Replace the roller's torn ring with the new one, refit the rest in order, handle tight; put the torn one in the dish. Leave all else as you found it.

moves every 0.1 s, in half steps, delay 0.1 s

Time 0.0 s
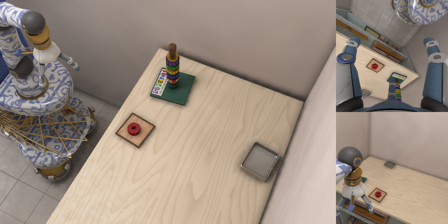C559 R385784466500600500538500592142t500418647i571541647m429541647e333763512

hold
R500496500
R500488500e500488500
R500476500e498474500
R500466500e498462502
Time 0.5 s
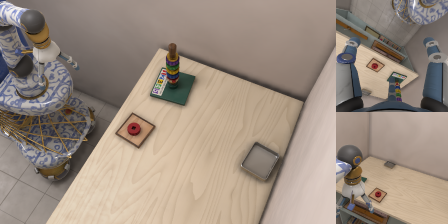C559 R385780466500600500538500592142t500418647i571541647m429541647e333760511

R500456500e502458500
R500446500e506458497
R500448500e506460497
R500454500e502458498
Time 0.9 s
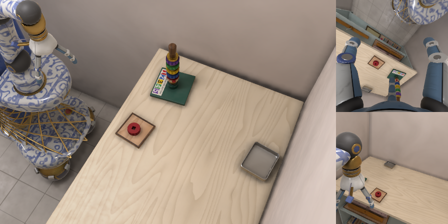C559 R385770466500600500538500592142t500418647i571541647m429541647e334751511

R500458500e500458500
R500460500e500458500
R500458500e500460500
R500458500e500458500
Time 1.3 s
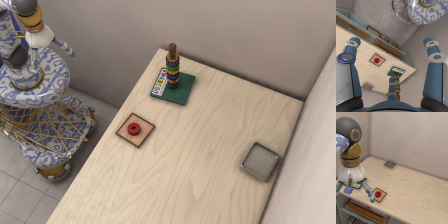C559 R385761466500600500538500592142t500418647i571541647m429541647e334742511

R500460500e498458500
R500462500e498458500
R500458500e500460500
R500458500e500460500
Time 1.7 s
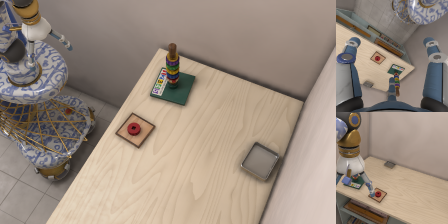C559 R385752466500600500538500592142t500418647i571541647m429541647e334733511

R500458500e500458500
R498458498e500458500
R500460500e500458500
R500462500e498458502
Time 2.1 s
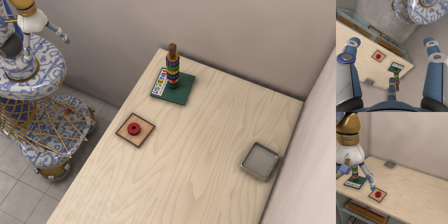C559 R385743466500600501538500592142t500418647i571541647m429541647e334724511

R500470500e494458503
R500480500e494468503
Re498486502
hold
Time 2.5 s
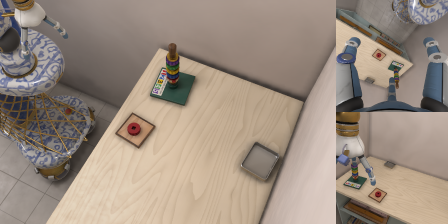C559 R385739466499600501538500592142t500418647i571541647m429541647e332717512

hold
hold
hold
B502500500
B506499500
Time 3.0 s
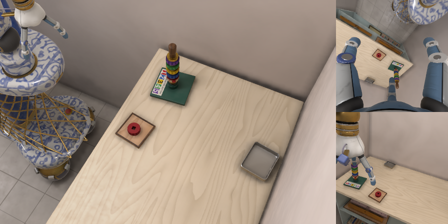C559 R385739466500600500538500592142t500418647i571541647m429541647e333718511

B512499500
B519499500
B525498500
B530497500
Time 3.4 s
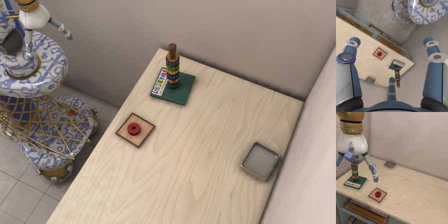C559 R393739462500600500538500592142t500418647i571541647m429541647e340718508

B535497500
B539497500
B542496501
B545496501
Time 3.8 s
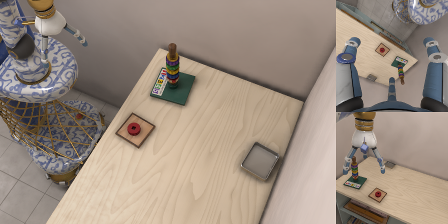C559 R407739455500600500538500592142t500418647i571541647m429541647e354718500

B547496500
B548496500
B547496500
B546496500
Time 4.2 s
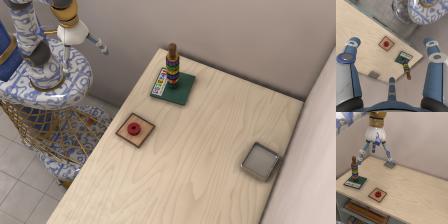C559 R425739445499600501538500592142t500418647i571541647m429541647e373718491

B545496500
B543496500
B540497500
B536497500
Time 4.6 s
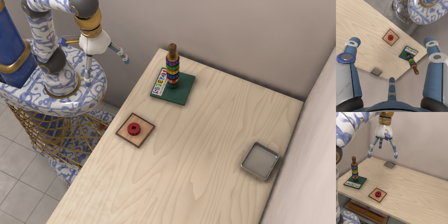C559 R442739437500600501538500592142t500418647i571541647m429541647e389718482

B530497500
B525498500
B519499500
B514499501
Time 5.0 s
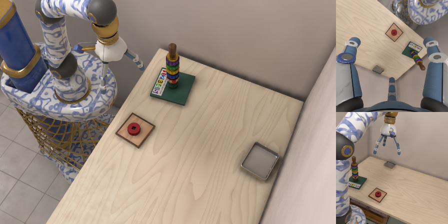C559 R453739431499600501538500592142t500418647i571541647m429541647e399718477

B507499501
hold
hold
hold
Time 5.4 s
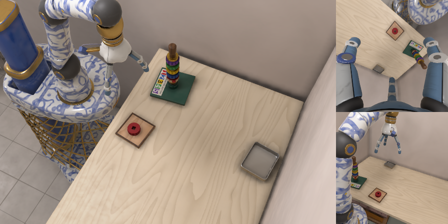C559 R453739431500600501538500592142t500418647i571541647m429541647e401718477

hold
hold
hold
R505504509500502500500t500505500i495497500m505497500
R511508520500506498500t500511500i491495500m509495500
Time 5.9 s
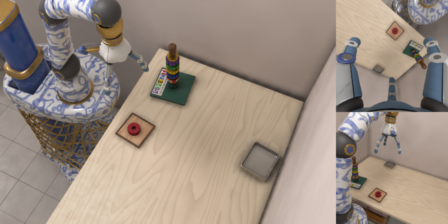C559 R454739431500600501538500592142t500418647i570541647m430541647e401718477

R523516538500514498500t500511500i490494500m510494500
R535522553500520500500t500509499i491495499m509495499
R547530569500524500500t500507500i491495500m509495500
R552534578500528500500t500505500i490494500m510494500
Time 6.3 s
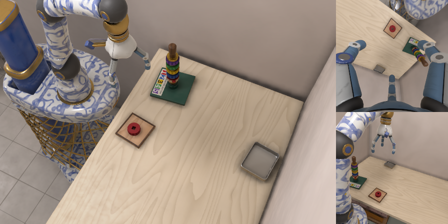C559 R460743440500600500549500587118t500432647i558533647m442533647e398717480

R553536582500528498500t500506500i490494500m510494500
R555538584500528498500t500507500i490494500m510494500
R555538584502530498500t500508500i490494500m510494500
R555538584502530498500t500508500i490494500m510494500
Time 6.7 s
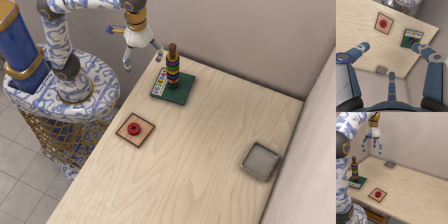C559 R473752460500600500568500573091t500442647i544525647m456525647e400717482

R555536582502530498500t500508500i490494500m510494500
R555536582502530498500t500509500i489494500m511494500
R555538582502530500500t500508500i489494500m511494500
R553538582502528500500t500511500i495497500m505497500
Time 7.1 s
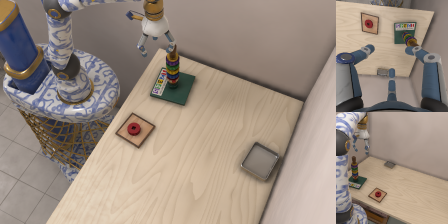C559 R485761478499600500583501556064t500452647i531518647m469518647e407718484

R546536573500524498500t500512500i495497500m505497500
R538532560500522498500t500512500
R525524538502514498500t500504499i493496498m507496498
R515518522502508498500t500514495i480489491m520489491
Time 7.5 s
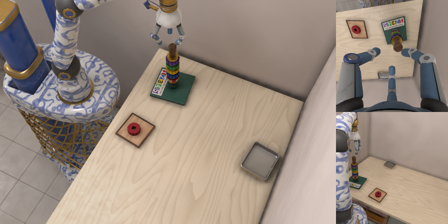C559 R493767491499600499590501543049t500465647i527516647m473516647e414720486

R507510509t500502500i499500500m501500500
Rt500509499i494496498m506496498
Rt500497502i511506504m489506504
hold
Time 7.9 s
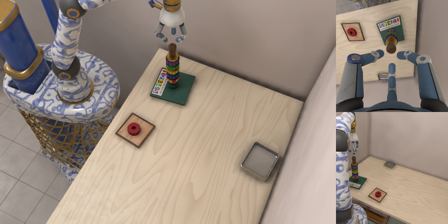C559 R495769493500600500591500541031t500473645i519511644m481511644e415720486

R498498500
hold
hold
hold
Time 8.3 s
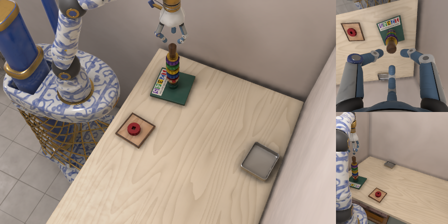C559 R494769493500600500591500541046t500469646i527515647m473515647e414720486

R500500500500546500500
R500500500500592500500
R500500500502610500500
R500500500502612500500
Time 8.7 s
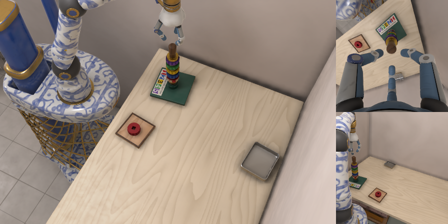C559 R494769493500600500599500487046t500469646i527515647m473515647e414720487

R500500500502610500500
R500500500502610500500
R500498498500610500500
R500498500500612500500
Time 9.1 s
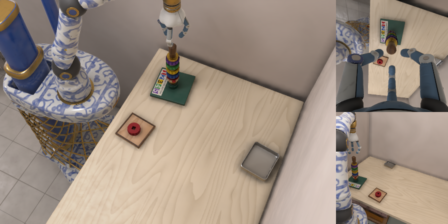C559 R495769492500600500558500418046t500469646i527515647m473515647e415720488

R500500500502610500500
R500500500502602500500
R500500500500566500500
hold
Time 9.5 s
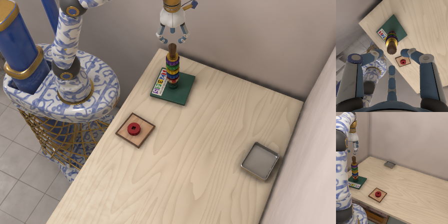C559 R495769493500600501493500400046t500469646i527515647m473515647e415720488

hold
hold
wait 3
R498502498500506500500
R498508498500512500500
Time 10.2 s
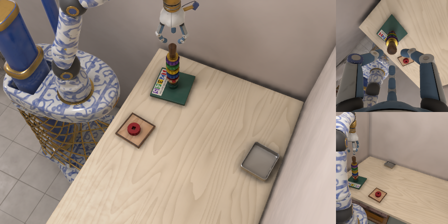C559 R495769493500600500491500400046t500469646i527515647m473515647e414720488

R498514500500522500500
R498518500500528500500
R498520500500532500500
R498522500500534500500
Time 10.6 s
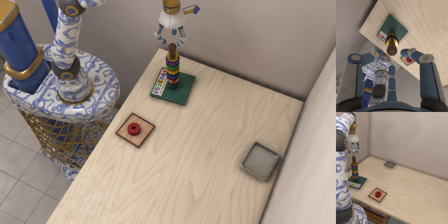C559 R494772492500600500474500403046t500469646i527515647m473515647e413720488

R500524500500536500500
R500524500500536500500
R500524500500534500500
R498526500500534500500
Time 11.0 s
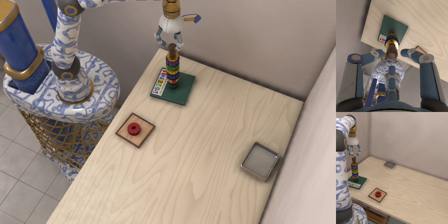C559 R494778492500600500449500414046t500469646i527515647m473515647e413720489

R500526498500534498500
R500524500500530500500
R500518500500522500500
R500512500500516500500
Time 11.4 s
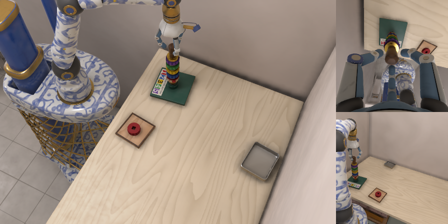C559 R494783492500600500430500428046t500469646i527515647m473515647e413720489

hold
hold
hold
Rt500504500i496498500m504498500
hold
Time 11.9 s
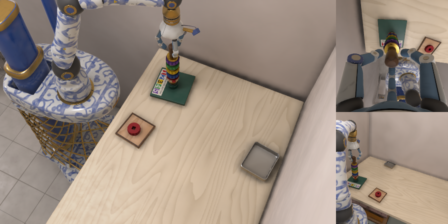C559 R494784492500600500427500432046t500469646i527515647m473515647e413720489

R500500500500498500500t500504500i496498500m504498500
Rt500504500i496497500m504497500
Rt500504500i496497500m504497500
R500500500500498500500t500504500i496497500m504497500
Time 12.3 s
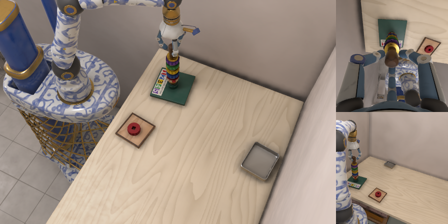C559 R494784492500600500428500431034t500475646i522512647m478512647e413720489

Rt500504500i495498500m505498500
Rt500499500i495498500m505498500
Rt500505498i493496497m507496497
R500500500500494500500t500511495i486492492m514492492
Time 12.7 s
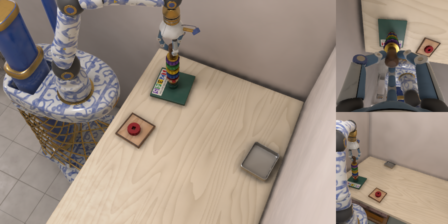C559 R494784492500600500428500430028t500477646i519511647m481510647e413720489

R500500500500474500500t500517493i480488488m520489488
R500498500500456500500t500515493
R500498500500446500500i482488489
R500498500500444500500
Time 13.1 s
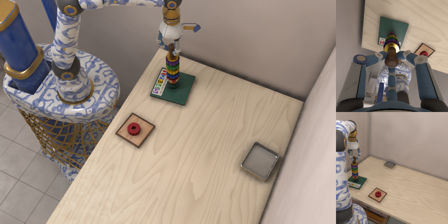C559 R494784492500600500450500413025t500479646i517511646m482510646e413720489

R500498500500444500500
R500498500500448500500
R500498500500468500500
hold
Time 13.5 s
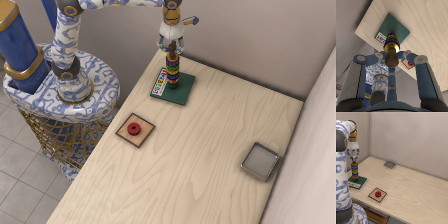C559 R494784492500600500483500401025t500479646i517510646m482510646e413720488

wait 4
R498496500
hold
hold
R500496500500456500500
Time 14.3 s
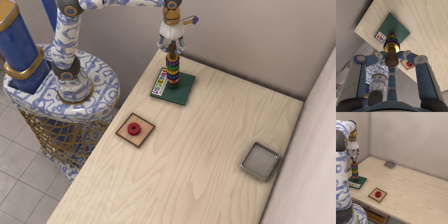C559 R494784492500600500483500401025t500479646i518510646m482510646e413720488

R500496500500414500500
R500496500500396500500i482487489
R500496500500398500500
R500496500498396500500
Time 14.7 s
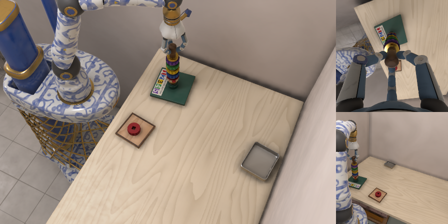C559 R494784492499600500550500414025t500479646i518510646m482510646e413720487

R500496500498396500500
R498496500500396500500
R498496500500396500500
R498496500500396500500
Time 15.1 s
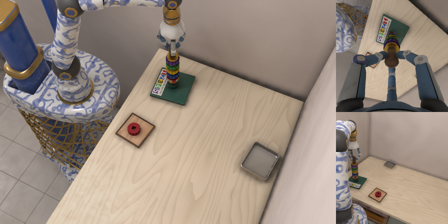C559 R494784492500600500597500474025t500479646i518510646m482510646e413720487

R498496500500398500500
R498496500500398500500
R498496500498396500500
R498496500498396500500
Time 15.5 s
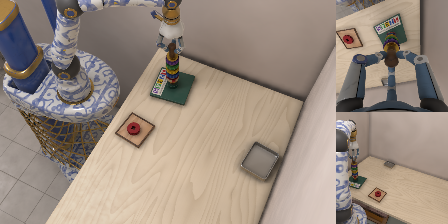C559 R494784492500600500587500549025t500479646i518510646m482510646e413720486

R498496500498398500500
R498496500500396500500
R498496500500396500500
R498496498498396500500
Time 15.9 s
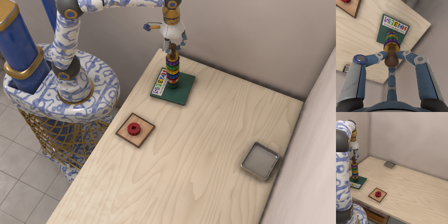C559 R494784493500600500529500596025t500479646i518510646m482510646e413720485

R498496498498396500500
R498496498500396500500
R498496498500396500500i483486489m519488489
R498496498498398500500
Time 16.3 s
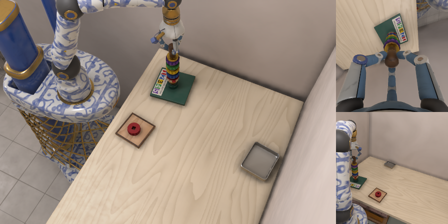C559 R494784493500600500453500588025t500479646i518510646m482510646e413720484

R498496498498398500500
R500496498500396500500
R500496498500404500500e499500504
R500496498500442500500
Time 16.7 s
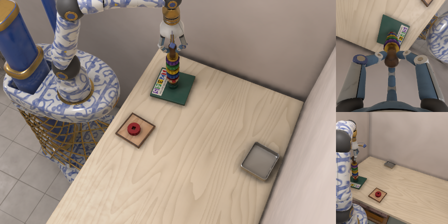C559 R494784492500600500405500532025t500479646i518510646m482510646e413720484

R500496498500480498500
R500496498500496498500
hold
Rt500511495i487490492m515491492
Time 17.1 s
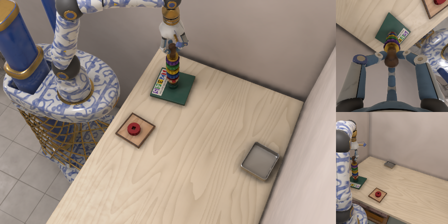C559 R494784492500600500403500523025t500479646i518510646m482510646e412720484

R500496498500504500500t500504499i495496498m505497498
R500496498500508500500t500499500i501500500m499500500
R500496498500520500500t500499500i501501500m499500500
R500498500500538500500t500498500i501501500m499500500
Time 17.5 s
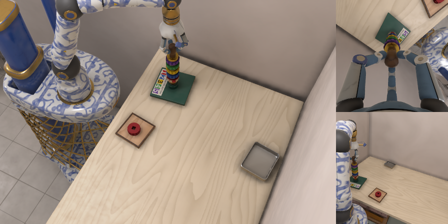C559 R494783492500600500406500534030t500477646i519511647m480511647e413720484

R500500500500568500500t500498500i502501500m499500500
R500500500500596500500m499500499
R500500500502608500500
R500500500502612500500t500501499m499500499
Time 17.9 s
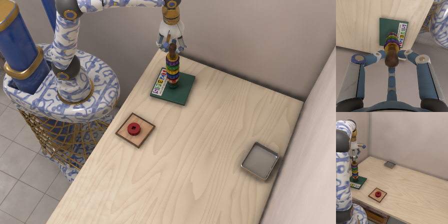C559 R494784492500600500441500581033t500475646i521512647m479511647e412720485

R500500500500612500500
R500500502500610500500
R500500500502612500500t500499501i502501500m499501501
R500498500502610500500t500498501
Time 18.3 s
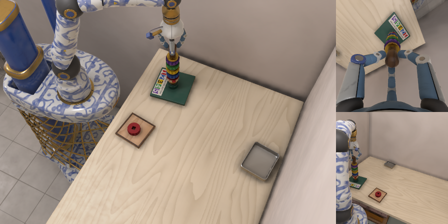C559 R494784492500600500520500598033t500476646i521512647m478512646e412720485

R500498500502612500500m499501500
R500500500500612500500i501501500m500501500
R500500498500612500500t500499500
R500500500502610500500
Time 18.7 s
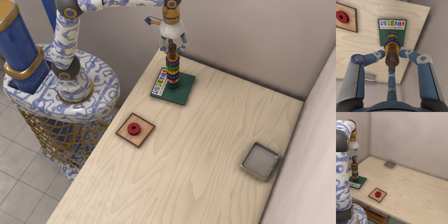C559 R494784492500600499586500551036t500474646i523513647m477513647e413720486

R500500500502612500500
R500500500500610500500
R500500500500610500500
R500498500502612500500
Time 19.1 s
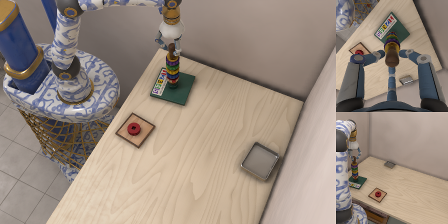C559 R494784492500600500595500470037t500474646i523513647m477513647e413720487

R500498500502610500500
R500500500500612500500
R500500500500612498500
R498500500500612498500
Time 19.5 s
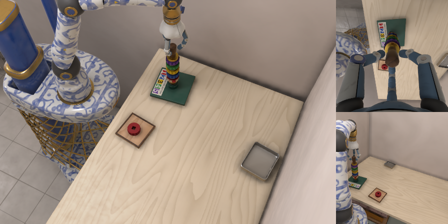C559 R494784492500600500542500409037t500474646i523513647m477513647e413720488

R498498500500610500500
R500500500502612500500
R500500500502612500500
R500498498500604500500
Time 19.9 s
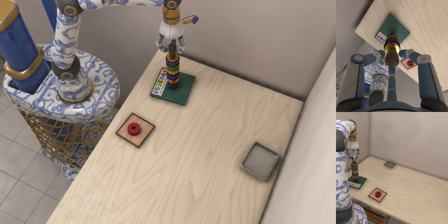C559 R494783492500600500453500412037t500474646i523513647m477513647e412720488

R500500500500564500500
R500500500500524500500
hold
hold
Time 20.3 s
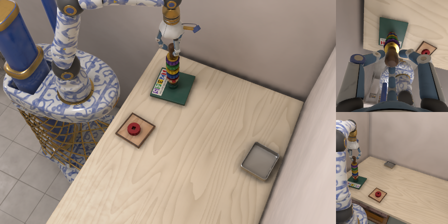C559 R494783492500600500436500423037t500474646i523513647m477513647e412720489

R500500500500498500500t500502500i497498500m503498500
R500500500500496500500t500504500i495497500m505497500
Rt500504500
R500500500500496500500t500504501i495497500m505497500
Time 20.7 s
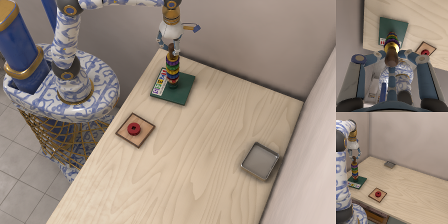C559 R494784492500600500438500422030t500477646i519511647m481511647e413720489

Rt500501500i498499499m502499499
R500500500500494500500t500506497i491495495m509495495
R500500500500482500500t500512494i484491491m516491491
R500500500500466500500t500516492i480488488m521488488
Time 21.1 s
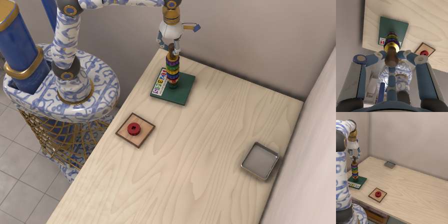C559 R494784492500600500446500416026t500478646i517511646m482510646e413720489

R500498500500436500500t500515493
R500498502498406500500i481488489m520489489
R500498502498392500500
R500498502500388500500
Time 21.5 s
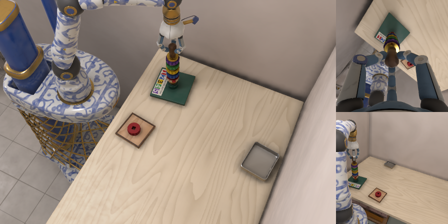C559 R494784492500600500502500400025t500479646i517511646m482510646e413720488

R500498500500388500500
R498498500500388500500
R498498502500388500500
R498498502500388500500
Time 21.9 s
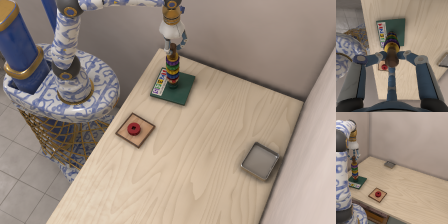C559 R494784492500600500576500435025t500479646i517511646m482510646e413720487

R498498500500388500500
R498498500498388500500i482487489
R498498500498388500500
R498498500500390502500
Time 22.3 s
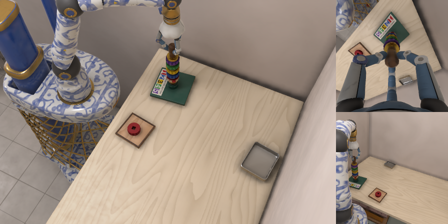C559 R494784492500600500599500511025t500479646i517511646m482510646e412720486

R498498500500388502500
R498498500498390500500
R498496500498388500500
R498498500500388500500i482486489m521490488
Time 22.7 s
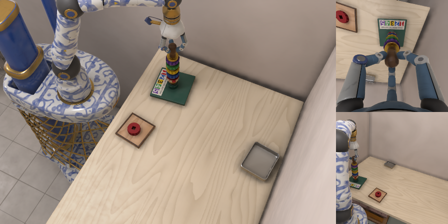C559 R494784493500600500558500581025t500479646i517511646m482510646e413720485

R498498500500388500500
R498496500500388500500
R498498500498390500500
R498498500498388500500
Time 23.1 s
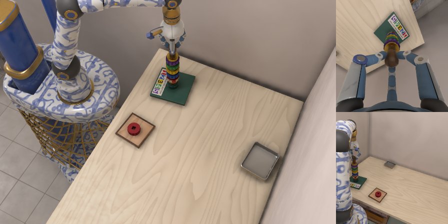C559 R494784493500600500479500598025t500479646i517510646m482510646e413720484

R498496500498388500500
R500496498500388500500
R500498498500388500500e499500504
R500498498500396500500
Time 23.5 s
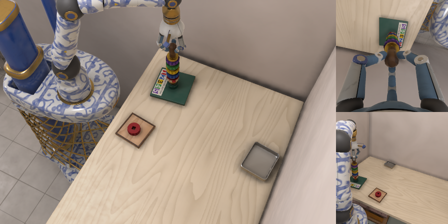C559 R494784492500600500413500550025t500479646i517510646m483510646e413720484

R500496500498434500500
hold
hold
hold
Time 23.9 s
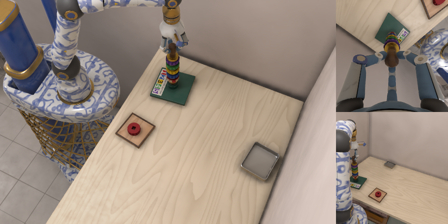C559 R494784493500600500403500523025t500479646i518510646m483510646e413720484

Rt500508497i490493495m510494495
R500498500500506500500t500499500i499500500m500499500
R500498500500520500500i501500500m499500500
R500498498502538500500t500499500i501501500m499501500
R500500500502568500500t500498500i501501500m499501500
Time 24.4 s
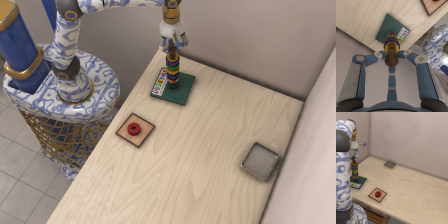C559 R494783492500600500407500538030t500477646i520511647m481512647e413720484

R500500500500594500500i501501500m499501500
R500500500500608500500m499500499
R500500500500612500500i502501500m498501500
R500500500500614500500m498501500
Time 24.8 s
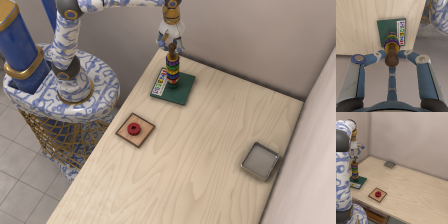C559 R494783492500600500459500591033t500475646i521512647m479512646e413720485

R500500500500610500500
R500500500502612500500t500499500i501501500
R500500500502612500500m499500500
R500500500500612500500
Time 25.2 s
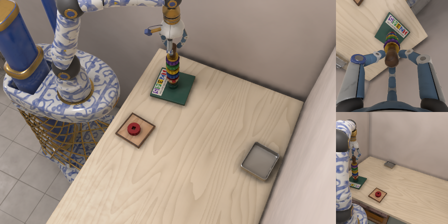C559 R494783492500600500539500592036t500474646i522513647m478513646e413720486

R500500500500612500500
R500500500500612500500
R500498498500612500500
R500498500502610500500
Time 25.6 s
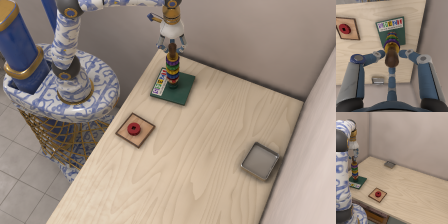C559 R494783492500600500595500532036t500474646i523513647m478513646e413720487

R498500500502610498500
R498500500500612498500
R500500500500610500500
R500500500502610500500
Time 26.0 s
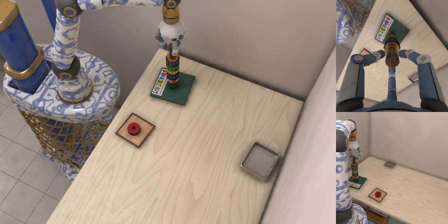C559 R494783492500600500582500443036t500474646i523513647m478513646e412720487

R500500500502612500500
R500500500500610500500
R500500500500610500500
R500500500500610500500
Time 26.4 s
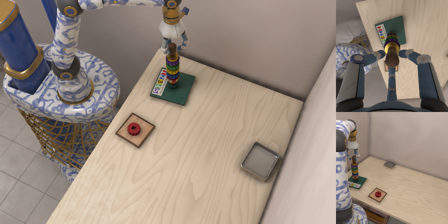C559 R494784493500600500523500403036t500474646i523513647m478513646e413720488

R498500498502612500500
R500500500502610500500
R500500500500604500500
R500500500500564500500
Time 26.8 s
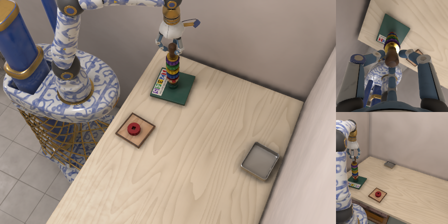C559 R494784492500600500445500416036t500474646i523513647m478513646e413720489

R500498500500522500500
R500498500
hold
hold
hold
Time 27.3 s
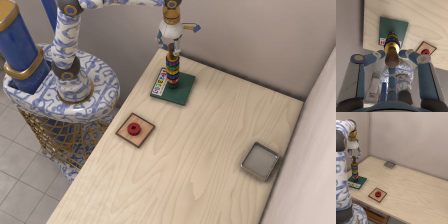C559 R494784492500600500437500422036t500474646i523513647m478513646e413720489

Rt500504500i495497500m504498500
R500500500500500498500
R500500500500498498500t500504500i495497500m504498500
Rt500504500i499500499m504497500
R500500500500496500500t500502499i495497497m504498498
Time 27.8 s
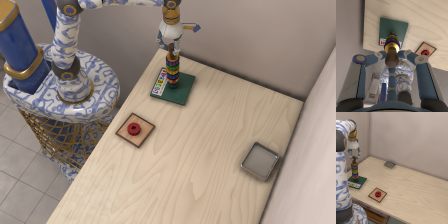C559 R494784492501600500438501421029t500477647i519511647m481511647e412720489

R500500500500494500500t500508496i487492493m511493494
R498500500500484500500t500511495i484490492m514492492
R500500500498466500500i485491493
R500498500498434500500t500510496
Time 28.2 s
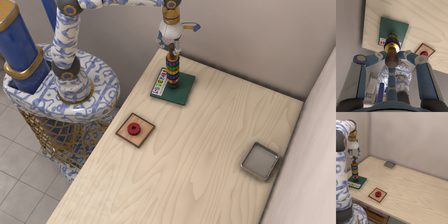C559 R494784492501600500446500416026t500479646i518511646m482510646e412720489

R500498500500406500500
R498498500500392502500t500511495i485490492m515493493
R498498500498388500500t500512495i483489491m517492492
R500498500498388500500t500514493i481488489m519491490
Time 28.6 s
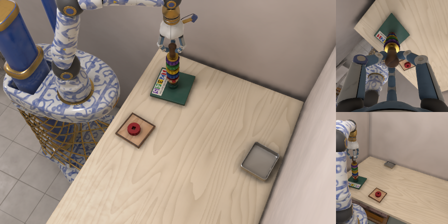C559 R494784492500600500513500401026t500479646i518511646m482510646e412720488

R498498498500388500500i481487489m520490489
R500498500500388502500
R500498500500388500500t500514494
R500498500500388500500
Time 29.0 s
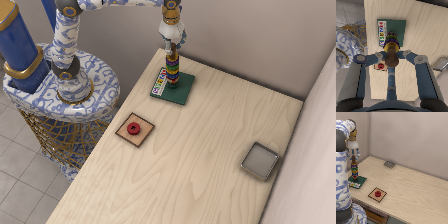C559 R494784492500600500582500443025t500479645i518510646m482510646e413720487

R498498500498390500500
R498498500498388500500
R498498500500388500500
R500498500500388500500
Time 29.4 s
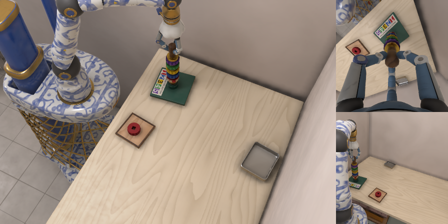C559 R494784492500600500598500522025t500479646i518511646m482510646e413720486

R500498500498388500500
R500498500498388500500
R500498500498388500500
R498498500500390500500m520492489
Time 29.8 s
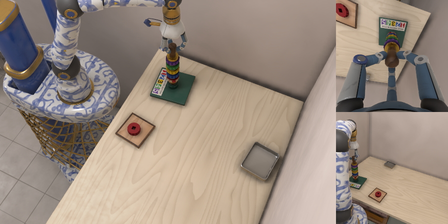C559 R494784492500600500549500587025t500479646i518510646m482510646e413720485

R498498500500390500500
R500498500498388500500
R500498500498390500500
R498498500500388500500
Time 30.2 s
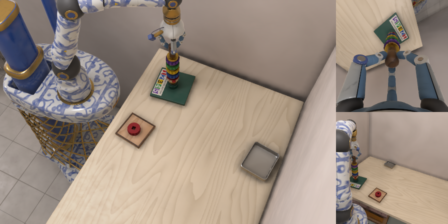C559 R494784492499600500469500595025t500479646i518510646m482510646e413720484

R498498500500388500500
R500498500500388498500
R500498500500396500500
R498498500500434500500
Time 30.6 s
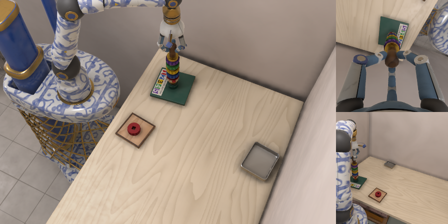C559 R494783492500600500406500534025t500479646i518510646m482510646e413720483

R500498500500476500500
Rt500512495i484489492m517493492
Rt500510496i487491494m514495494
Rt500507497i490493495m511496495
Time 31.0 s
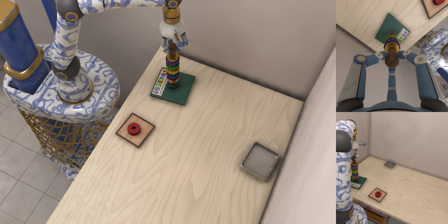C559 R494783492500600500403500523026t500479646i518510646m482511646e413720483

Rt500503499i496498498m504498498
R498498500500506500500t500499500i500500499m499500500
R498498500500520500500i501500500
R500500500500536500500t500499500i501501500m499501500
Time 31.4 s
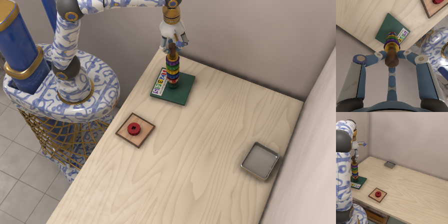C559 R494783492500600500405500530029t500477646i520510646m481511646e413720483

R500500500500568498500t500498500i501502500m498501500
R500500498500596498500i501502500
R500498498502608500500i501501500
R500500500502612500500i502501500m499501500e503500510
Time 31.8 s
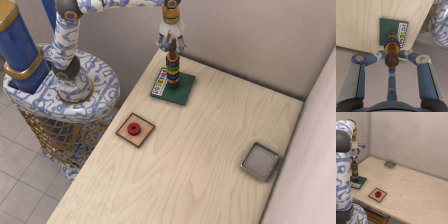C559 R494783492500600500450500587033t500475646i521512647m479512646e413720484

R500500500500610500500t500499500m499501500
R500500502500610500500m499501500
R500500498502612500500t500499500
R500500500502610500500m499500500
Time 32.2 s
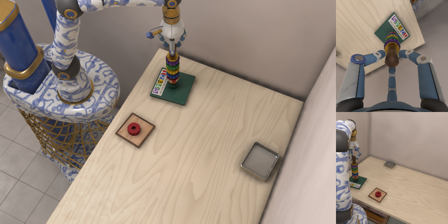C559 R494783492500600500521500598036t500474646i522513647m478513646e413720485

R500498500500610500500
R500500500500610500500
R500500498502610500500
R500498500502610500500
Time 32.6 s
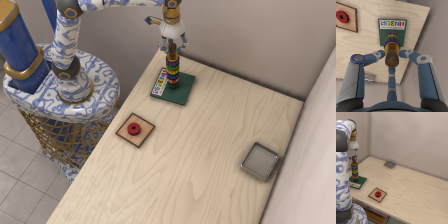C559 R494783492500600500586500552036t500474646i522513647m477513647e413720486

R500500500500612500500
R500500500500612500500
R500500500502614500500
R500500500502610498500
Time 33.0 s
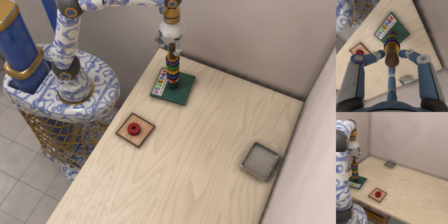C559 R494783492500600500595500470036t500474646i522513647m477513647e413720487

R500500500500610500500
R498498500500610500500
R500500500500610500500
R500500500500612500500
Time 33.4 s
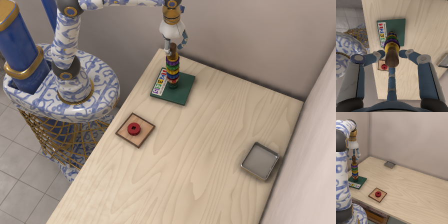C559 R494783492500600500542500409036t500474646i522513647m477513647e413720488

R500500500502610500500
R500498498500612498500
R498498500500612498500
R498500500500602500500
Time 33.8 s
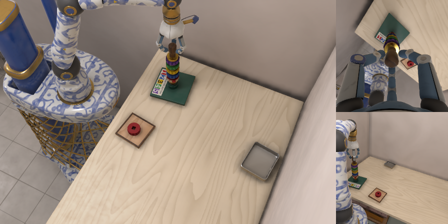C559 R494783492501600500462500407036t500474646i522513647m477513647e412720488

R500500500500566500500
hold
R500500500500504500500
hold
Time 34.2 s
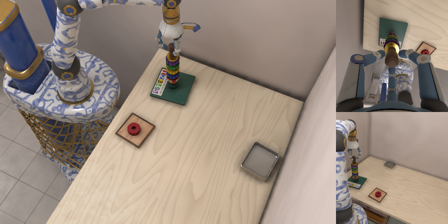C559 R494783492500600500437500423036t500474646i523513647m477513647e412720489

hold
R500498500500498500500t500502500i498499500m502499500
R500498500502496500500t500504500i496498500m504498500
R500500500t500504500i496498500m504498500
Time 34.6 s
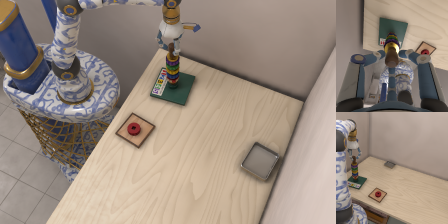C559 R494783492500600500438500422033t500476646i521512647m479512647e412720489

R500500500500498500500t500504500i496497500m504498500
R500500500500496500500t500499500i496497500m502499500
R500500500500494500500t500505498i493496497m507496497
R500500500500484500500t500511495i486492492m514492492
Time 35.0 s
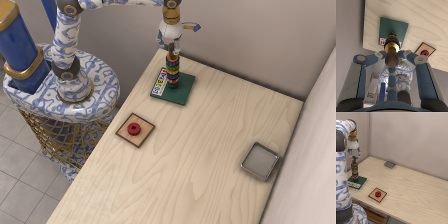C559 R494783492500600500440500420028t500477646i518511647m481511647e413720489

R500500500500466500500t500512495i486492492m515492492
R500500500500434500500m514493493
R498498500498406500500
R498498500498390500500t500512495i486491492m515492492
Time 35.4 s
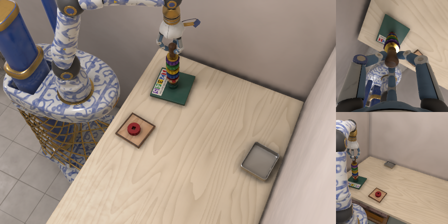C559 R494783492500600500482500402026t500479646i517511646m482510646e413720488

R498498500500390500500t500513494i484489491m517491491
R498498500500388500500t500515493i482488489m519490489
R498498500498390500500
R500498500498388500500i481488489
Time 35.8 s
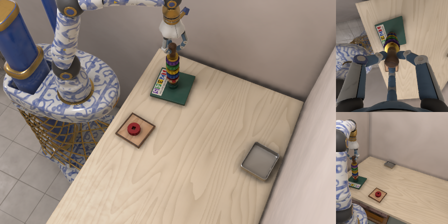C559 R494783492500600500560500420025t500479646i518510646m482510646e412720487

R500498500500386502500
R498498500500388502500
R498498500500390500500
R498498500500388500500
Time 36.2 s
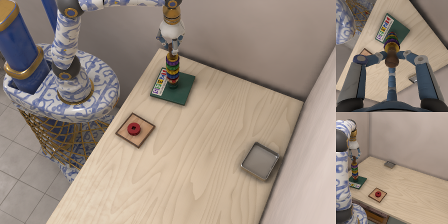C559 R494783492500600500600500491025t500479645i518511646m482511646e413720486

R500498500498388500500
R500498498498388500500
R498498498500388500500
R500498500500390500500
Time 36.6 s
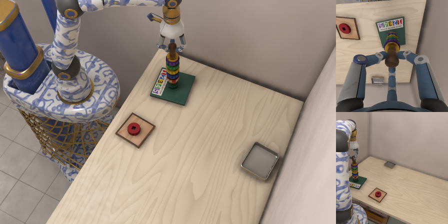C559 R494783492500600500574500568025t500479646i517511646m482511646e413720485

R500498500498388500500
R500498500498388500500
R500498500500390500500
R500498498500390500500
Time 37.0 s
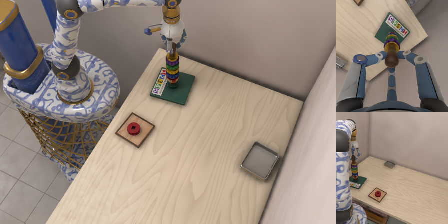C559 R494783492500600500499500600025t500479646i517511646m482510646e413720484

R500498500500388500500
R500498500500388500500e497500504
R500498500500388498500
R500498500498390498500
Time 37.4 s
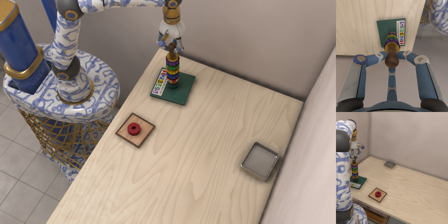C559 R494783492500600500426500567025t500479646i518511646m482510646e413720485

R500498500498396500500
R500498500500434500500
hold
R500498500500496500500
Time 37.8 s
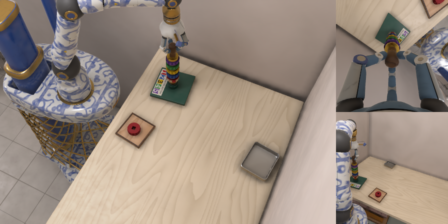C559 R494783492500600500403500523025t500479646i518511646m482510646e413720484

hold
Rt500511496i486490492m514492493
R500498500500502500500t500504499i495496498m505497498
R500498500500506500500t500499500i501500500m499500500
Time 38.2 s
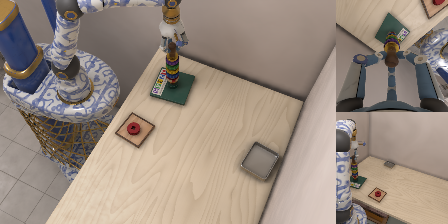C559 R494783492500600500403500523026t500479646i518511646m482511646e413720484

R500498500500520500500i501501500m499501500
R500500500500538498500t500498500i501501500m499501500
R500500500500568498500i501501500m498501500
R498500500502596500500t500498499
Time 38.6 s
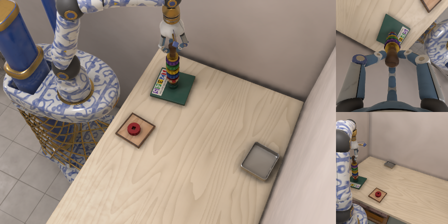C559 R494783492501600500414501551031t500476646i520512647m480512646e413720484

R500500500502608500500t500500499
R500500500500610500500t500499500i502501500
R500500500500612500500t500499501m499500500
R500500500502612500500t500498501i502501500
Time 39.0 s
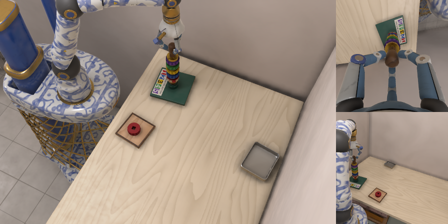C559 R494783492500600499478501598034t500475646i522513647m479513646e413720485

R500498500502612500500m499501500
R500498500502610500500
R500500500502612500500
R500500500500610500500
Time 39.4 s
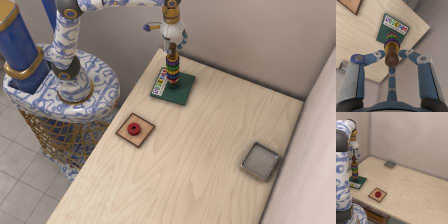C559 R494783492500600500557500582036t500474646i523513647m478513646e413720486

R500500498500612500500
R500500500502612500500
R500500500502612500500
R500500500500610500500
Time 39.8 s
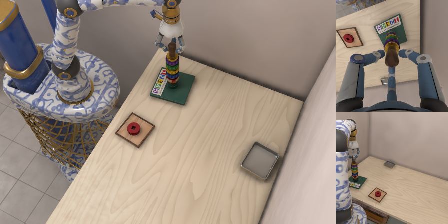C559 R494783492500600500599500512036t500474646i523513647m478513646e413720487

R500498500500610500500
R500498500502610500500
R500500500502610500500
R500500500500612500500
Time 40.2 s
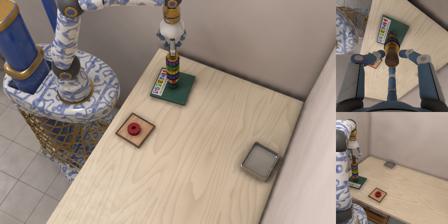C559 R494783492499600500576501435036t500474646i523513647m478513646e413720487

R498500500500612500500
R498500500500610498500
R500500498500610498500
R500498500500612500500
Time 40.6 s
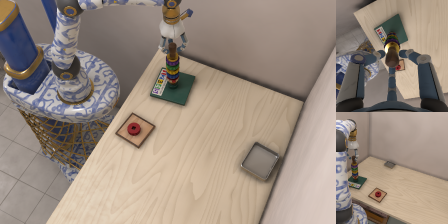C559 R494783492500600500503500400036t500474646i523513647m478513646e412720488

R500500500502612500500
R500500500502604500500
R500500500500564500500
R500500500500522500500
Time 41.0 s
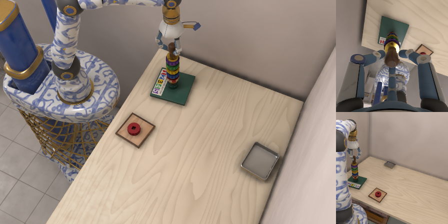C559 R494783492500600500438500421036t500474646i523513647m478513646e413720489

hold
hold
Rt500502500i497498500m502499500
R500498500498498500500t500505500i495497500m504497500
hold
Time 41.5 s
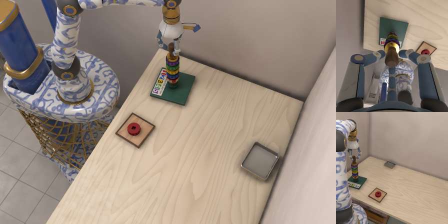C559 R494783492500600500437500422034t500475646i521512647m478513646e412720489

R500500500500496500500t500505500i495497500m504497500
Rt500499500i499499500m501499500
R500500500500494500500t500506498i492495496m507496497
R500500500500482500500t500513494i484491491m515492492
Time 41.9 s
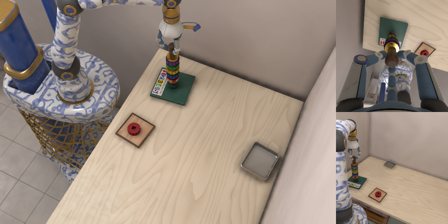C559 R494783492500600500440500420028t500477647i518511647m481511647e412720489

R500500500500466500500t500517492i479488488m520489489
R500500500500436500500m520489489
R498498500500406500500i481487489
R498498500500390500500
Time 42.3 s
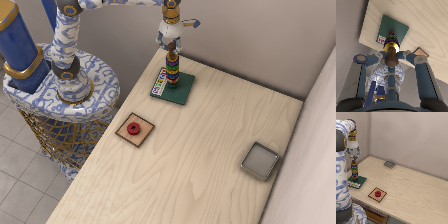C559 R494783492500600500472500404025t500479646i517511646m482510646e412720488

R500498500498390500500m519490489
R500498500498390500500
R498498500500388500500
R498498500500388500500
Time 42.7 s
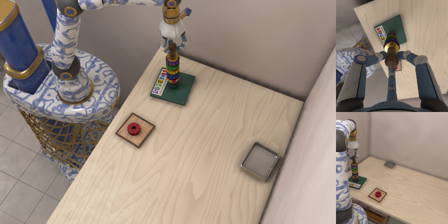C559 R494783492500600500552500415025t500479646i517511646m482510646e412720487

R498498500498390500500
R498498500498390500500
R500498500500388502500
R500498500500388502500i482486488
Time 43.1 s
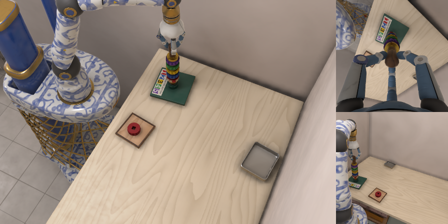C559 R494783492500600500598500481025t500479646i517511646m482510646e413720486

R498498500498390500500
R498498498498388500500
R498498498500386500500
R500498498500386500500
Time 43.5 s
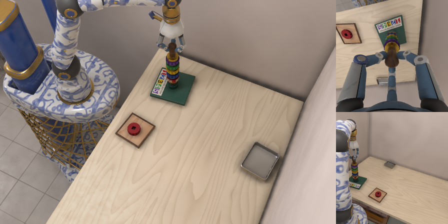C559 R494783492500600500581500559025t500479646i517511646m482511646e413720485

R500498500498388500500
R500498500498388500500
R500498498500388500500
R500498498500390500500
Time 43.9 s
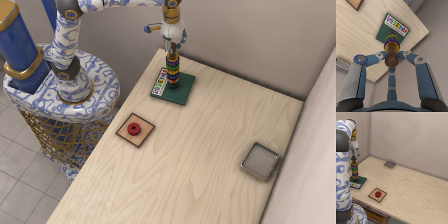C559 R494783492500600500500500600025t500479646i517511646m482510646e413720484

R500496500500388500500
R500496500498388500500e497500504
R500494498498388498500
R500494500500388500500
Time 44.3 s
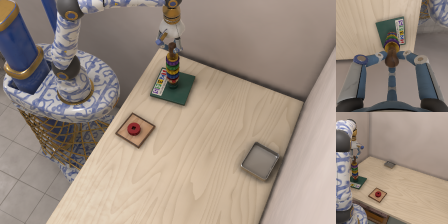C559 R494783492500600500433500574025t500479646i517511646m482510646e413720484

R500494498500396500500
R500498500500436500500
hold
hold
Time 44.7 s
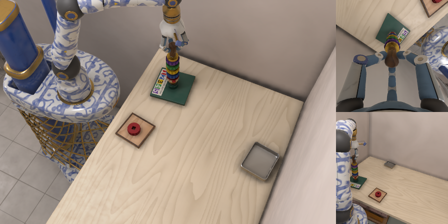C559 R494782492500600500403500523025t500479646i518510646m482510646e413720484

R498500500500500500500
hold
R500498500
R500486500
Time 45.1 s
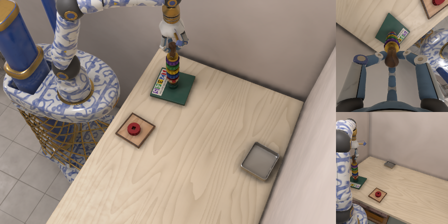C559 R494782492500600500403500523025t500479646i518510646m482510646e413720484

R500472500
R503454492500502500500
R507444481500506500500
R516452456500514500500
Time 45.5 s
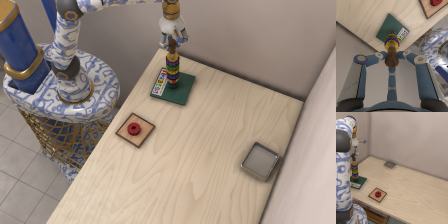C559 R494775491500600500403500524025t500479646i518510646m482510646e414720483

R525474433500522500500
R532508416500530500500
R534536414500534500500
R531558420500536500500
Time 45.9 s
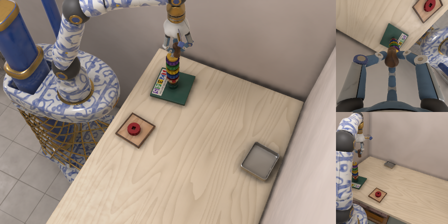C559 R500772476500600500409500541025t500479646i518510646m482510646e420723479

R528576425498536500500
R525586433498534500500
R523590439500534500500
R522590440500534498500
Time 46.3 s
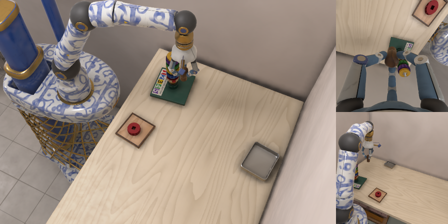C559 R506789461499600500423499564025t500479646i518510646m482510646e427726474

R522592442498534498500
R522594444498534500500
R522594444500532500500
R522594446500530498500e541532481
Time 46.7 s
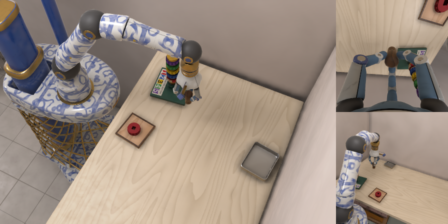C559 R510809448499600500442499581025t500479646i518510646m482510646e435732469

R519592450498530498500
R516590458498526498500
R513584465500522498500
R509568477
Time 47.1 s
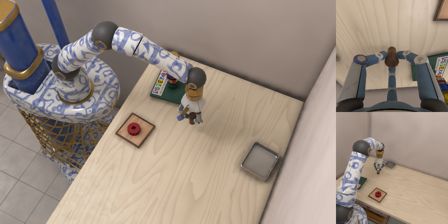C559 R514829438500600500459500591025t500479646i518510646m482510646e443740465

R505546493498504500500
R500530500
R498518500i482486489m518489490
R500506500
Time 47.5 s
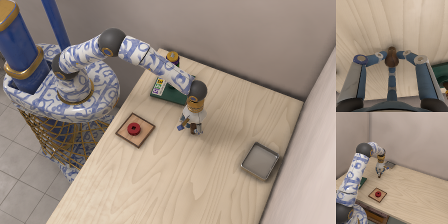C559 R515839436499600500463500593025t500479646i518510646m483510646e446743464

hold
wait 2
Rt500512495i486490493m513491493
R500500500t500504498i495496498m505497498
Rt500499500i501500500m500501500
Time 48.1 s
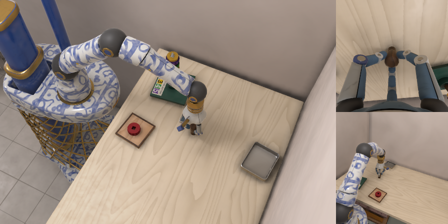C559 R515839436500600500463500593026t500478646i518510647m482510646e446743464

R500500500500498500500t500499500i501501500m499501500
Rt500499500i501501500m499501500
R500498500t500498500i502501500m498501500
R498486500t500494500i506503500m495503500
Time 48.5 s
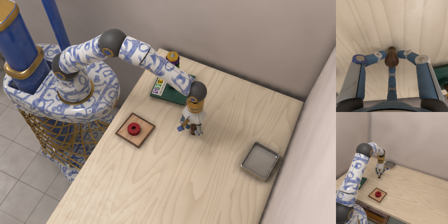C559 R515839436500600500462500593031t500476646i520511647m480512646e446743464

R498472500t500489500i510506500m490506500
R500458500500502500500t500485500i514508500m486508500
R500446502t500488500i512507500m488507500
R494436515500504500500
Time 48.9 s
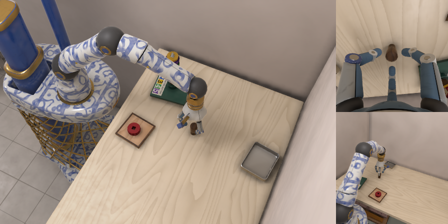C559 R514829436500600500463500593064t500460647i535520647m466520646e443740464

R488426529500506500500
R482420546502508500500i501501500
R478414558502512500500
R475416567500514500500
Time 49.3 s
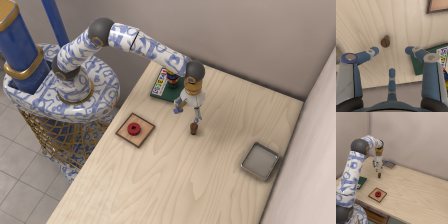C559 R511813445501600500469500595068t500458647i536521647m464521646e436732470

R472416571500514502500
R472420573502512502500
R472424573502512502500
R469428579502514502500
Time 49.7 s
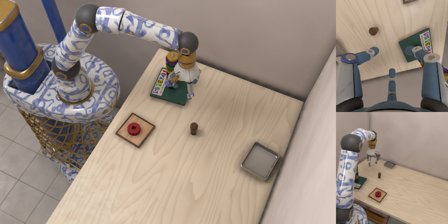C559 R505796461500600500479500598068t500458647i536521647m464521646e426725477

R468432582502516500500
R468444588500516500500
R465458592500514502500
R466482588502512502500
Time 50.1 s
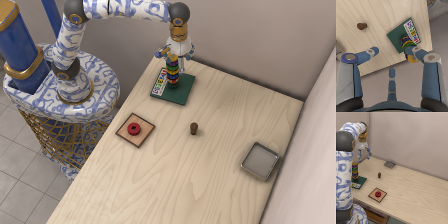C559 R499784480500600499490501599068t500458647i536521647m464521646e417721483

R471502579502510500500
R481514552502508500500
R490518527
R497514510
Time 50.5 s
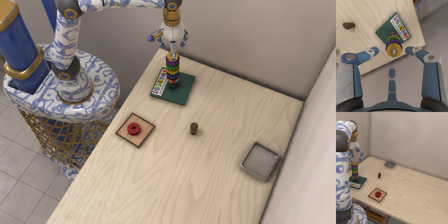C559 R494786492500600500496500600068t500458647i536521647m464521646e413720486

hold
R500500500
hold
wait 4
R498510500
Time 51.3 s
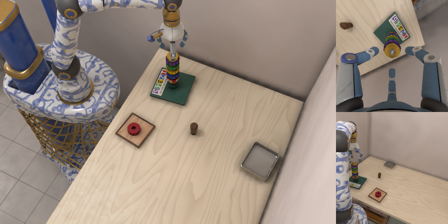C559 R494786492500600500496500600068t500458647i536521647m464521646e413720486

R498522500
R500542500
R502560500
R500572500
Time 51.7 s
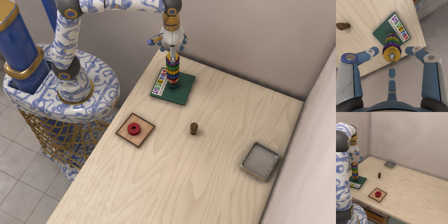C559 R494795492500600500496500600068t500458647i536521647m464521646e414720486

R500578500
R500572500
R500560500
R500540500
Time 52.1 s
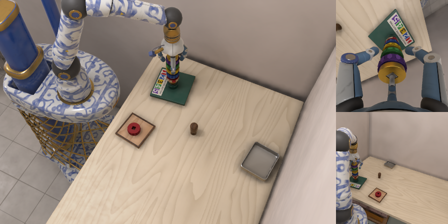C559 R494810492500600500496500600068t500458647i536521647m464521646e417721486

R500524500
R500510500
hold
hold
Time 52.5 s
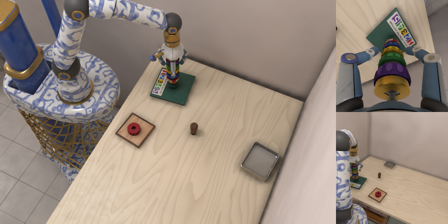C559 R494814492500600500496500600068t500458647i536521647m464521646e418722486

Rt500503500i497498500m502499501
Rt500505500i495497500m504497501
Rt500505500
Rt500505500i495497500m505497500
Rt500505500i495497500m505497500
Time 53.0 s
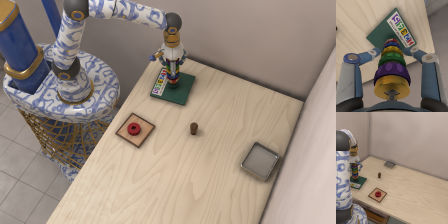C559 R494814492500600500496500600057t500464647i531518647m468518647e418722486

Rt500505500i495497500m505497500
Rt500505500i495497500m505497500
Rt500499500i499500500m505497500
Rt500504499i494497498m506497498
Rt500511496i486492494m514492494
Rt500518494i478487490m521488490
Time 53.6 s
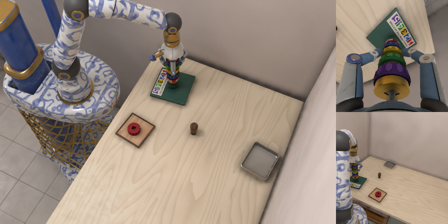C559 R494814492500600500496500600046t500469646i527515646m474515646e418722486

Rt500518493i477487489m522487489
hold
Ri478487490
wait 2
R500490500
R500478500
R498458500
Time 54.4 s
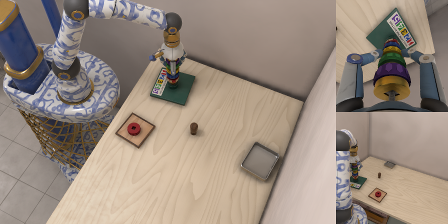C559 R494813492500600500496500600046t500469646i527516646m474515646e417722486

R500440500
R500422500
R500414500
R498412500
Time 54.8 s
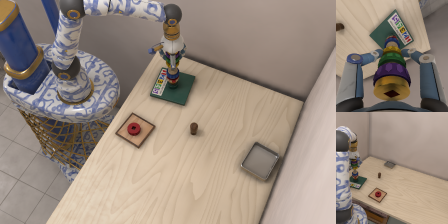C559 R494799492500600500496500600046t500469646i527516646m474515646e414720486

R498414498
R499420492
R500432484500502502500
R501454466500506502500
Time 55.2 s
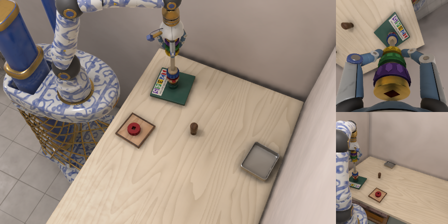C559 R494781491500600500496500600046t500469646i527516646m474515646e412720485

R501478450500506500500
R500506441500508500500
R498536443500510500500
R500562443498512500500i479486490
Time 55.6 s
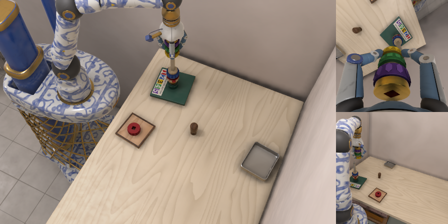C559 R494779481500600500501500600046t500469646i527516646m474515646e412720483

R500580441498514500500
R499590447500514500500e512504498
R499594451500514500500
R500592456498512500500
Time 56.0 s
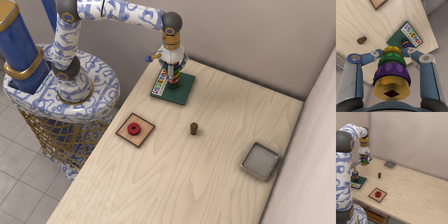C559 R493797469499600501511500599046t500469646i527515646m474515646e415721482

R500594454498512500500
R500596458500512498500
R500596460500512498500
R500594460500512500500
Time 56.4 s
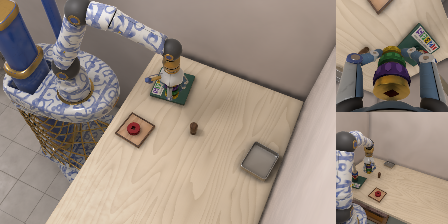C559 R493819459500600500521500598046t500469646i527515646m474515646e423724478

R499594462498512500500
R498586469498510498500
R499570480500506498500
R499552492
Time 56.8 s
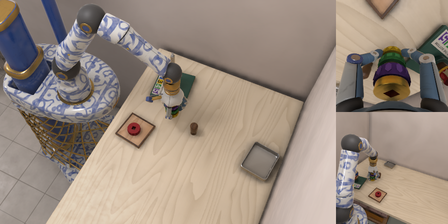C559 R493838452500600500528500596046t500469646i527515646m474515646e432729474

R500536498m520487490
R500520500
R500512500
hold
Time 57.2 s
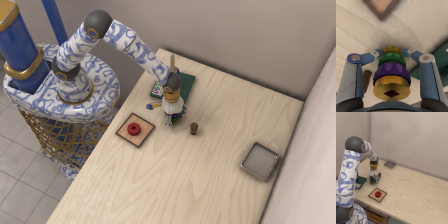C559 R493846451500600500529500596046t500469646i527515646m474515646e435731473

hold
R498502500t500516494i482489492m518488492
Rt500507499i487491496m512491496
Rt500488505i507504504m491504504
R500502500t500467504i531518504m468518504
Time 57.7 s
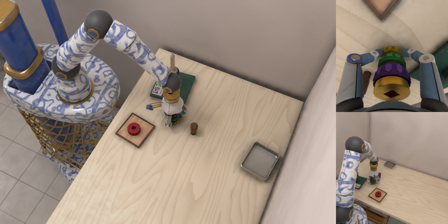C559 R493846451500600500529500596049t500466648i528515647m472515647e435731473

Rt500456501i540524501m463522502
Rt500466497i530518497m470518497
Rt500482496i520512495m481511495
Rt500492497
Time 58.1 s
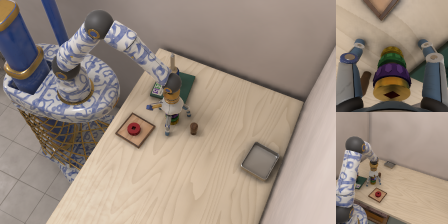C559 R493847451500600500529500596138t500422648i566538648m434538649e435731473

Rt500495498i505503498
hold
R500496500t500506500i498499500m502499500
R500486500t500514500i493496500m507496500
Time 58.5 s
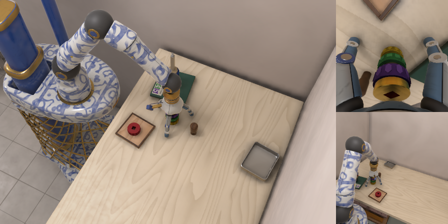C559 R493846451500600500529500596142t500419647i570540647m430540647e435731473

R500470500i490494500m510495500
R500442500t500509499i491495499m509495499
R498416500t500506500i491495499m509495499
R498402500500502500500t500505500i490495500m509495500
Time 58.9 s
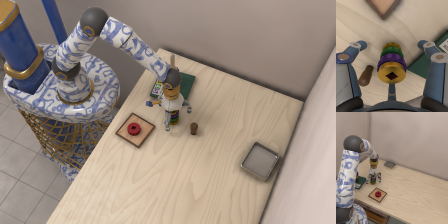C559 R493835451500600500528500596117t500434646i558533647m442533647e429727475

R497406504502504500500t500504500i489494500m510494500
R494422517508510499500t500505500i489494500m510494500
R485442532515516496500t500507500i490494500m510494500
R480464544519524495500t500508500i490494499m510494500
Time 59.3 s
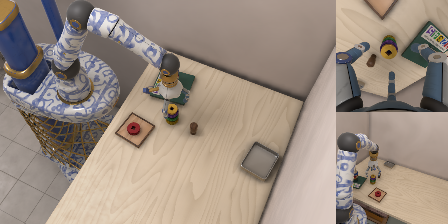C559 R491818455502600505536494593094t500441647i545526646m454526647e419723477

R477480549521528491500t500508500i490494495m510494496
R477488553522528489500t500508500i490494492m510494492
R474488555522528489500t500509500i489494488m511494488
R476490555522528487500t500510497i489494491m511494490
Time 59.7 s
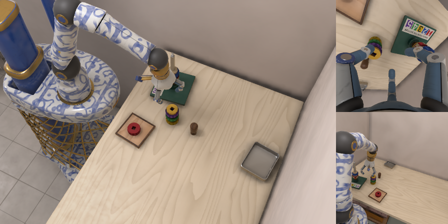C559 R487814467513597519553477582065t500451647i531518638m468518639e409719479

R477492553522528485500t500511493i490494495m510495494
R475494553520528485500t500512489i491495498m509495498
R477500547518526486500t500512489i494496499m509495499
R483510534513518492500t500510493i495497499m505497499
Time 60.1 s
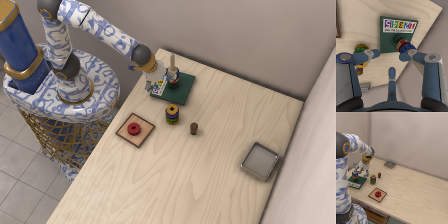C559 R482813479529592528565460565037t500467636i520512633m480512633e396717483

R491516519507510495500t500507497i496497500m505497500
R499510506t500505499i496498500m503498500
R500504502t500505500
Rt500505500
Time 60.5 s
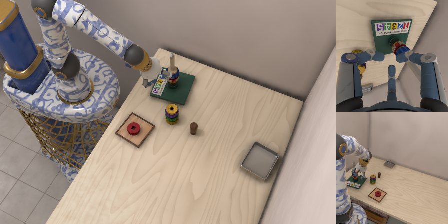C559 R481815481532590529567456560025t500475632i516509632m484509633e394717483

Rt500506500
Rt500505500
Rt500502499i496498498m504498498
Rt500501500i500500501m501500500
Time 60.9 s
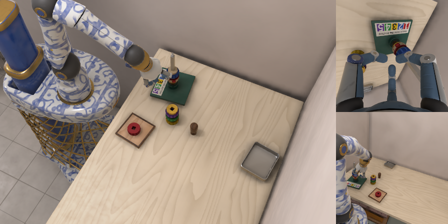C559 R481815481532590529567456560019t500481632i514509632m485508632e394717483

Rt500501500i501500500m499500500
Ri502501501
hold
Ri496497501m505498501
Ri509505504m492505504
Ri509505504m491505504
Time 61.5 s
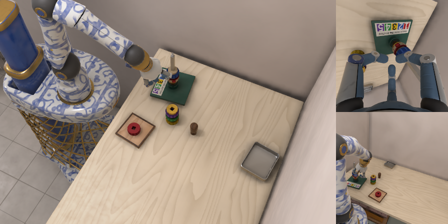C559 R481815481532590529567456560017t500482632i514508633m486508633e394717483

Ri509505504m491505504
Ri509505504m491505504
Ri507504503m493504503
Ri506504503m494504503
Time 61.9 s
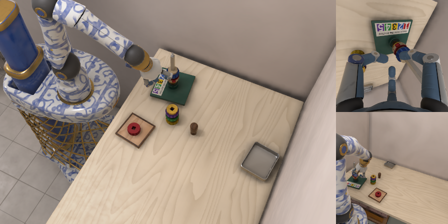C559 R481815481532590529567456560035t500482632i526515639m474515639e394717483

Ri504503502m495503502
Ri503502502m496502502
Ri503502502m497502502
Ri503502502m497501502
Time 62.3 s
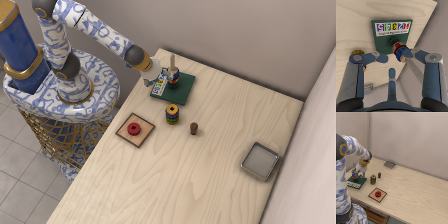C559 R481815481532590529567456560045t500482632i532518642m468518642e394717483

Ri503502502m498501502
Ri503502502m497501502
R500500500i504502503m496503503
R503504505i504502503m496503503
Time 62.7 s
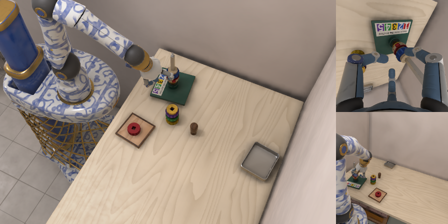C559 R481815481532590529567456560051t500483632i536521645m464520645e394717483

R511512510i503502502m497502502
R522522519
R531528526
R532528531
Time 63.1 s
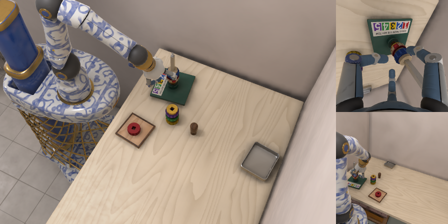C559 R486820485532590529567457560056t500483632i539523647m461523647e400717482

R532522531
R525512524
R516504516500500498500
R509500509
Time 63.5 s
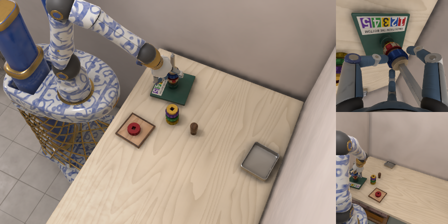C559 R491823490532590529567457561056t500483632i539523647m461523647e406718482

hold
hold
hold
Ri491494501m509495501
Ri494496503m506496503
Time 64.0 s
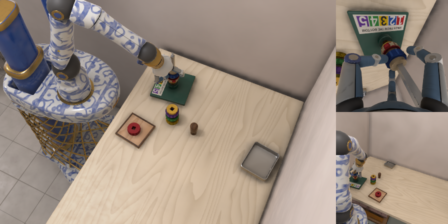C559 R492823490533590529567456560055t500482632i538523647m461522647e406718482

Ri494496502m506496502
Ri493496502m506496502
Ri493496502m507496502
Ri493496502m507497502
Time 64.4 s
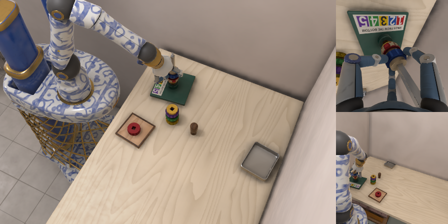C559 R492823490533590529566456560044t500482632i531518651m469518650e406718482

Ri493497502m507497502
R500502500i491496500m508497501
Ri490496499m510496500
hold
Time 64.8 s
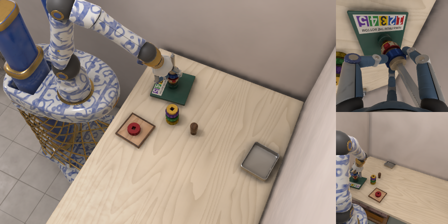C559 R492822490533590529566456560043t500482633i531517653m470517654e406718482

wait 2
R500502500
R500492500
R500478500
R500454500
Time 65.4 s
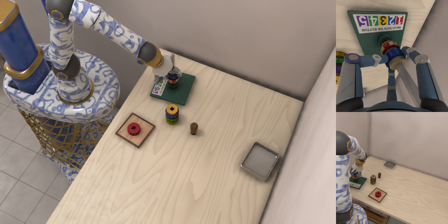C559 R492820490533590529567456560042t500482633i531516653m469516654e405718482

R500432500
R498420500
R500414500
R500414500
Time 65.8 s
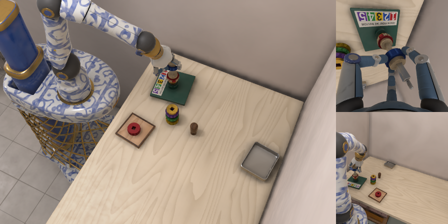C559 R492804490533590529567456560042t500482633i531516653m469516654e397717484

R500414500
R500412498
R502414498
R515426492
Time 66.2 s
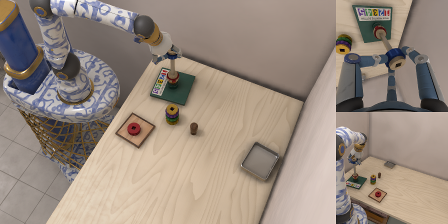C559 R492783490533590529566456561042t500482633i531516653m469516654e392717485

R530446484
R543480478
R550512475
R552548473
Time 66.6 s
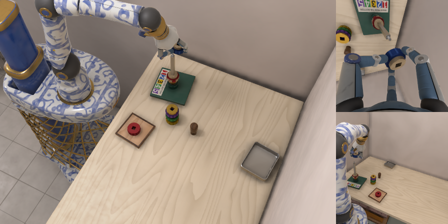C559 R500780486532590529567457561042t500482633i531516653m469516654e400717483

R550574473
R546588474
R541594477
R537598479
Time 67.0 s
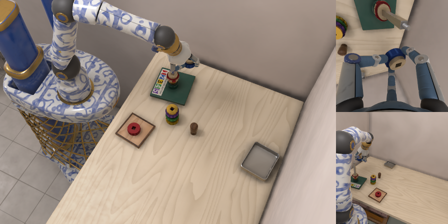C559 R511801480532590530567456561042t500482633i531516653m469516654e413720480

R535600481e562522490
R535598481
R533600482
R533602480
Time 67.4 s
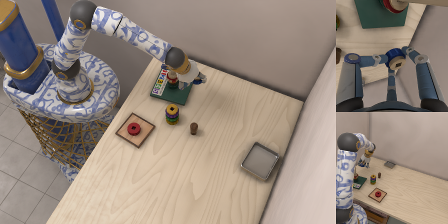C559 R518819476532590530567456561042t500482633i531516653m469516654e427726476

R531600482
R526596485
R520588489
R511568491
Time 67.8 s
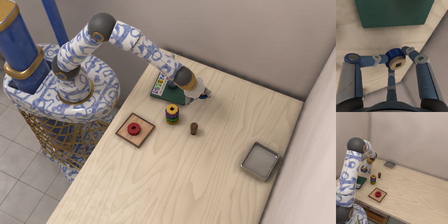C559 R524840472532590529567456561042t500482633i531516653m469516654e440735471

R504546499
R500528500
R498516500
R498506500
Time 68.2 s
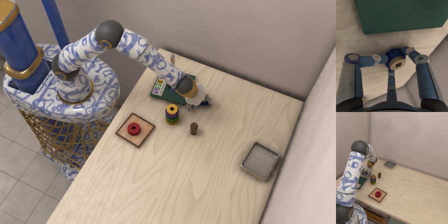C559 R524847472532590529566456561042t500482633i531516653m469516654e443738469

hold
hold
Ri507505499m493504499
Ri506505498m494505498
Ri506505498m494505498
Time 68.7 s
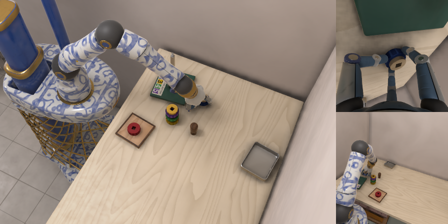C559 R524847472533590529566456561046t500482633i533518653m467518653e443738469

Ri505503498m495504498
Ri502501499m498501499
hold
Ri499499500
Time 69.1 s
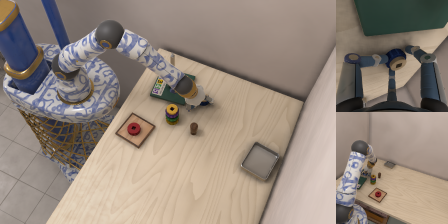C559 R524847472532590529567456561053t500482632i537520651m463521652e443738469

Ri499499501m501499501
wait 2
R500488500
R498474498
R495460495
R493450495i501501498m499501498
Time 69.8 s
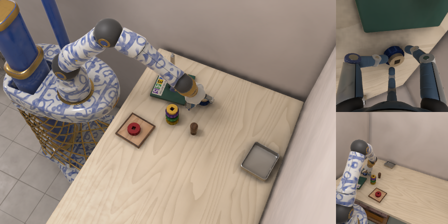C559 R523841472533590529566456561052t500482632i537520651m463521652e441736470

R481438493t500499500i503502497m496503497e465470517
R465430489i504503497m495504497
R444428482i502502497m497502497
R426430478i500501498m500500497
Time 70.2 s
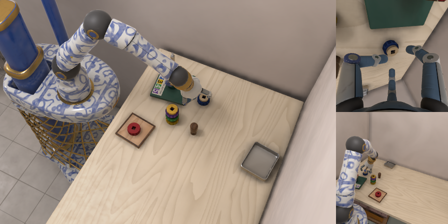C559 R516828469533590529566456560058t500481632i539522648m460523649e430728473

R413436484
R408446495
R406462519
R407476542
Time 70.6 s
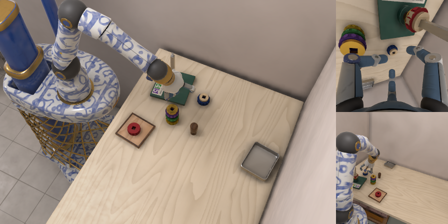C559 R497816469534590529566456560057t500481632i539522647m461523647e410720477

R415494557
R432508557
R456518540
R475520523
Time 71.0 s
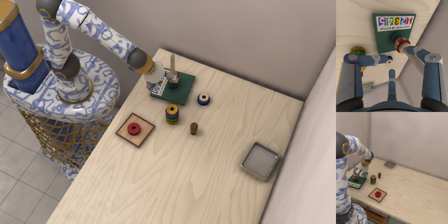C559 R483817480533590529566456560057t500481632i539522647m461523647e396717483

R491514509
hold
hold
hold
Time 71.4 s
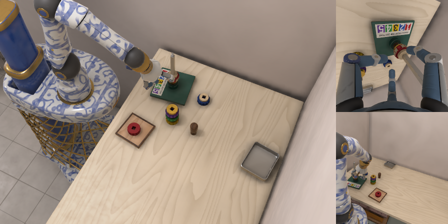C559 R482819481533590529567456560057t500481632i539522647m461523647e396717483

hold
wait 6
R505506505
R513512510
R524522519
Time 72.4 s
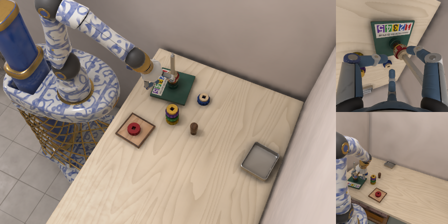C559 R483820482532590529567456560057t500481632i539522647m461523647e398717482

R531528526
R532526531
R530522530
R525512524
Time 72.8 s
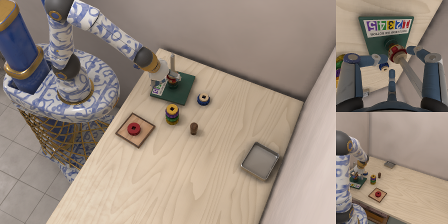C559 R490826488532590529567456561057t500481632i539522647m461523647e407718481

R518504517
hold
R502500502
hold
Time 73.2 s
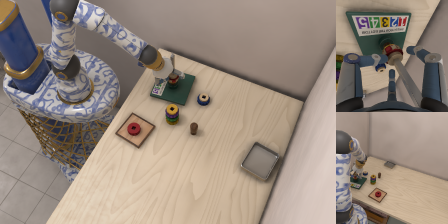C559 R492826490532590529567456560057t500481632i539522647m461523647e409719481

hold
Ri492495500m508496500
Ri496498502m504498502
Ri496498502m504498502
Ri496498502m504497502
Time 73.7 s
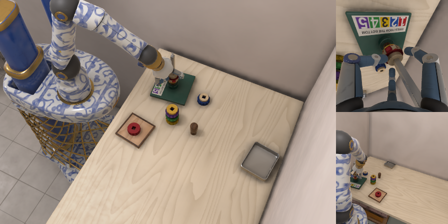C559 R492826490533590529567456560050t500481632i534520649m465520648e409719481

hold
Ri496497501m504497501
Ri496497501m504498501
Ri496497501m504498501
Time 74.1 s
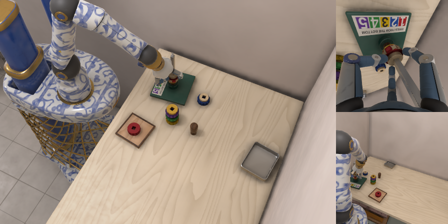C559 R492826490533590529567456560043t500481632i530517650m470517650e409719481

Ri495497501m504498501
Ri494497500m505497501
Ri493496499m506497500
Ri493496499m507496499
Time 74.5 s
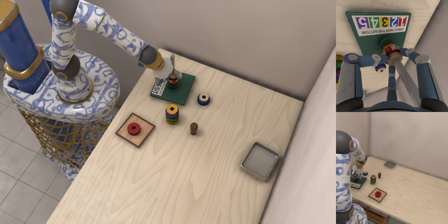C559 R492826491533590529567456560036t500481632i526514651m474515651e409719481

Ri493496499m508496499
Ri493497499
R500498500
R500490500
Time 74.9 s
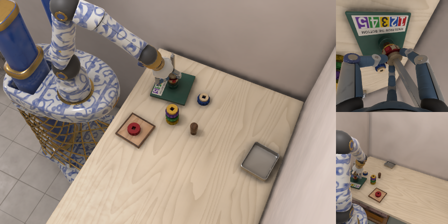C559 R492826491533590529566456560035t500481632i525514651m475514652e409719481

R500474498
R498448498i492498498
R498428500m506499498
R500416500
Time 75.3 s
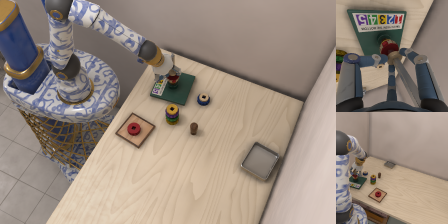C559 R492816491533590529566456561034t500481632i526513652m476513652e403718483

R500410498
R500410498
R500410500
R498408500
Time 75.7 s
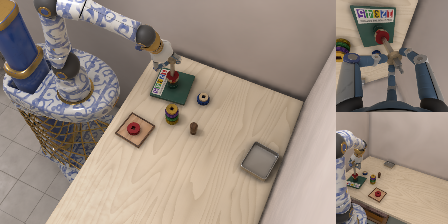C559 R492797491533590529567456561035t500481632i526513652m476514651e394717484

R497412495
R487426480
R473444462
R454474439
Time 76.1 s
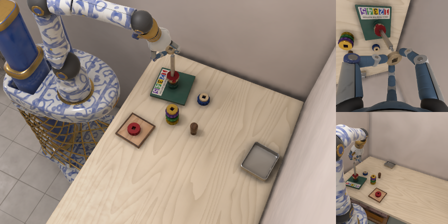C559 R489781486533590529566456561034t500481632i525513651m475513651e389716485

R442500419
R441528417
R442550419500498502500
R446564424
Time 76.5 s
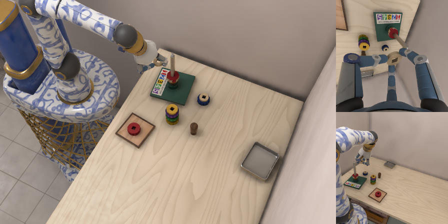C559 R476785469533590530566455561034t500481632i525513651m475513651e383717485

R451572431
R453578433498498502500
R454580435
R454582437
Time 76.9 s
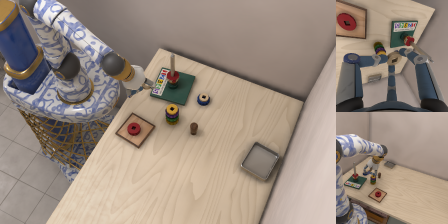C559 R465802455532590531565455561034t500481632i525513651m475513651e386716483

R456582439
R456586439500498502500
R459586444
R464584451
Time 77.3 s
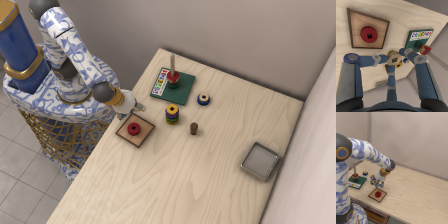C559 R456820442532589532565455562034t500481632i525513651m475513651e397717476

R471574460
R481558473
R492536487
R497518495
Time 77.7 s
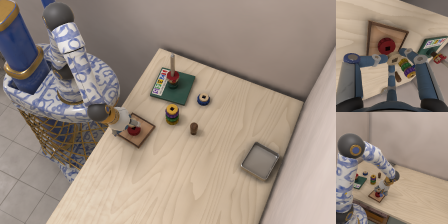C559 R451833436532590531565456562034t500481632i525513651m475513651e406720469

hold
R500500500498500500500
hold
hold
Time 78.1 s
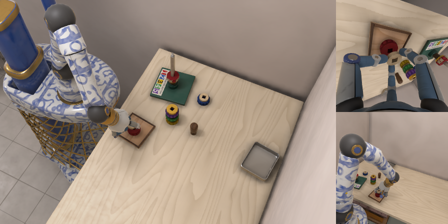C559 R451834436532590530565456562034t500481632i525513651m475513651e406720469

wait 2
R502508502
R502518502500498500500
R504528503
R506532503500498500500
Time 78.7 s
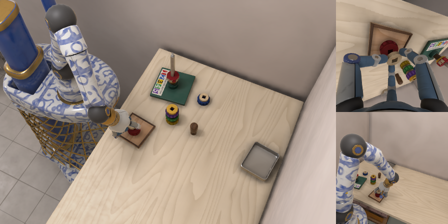C559 R451836436531590531564456563034t500481632i525513651m475513651e409721467

R504526503500498500500
R500516500
hold
R500502500
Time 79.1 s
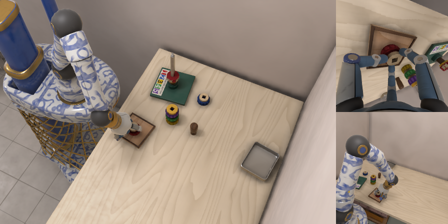C559 R452841436531590531564456563034t500481632i525513651m475513651e412722465

hold
hold
Ri507504500m493504500
Ri508504501m492504501
Ri508505501m492505501
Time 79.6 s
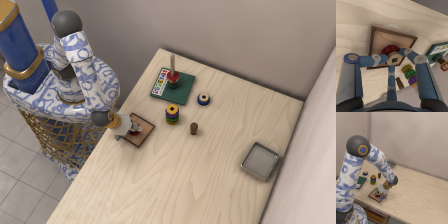C559 R452841437531590531564456563038t500481632i527514651m473515651e412722465

Ri504503499m496503499
Ri504503499m496503499
Ri504503498m496503498
Ri504503498m496503498
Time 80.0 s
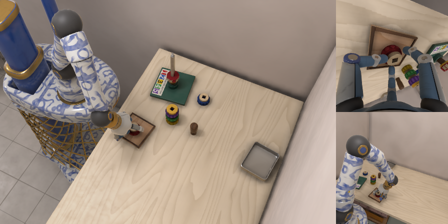C559 R452841437531590531564456563050t500481632i535519651m465519651e412722465

Ri504503498m496503498
Ri504503498m496503498
Ri504503498m497502498
Ri502501498m499501498
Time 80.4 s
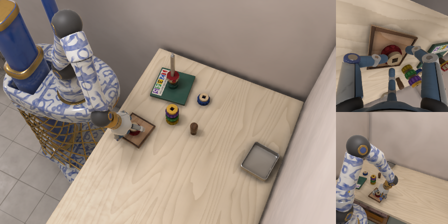C559 R452841437531590531564456563056t500481632i539522648m462522648e412722465

Ri500500499
R500498500i499500499
R498488498
R497476495
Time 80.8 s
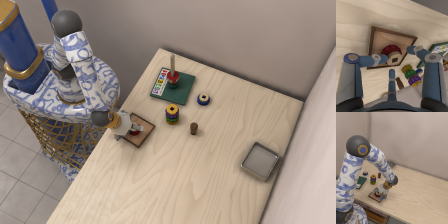C559 R452840436531590531564456563056t500481632i539523647m461523647e411722465

R498468498
R503462506
R518456529
R533452553500502500500
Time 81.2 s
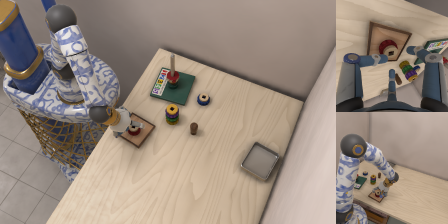C559 R453832438531590531564456563056t500481632i539523647m461523647e405719470

R546460573
R553470584502502500500
R556476589502502500500
R558478589500504498500
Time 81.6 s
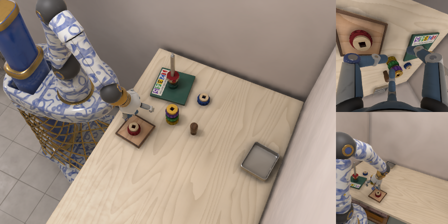C559 R464825455531590530565457562056t500481632i539523647m461523647e398717478

R558478591
R556480589502502498500
R553486582502502498500
R546494573502502498500
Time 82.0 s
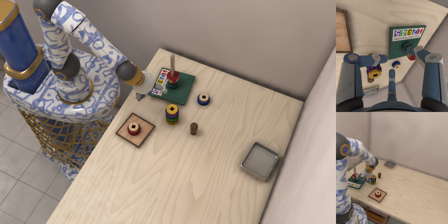C559 R477821474532590529567457561056t500481632i539523647m461523647e396717482

R532504549
R517510525
R507510509
hold
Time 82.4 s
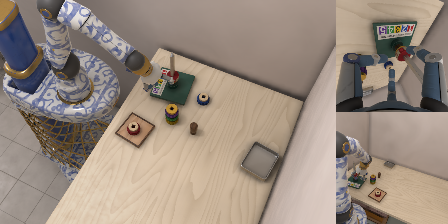C559 R481823481532590529567456560057t500481632i539523647m461523647e399717482

R500500500
hold
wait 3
R505504505
R511510510500502500500
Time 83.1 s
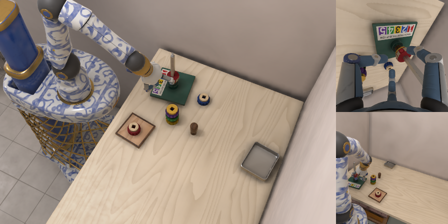C559 R482823482533590530567456560057t500481632i539523647m461523647e400717482

R522522519
R529528526
R534528531
R532522531
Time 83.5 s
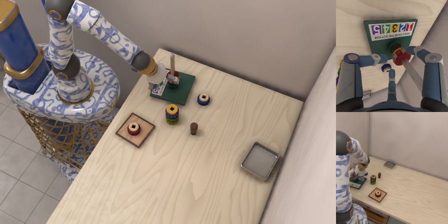C559 R488829487532590529567456560057t500481632i539523647m461523647e407719482

R525512524
R516504516
R509500507
hold
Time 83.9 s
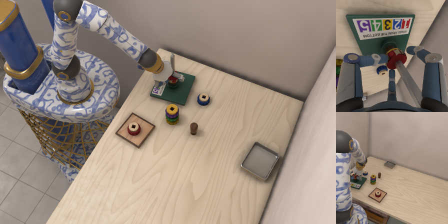C559 R492830490533590529567456560057t500481632i539523647m461523647e411720482

hold
hold
Ri491494501m510494501
Ri494496503m506496503
Ri494496503m506496503
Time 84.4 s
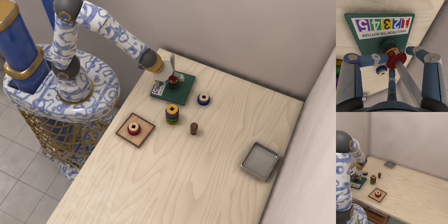C559 R492830490533590529567456560048t500481632i534519648m467519648e411720482

Ri493496502m507496502
Ri493496502m507496502
Ri493497502m508496501
Ri493497502m508496501
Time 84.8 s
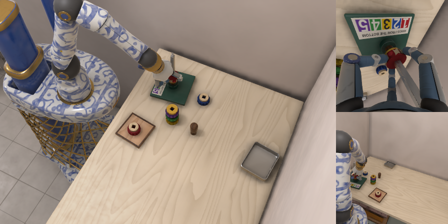C559 R492830490533590529567456560044t500481633i532518652m470517652e411719482

Ri490496501m511495500
Ri489496499m511495499
hold
Rm510496498
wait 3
R498500500
R498492500
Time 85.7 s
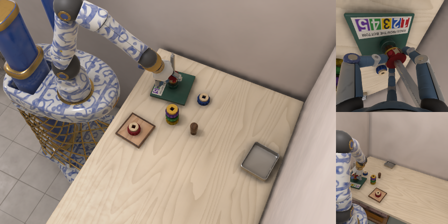C559 R492830490533590529567456560043t500481633i531517654m470516653e411719482

R500478500
R500450500
R498430500
R500418500
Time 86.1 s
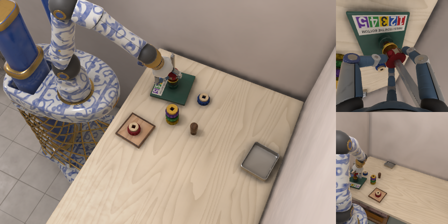C559 R492821490533590529567456560043t500481633i531517654m470515653e405718483

R500412500
R498410500
R500410500
R500410500
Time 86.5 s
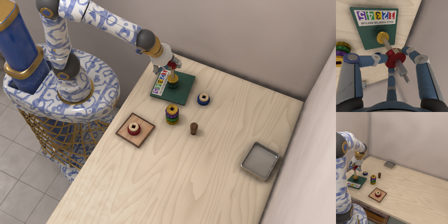C559 R492801490533590529567456560043t500481633i531517654m470515653e396717484

R500412498
R499414496
R498424486
R498442457
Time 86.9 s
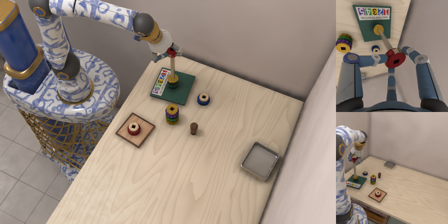C559 R491783489533590529567456560043t500481633i531517654m470515653e391716484

R496464429
R494490408
R494514398
R494536400
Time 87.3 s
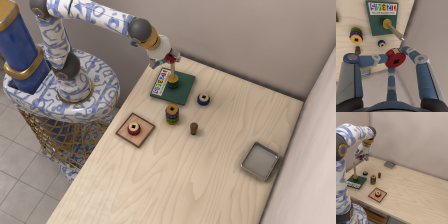C559 R490780471533590530567456560043t500481633i531517654m470515653e394717482

R495556406
R494568414
R495574421
R494580425
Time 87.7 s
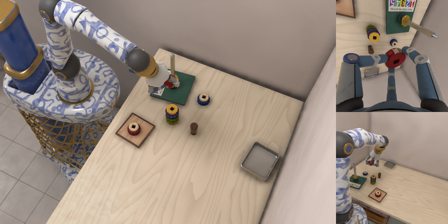C559 R489794452533589530567455560043t500481633i531517654m470515653e403718478

R496584429
R496584429e558518472
R493584430
R495584433
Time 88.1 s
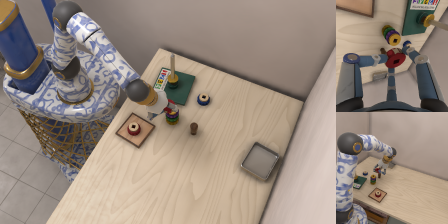C559 R487812436533590530567455560043t500481633i531517654m470515653e415722471

R495586431
R495586433
R495588437
R496586443
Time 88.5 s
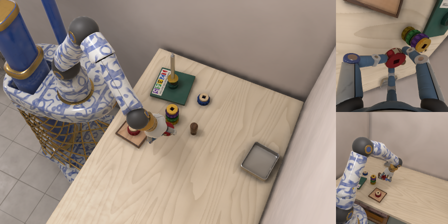C559 R486831422533590530567456560043t500481633i531517654m470515653e427730459

R496582455
R498564473
R499544490
R500528498
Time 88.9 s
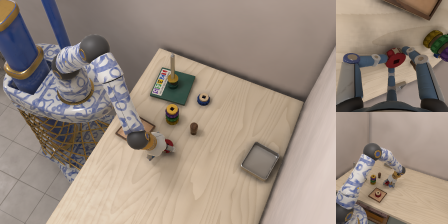C559 R485845415533590530567456560043t500481633i531517654m470515653e433737451

R500518500
hold
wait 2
Ri506504498m494504498
hold
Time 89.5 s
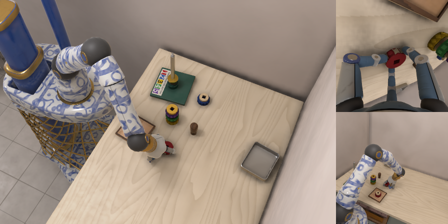C559 R485847415533590529567456560043t500481633i531517653m470516653e433738450

Ri506505498m494505498
Ri505504499m493505499
R500500500i502501499m496502499
Ri501501498m498501498
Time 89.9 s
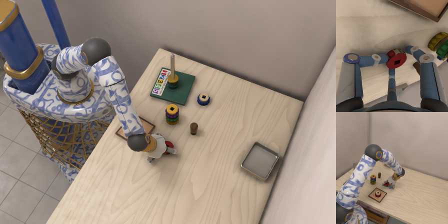C559 R486848415533590529567456560055t500481632i538522651m463521651e434738450

Ri502501497m498501497
Rm499501497
Ri501500497
hold
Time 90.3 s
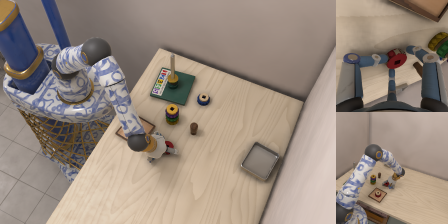C559 R486848415533590529567456560057t500481632i539523648m461522647e434738450

hold
R498486500
R496474497
R494464497
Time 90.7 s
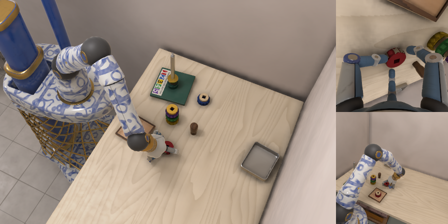C559 R485845415533590529567456560056t500481632i539522647m461522647e432737451

R490458501e489484521
R474452513500498502500e476472529
R454452528e457460532
R430460539500498500500e442454538
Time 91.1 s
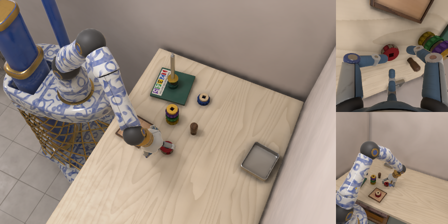C559 R480835418532590529567456560056t500481632i539522647m461522647e427731457

R413474549
R408480554
R408484552502498502500
R419496547502496502500
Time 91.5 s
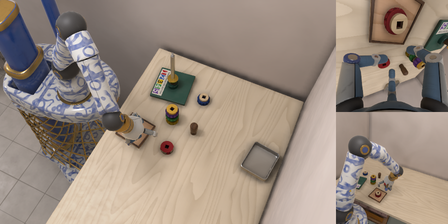C559 R461830429533590529566456561056t500481632i539522647m461522647e411722466

R434510539
R461522523
R483524510
R494516501
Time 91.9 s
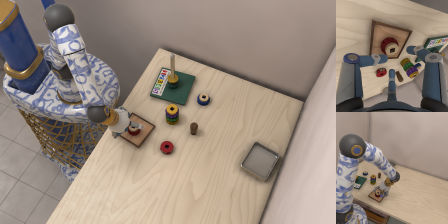C559 R451834435532590530566456561056t500481632i539522647m461522647e406720468

R498506500
hold
hold
hold
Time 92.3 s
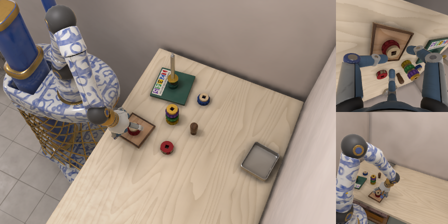C559 R451835435532590530566456561056t500481632i539522647m461522647e407720468

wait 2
R500510502
R500522502
R500538502
R502546500
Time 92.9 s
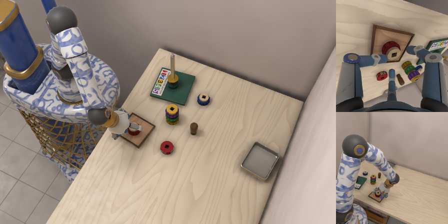C559 R451838435532590530566456561056t500481632i539522647m461522647e410722465

R504538503
R505524505
hold
R502502502
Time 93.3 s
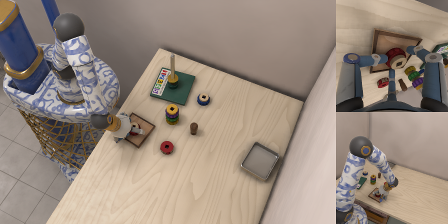C559 R452845436532590530566456561056t500481632i539522647m461522647e414724462

hold
hold
Ri490495500m509495499
Ri493497503m506496503
Ri493497503m506496503
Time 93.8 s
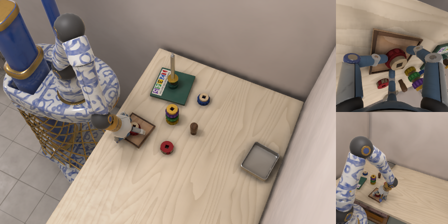C559 R452845436532590530566456561050t500481632i535520647m465520647e414724462

Ri493496502m507496502
Ri494496502m507496502
Ri494496502m507497502
Ri493496502m507497502
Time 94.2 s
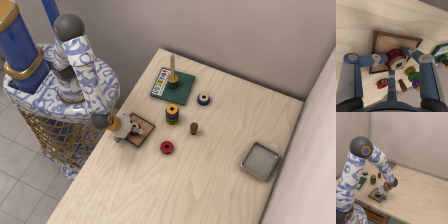C559 R452845436532590530566456561044t500481633i531518651m469517651e414723462

Ri492496501m510497501
Ri490496499m511497499
Ri490496499
Rm510497498
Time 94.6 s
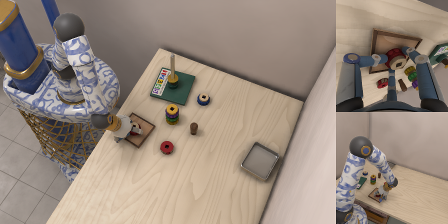C559 R452845436532590531566456561043t500481633i531516654m470517653e414723462

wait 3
R500500500
R500488500
R500472500
R503446506
R512424516
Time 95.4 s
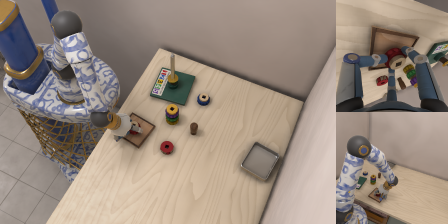C559 R453836437532590530566456561043t500481633i531515654m470516653e409721466

R522412531
R532406545
R537408554
R542410558500500498500
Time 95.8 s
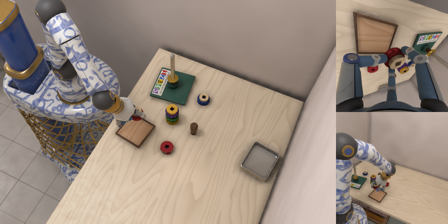C559 R459819445531590530566457562043t500480633i530515654m470516653e395717478

R544412561
R544414561
R544416563
R546418565m510497498
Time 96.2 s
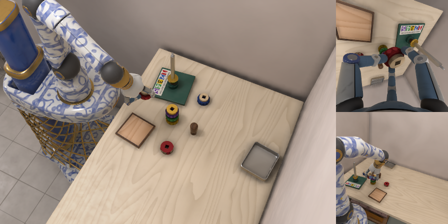C559 R468800458532590529566457562043t500480633i530515654m470517653e385716484

R547422569502502498500
R551428572
R556438578
R559454583
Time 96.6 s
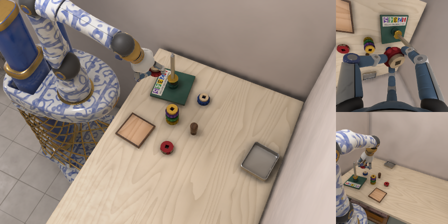C559 R479785474532590529566457561043t500480633i530515654m470516653e384717486

R560478581
R554496574
R537506554
R522512531
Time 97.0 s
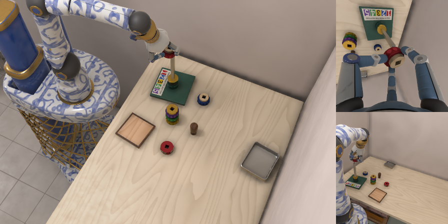C559 R491783490532590529566457561043t500480633i530515654m470516653e391716485

R509508511
hold
hold
hold
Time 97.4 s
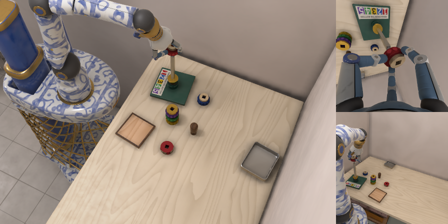C559 R492784490532590529566456561043t500480633i530515654m470516653e392716485

R500500500
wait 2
R500506500502506500500
R498512502502510500500
R498516502500510500500
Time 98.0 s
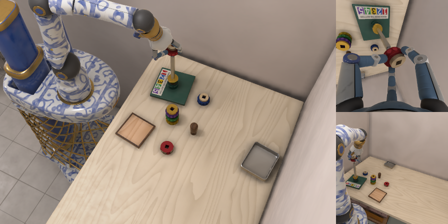C559 R492785491533590529568456559043t500480633i530515654m470516653e391716485

R500520502500508500500
R500526500
R500528500500502500500
R500526500
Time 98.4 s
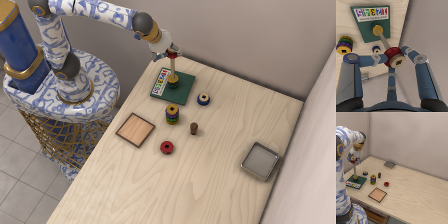C559 R492791491535590527571456555043t500480633i530515654m470516653e391716485

R500520500
hold
hold
Rm510495498
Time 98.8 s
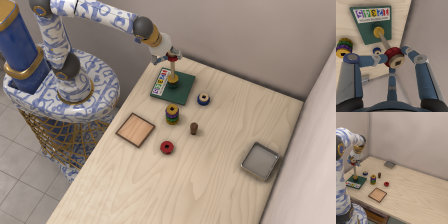C559 R492793491535590527571456555043t500481633i530515654m470518653e392716485

hold
R500504500
R500512500
R500526500
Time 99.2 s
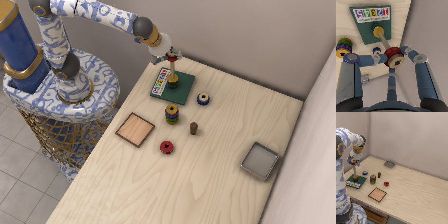C559 R492794491535590527571456555043t500481633i531515654m470518653e392716485

R500544500
R500562500
R500576500
R500588500
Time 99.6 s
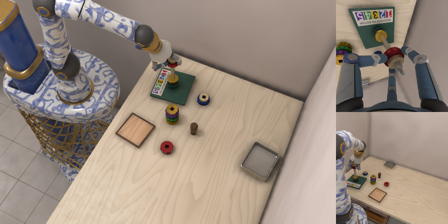C559 R492807491535590528571456555043t500480633i530514654m470517653e397717484

R500592500
R500586500
R500566500
R500544500
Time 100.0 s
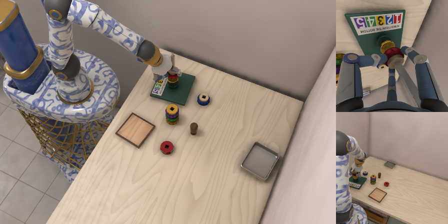C559 R492824491534590528571456555043t500480633i530514653m470517653e406718482

R500528500
R500518498
hold
R500502500
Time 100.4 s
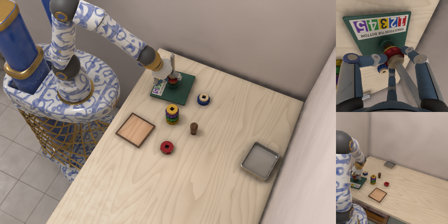C559 R492829491535590528571456555043t500480633i530514653m470517653e409719481

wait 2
Rt500500499i506505498m493504498
Rt500501500
Rt500500501i505506498
Rt500500501i507505499m495503499
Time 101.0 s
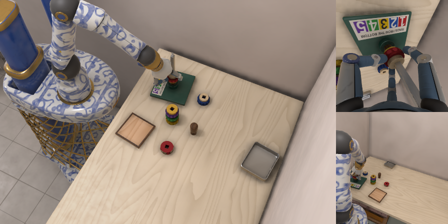C559 R492829491535590527571456555051t500480633i535519652m464520652e409719481

Ri504502500m498501500
Ri502500500m500500501
Rm501499500
hold
Ri499499501
Rt500500499
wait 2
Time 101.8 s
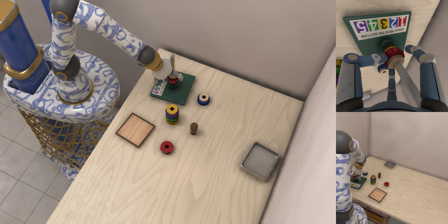C559 R492829491535590527571456555054t500480633i538520652m463521651e409719481

R491496493
R478490483
R466480469i500501498m499501499
R463472459i504503498m498502498
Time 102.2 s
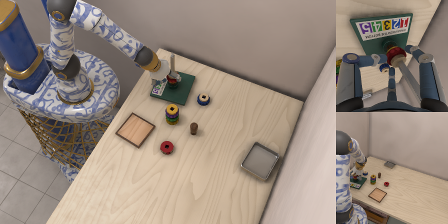C559 R487826487535590527571456555054t500480632i537520652m463521651e404718482

R484464443500498502500i505504497m496502497
R513460433i503503497m497502497
R546462430500496502500m499501497
R572470435500496500500i498499497
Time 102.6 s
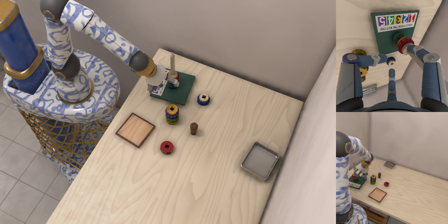C559 R489818474534590528570456556059t500480632i541523648m461523648e404718480

R591494454500496500500i498499498
R600520477498496500500
R599544501498496498500
R593558515
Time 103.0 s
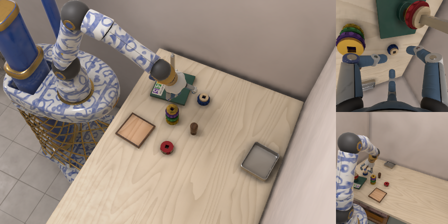C559 R509821468532590529568457559057t500480632i539522646m461523647e422724473

R580566519500498498500e584544491
R562566519e571544496
R539554513
R517536506
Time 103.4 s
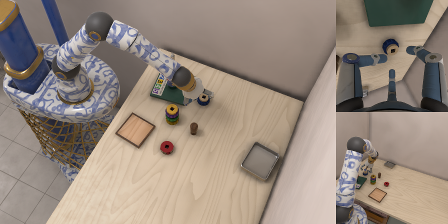C559 R523835470531590529568457560057t500480632i539522646m461523647e437733471

R506518503
R500506502500500498500
hold
hold
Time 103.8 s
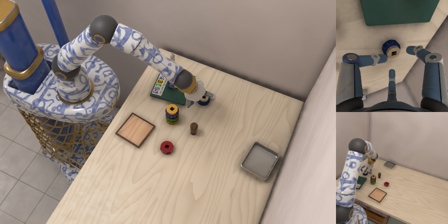C559 R523837471533590529567456560057t500480632i539522646m461523647e438734471

R500500500
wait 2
R500510502
R500524502
R502540502
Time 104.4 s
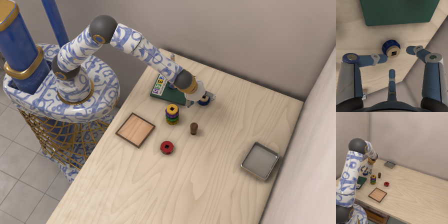C559 R523839471533590529567456560057t500480632i539522646m461523647e440735470

R502548502
R503538505
R505522505
R503510505
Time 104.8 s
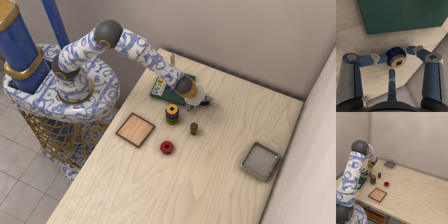C559 R524847472532590529567456560057t500480632i539522646m461523647e443739469

hold
R500500500
hold
Ri491495500m508495500
Ri494497503m506496503
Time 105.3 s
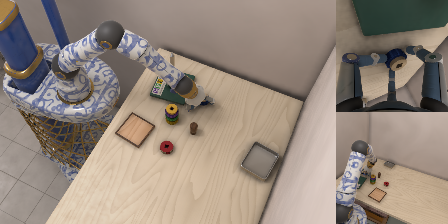C559 R524848472533590529567456560055t500480632i537521646m462522647e444739469

Ri494496503m506496503
Ri493496502m506496502
Ri493496502m507496502
Ri493497502m507497502
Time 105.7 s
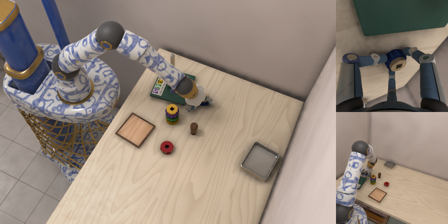C559 R524848472533590529567456560045t500480632i531517650m468518650e444739469

Ri493497502m507497502
Ri492497501m508497501
Ri490497500m510497500
hold
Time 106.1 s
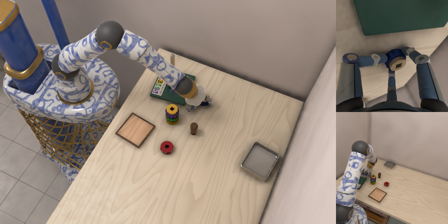C559 R524848472533590530567456560044t500480632i530516653m469517653e443739469

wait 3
R500500500
R500490500
R500474500
R495442503
R489416505
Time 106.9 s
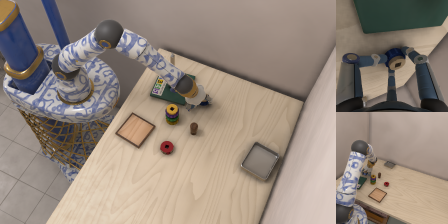C559 R524844472533590529567456560043t500480632i530516654m469516654e440736470

R485398508
R483394510
R480390511500498500500
R478390511
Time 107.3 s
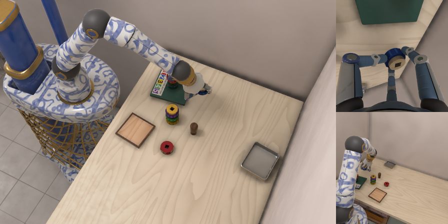C559 R521822474533590529567456560043t500480632i530516654m469516654e429727475

R474390513
R472394514
R465394519
R458402525
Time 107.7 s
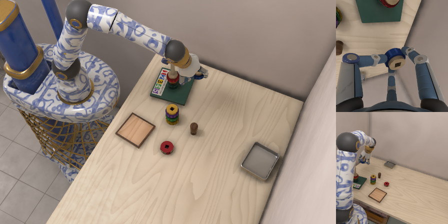C559 R515798477533590529567456560043t500480632i530516654m469516654e416721479

R443420533
R430444539
R424470542
R426494540
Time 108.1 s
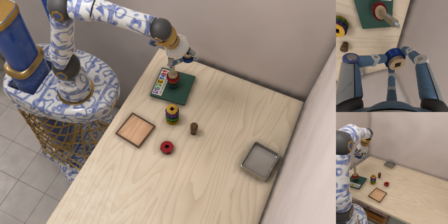C559 R502783484533590529566456560043t500480632i530516654m469516654e400717483

R446508529
R467512518500498502500
R486508510
R497502504
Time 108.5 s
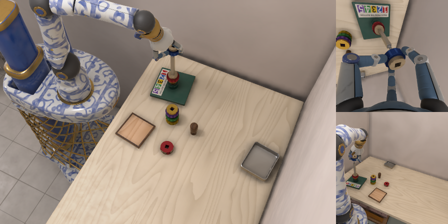C559 R492784490533590529566456561043t500480632i530516654m469516654e392716485

hold
hold
hold
hold
hold
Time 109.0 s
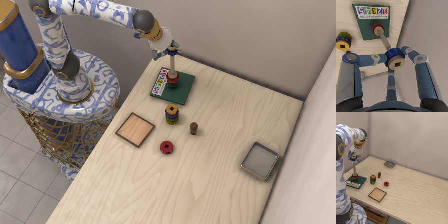C559 R492784490532590529566456561043t500480632i530516654m469516654e392717485

R500508500500498500500
R500516500500496500500
R500524502502496500500
R500526502
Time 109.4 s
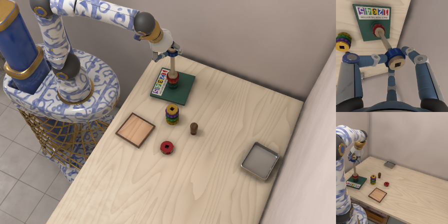C559 R492788491532590531565456562043t500480632i530516654m469516654e393717484

R500526500500498500500
R500526498
R500524500
R498520500
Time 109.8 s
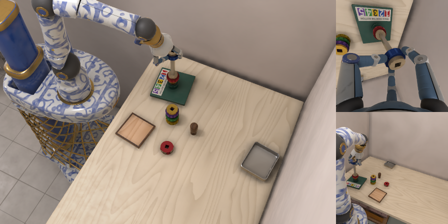C559 R492793490531590531565456562043t500480632i530516654m469516654e394717484

R500510500
hold
hold
hold
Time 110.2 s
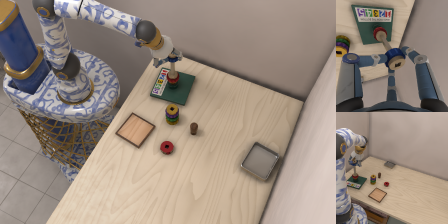C559 R492795491531590531565456562043t500480632i530516654m469516654e395717484

R500512500
R500528500
R500546500
R500564500
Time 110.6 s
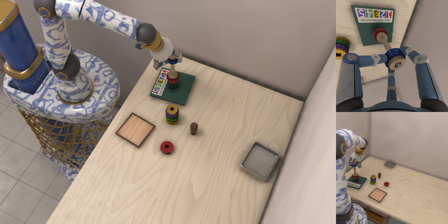C559 R492802491531590531565456562043t500480632i530516654m469516654e397717484

R500582500
R500586500
R500572500
R498552500
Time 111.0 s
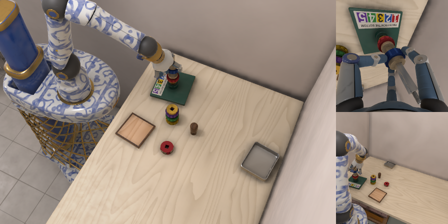C559 R492819491531590531565456562043t500480632i530515654m469515654e404718482

R498532500
R500516500
R500508498
hold
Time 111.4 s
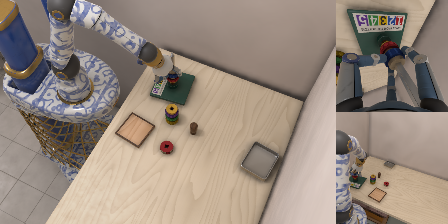C559 R492822491532590531565456562043t500480632i530516654m469516654e407718482

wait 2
Rt500498502i493499499m506500499
Rt500484511i505506500m494506500
Rt500462517i523516499m476516499
Rt500448511i535521495m464521495
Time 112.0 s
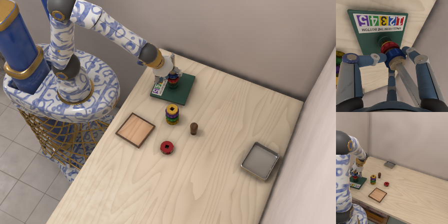C559 R492823490531590531565456562056t500469641i533519654m467519654e407719482

Rt500457502i534519493m467518493
R500498500i521511493
Rt500491498
Rt500497499m497502498
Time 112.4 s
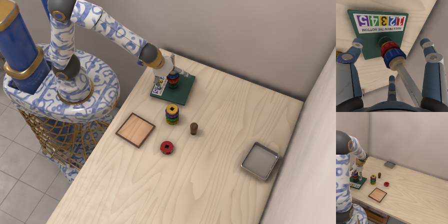C559 R492823490531590531565456562142t500420647i569540648m431540648e407719482

hold
hold
R491494493t500509500i495497500m504498500
R482490481t500513500i490494500m509495500
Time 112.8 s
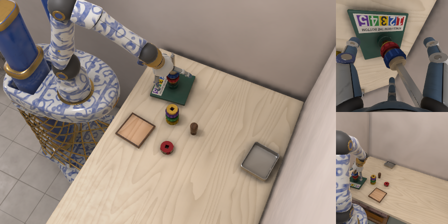C559 R491822490531590531565456562142t500420647i570540647m430540647e406718482

R470484468t500511500i490494500m510494500
R465478459498496502500t500508500i490494500m509495500
R475478446493488507500t500506500i490494500m509495500
R491482436486482512500t500505500i490494500m510495500
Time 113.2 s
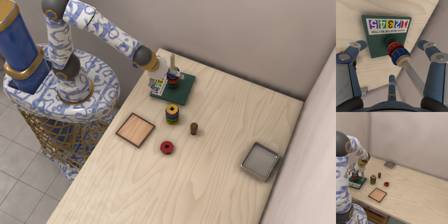C559 R485818483530590531564457564118t500433647i558533647m442534647e401717482

R507488434482476516500t500505500i490494500m509495500
R514492439480474515500t500506500i490494500m509494500
R522496442480474515500t500507500i490494500m510494500
R524498445478474513500t500508500i490494500m510494500
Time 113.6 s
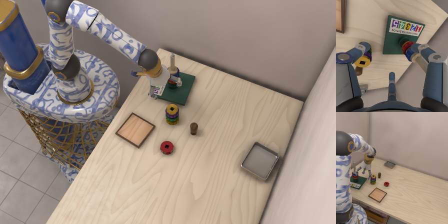C559 R486816469515596523554473579094t500440647i545526647m453527647e410719479

R523502447478472511500t500508500i496498500m509495500e549514497
R523506449478474511500t500509500i496498500m504498500
R523514451477474509500t500508500m503498500
R520520454479478507500t500500499i499500500
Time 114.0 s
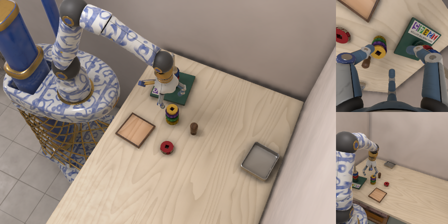C559 R491817457503600509539490592075t500451647i538522647m462522647e420723477

R514522470485484504500t500506499i489494498m511494498
R508524487492492501500t500503500i499500500m501500500
R503514496t500505500
hold
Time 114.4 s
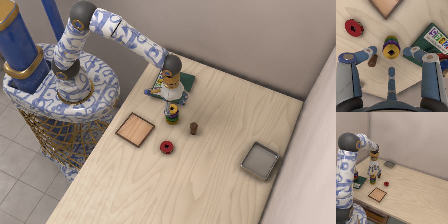C559 R493822451500600500529500596065t500456647i533519646m467519647e424725477

Ri502501500m498501500
hold
hold
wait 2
R500514500
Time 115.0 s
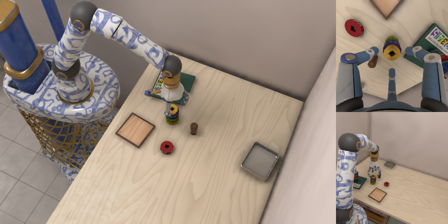C559 R493822451500600500529500596068t500458646i536521647m464521647e424725477

R500530500
R500556500
R500578500
R500584500
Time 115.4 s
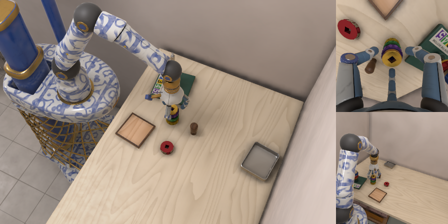C559 R493836451500600500529500596068t500458646i536521647m464521647e429727475

R498578500
R498556500
R500534500
R500514500
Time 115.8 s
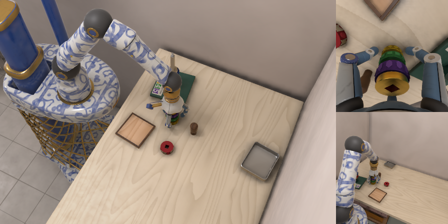C559 R493846451500600500529500596068t500458646i536521647m464521647e435731474

R500504500
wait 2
Rt500505500i496497500m505497500
hold
Rt500505500i496497500
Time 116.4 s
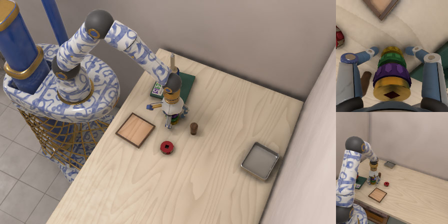C559 R493847451500600500529500596063t500460646i535520647m466520647e435731474

Rt500505500i495498500m505497500
Rt500505500i495498500m505497500
Rt500505500i495498500m505497500
Rt500505500i496497500m505497500
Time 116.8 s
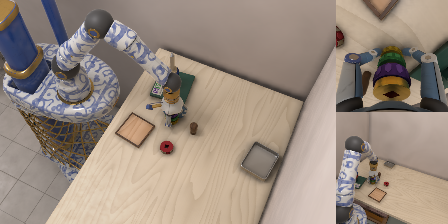C559 R493847451500600500529500596051t500466647i529517647m472516647e435731474

Rt500501500i499499500m501499500
Rt500507498i491495497m509495497
Rt500513495i483490493m517490492
Rt500518493i477487490m523487489
Ri478487490
Rm521487490
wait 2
R500488500
R500476500
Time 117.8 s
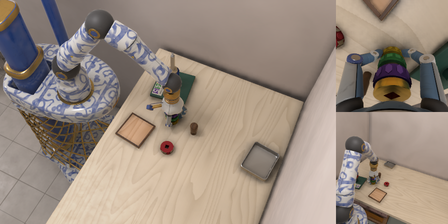C559 R493847451500600500529500596046t500469646i527516646m474515646e435731474

R500454502500498500500
R499434506
R500412514500494500500
R499400520500492500500
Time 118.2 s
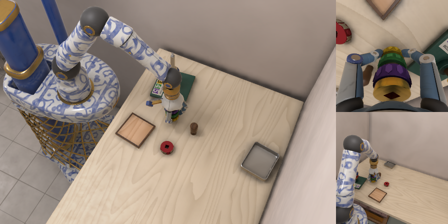C559 R493835452500600500528500596046t500469646i527516646m474515646e428727476

R499394524500490500500
R500394526500488500500
R500394528500488502500
R500392530500488502500
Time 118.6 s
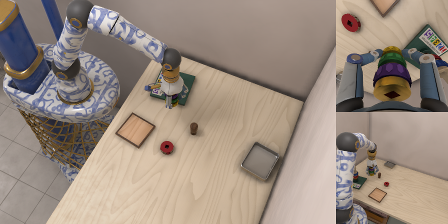C559 R493813457501600500520500598045t500469646i527516646m474515646e418722479

R501394536502488500500
R500400544502486500500
R500412557500486502500
R501426567500486502500
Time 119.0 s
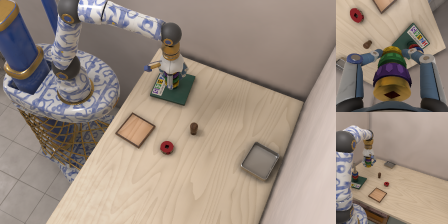C559 R493791466500600500510500599045t500469646i527516646m474515646e413720481

R503450581502486500500i480486490m521488490
R502476585502488500500
R501494581500490500500
R501504569500492500500
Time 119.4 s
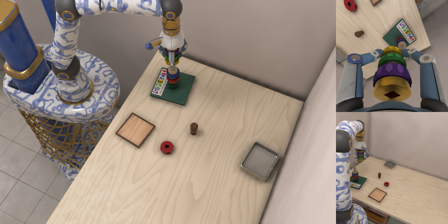C559 R494782483500600500501500600045t500469646i527516646m475515646e413720485

R500508546
R500508526502498500500
R501504510
hold
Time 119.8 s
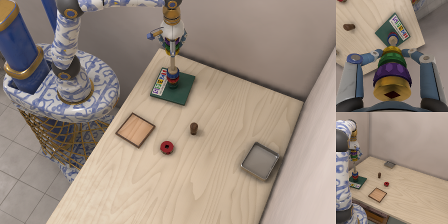C559 R494784492500600500498500600045t500469646i527516646m475515646e413720486

hold
hold
R500498500
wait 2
R498506500500498500500
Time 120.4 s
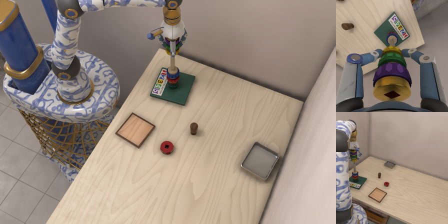C559 R494784492500600500498500600045t500469646i527516646m475515646e413720486

R498516500
R498522500500498500500
R500524500
R500524500
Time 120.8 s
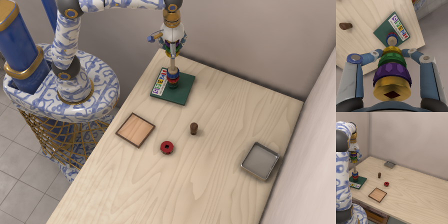C559 R494789492500600500496500600045t500469646i527516646m475515646e413720486

R500524500
R498522500
R500518500
hold
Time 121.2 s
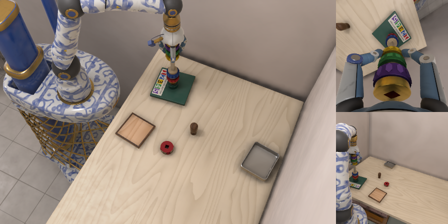C559 R494794492500600500496500600045t500469646i527516646m475515646e414720486

hold
R498498500
Ri480485490m520488491
hold
R500506500
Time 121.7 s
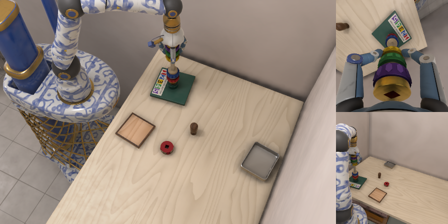C559 R494794493500600500496500600045t500469646i527516646m475515646e414720486

R500518500
R500530500
R500536500
R500540500
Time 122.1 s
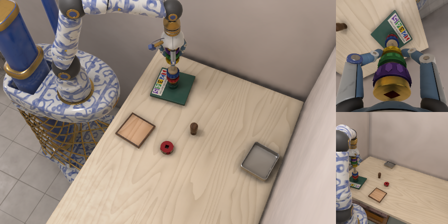C559 R494800493500600500496500600045t500469646i527515646m475515646e415721486

R498540500
R498540500
R500538500
R500532500
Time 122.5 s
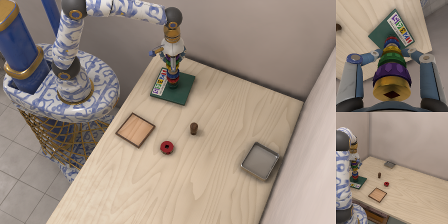C559 R494810493500600500496500600045t500468646i527515646m475515646e417721486

R500526500
R498518500
R500510500e501500508
hold
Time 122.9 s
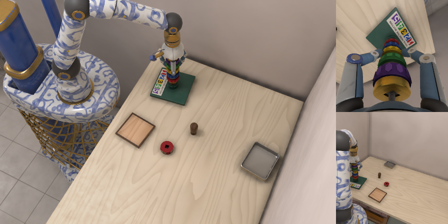C559 R494814492500600500496500600045t500469646i527515646m475515646e419722486

hold
hold
R500502500500498500500t500509497i489493496m510494496
Rt500499500i499500500m501500500
Ri501500500m499500500
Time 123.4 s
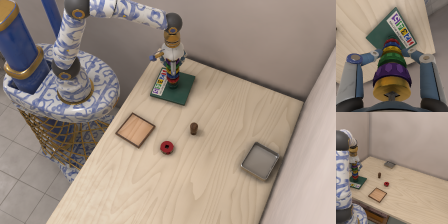C559 R494814493500600500496500600046t500468646i528516646m475515646e419722487

Rt500499500i501500500m499501500
R498502500500498500500t500498500i501501500m499501500
Rt500498500i502501500m498501500
R500500500500498500500t500492500i507504500m490505500
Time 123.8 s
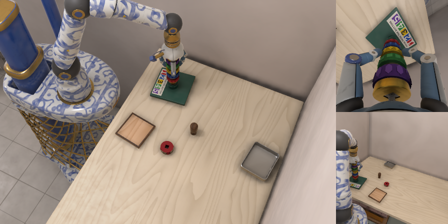C559 R494815493500600500495500600052t500465646i530517647m472516646e419722487

R500496500t500493500m490505500
R500486500m493504500
R500472500m498502500
R500448500i501501500
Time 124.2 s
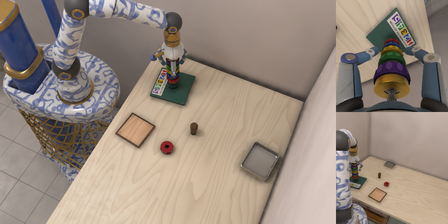C559 R494812493500600500494500600068t500458646i536520647m464521647e418721487

R500422500500502500500
R498408500
R500406498500502500500
R501420496
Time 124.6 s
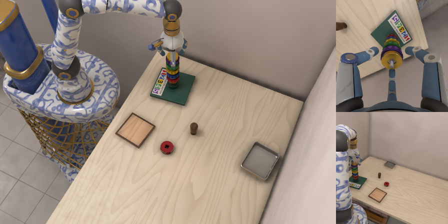C559 R494793492500600500495500600068t500458646i536521647m464521647e413720486

R500442488
R498472467500496500500
R499500445500492500500
R498526425500488500500
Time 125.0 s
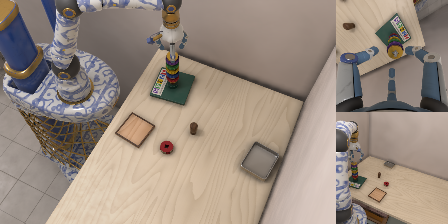C559 R494786486500600500493500600068t500458646i536521647m464521647e412720485

R498544413500488502500
R503554407498486500500
R511558409498486500500
R520560414498486500500
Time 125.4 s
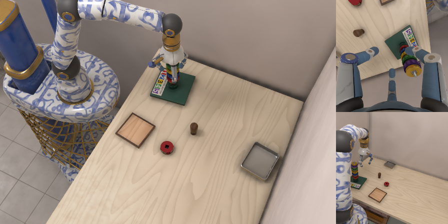C559 R494797467500600500482500598068t500458646i536521647m464521647e415721481

R532562418500486500500
R541560423500486500500
R551558426498486498500
R558560431498488498500
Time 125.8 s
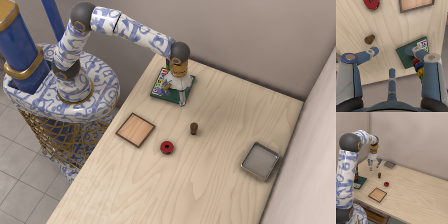C559 R502810450499600501472499596068t500458646i536521647m464521647e428727474

R559564435498488498500
R552564445498490498500
R542560457498492498500
R526548475498494498500
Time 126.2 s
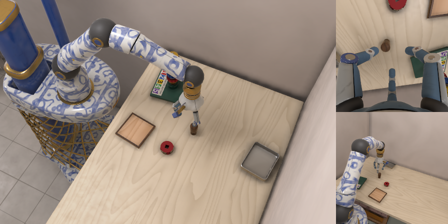C559 R513824437499600500465499594068t500458646i536521647m464521647e441737466

R514534490
R505514497
R502504500
hold
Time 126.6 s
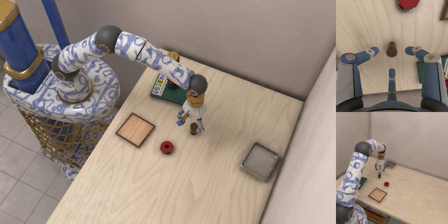C559 R515828436500600500463500593068t500458646i536521647m464521647e443739465

hold
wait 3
R500508500t500505500i495497500m505497500
R502522500t500511500i491495500m509494500
R502538500t500504499i494497499m505497499
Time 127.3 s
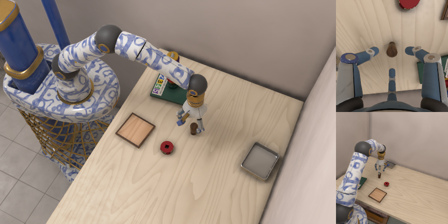C559 R515830436500600500463500593062t500461646i534520647m466520647e444740465

R502544500t500501500i499499500m501499500e516514502
R500538500t500503500i497498500m503498500
R500524502t500506499i493496498m507496498
R500510502500500500500t500501500i499499500m501499500
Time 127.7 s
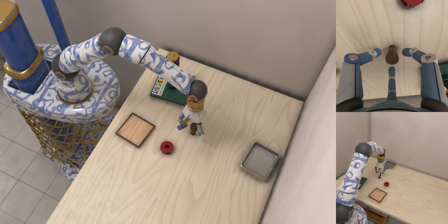C559 R515838436500600500464500593050t500467646i529516646m471517646e446742465

R500504500t500501500i498499500m502499500
Rt500508498i491495497m509495497
Rt500501500i499499500m501499500
Rt500505499i493496498m507496498
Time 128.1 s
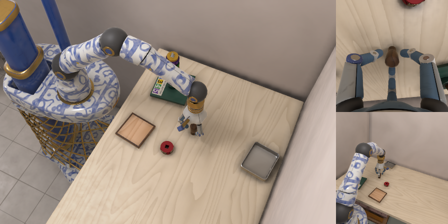C559 R515839436500600500464500593036t500473645i522513644m478513644e447743465

Rt500500502i500500502m500500502
Rt500502502i499500502
Rt500502501i499500502m501500502
Rt500505500i497498501m503499501
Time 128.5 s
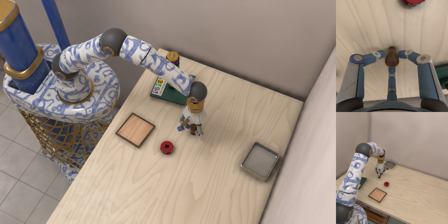C559 R515839436500600500464500593035t500474647i521512646m478512646e447743465

Rt500505500i496497500m504498500
Rt500505500i495497500m504497500
Rt500501499i498499499m501499499
Rt500507497i491494495m508495496
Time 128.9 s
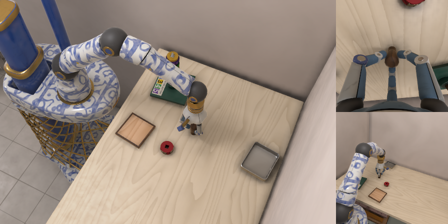C559 R515839436500600500464500593028t500478647i519511648m481511647e447743465

Rt500513494i484490490m516491491
Rt500517492i479488488m521489488
Ri480488489m520489489
hold
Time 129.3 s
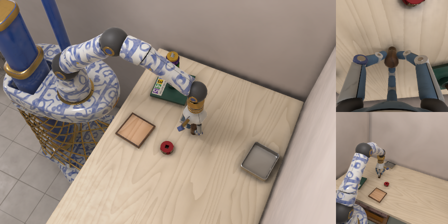C559 R515839436500600500464500593025t500479646i517511646m482510646e447743465

Rt500511496i487491494m513492494
hold
R500496500i487491493
R500486500
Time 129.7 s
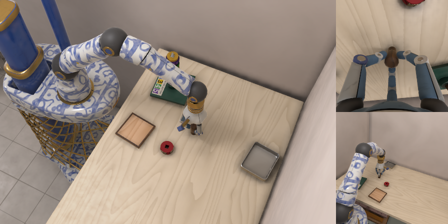C559 R515839436500600500464500593026t500478646i518510646m482510646e447743465

R498472502500498500500
R494448511500494500500
R491426523500490500500
R485412536500482500500
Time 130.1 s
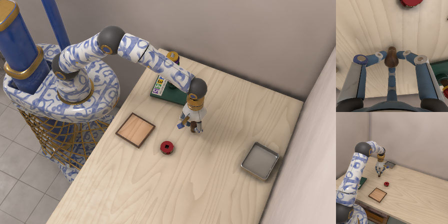C559 R514831438500600500461500592026t500478646i518510646m482510646e442738466

R482406546500476500500t500513494i486491492m515492493
R478406554500474502500t500514494i484489491m516491492
R478408558500472502500t500516493i482488490m518490490
R476410559502470502500t500516492i481488489m519489489
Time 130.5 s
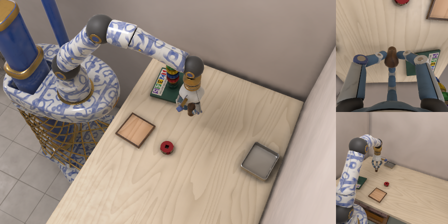C559 R510811448500600499445500584026t500478646i517510646m482510646e433730472

R475410561502470500500
R475412561500470500500
R475414563500470502500
R475416567502470502500
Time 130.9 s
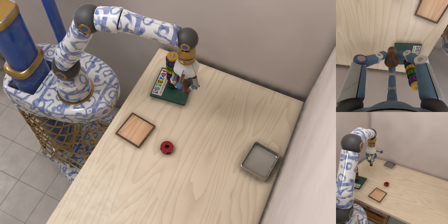C559 R505792461500600499428501569025t500479646i517510646m483510646e424725477

R472422571502470500500
R469436580500468500500
R466456586500468502500
R468478582500472502500
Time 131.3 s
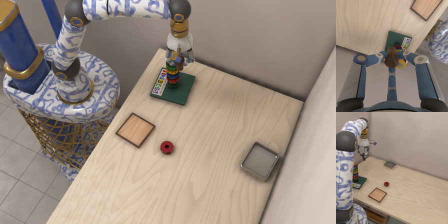C559 R499776478501600499414501551025t500479646i517510646m483510646e417721482

R472496573502478502500
R479506552502486500500t500513494i484489491m516490492
R488510529502492500500t500511495i487490493m513492494
R496508512
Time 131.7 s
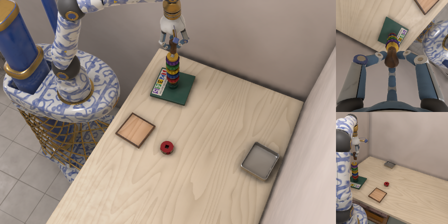C559 R494776491500600500407500538026t500479646i517510646m482510646e413720484

hold
hold
hold
hold
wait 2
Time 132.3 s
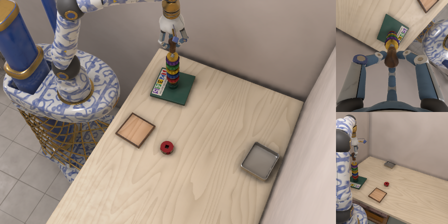C559 R494776492500600500407500537026t500478646i518510646m482510646e413720484

R498508500
R498516500
R498518500500506500500
R500518500500514500500
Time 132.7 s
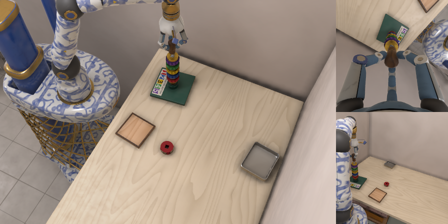C559 R494779492500600500408500539026t500478646i518510646m482510646e413720484

R500518500500522500500
R500516500500524500500
R500518500500520500500t500512495m513491493
R502520500500514500500t500514494i483489491m514489492
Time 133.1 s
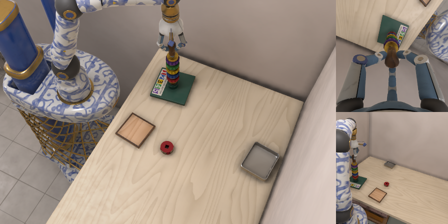C559 R493781492500600500415500553026t500479645i519509646m484511645e412720484

Rt500515494i479490489m517488491
R504516503500502502500i478489488m517488490
hold
hold
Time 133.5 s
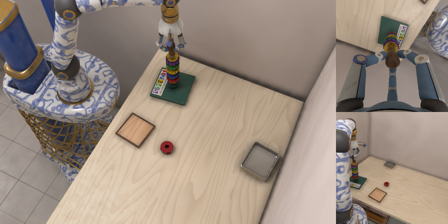C559 R493782492500600500417500555025t500479645i520509646m485511645e412720484

R504506501
R504496501
R502482500
R498468500t500514494i481491491m515491492
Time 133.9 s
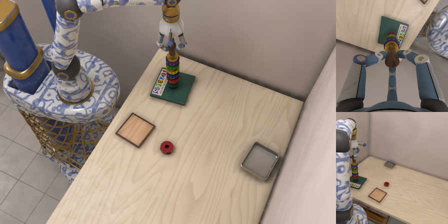C559 R494780492500600500417500555025t500478646i519509646m484510645e413720484

R498472500500494500500t500511495i485493493m512492494
R500486500500488500500
R502496500500480500500
R500498500500474500500i485492493
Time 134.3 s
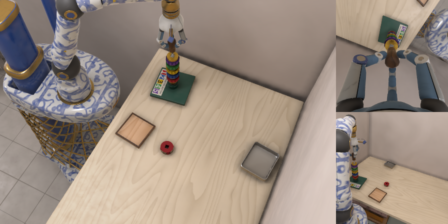C559 R494776492500600500412500548026t500478646i519510646m483511645e413720484

R500500500500478500500
R500500500500486500500
R500500500500492500500
hold
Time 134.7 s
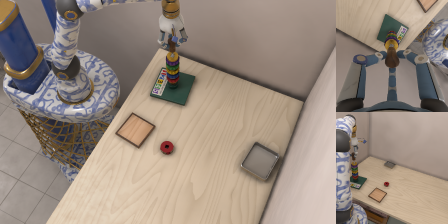C559 R494776492500600500407500537026t500478646i519510646m484511645e413720484

hold
Ri485491493m513493493
hold
hold
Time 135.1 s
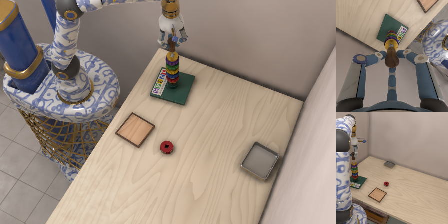C559 R494776492500600500407500536026t500478646i520509646m484511645e413720484

hold
R500508500
R500518502500502500500
R500520502500506500500
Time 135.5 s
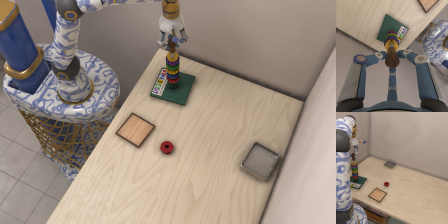C559 R494778493500600500407500537026t500478646i520509646m484511645e413720484

R500518500500514500500
R498518500500522500500
R500516500500524500500
R500514500500520500500
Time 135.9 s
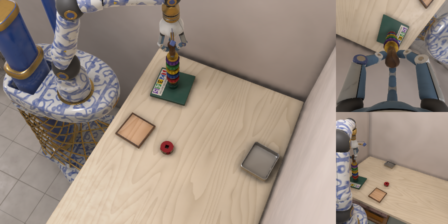C559 R493782493500600500413500550026t500478646i520509646m484511645e413720484

R500512500500514500500
hold
R498500500500502500500t500512495i487492494m514493493
Rt500514494i485491493m516492492
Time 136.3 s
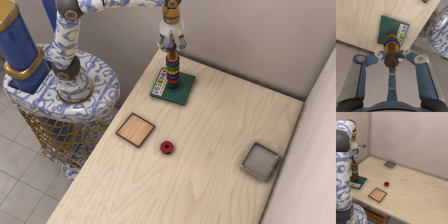C559 R494784493500600500417500555026t500478646i519509646m484511645e413720484

Rt500516493i483490491m518491490
Rt500517492i481489490m520490489
R498502500
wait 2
R498502500500546500500
R498504500500592500500
R498502498502610500500
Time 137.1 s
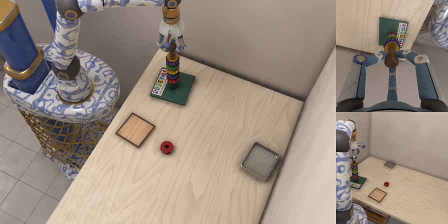C559 R494784493500600499439500579025t500478646i519508646m484511645e413720485

R498502498502612500500
R498504498502612500500
R498504500502610500500
R500502500500610500500
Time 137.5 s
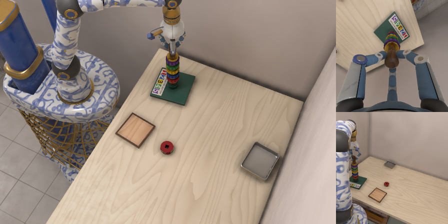C559 R494784493500600500516500599025t500478646i519509646m484511645e413720485

R500502500500612500500i482488490m519488489
R498504498502612500500
R498504498502612500500
R498502500500612500500
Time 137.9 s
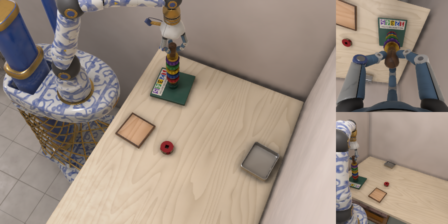C559 R494784492500600500584500555025t500478646i519508646m484511645e413720486

R498502500500612500500
R498504500502610500500
R498504500502612500500
R498502500500612500500
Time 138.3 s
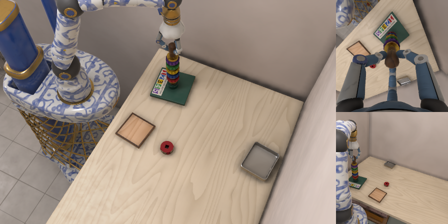C559 R494784492500600501597500475025t500478646i519508646m484511645e413720487

R498502500500612500500e498500512
R498504502502610500500
R498504502502610500500
R500504502500612502500
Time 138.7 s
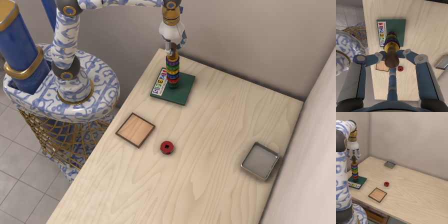C559 R494784492501600501548500412025t500478646i520508646m485511645e412720488

R500504502500612502500
R500504502500612500500
R500504502500612500500t499516493i481489490m517487489
R500504502502612500500
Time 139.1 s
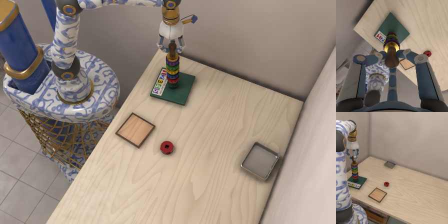C559 R494784492500600500468500405025t500478646i520508646m485511645e412720489

R500504500502612500500
R500504500500612500500
R500504500500604500500
R500504500502564500500
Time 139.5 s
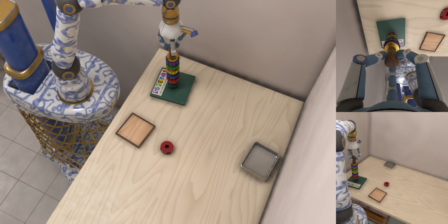C559 R493784493501600500409500458025t500478646i520508646m485511645e412720490

hold
R500504500500504502500
Rt499517492i481490491
hold
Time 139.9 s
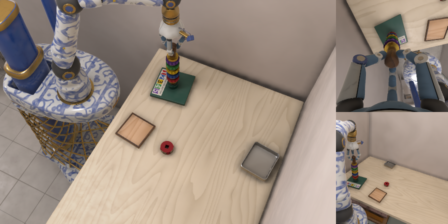C559 R494784493500600500405500468025t500478646i520508646m485511645e412720490

Rt499513495i485493494m513490493
R500504498500498500500t500504498i495497498m505497498
R500504498500494500500t500499500i501500500m499500500
R500504500500480500500t500499500i501500500m499501500
R500502500500462500500t500499500i501501500m499501500
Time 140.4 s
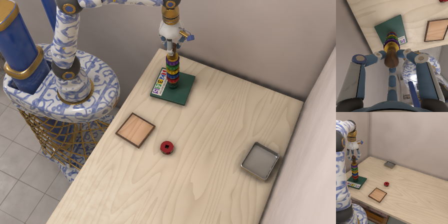C559 R494784493500600500408500462029t500476646i521509646m483511645e412720490

R502500500500432500500t500498500i502501500m499501500
R502500500500406500500
R502500498500392500500
R500498498498388500500t500501500
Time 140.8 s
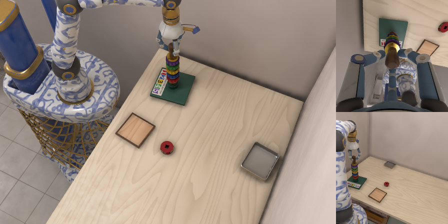C559 R494784493500600500449500414033t500474646i523510647m481512646e412720489

R500498500498390500500
R500500500500388500500
R502500500500390502500
R500500500500388500500
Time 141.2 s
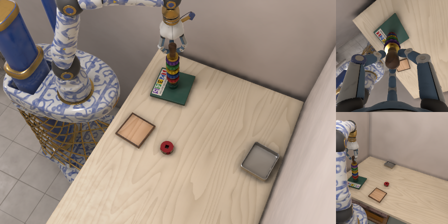C559 R494784492500600500529500404032t500475646i523510647m481513646e412720488

R500500500500388500500
R500498500498388500500m501500499
R502498500498390500500
R500500500500388500500
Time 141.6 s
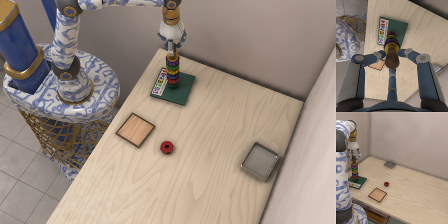C559 R494784493500600500590500457033t500475646i523510647m481513645e412720487

R498500500500388502500m502499499
R500500500498390500500
R500500500498390500500
R500498500500388500500
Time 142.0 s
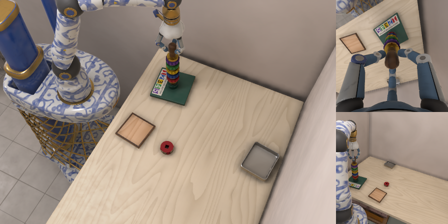C559 R494784492500600500592500538033t500475646i523510647m481512645e412720486

R500498500500388502500
R500500502498388500500
R500500502498388500500
R498498500500388500500
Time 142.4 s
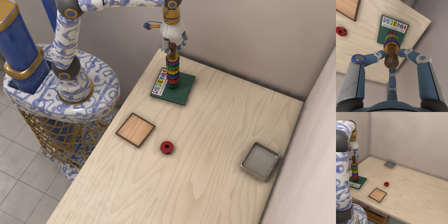C559 R494784493500600500534500594032t500475646i523510647m481512645e413720486

R500498500500388500500
R500498498498388500500
R498500500498388500500m502500500
R498500500500388500500m501500500
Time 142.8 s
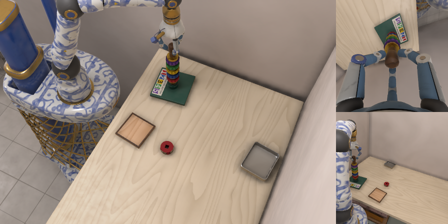C559 R494784493500600500453500588032t500475646i523510647m482512645e413720485

R500498500500390500500
R500500500498396500500
R500500500498436500500
R500498498500476500500
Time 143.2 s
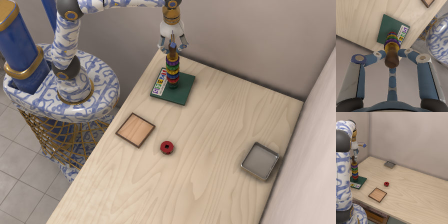C559 R494784493500600500407500538032t500475646i523510647m482513645e413720484

hold
R500500500m500499500
Rt500502500i496501500m496500501
R500500500500502500500t500504500i494500500
Rt500504500
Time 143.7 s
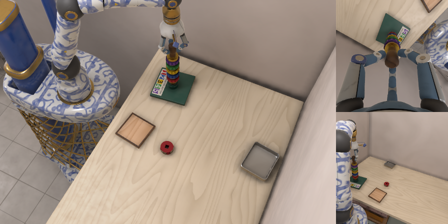C559 R494784493500600500407500536031t500476646i521510647m480512646e413720484

R500500500500502500500t500501500i499500500m499500501
R498500500500504500500t500504498i493497497m506496498
R498500500500504500500t500509496i488493494m512493495
R500500500500506500500t500511495i485492492m514492493
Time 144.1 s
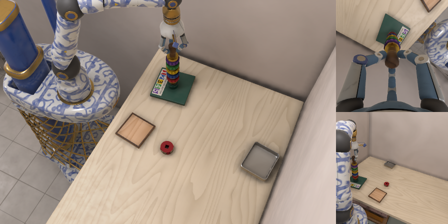C559 R494784492500600500408500539027t500478646i519510646m481511645e413720484

R500498502500516500500i487493493m511494495
R500498502500534500500
R500498500500566500500
R500498500500596500500
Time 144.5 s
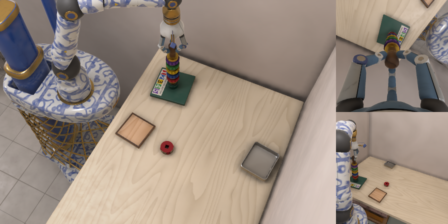C559 R494784492500600500417500556026t500479646i519509646m482511645e413720484

R500498500502608500500t500511495i485492492m512492494
R500498500502610498500t500513494i483491491m514491493
R500498500500612500500t500515493i481490489m516490491
R500498502500614500500
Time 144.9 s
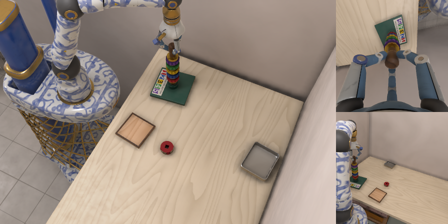C559 R494784492500600500482500598026t500479646i519509646m482511645e413720485

R500498502500610500500e498500512
R500498500502610500500i481490490m515490492
R500498500502610500500
R500498500500612500500
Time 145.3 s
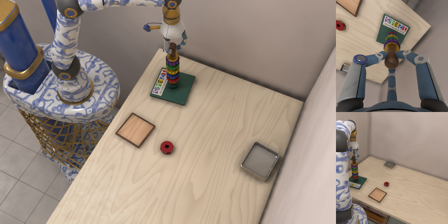C559 R494784492500600500561500579026t500479646i518509646m482510645e413720487

R500498500500612500500
R500498500502612500500
R500498500502612498500
R500498500500612500500
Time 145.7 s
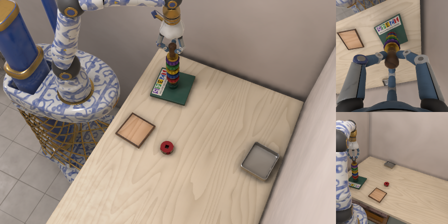C559 R494784493500600500600500508026t500479646i518509646m482510645e413720487

R498498500500612500500
R500498500500610500500
R498498500500612498500
R498498500502612498500
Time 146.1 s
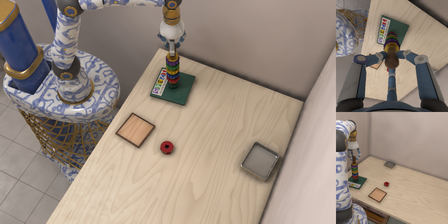C559 R494784492500600500566500425026t500479646i518509646m482511645e413720488

R498498500502612500500
R500500500500610500500
R500500500500612500500
R498498500500612500500
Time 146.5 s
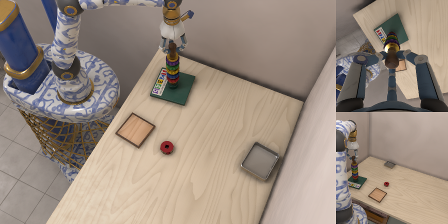C559 R494784492500600500499500400026t500480646i518509646m482511645e413720489

R500498500502612500500
R500500500500612498500
R498500502500610500500
R498498502500604500500
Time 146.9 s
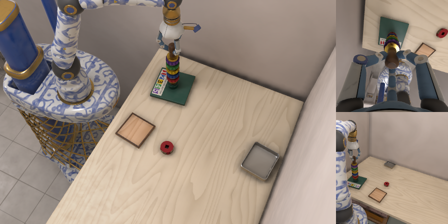C559 R494784492500600500425500434026t500479646i518509646m482511645e413720490

R500498500500566500500
R500498500500524500500
Rt500512495i484491492m512490494
Rt500509496i487492493m509492495
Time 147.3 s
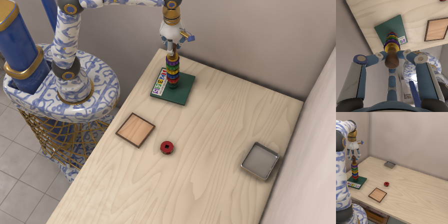C559 R494784492500600500405500469026t500479646i519509646m482511645e413720490

hold
hold
R500500502500498500500t500505498i493496497m505496498
R500500502500494500500t500501500i499500500m501500500
R500500502500480500500t500499500i501500500m499501500
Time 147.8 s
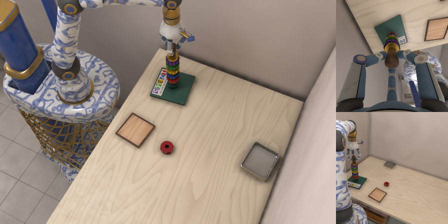C559 R494784492500600500405500468027t500478646i519509646m481511645e413720490

R500500500500462500500t500499500i501500500m499501500
R500500500500432500500t500498500i501500500m498501500
R500500498500404500500
R500498498500392500500i501500499
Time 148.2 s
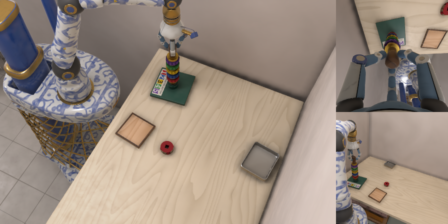C559 R494784493500600500425500434031t500476646i521511647m480512646e413720489

R498498500500388500500
R498500500500386500500t500499500i502501500
R500500500500388500500i501502500m499501500
R500500500500390500500t500499500
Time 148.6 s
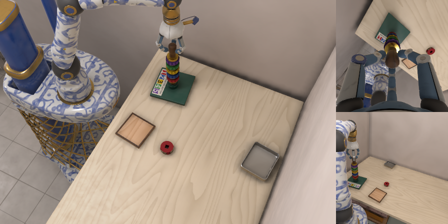C559 R494784492500600500499500400033t500475646i522511646m479512646e413720488

R500500500500390500500t500499500
R500498500500390500500t500499500m499500500
R500498498498390500500m499500501
R500500500498388500500
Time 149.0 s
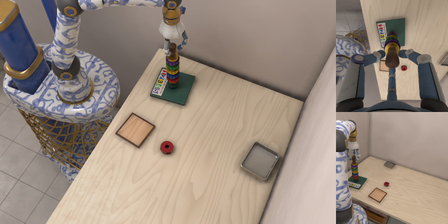C559 R494784493500600500572500431036t500474646i522512646m478513646e413720487

R500500500500388500500
R500500500500388500500
R500500500500388500500
R500498500500390500500
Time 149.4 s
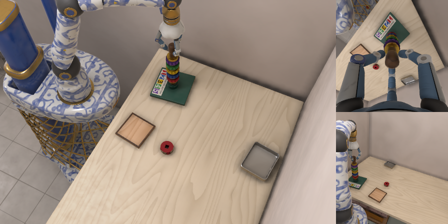C559 R494784492500600500600500508036t500474646i522512646m477513647e413720486

R500498500498390500500
R500500500498388500500
R500500500498388500500
R500500498498390502500
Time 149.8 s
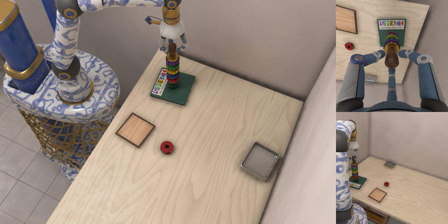C559 R494784492500600500553500585036t500474646i522512646m477513647e413720485

R500498500500388502500e501500504
R500498500500388500500
R500500500500390500500
R498500500498390500500
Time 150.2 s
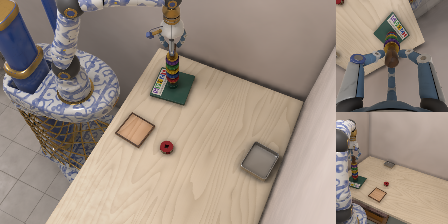C559 R494784493500600500483500598036t500474646i522512646m477513647e413720486

R500500500498388500500
R500498500500388500500
R500500500500398500500
R500500500500434500500
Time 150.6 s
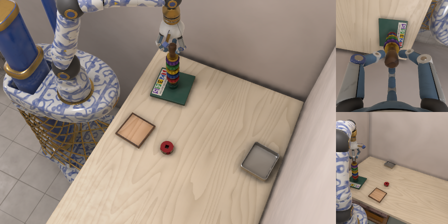C559 R494784492500600500411500547036t500474646i522512646m477513647e413720485

R500498500500476500500
hold
R500500500
Rt500502500i499500501m503499500
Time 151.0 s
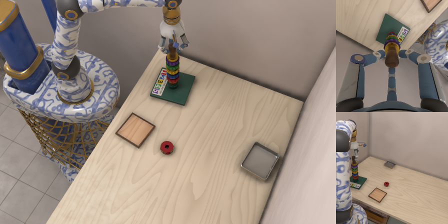C559 R494784492500600500407500537036t500474646i522513646m478513647e413720485

Rt500504500i497499501m505498500
Rt500504500i496498500m505497500
R500500500500502498500t500504500i495497500m505497500
R500500500500504498500t500499500i495497500m501499500
R498500500500504500500t500503499i495497498m505497498
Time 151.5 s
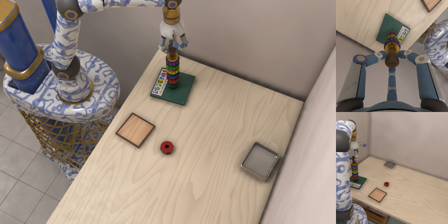C559 R494784493501600500407501538029t500478647i520511647m481511647e413720485

R500500500500506500500t500510496i488493493m513492493
R500500500500516500500t500515494i483491490m518489490
R500500500500534500500
R500498498500566500500i483491491m517489490
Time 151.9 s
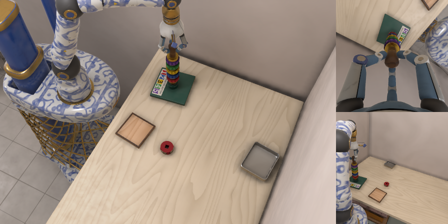C559 R494784493500600500414500551026t500479646i518510646m483511646e413720485

R500498498502594500500t500514494
R500498500502608500500t500514493i482490490m519488489
R498498500500612500500t500515493i481490489m519487488
R498498500500612500500
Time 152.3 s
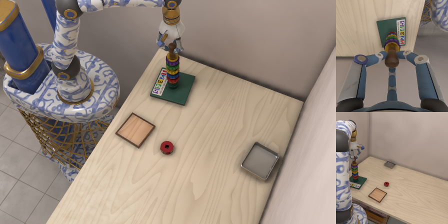C559 R494784492500600500462500592026t500479646i518510646m483511646e412720485

R498498500502614500500
R500498500502612500500
R500498500502610500500
R498498500502612500500
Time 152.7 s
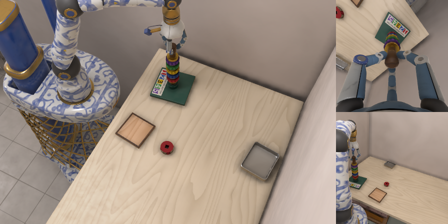C559 R494784492500600500543500590025t500479646i518510646m482510646e413720486

R498498500502612500500
R498498500500612500500
R498498500500610500500
R498498500502612500500
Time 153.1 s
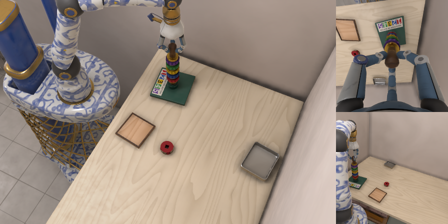C559 R494784492500600499596500529025t500479646i518511646m482511646e413720487

R498498500502612500500
R498498500502612500500
R500498500500612498500
R500498500500610498500
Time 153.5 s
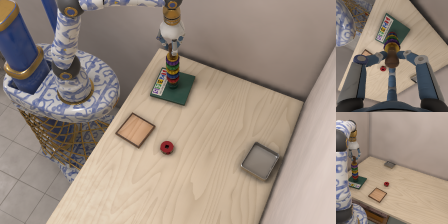C559 R494784492499600500585501448025t500479646i518510646m483511646e413720488

R498498500500612500500
R500498500502610500500
R500498500500612498500
R500498500500610498500
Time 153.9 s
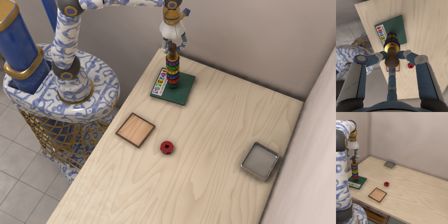C559 R494784492500600500508500400025t500479646i518510646m483510646e413720488

R500498500500610500500
R500498500502612500500
R500498500500612500500
R500498500500610500500
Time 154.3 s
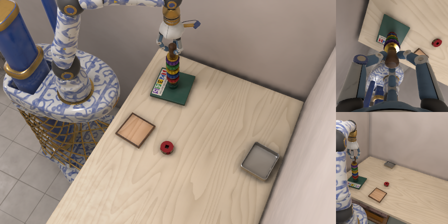C559 R494784492500600501440500420025t500479646i518510646m483510646e413720489

R500500500500604500500
R500498500500564500500
R500498500500524500500
hold
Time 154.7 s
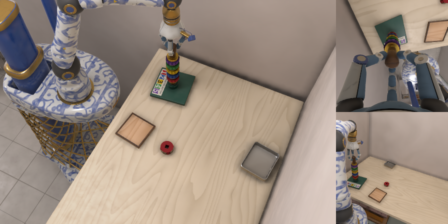C559 R494784492500600500405500468025t500479646i518510646m483511646e413720490

hold
hold
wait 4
R498498500500498500500t500508497i490495496m510493495
R498498500500494500500t500501500i499500500m501500500
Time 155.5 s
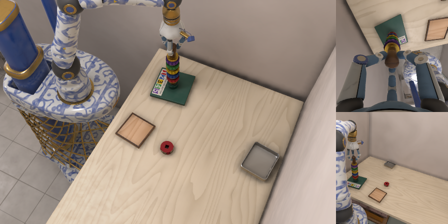C559 R494784492500600500405500468026t500479646i518510646m482510646e412720490

R500498500498482500500t500499500i501500500m499501500
R500498500498464500500t500499500i501501500m499501500
R500498500500432500500t500498499i502501499m499501499
R500500498500404500500t500498499i502501499m498501499
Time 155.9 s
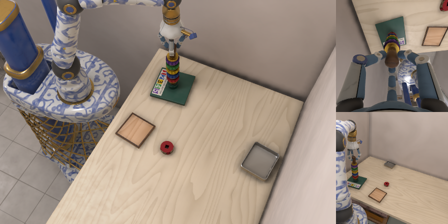C559 R494784492500600500419500441031t500476646i520512647m480512647e412720489

R500500498500392500500t500498500m498501500
R500500500500390500500t500499500m498501500
R500500500500388500500i501500500
R500500500498388500500t500499500m498501500
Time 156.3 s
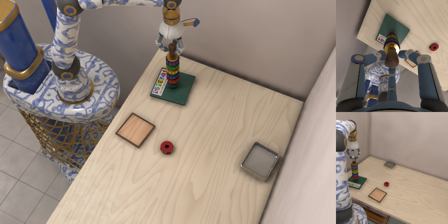C559 R494784492500600500488500401034t500475646i522513646m478513646e412720488

R500500500498388500500i501500501
R498498500500388500500i501501501
R500498498500388500500
R500500500500390500500
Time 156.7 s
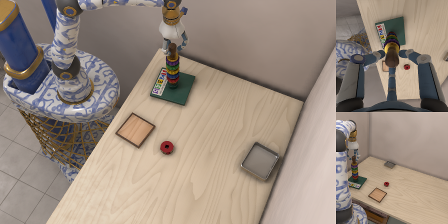C559 R494784492500600500566500424037t500474646i523513647m477513646e412720487

R500500500498390502500e501502504
R500500500498388502500
R500500502500390500500
R500500500500390500500
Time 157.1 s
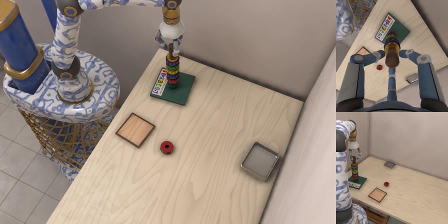C559 R494784492500600500600500497037t500474646i523513647m477513646e413720487

R500500498500388500500
R500500500498388500500
R500498500498388500500
R498498500500390500500
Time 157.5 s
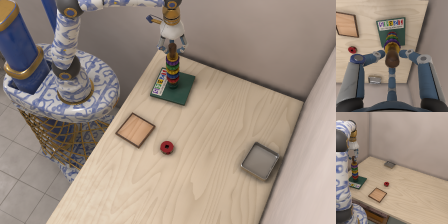C559 R494784492500600500569500572037t500474646i523513647m477513646e413720486

R500500500500388500500
R500500500498390500500
R500500500498388500500
R500500500498390500500
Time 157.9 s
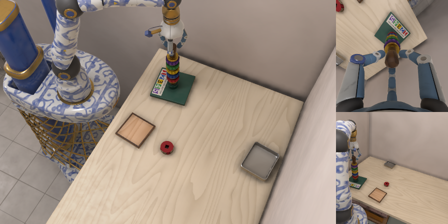C559 R494784492500600500493500600037t500474646i523513647m477513646e413720485

R500500500500388500500
R500500500500388500500
R500500500498388500500
R500498500498396500500
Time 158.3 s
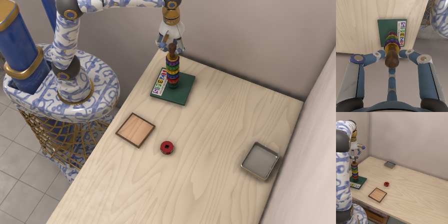C559 R494784492500600500421500562037t500474646i523513647m477513646e413720485

R500498500500434500500
hold
hold
hold
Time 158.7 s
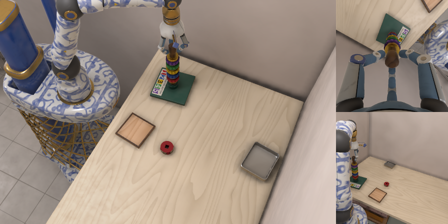C559 R494784492500600500407500537037t500474646i523513647m477513646e413720484

Rt500504501i495497500m504498501
R498500500500502500500
Rt500505500i495497500m504497500
R500500500500502500500t500501500i495497500m506497500
R500500500500504500500t500502499i499499499m502499499
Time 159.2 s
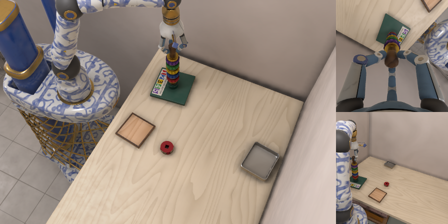C559 R494784492500600500407500538029t500477647i519511647m481511647e413720484

R500500500500508500500t500508497i491495496m509495496
R500500500500518500500t500514494i484491491m516490491
R500500500500534500500t500518492i478488488m521487488
R500498500500566500500i479488488m520487488
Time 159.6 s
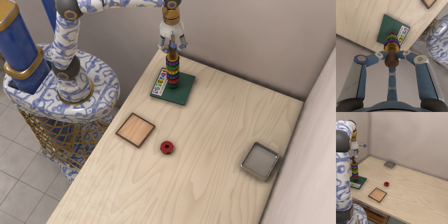C559 R494784492500600500414500551026t500479646i518510647m482511647e413720484

R500498500500594500500i479489488
R500498498500606500500
R500498498502612500500
R500498500502612500500
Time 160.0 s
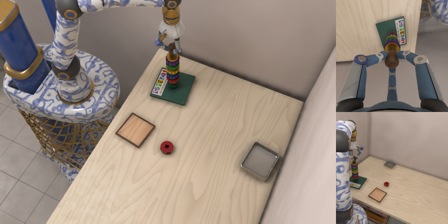C559 R494784492500600500472500596025t500479646i518510647m482511647e413720485

R500498500502612500500
R500498500500610500500
R500498498500612500500
R500498498502612500500
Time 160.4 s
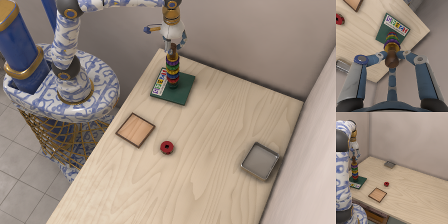C559 R494784492500600500552500585025t500479646i518510647m482511647e413720486

R500498498502612500500
R500498498500612500500
R500498498500612500500
R498498498500612500500i478490488m519486489
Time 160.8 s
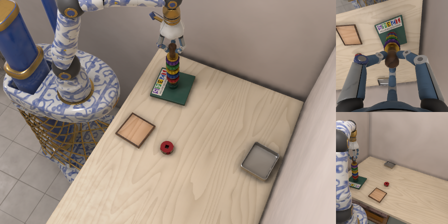C559 R494784492499600500598501518025t500479646i518510647m483511647e413720487

R498500498502612498500
R498500498502612498500
R498498498500612500500
R500498498500612500500
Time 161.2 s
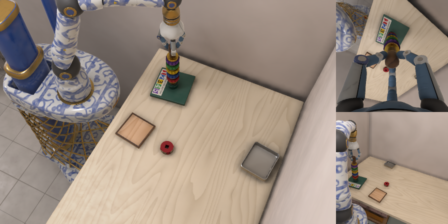C559 R494784492500600500580500440025t500479646i518510647m482511647e413720487

R498500498500612500500
R498500498502612500500
R498498498500610500500
R498498498500612500500
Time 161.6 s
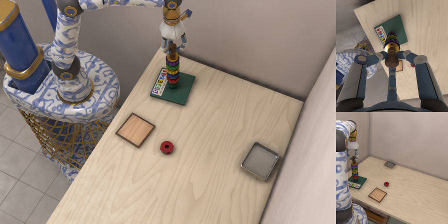C559 R494784492500600500509500400025t500479646i518510647m482511647e413720488

R498500500500612500500e496500512
R498500500500612500500
R498500500500612500500
R498500500500612500500
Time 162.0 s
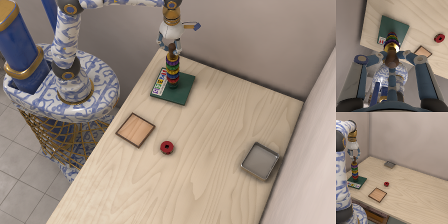C559 R494784492500600500432500427025t500479646i518510647m482511647e413720490

R498500500500604500500
R498500500500566500500m519486488
hold
hold
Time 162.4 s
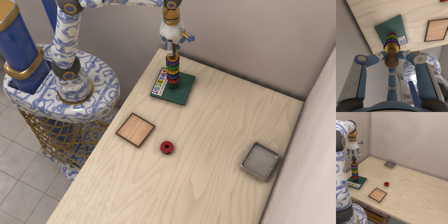C559 R494784492500600500405500468025t500479646i517510647m482511647e412720490

R500498500500500500500
hold
Rt500512495i483492491m514489492
R498500500500498500500t500504499i494497498m505496498
R498500500500494500500t500499500i501500500m499500500
R500500500500480500500t500499500i501501500m499501500
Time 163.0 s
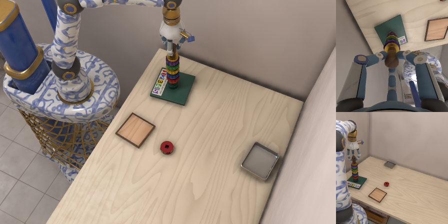C559 R494784492500600500406500467028t500477647i518510647m481511647e412720490

R500500500500462500500t500499500i501501500m499501500
R500500500500434500500t500498500i502501500m499501500
R500500500498408500500t500496499i503501499m497502499
R500500500498394500500t500497499i503501499
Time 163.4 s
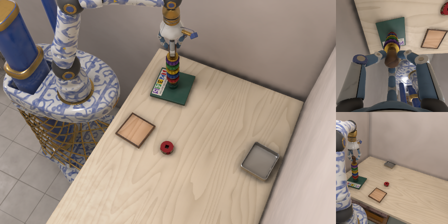C559 R494784492500600500424500434032t500475647i520512647m479512647e412720490

R500498500500392500500t500499500m498501500
R500498500500390500500
R500500500500392500500
R500500500500392500500
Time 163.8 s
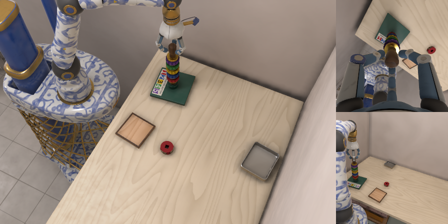C559 R494784492500600500505500400037t500474647i523513646m477513647e412720489

R500500500500392500500
R500500500500392500500
R500500500498392500500
R500498500498390500500
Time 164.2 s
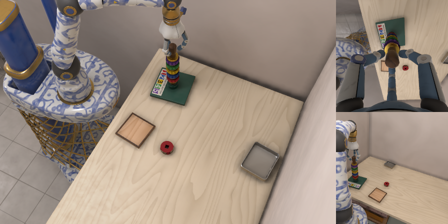C559 R494784492500600500569500427037t500474647i523513646m477513647e412720488

R498498498500390500500
R500500500500392502500
R500500500498394500500
R500500500498392500500
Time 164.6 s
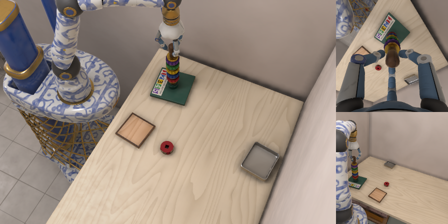C559 R494784492500600500600500510037t500474647i523513646m477513647e413720487

R498500500500390500500
R500500500500390502500
R500500500498394500500
R500500500498392500500
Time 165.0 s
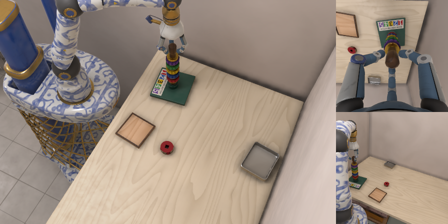C559 R494784492500600500569500573037t500474647i523513646m477513647e413720486

R500498500500392500500
R502500500500390500500
R500500500498390500500
R498500500498390500500
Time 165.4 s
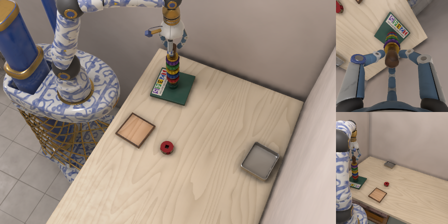C559 R494784492500600500495500600037t500474647i523513646m477513647e413720485

R500500500500400500500
R500500500500438500500
R500498500500478500500
hold
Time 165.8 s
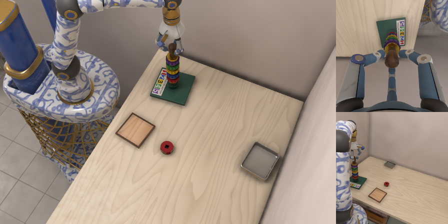C559 R494784492500600500441500580037t500474647i523513646m477513647e413720485

hold
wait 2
Rt500506500i496498501m505497500
hold
R500500500500502500500t500506500i496498500m505497500
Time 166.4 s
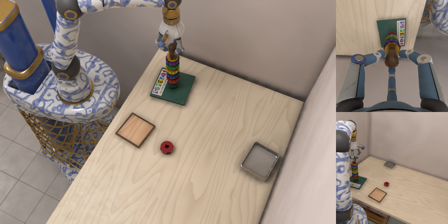C559 R494784492500600500441500580030t500477647i520512647m480511647e413720484

R500500500500504500500t500500499i495497500m502499500
Rt500504498i496498498m504498498
R498500500500506500500t500511496i488493494m512493494
R500500500500518500500t500514495i485492492m516491492
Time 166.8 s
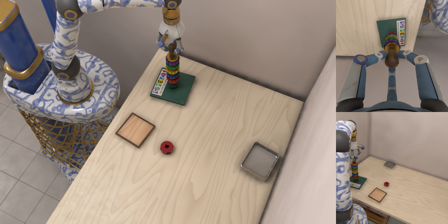C559 R494784492500600500442500582028t500478647i519510647m481511647e413720485

R500500500500534500500
R500500500500564500500
R500500500500592500500m514490493
R500500500502606500500i484492492m515489492
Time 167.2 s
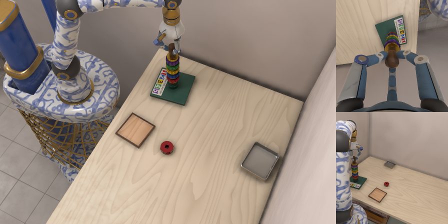C559 R494784492500600500475500597026t500480647i518510647m482511646e413720485

R500500500502610500500t500514493i482491490m517488490
R500500500500610500500t500516493i480490489m519487489
R500500500500608500500t500517492i479489488m520486488
R500500500502610500500
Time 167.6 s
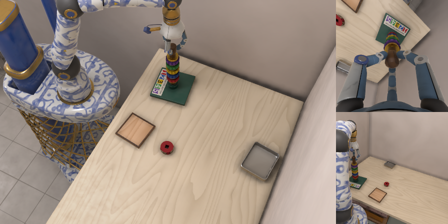C559 R494784492500600500554500584025t500480646i518510646m482511646e413720486

R500500500502610500500
R500500500502610500500
R500500500500608500500
R500500500500610500500
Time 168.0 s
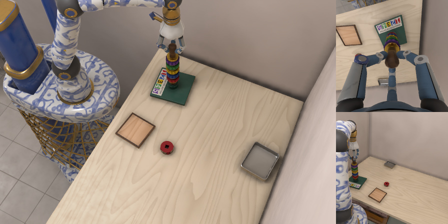C559 R494784492500600500598500519025t500480646i518510646m482511646e413720487

R500500500502610500500
R500500498502610498500
R500500498500608498500e496498512
R500500500500608500500
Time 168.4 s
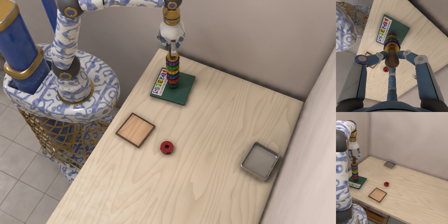C559 R494785492500600500581500441025t500480646i518510646m482511646e413720488

R500500500500610500500
R500500500500610500500
R498500500500608498500i479490488m519485488
R498500498500600498500t500514494i481492491m515486491
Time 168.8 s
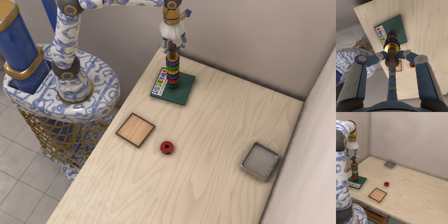C559 R494785492500600500513500401025t500480646i518510646m483511646e412720489

R500498498502592500500t500511495i484494493m512488493
R500500500502582500500t500513494i481494491m513487492
R500500500500570500500t500515493i479493489m515485490
R500500500500556500500t500517492i476493488m516482489
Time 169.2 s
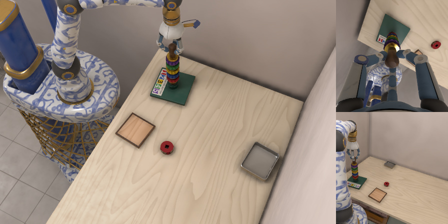C559 R494785492500600501450501413026t500479647i520508647m484513646e412720490

R500500498500546500500i475494488
R500498498500528500500i475495488m514480489
Ri475496488
hold
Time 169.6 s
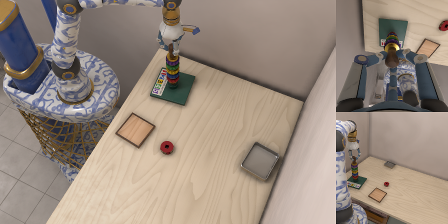C559 R494785492500600500429500429025t500479646i520507646m485513646e412720490

Ri475497488m513478488
Rt500513495i483494492m513486492
R498500500498500500500t500504498i493499498m504494498
R498500500498496500500t500499500i501500500m499500500
R500500500500482500500t500499500i501501500m499501500
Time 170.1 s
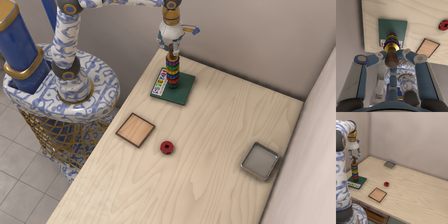C559 R494784492500600500430500428028t500477647i521507647m484514646e412720490

R500500500500464500500t500499500i501501500m498501500
R500500500500432500500t500498500i501501500m498501500
R500500500500404500500t500495500i504503500m495502500
R500500500500392500500t500490500i508507500m490503500
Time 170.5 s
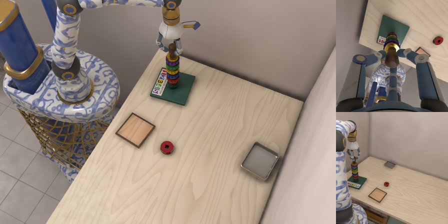C559 R494785492500600500472500404034t500475647i523509647m481515647e412720489

R500500500500390500500t500486500i512510500m486505500
R500498500500388500500t500484500i514511500m484507500
R500498500498388500500m488505500
R500500500498388500500
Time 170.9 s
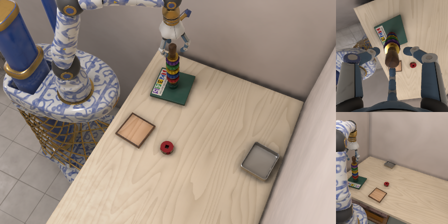C559 R494784492500600500552500414068t500457647i537520647m464522647e412720488

R500500498500390500500
R500500500500388500500
R500500500500390500500m499500500
R500500500498388500500
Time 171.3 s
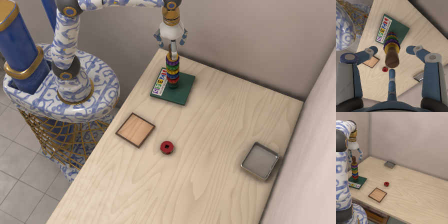C559 R494784492500600501598500480073t500455647i539522647m462522647e412720487

R500500500498398500500
R500500500500436502500
R500498500500476502500
R500500500500496500500
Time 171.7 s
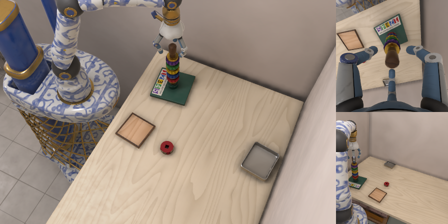C559 R494784492500600500595500530073t500455647i539522647m461522647e413720487

hold
hold
R500486500
R500470500
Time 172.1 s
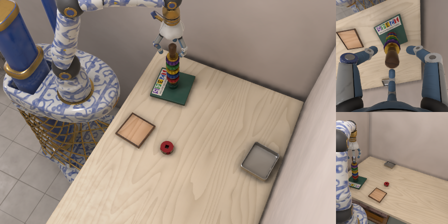C559 R494783492500600500596500529073t500455647i539522647m461522647e413720487

R498450498
R499438492500498502500
R500442474497490506500
R498456453495482509500
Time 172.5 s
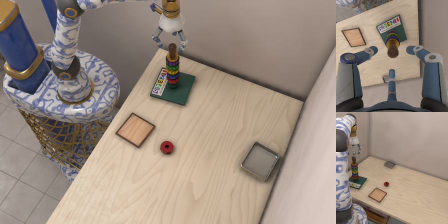C559 R494772490498600500595502532073t500455647i539522647m461522647e414720486

R497474433494476513500
R497490421492470517500
R497506419490468517500
R498518425488468516500
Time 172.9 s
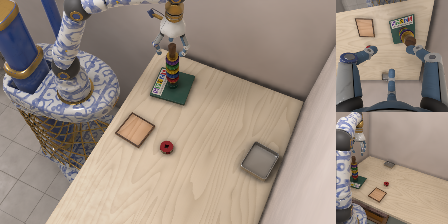C559 R493769474488599493585514551073t500455647i539522647m461522647e420722483

R497528431488468516500
R497538435488468514500
R496546439486468512500
R496550441484466512500
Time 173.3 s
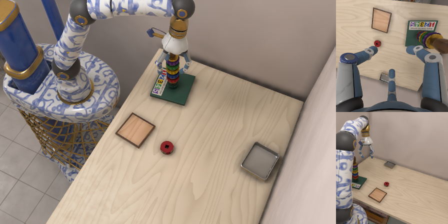C559 R491778458480596479566529570073t500455647i539522647m461522647e423724481

R498556443484466512500
R497562445484468512500
R497564449483468510500
R497566449481468507500
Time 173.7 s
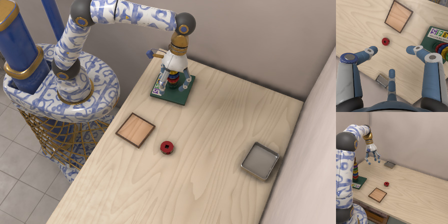C559 R491790447478591465547541578073t500455647i539522647m461522647e424724480

R497564449481468505500
R497566447483466506500e497500506
R495566449481466505500
R495564451481468503500
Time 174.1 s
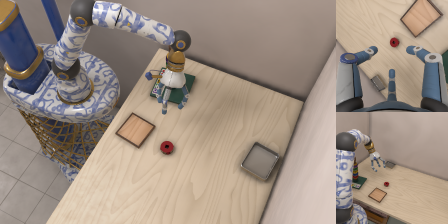C559 R490804435484585449524553581073t500455647i539522647m461522647e424724481

R495566447482468502500
R495568447480468501500
R495572447480466499500
R497574449482468498500
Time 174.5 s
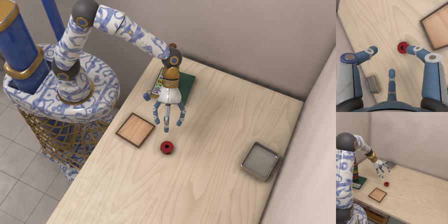C559 R489818423496576435503565576073t500455647i539522647m461522647e426725480

R496572457484472498500
R496568467488476498500
R497552479492486497500
R497534492496494497500
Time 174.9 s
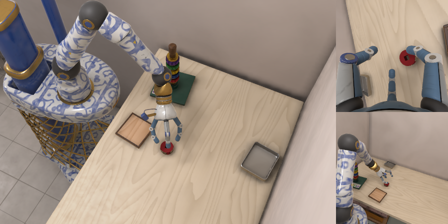C559 R488832415508570429491572569073t500455647i539522647m461522647e432728480

R500518500
hold
R500500498
hold
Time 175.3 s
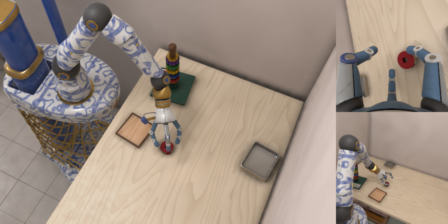C559 R488834415509569429491572569073t500455647i539522647m461522647e433729480

hold
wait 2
R498508500
R498518500500498500500
R498532500
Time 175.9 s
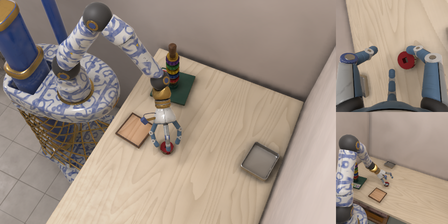C559 R488836414509569429491572569073t500455647i539522647m461522647e434730480

R498538500
R500534502
R500522502
hold
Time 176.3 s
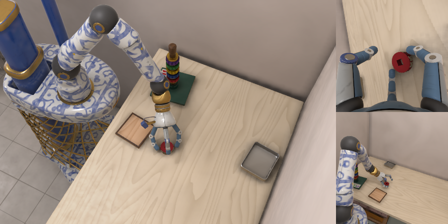C559 R488843414510569429490572569073t500455647i539522647m461522647e439733480

hold
hold
Ri493496501m507496501
Ri495498502m505497502
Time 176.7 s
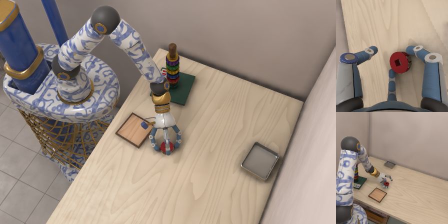C559 R488843415510569429490572569072t500455647i538521647m463521647e439733480

Ri495498502m505497502
Ri495497502m505497502
Ri495497502m505497502
Ri495497502m505497502
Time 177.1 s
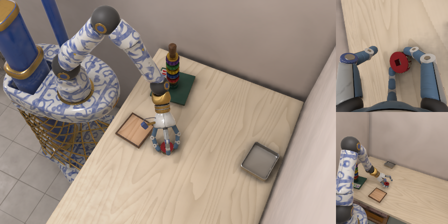C559 R488843415510569429490572569063t500455647i533518650m468518650e439733480

Ri495498502m506498502
Ri494499501
Ri491499501m508499501
Ri491499500m510499500
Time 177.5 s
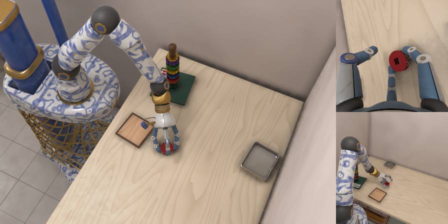C559 R488843415510569429491572569062t500455647i532517653m468516653e439733480

hold
R500502498
R500500498
R500488498
R502474498
R519462497500496500500
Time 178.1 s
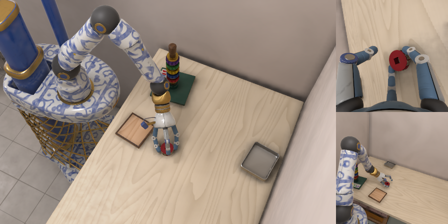C559 R488841414510569429490572569062t500455647i532517653m469517653e437732480

R541458496500488500500
R570464491500480500500
R590472490500474500500
R605482488498470500500
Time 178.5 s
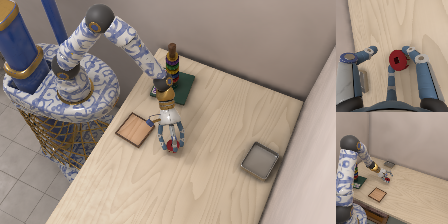C559 R499834413517570430483572568062t500455647i532517653m469517653e437732478

R609488487498470498500
R609492487500470498500
R609494487500468498500
R611496487500466498500
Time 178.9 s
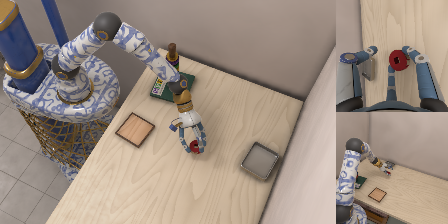C559 R523831410532570436468572562062t500455647i532517653m469517653e444738472

R609496489500468498500
R611494487498468498500
R613496485498466498500
R611498485500466498500
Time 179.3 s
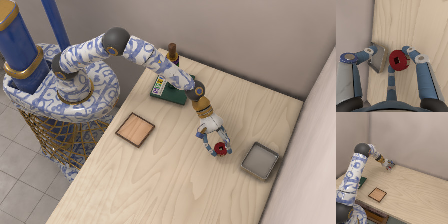C559 R547831408545570445455572553062t500455647i532517653m469517653e451749462

R607498484501470496500
R597502487501472496500
R583506487498476498500
R556510490498484498500
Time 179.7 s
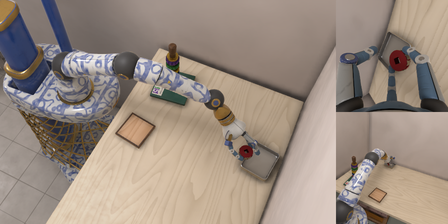C559 R569831405556570456444571543062t500455647i532517653m469517653e459768451

R531512494500490498500
R514508498
hold
hold
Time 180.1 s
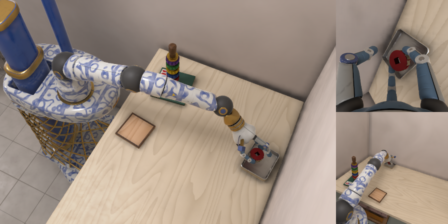C559 R576833404559570460442571539062t500455647i532517653m469517653e461775450

hold
R500500500500500498500
hold
hold
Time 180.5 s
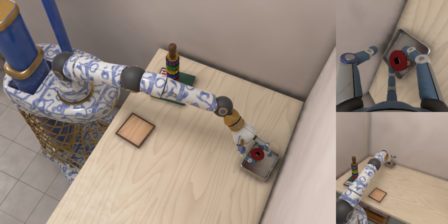C559 R576833404560569460443572539062t500455647i532517653m469517653e461775450

hold
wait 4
R505506497
R509514495
R511526495500498500500
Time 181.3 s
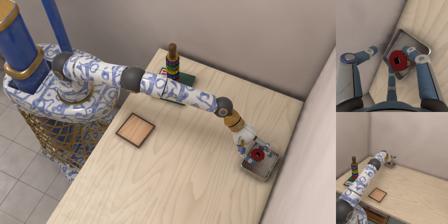C559 R577835403560569460443572539062t500455647i532517653m469517653e462777450

R509536495
R505532497
R502524498498500500500
R500514500
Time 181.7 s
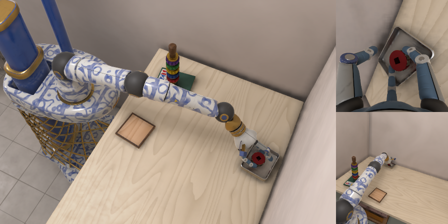C559 R578841403560569460442572538062t500455647i532517653m469517653e463783450

R500510500
R500506500
hold
hold
hold
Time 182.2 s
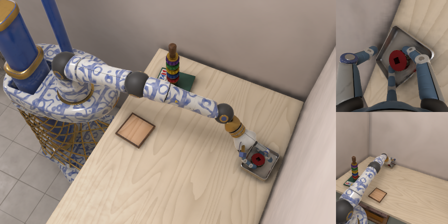C559 R578843403560569460442572538061t500455647i532516653m469516653e464783450

R500504500
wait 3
Ri505504499m495504499
hold
Ri504505498m496504498
Ri504505498m496504498
Ri504505498m496503499
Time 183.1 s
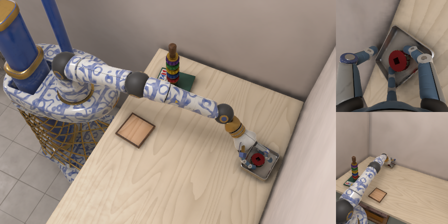C559 R578843403560569460442572538067t500455647i536519651m465519651e464784450

Ri504505499m498501500
Ri503504501m499500501
Ri498500502m502498502
Ri495498502m505497502
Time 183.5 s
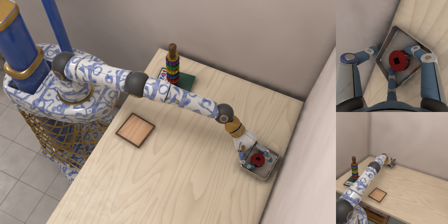C559 R578843403560569460442572538070t500455647i537520651m463519652e464783450

Ri495497502m503499501
Ri495498501m501500499
Ri498499501m498502498
R500498500i501501500m496504498
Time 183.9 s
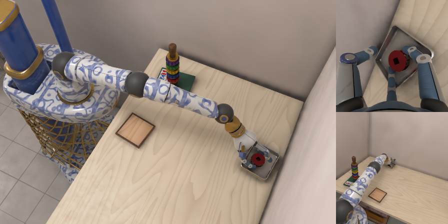C559 R578843403560569460442572538064t500455647i533517653m466518652e464784450

R500488500i504504499m497502499
R500474500i505504499m499500501
R494456503i505503498m500500499
R485444506i505503498m498502498
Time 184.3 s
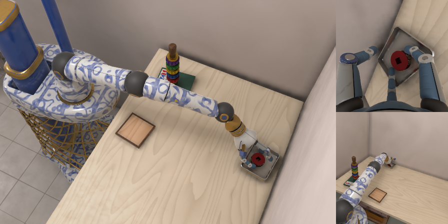C559 R577836403560569460442572538070t500455647i538521651m464520651e463780450

R463446517i505503498m496503498
R438454526i503502498m497503498
R419460531i501501498m499501498
R412464534i499500498m501500498
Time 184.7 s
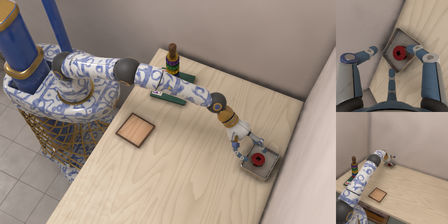C559 R566828408561569460443573538075t500455647i541523649m461522648e453758452

R416468535i498499498m502499498
R423472532i497499498
R442478522
R466488515
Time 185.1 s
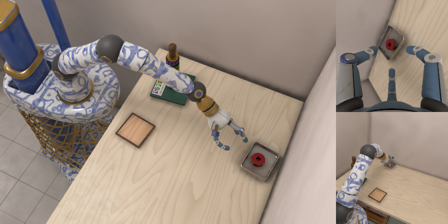C559 R550821414561568460443573538071t500455647i538522647m463521647e442741459

R485496508
hold
hold
hold
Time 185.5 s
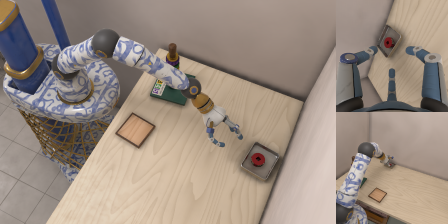C559 R548821415560569460443572538071t500455647i537522647m463521647e441739460

hold
hold
hold
hold
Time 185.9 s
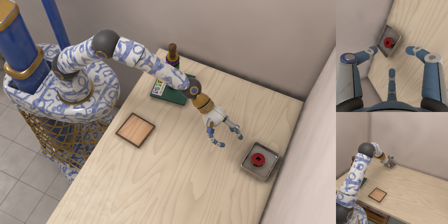C559 R548821415560569460443572538071t500455647i537522647m463521647e441739460

hold
hold
hold
hold
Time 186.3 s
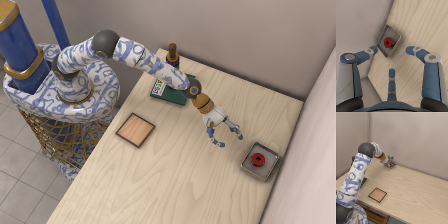C559 R548821415560569460443572538071t500455647i537522647m463521647e441739460

done
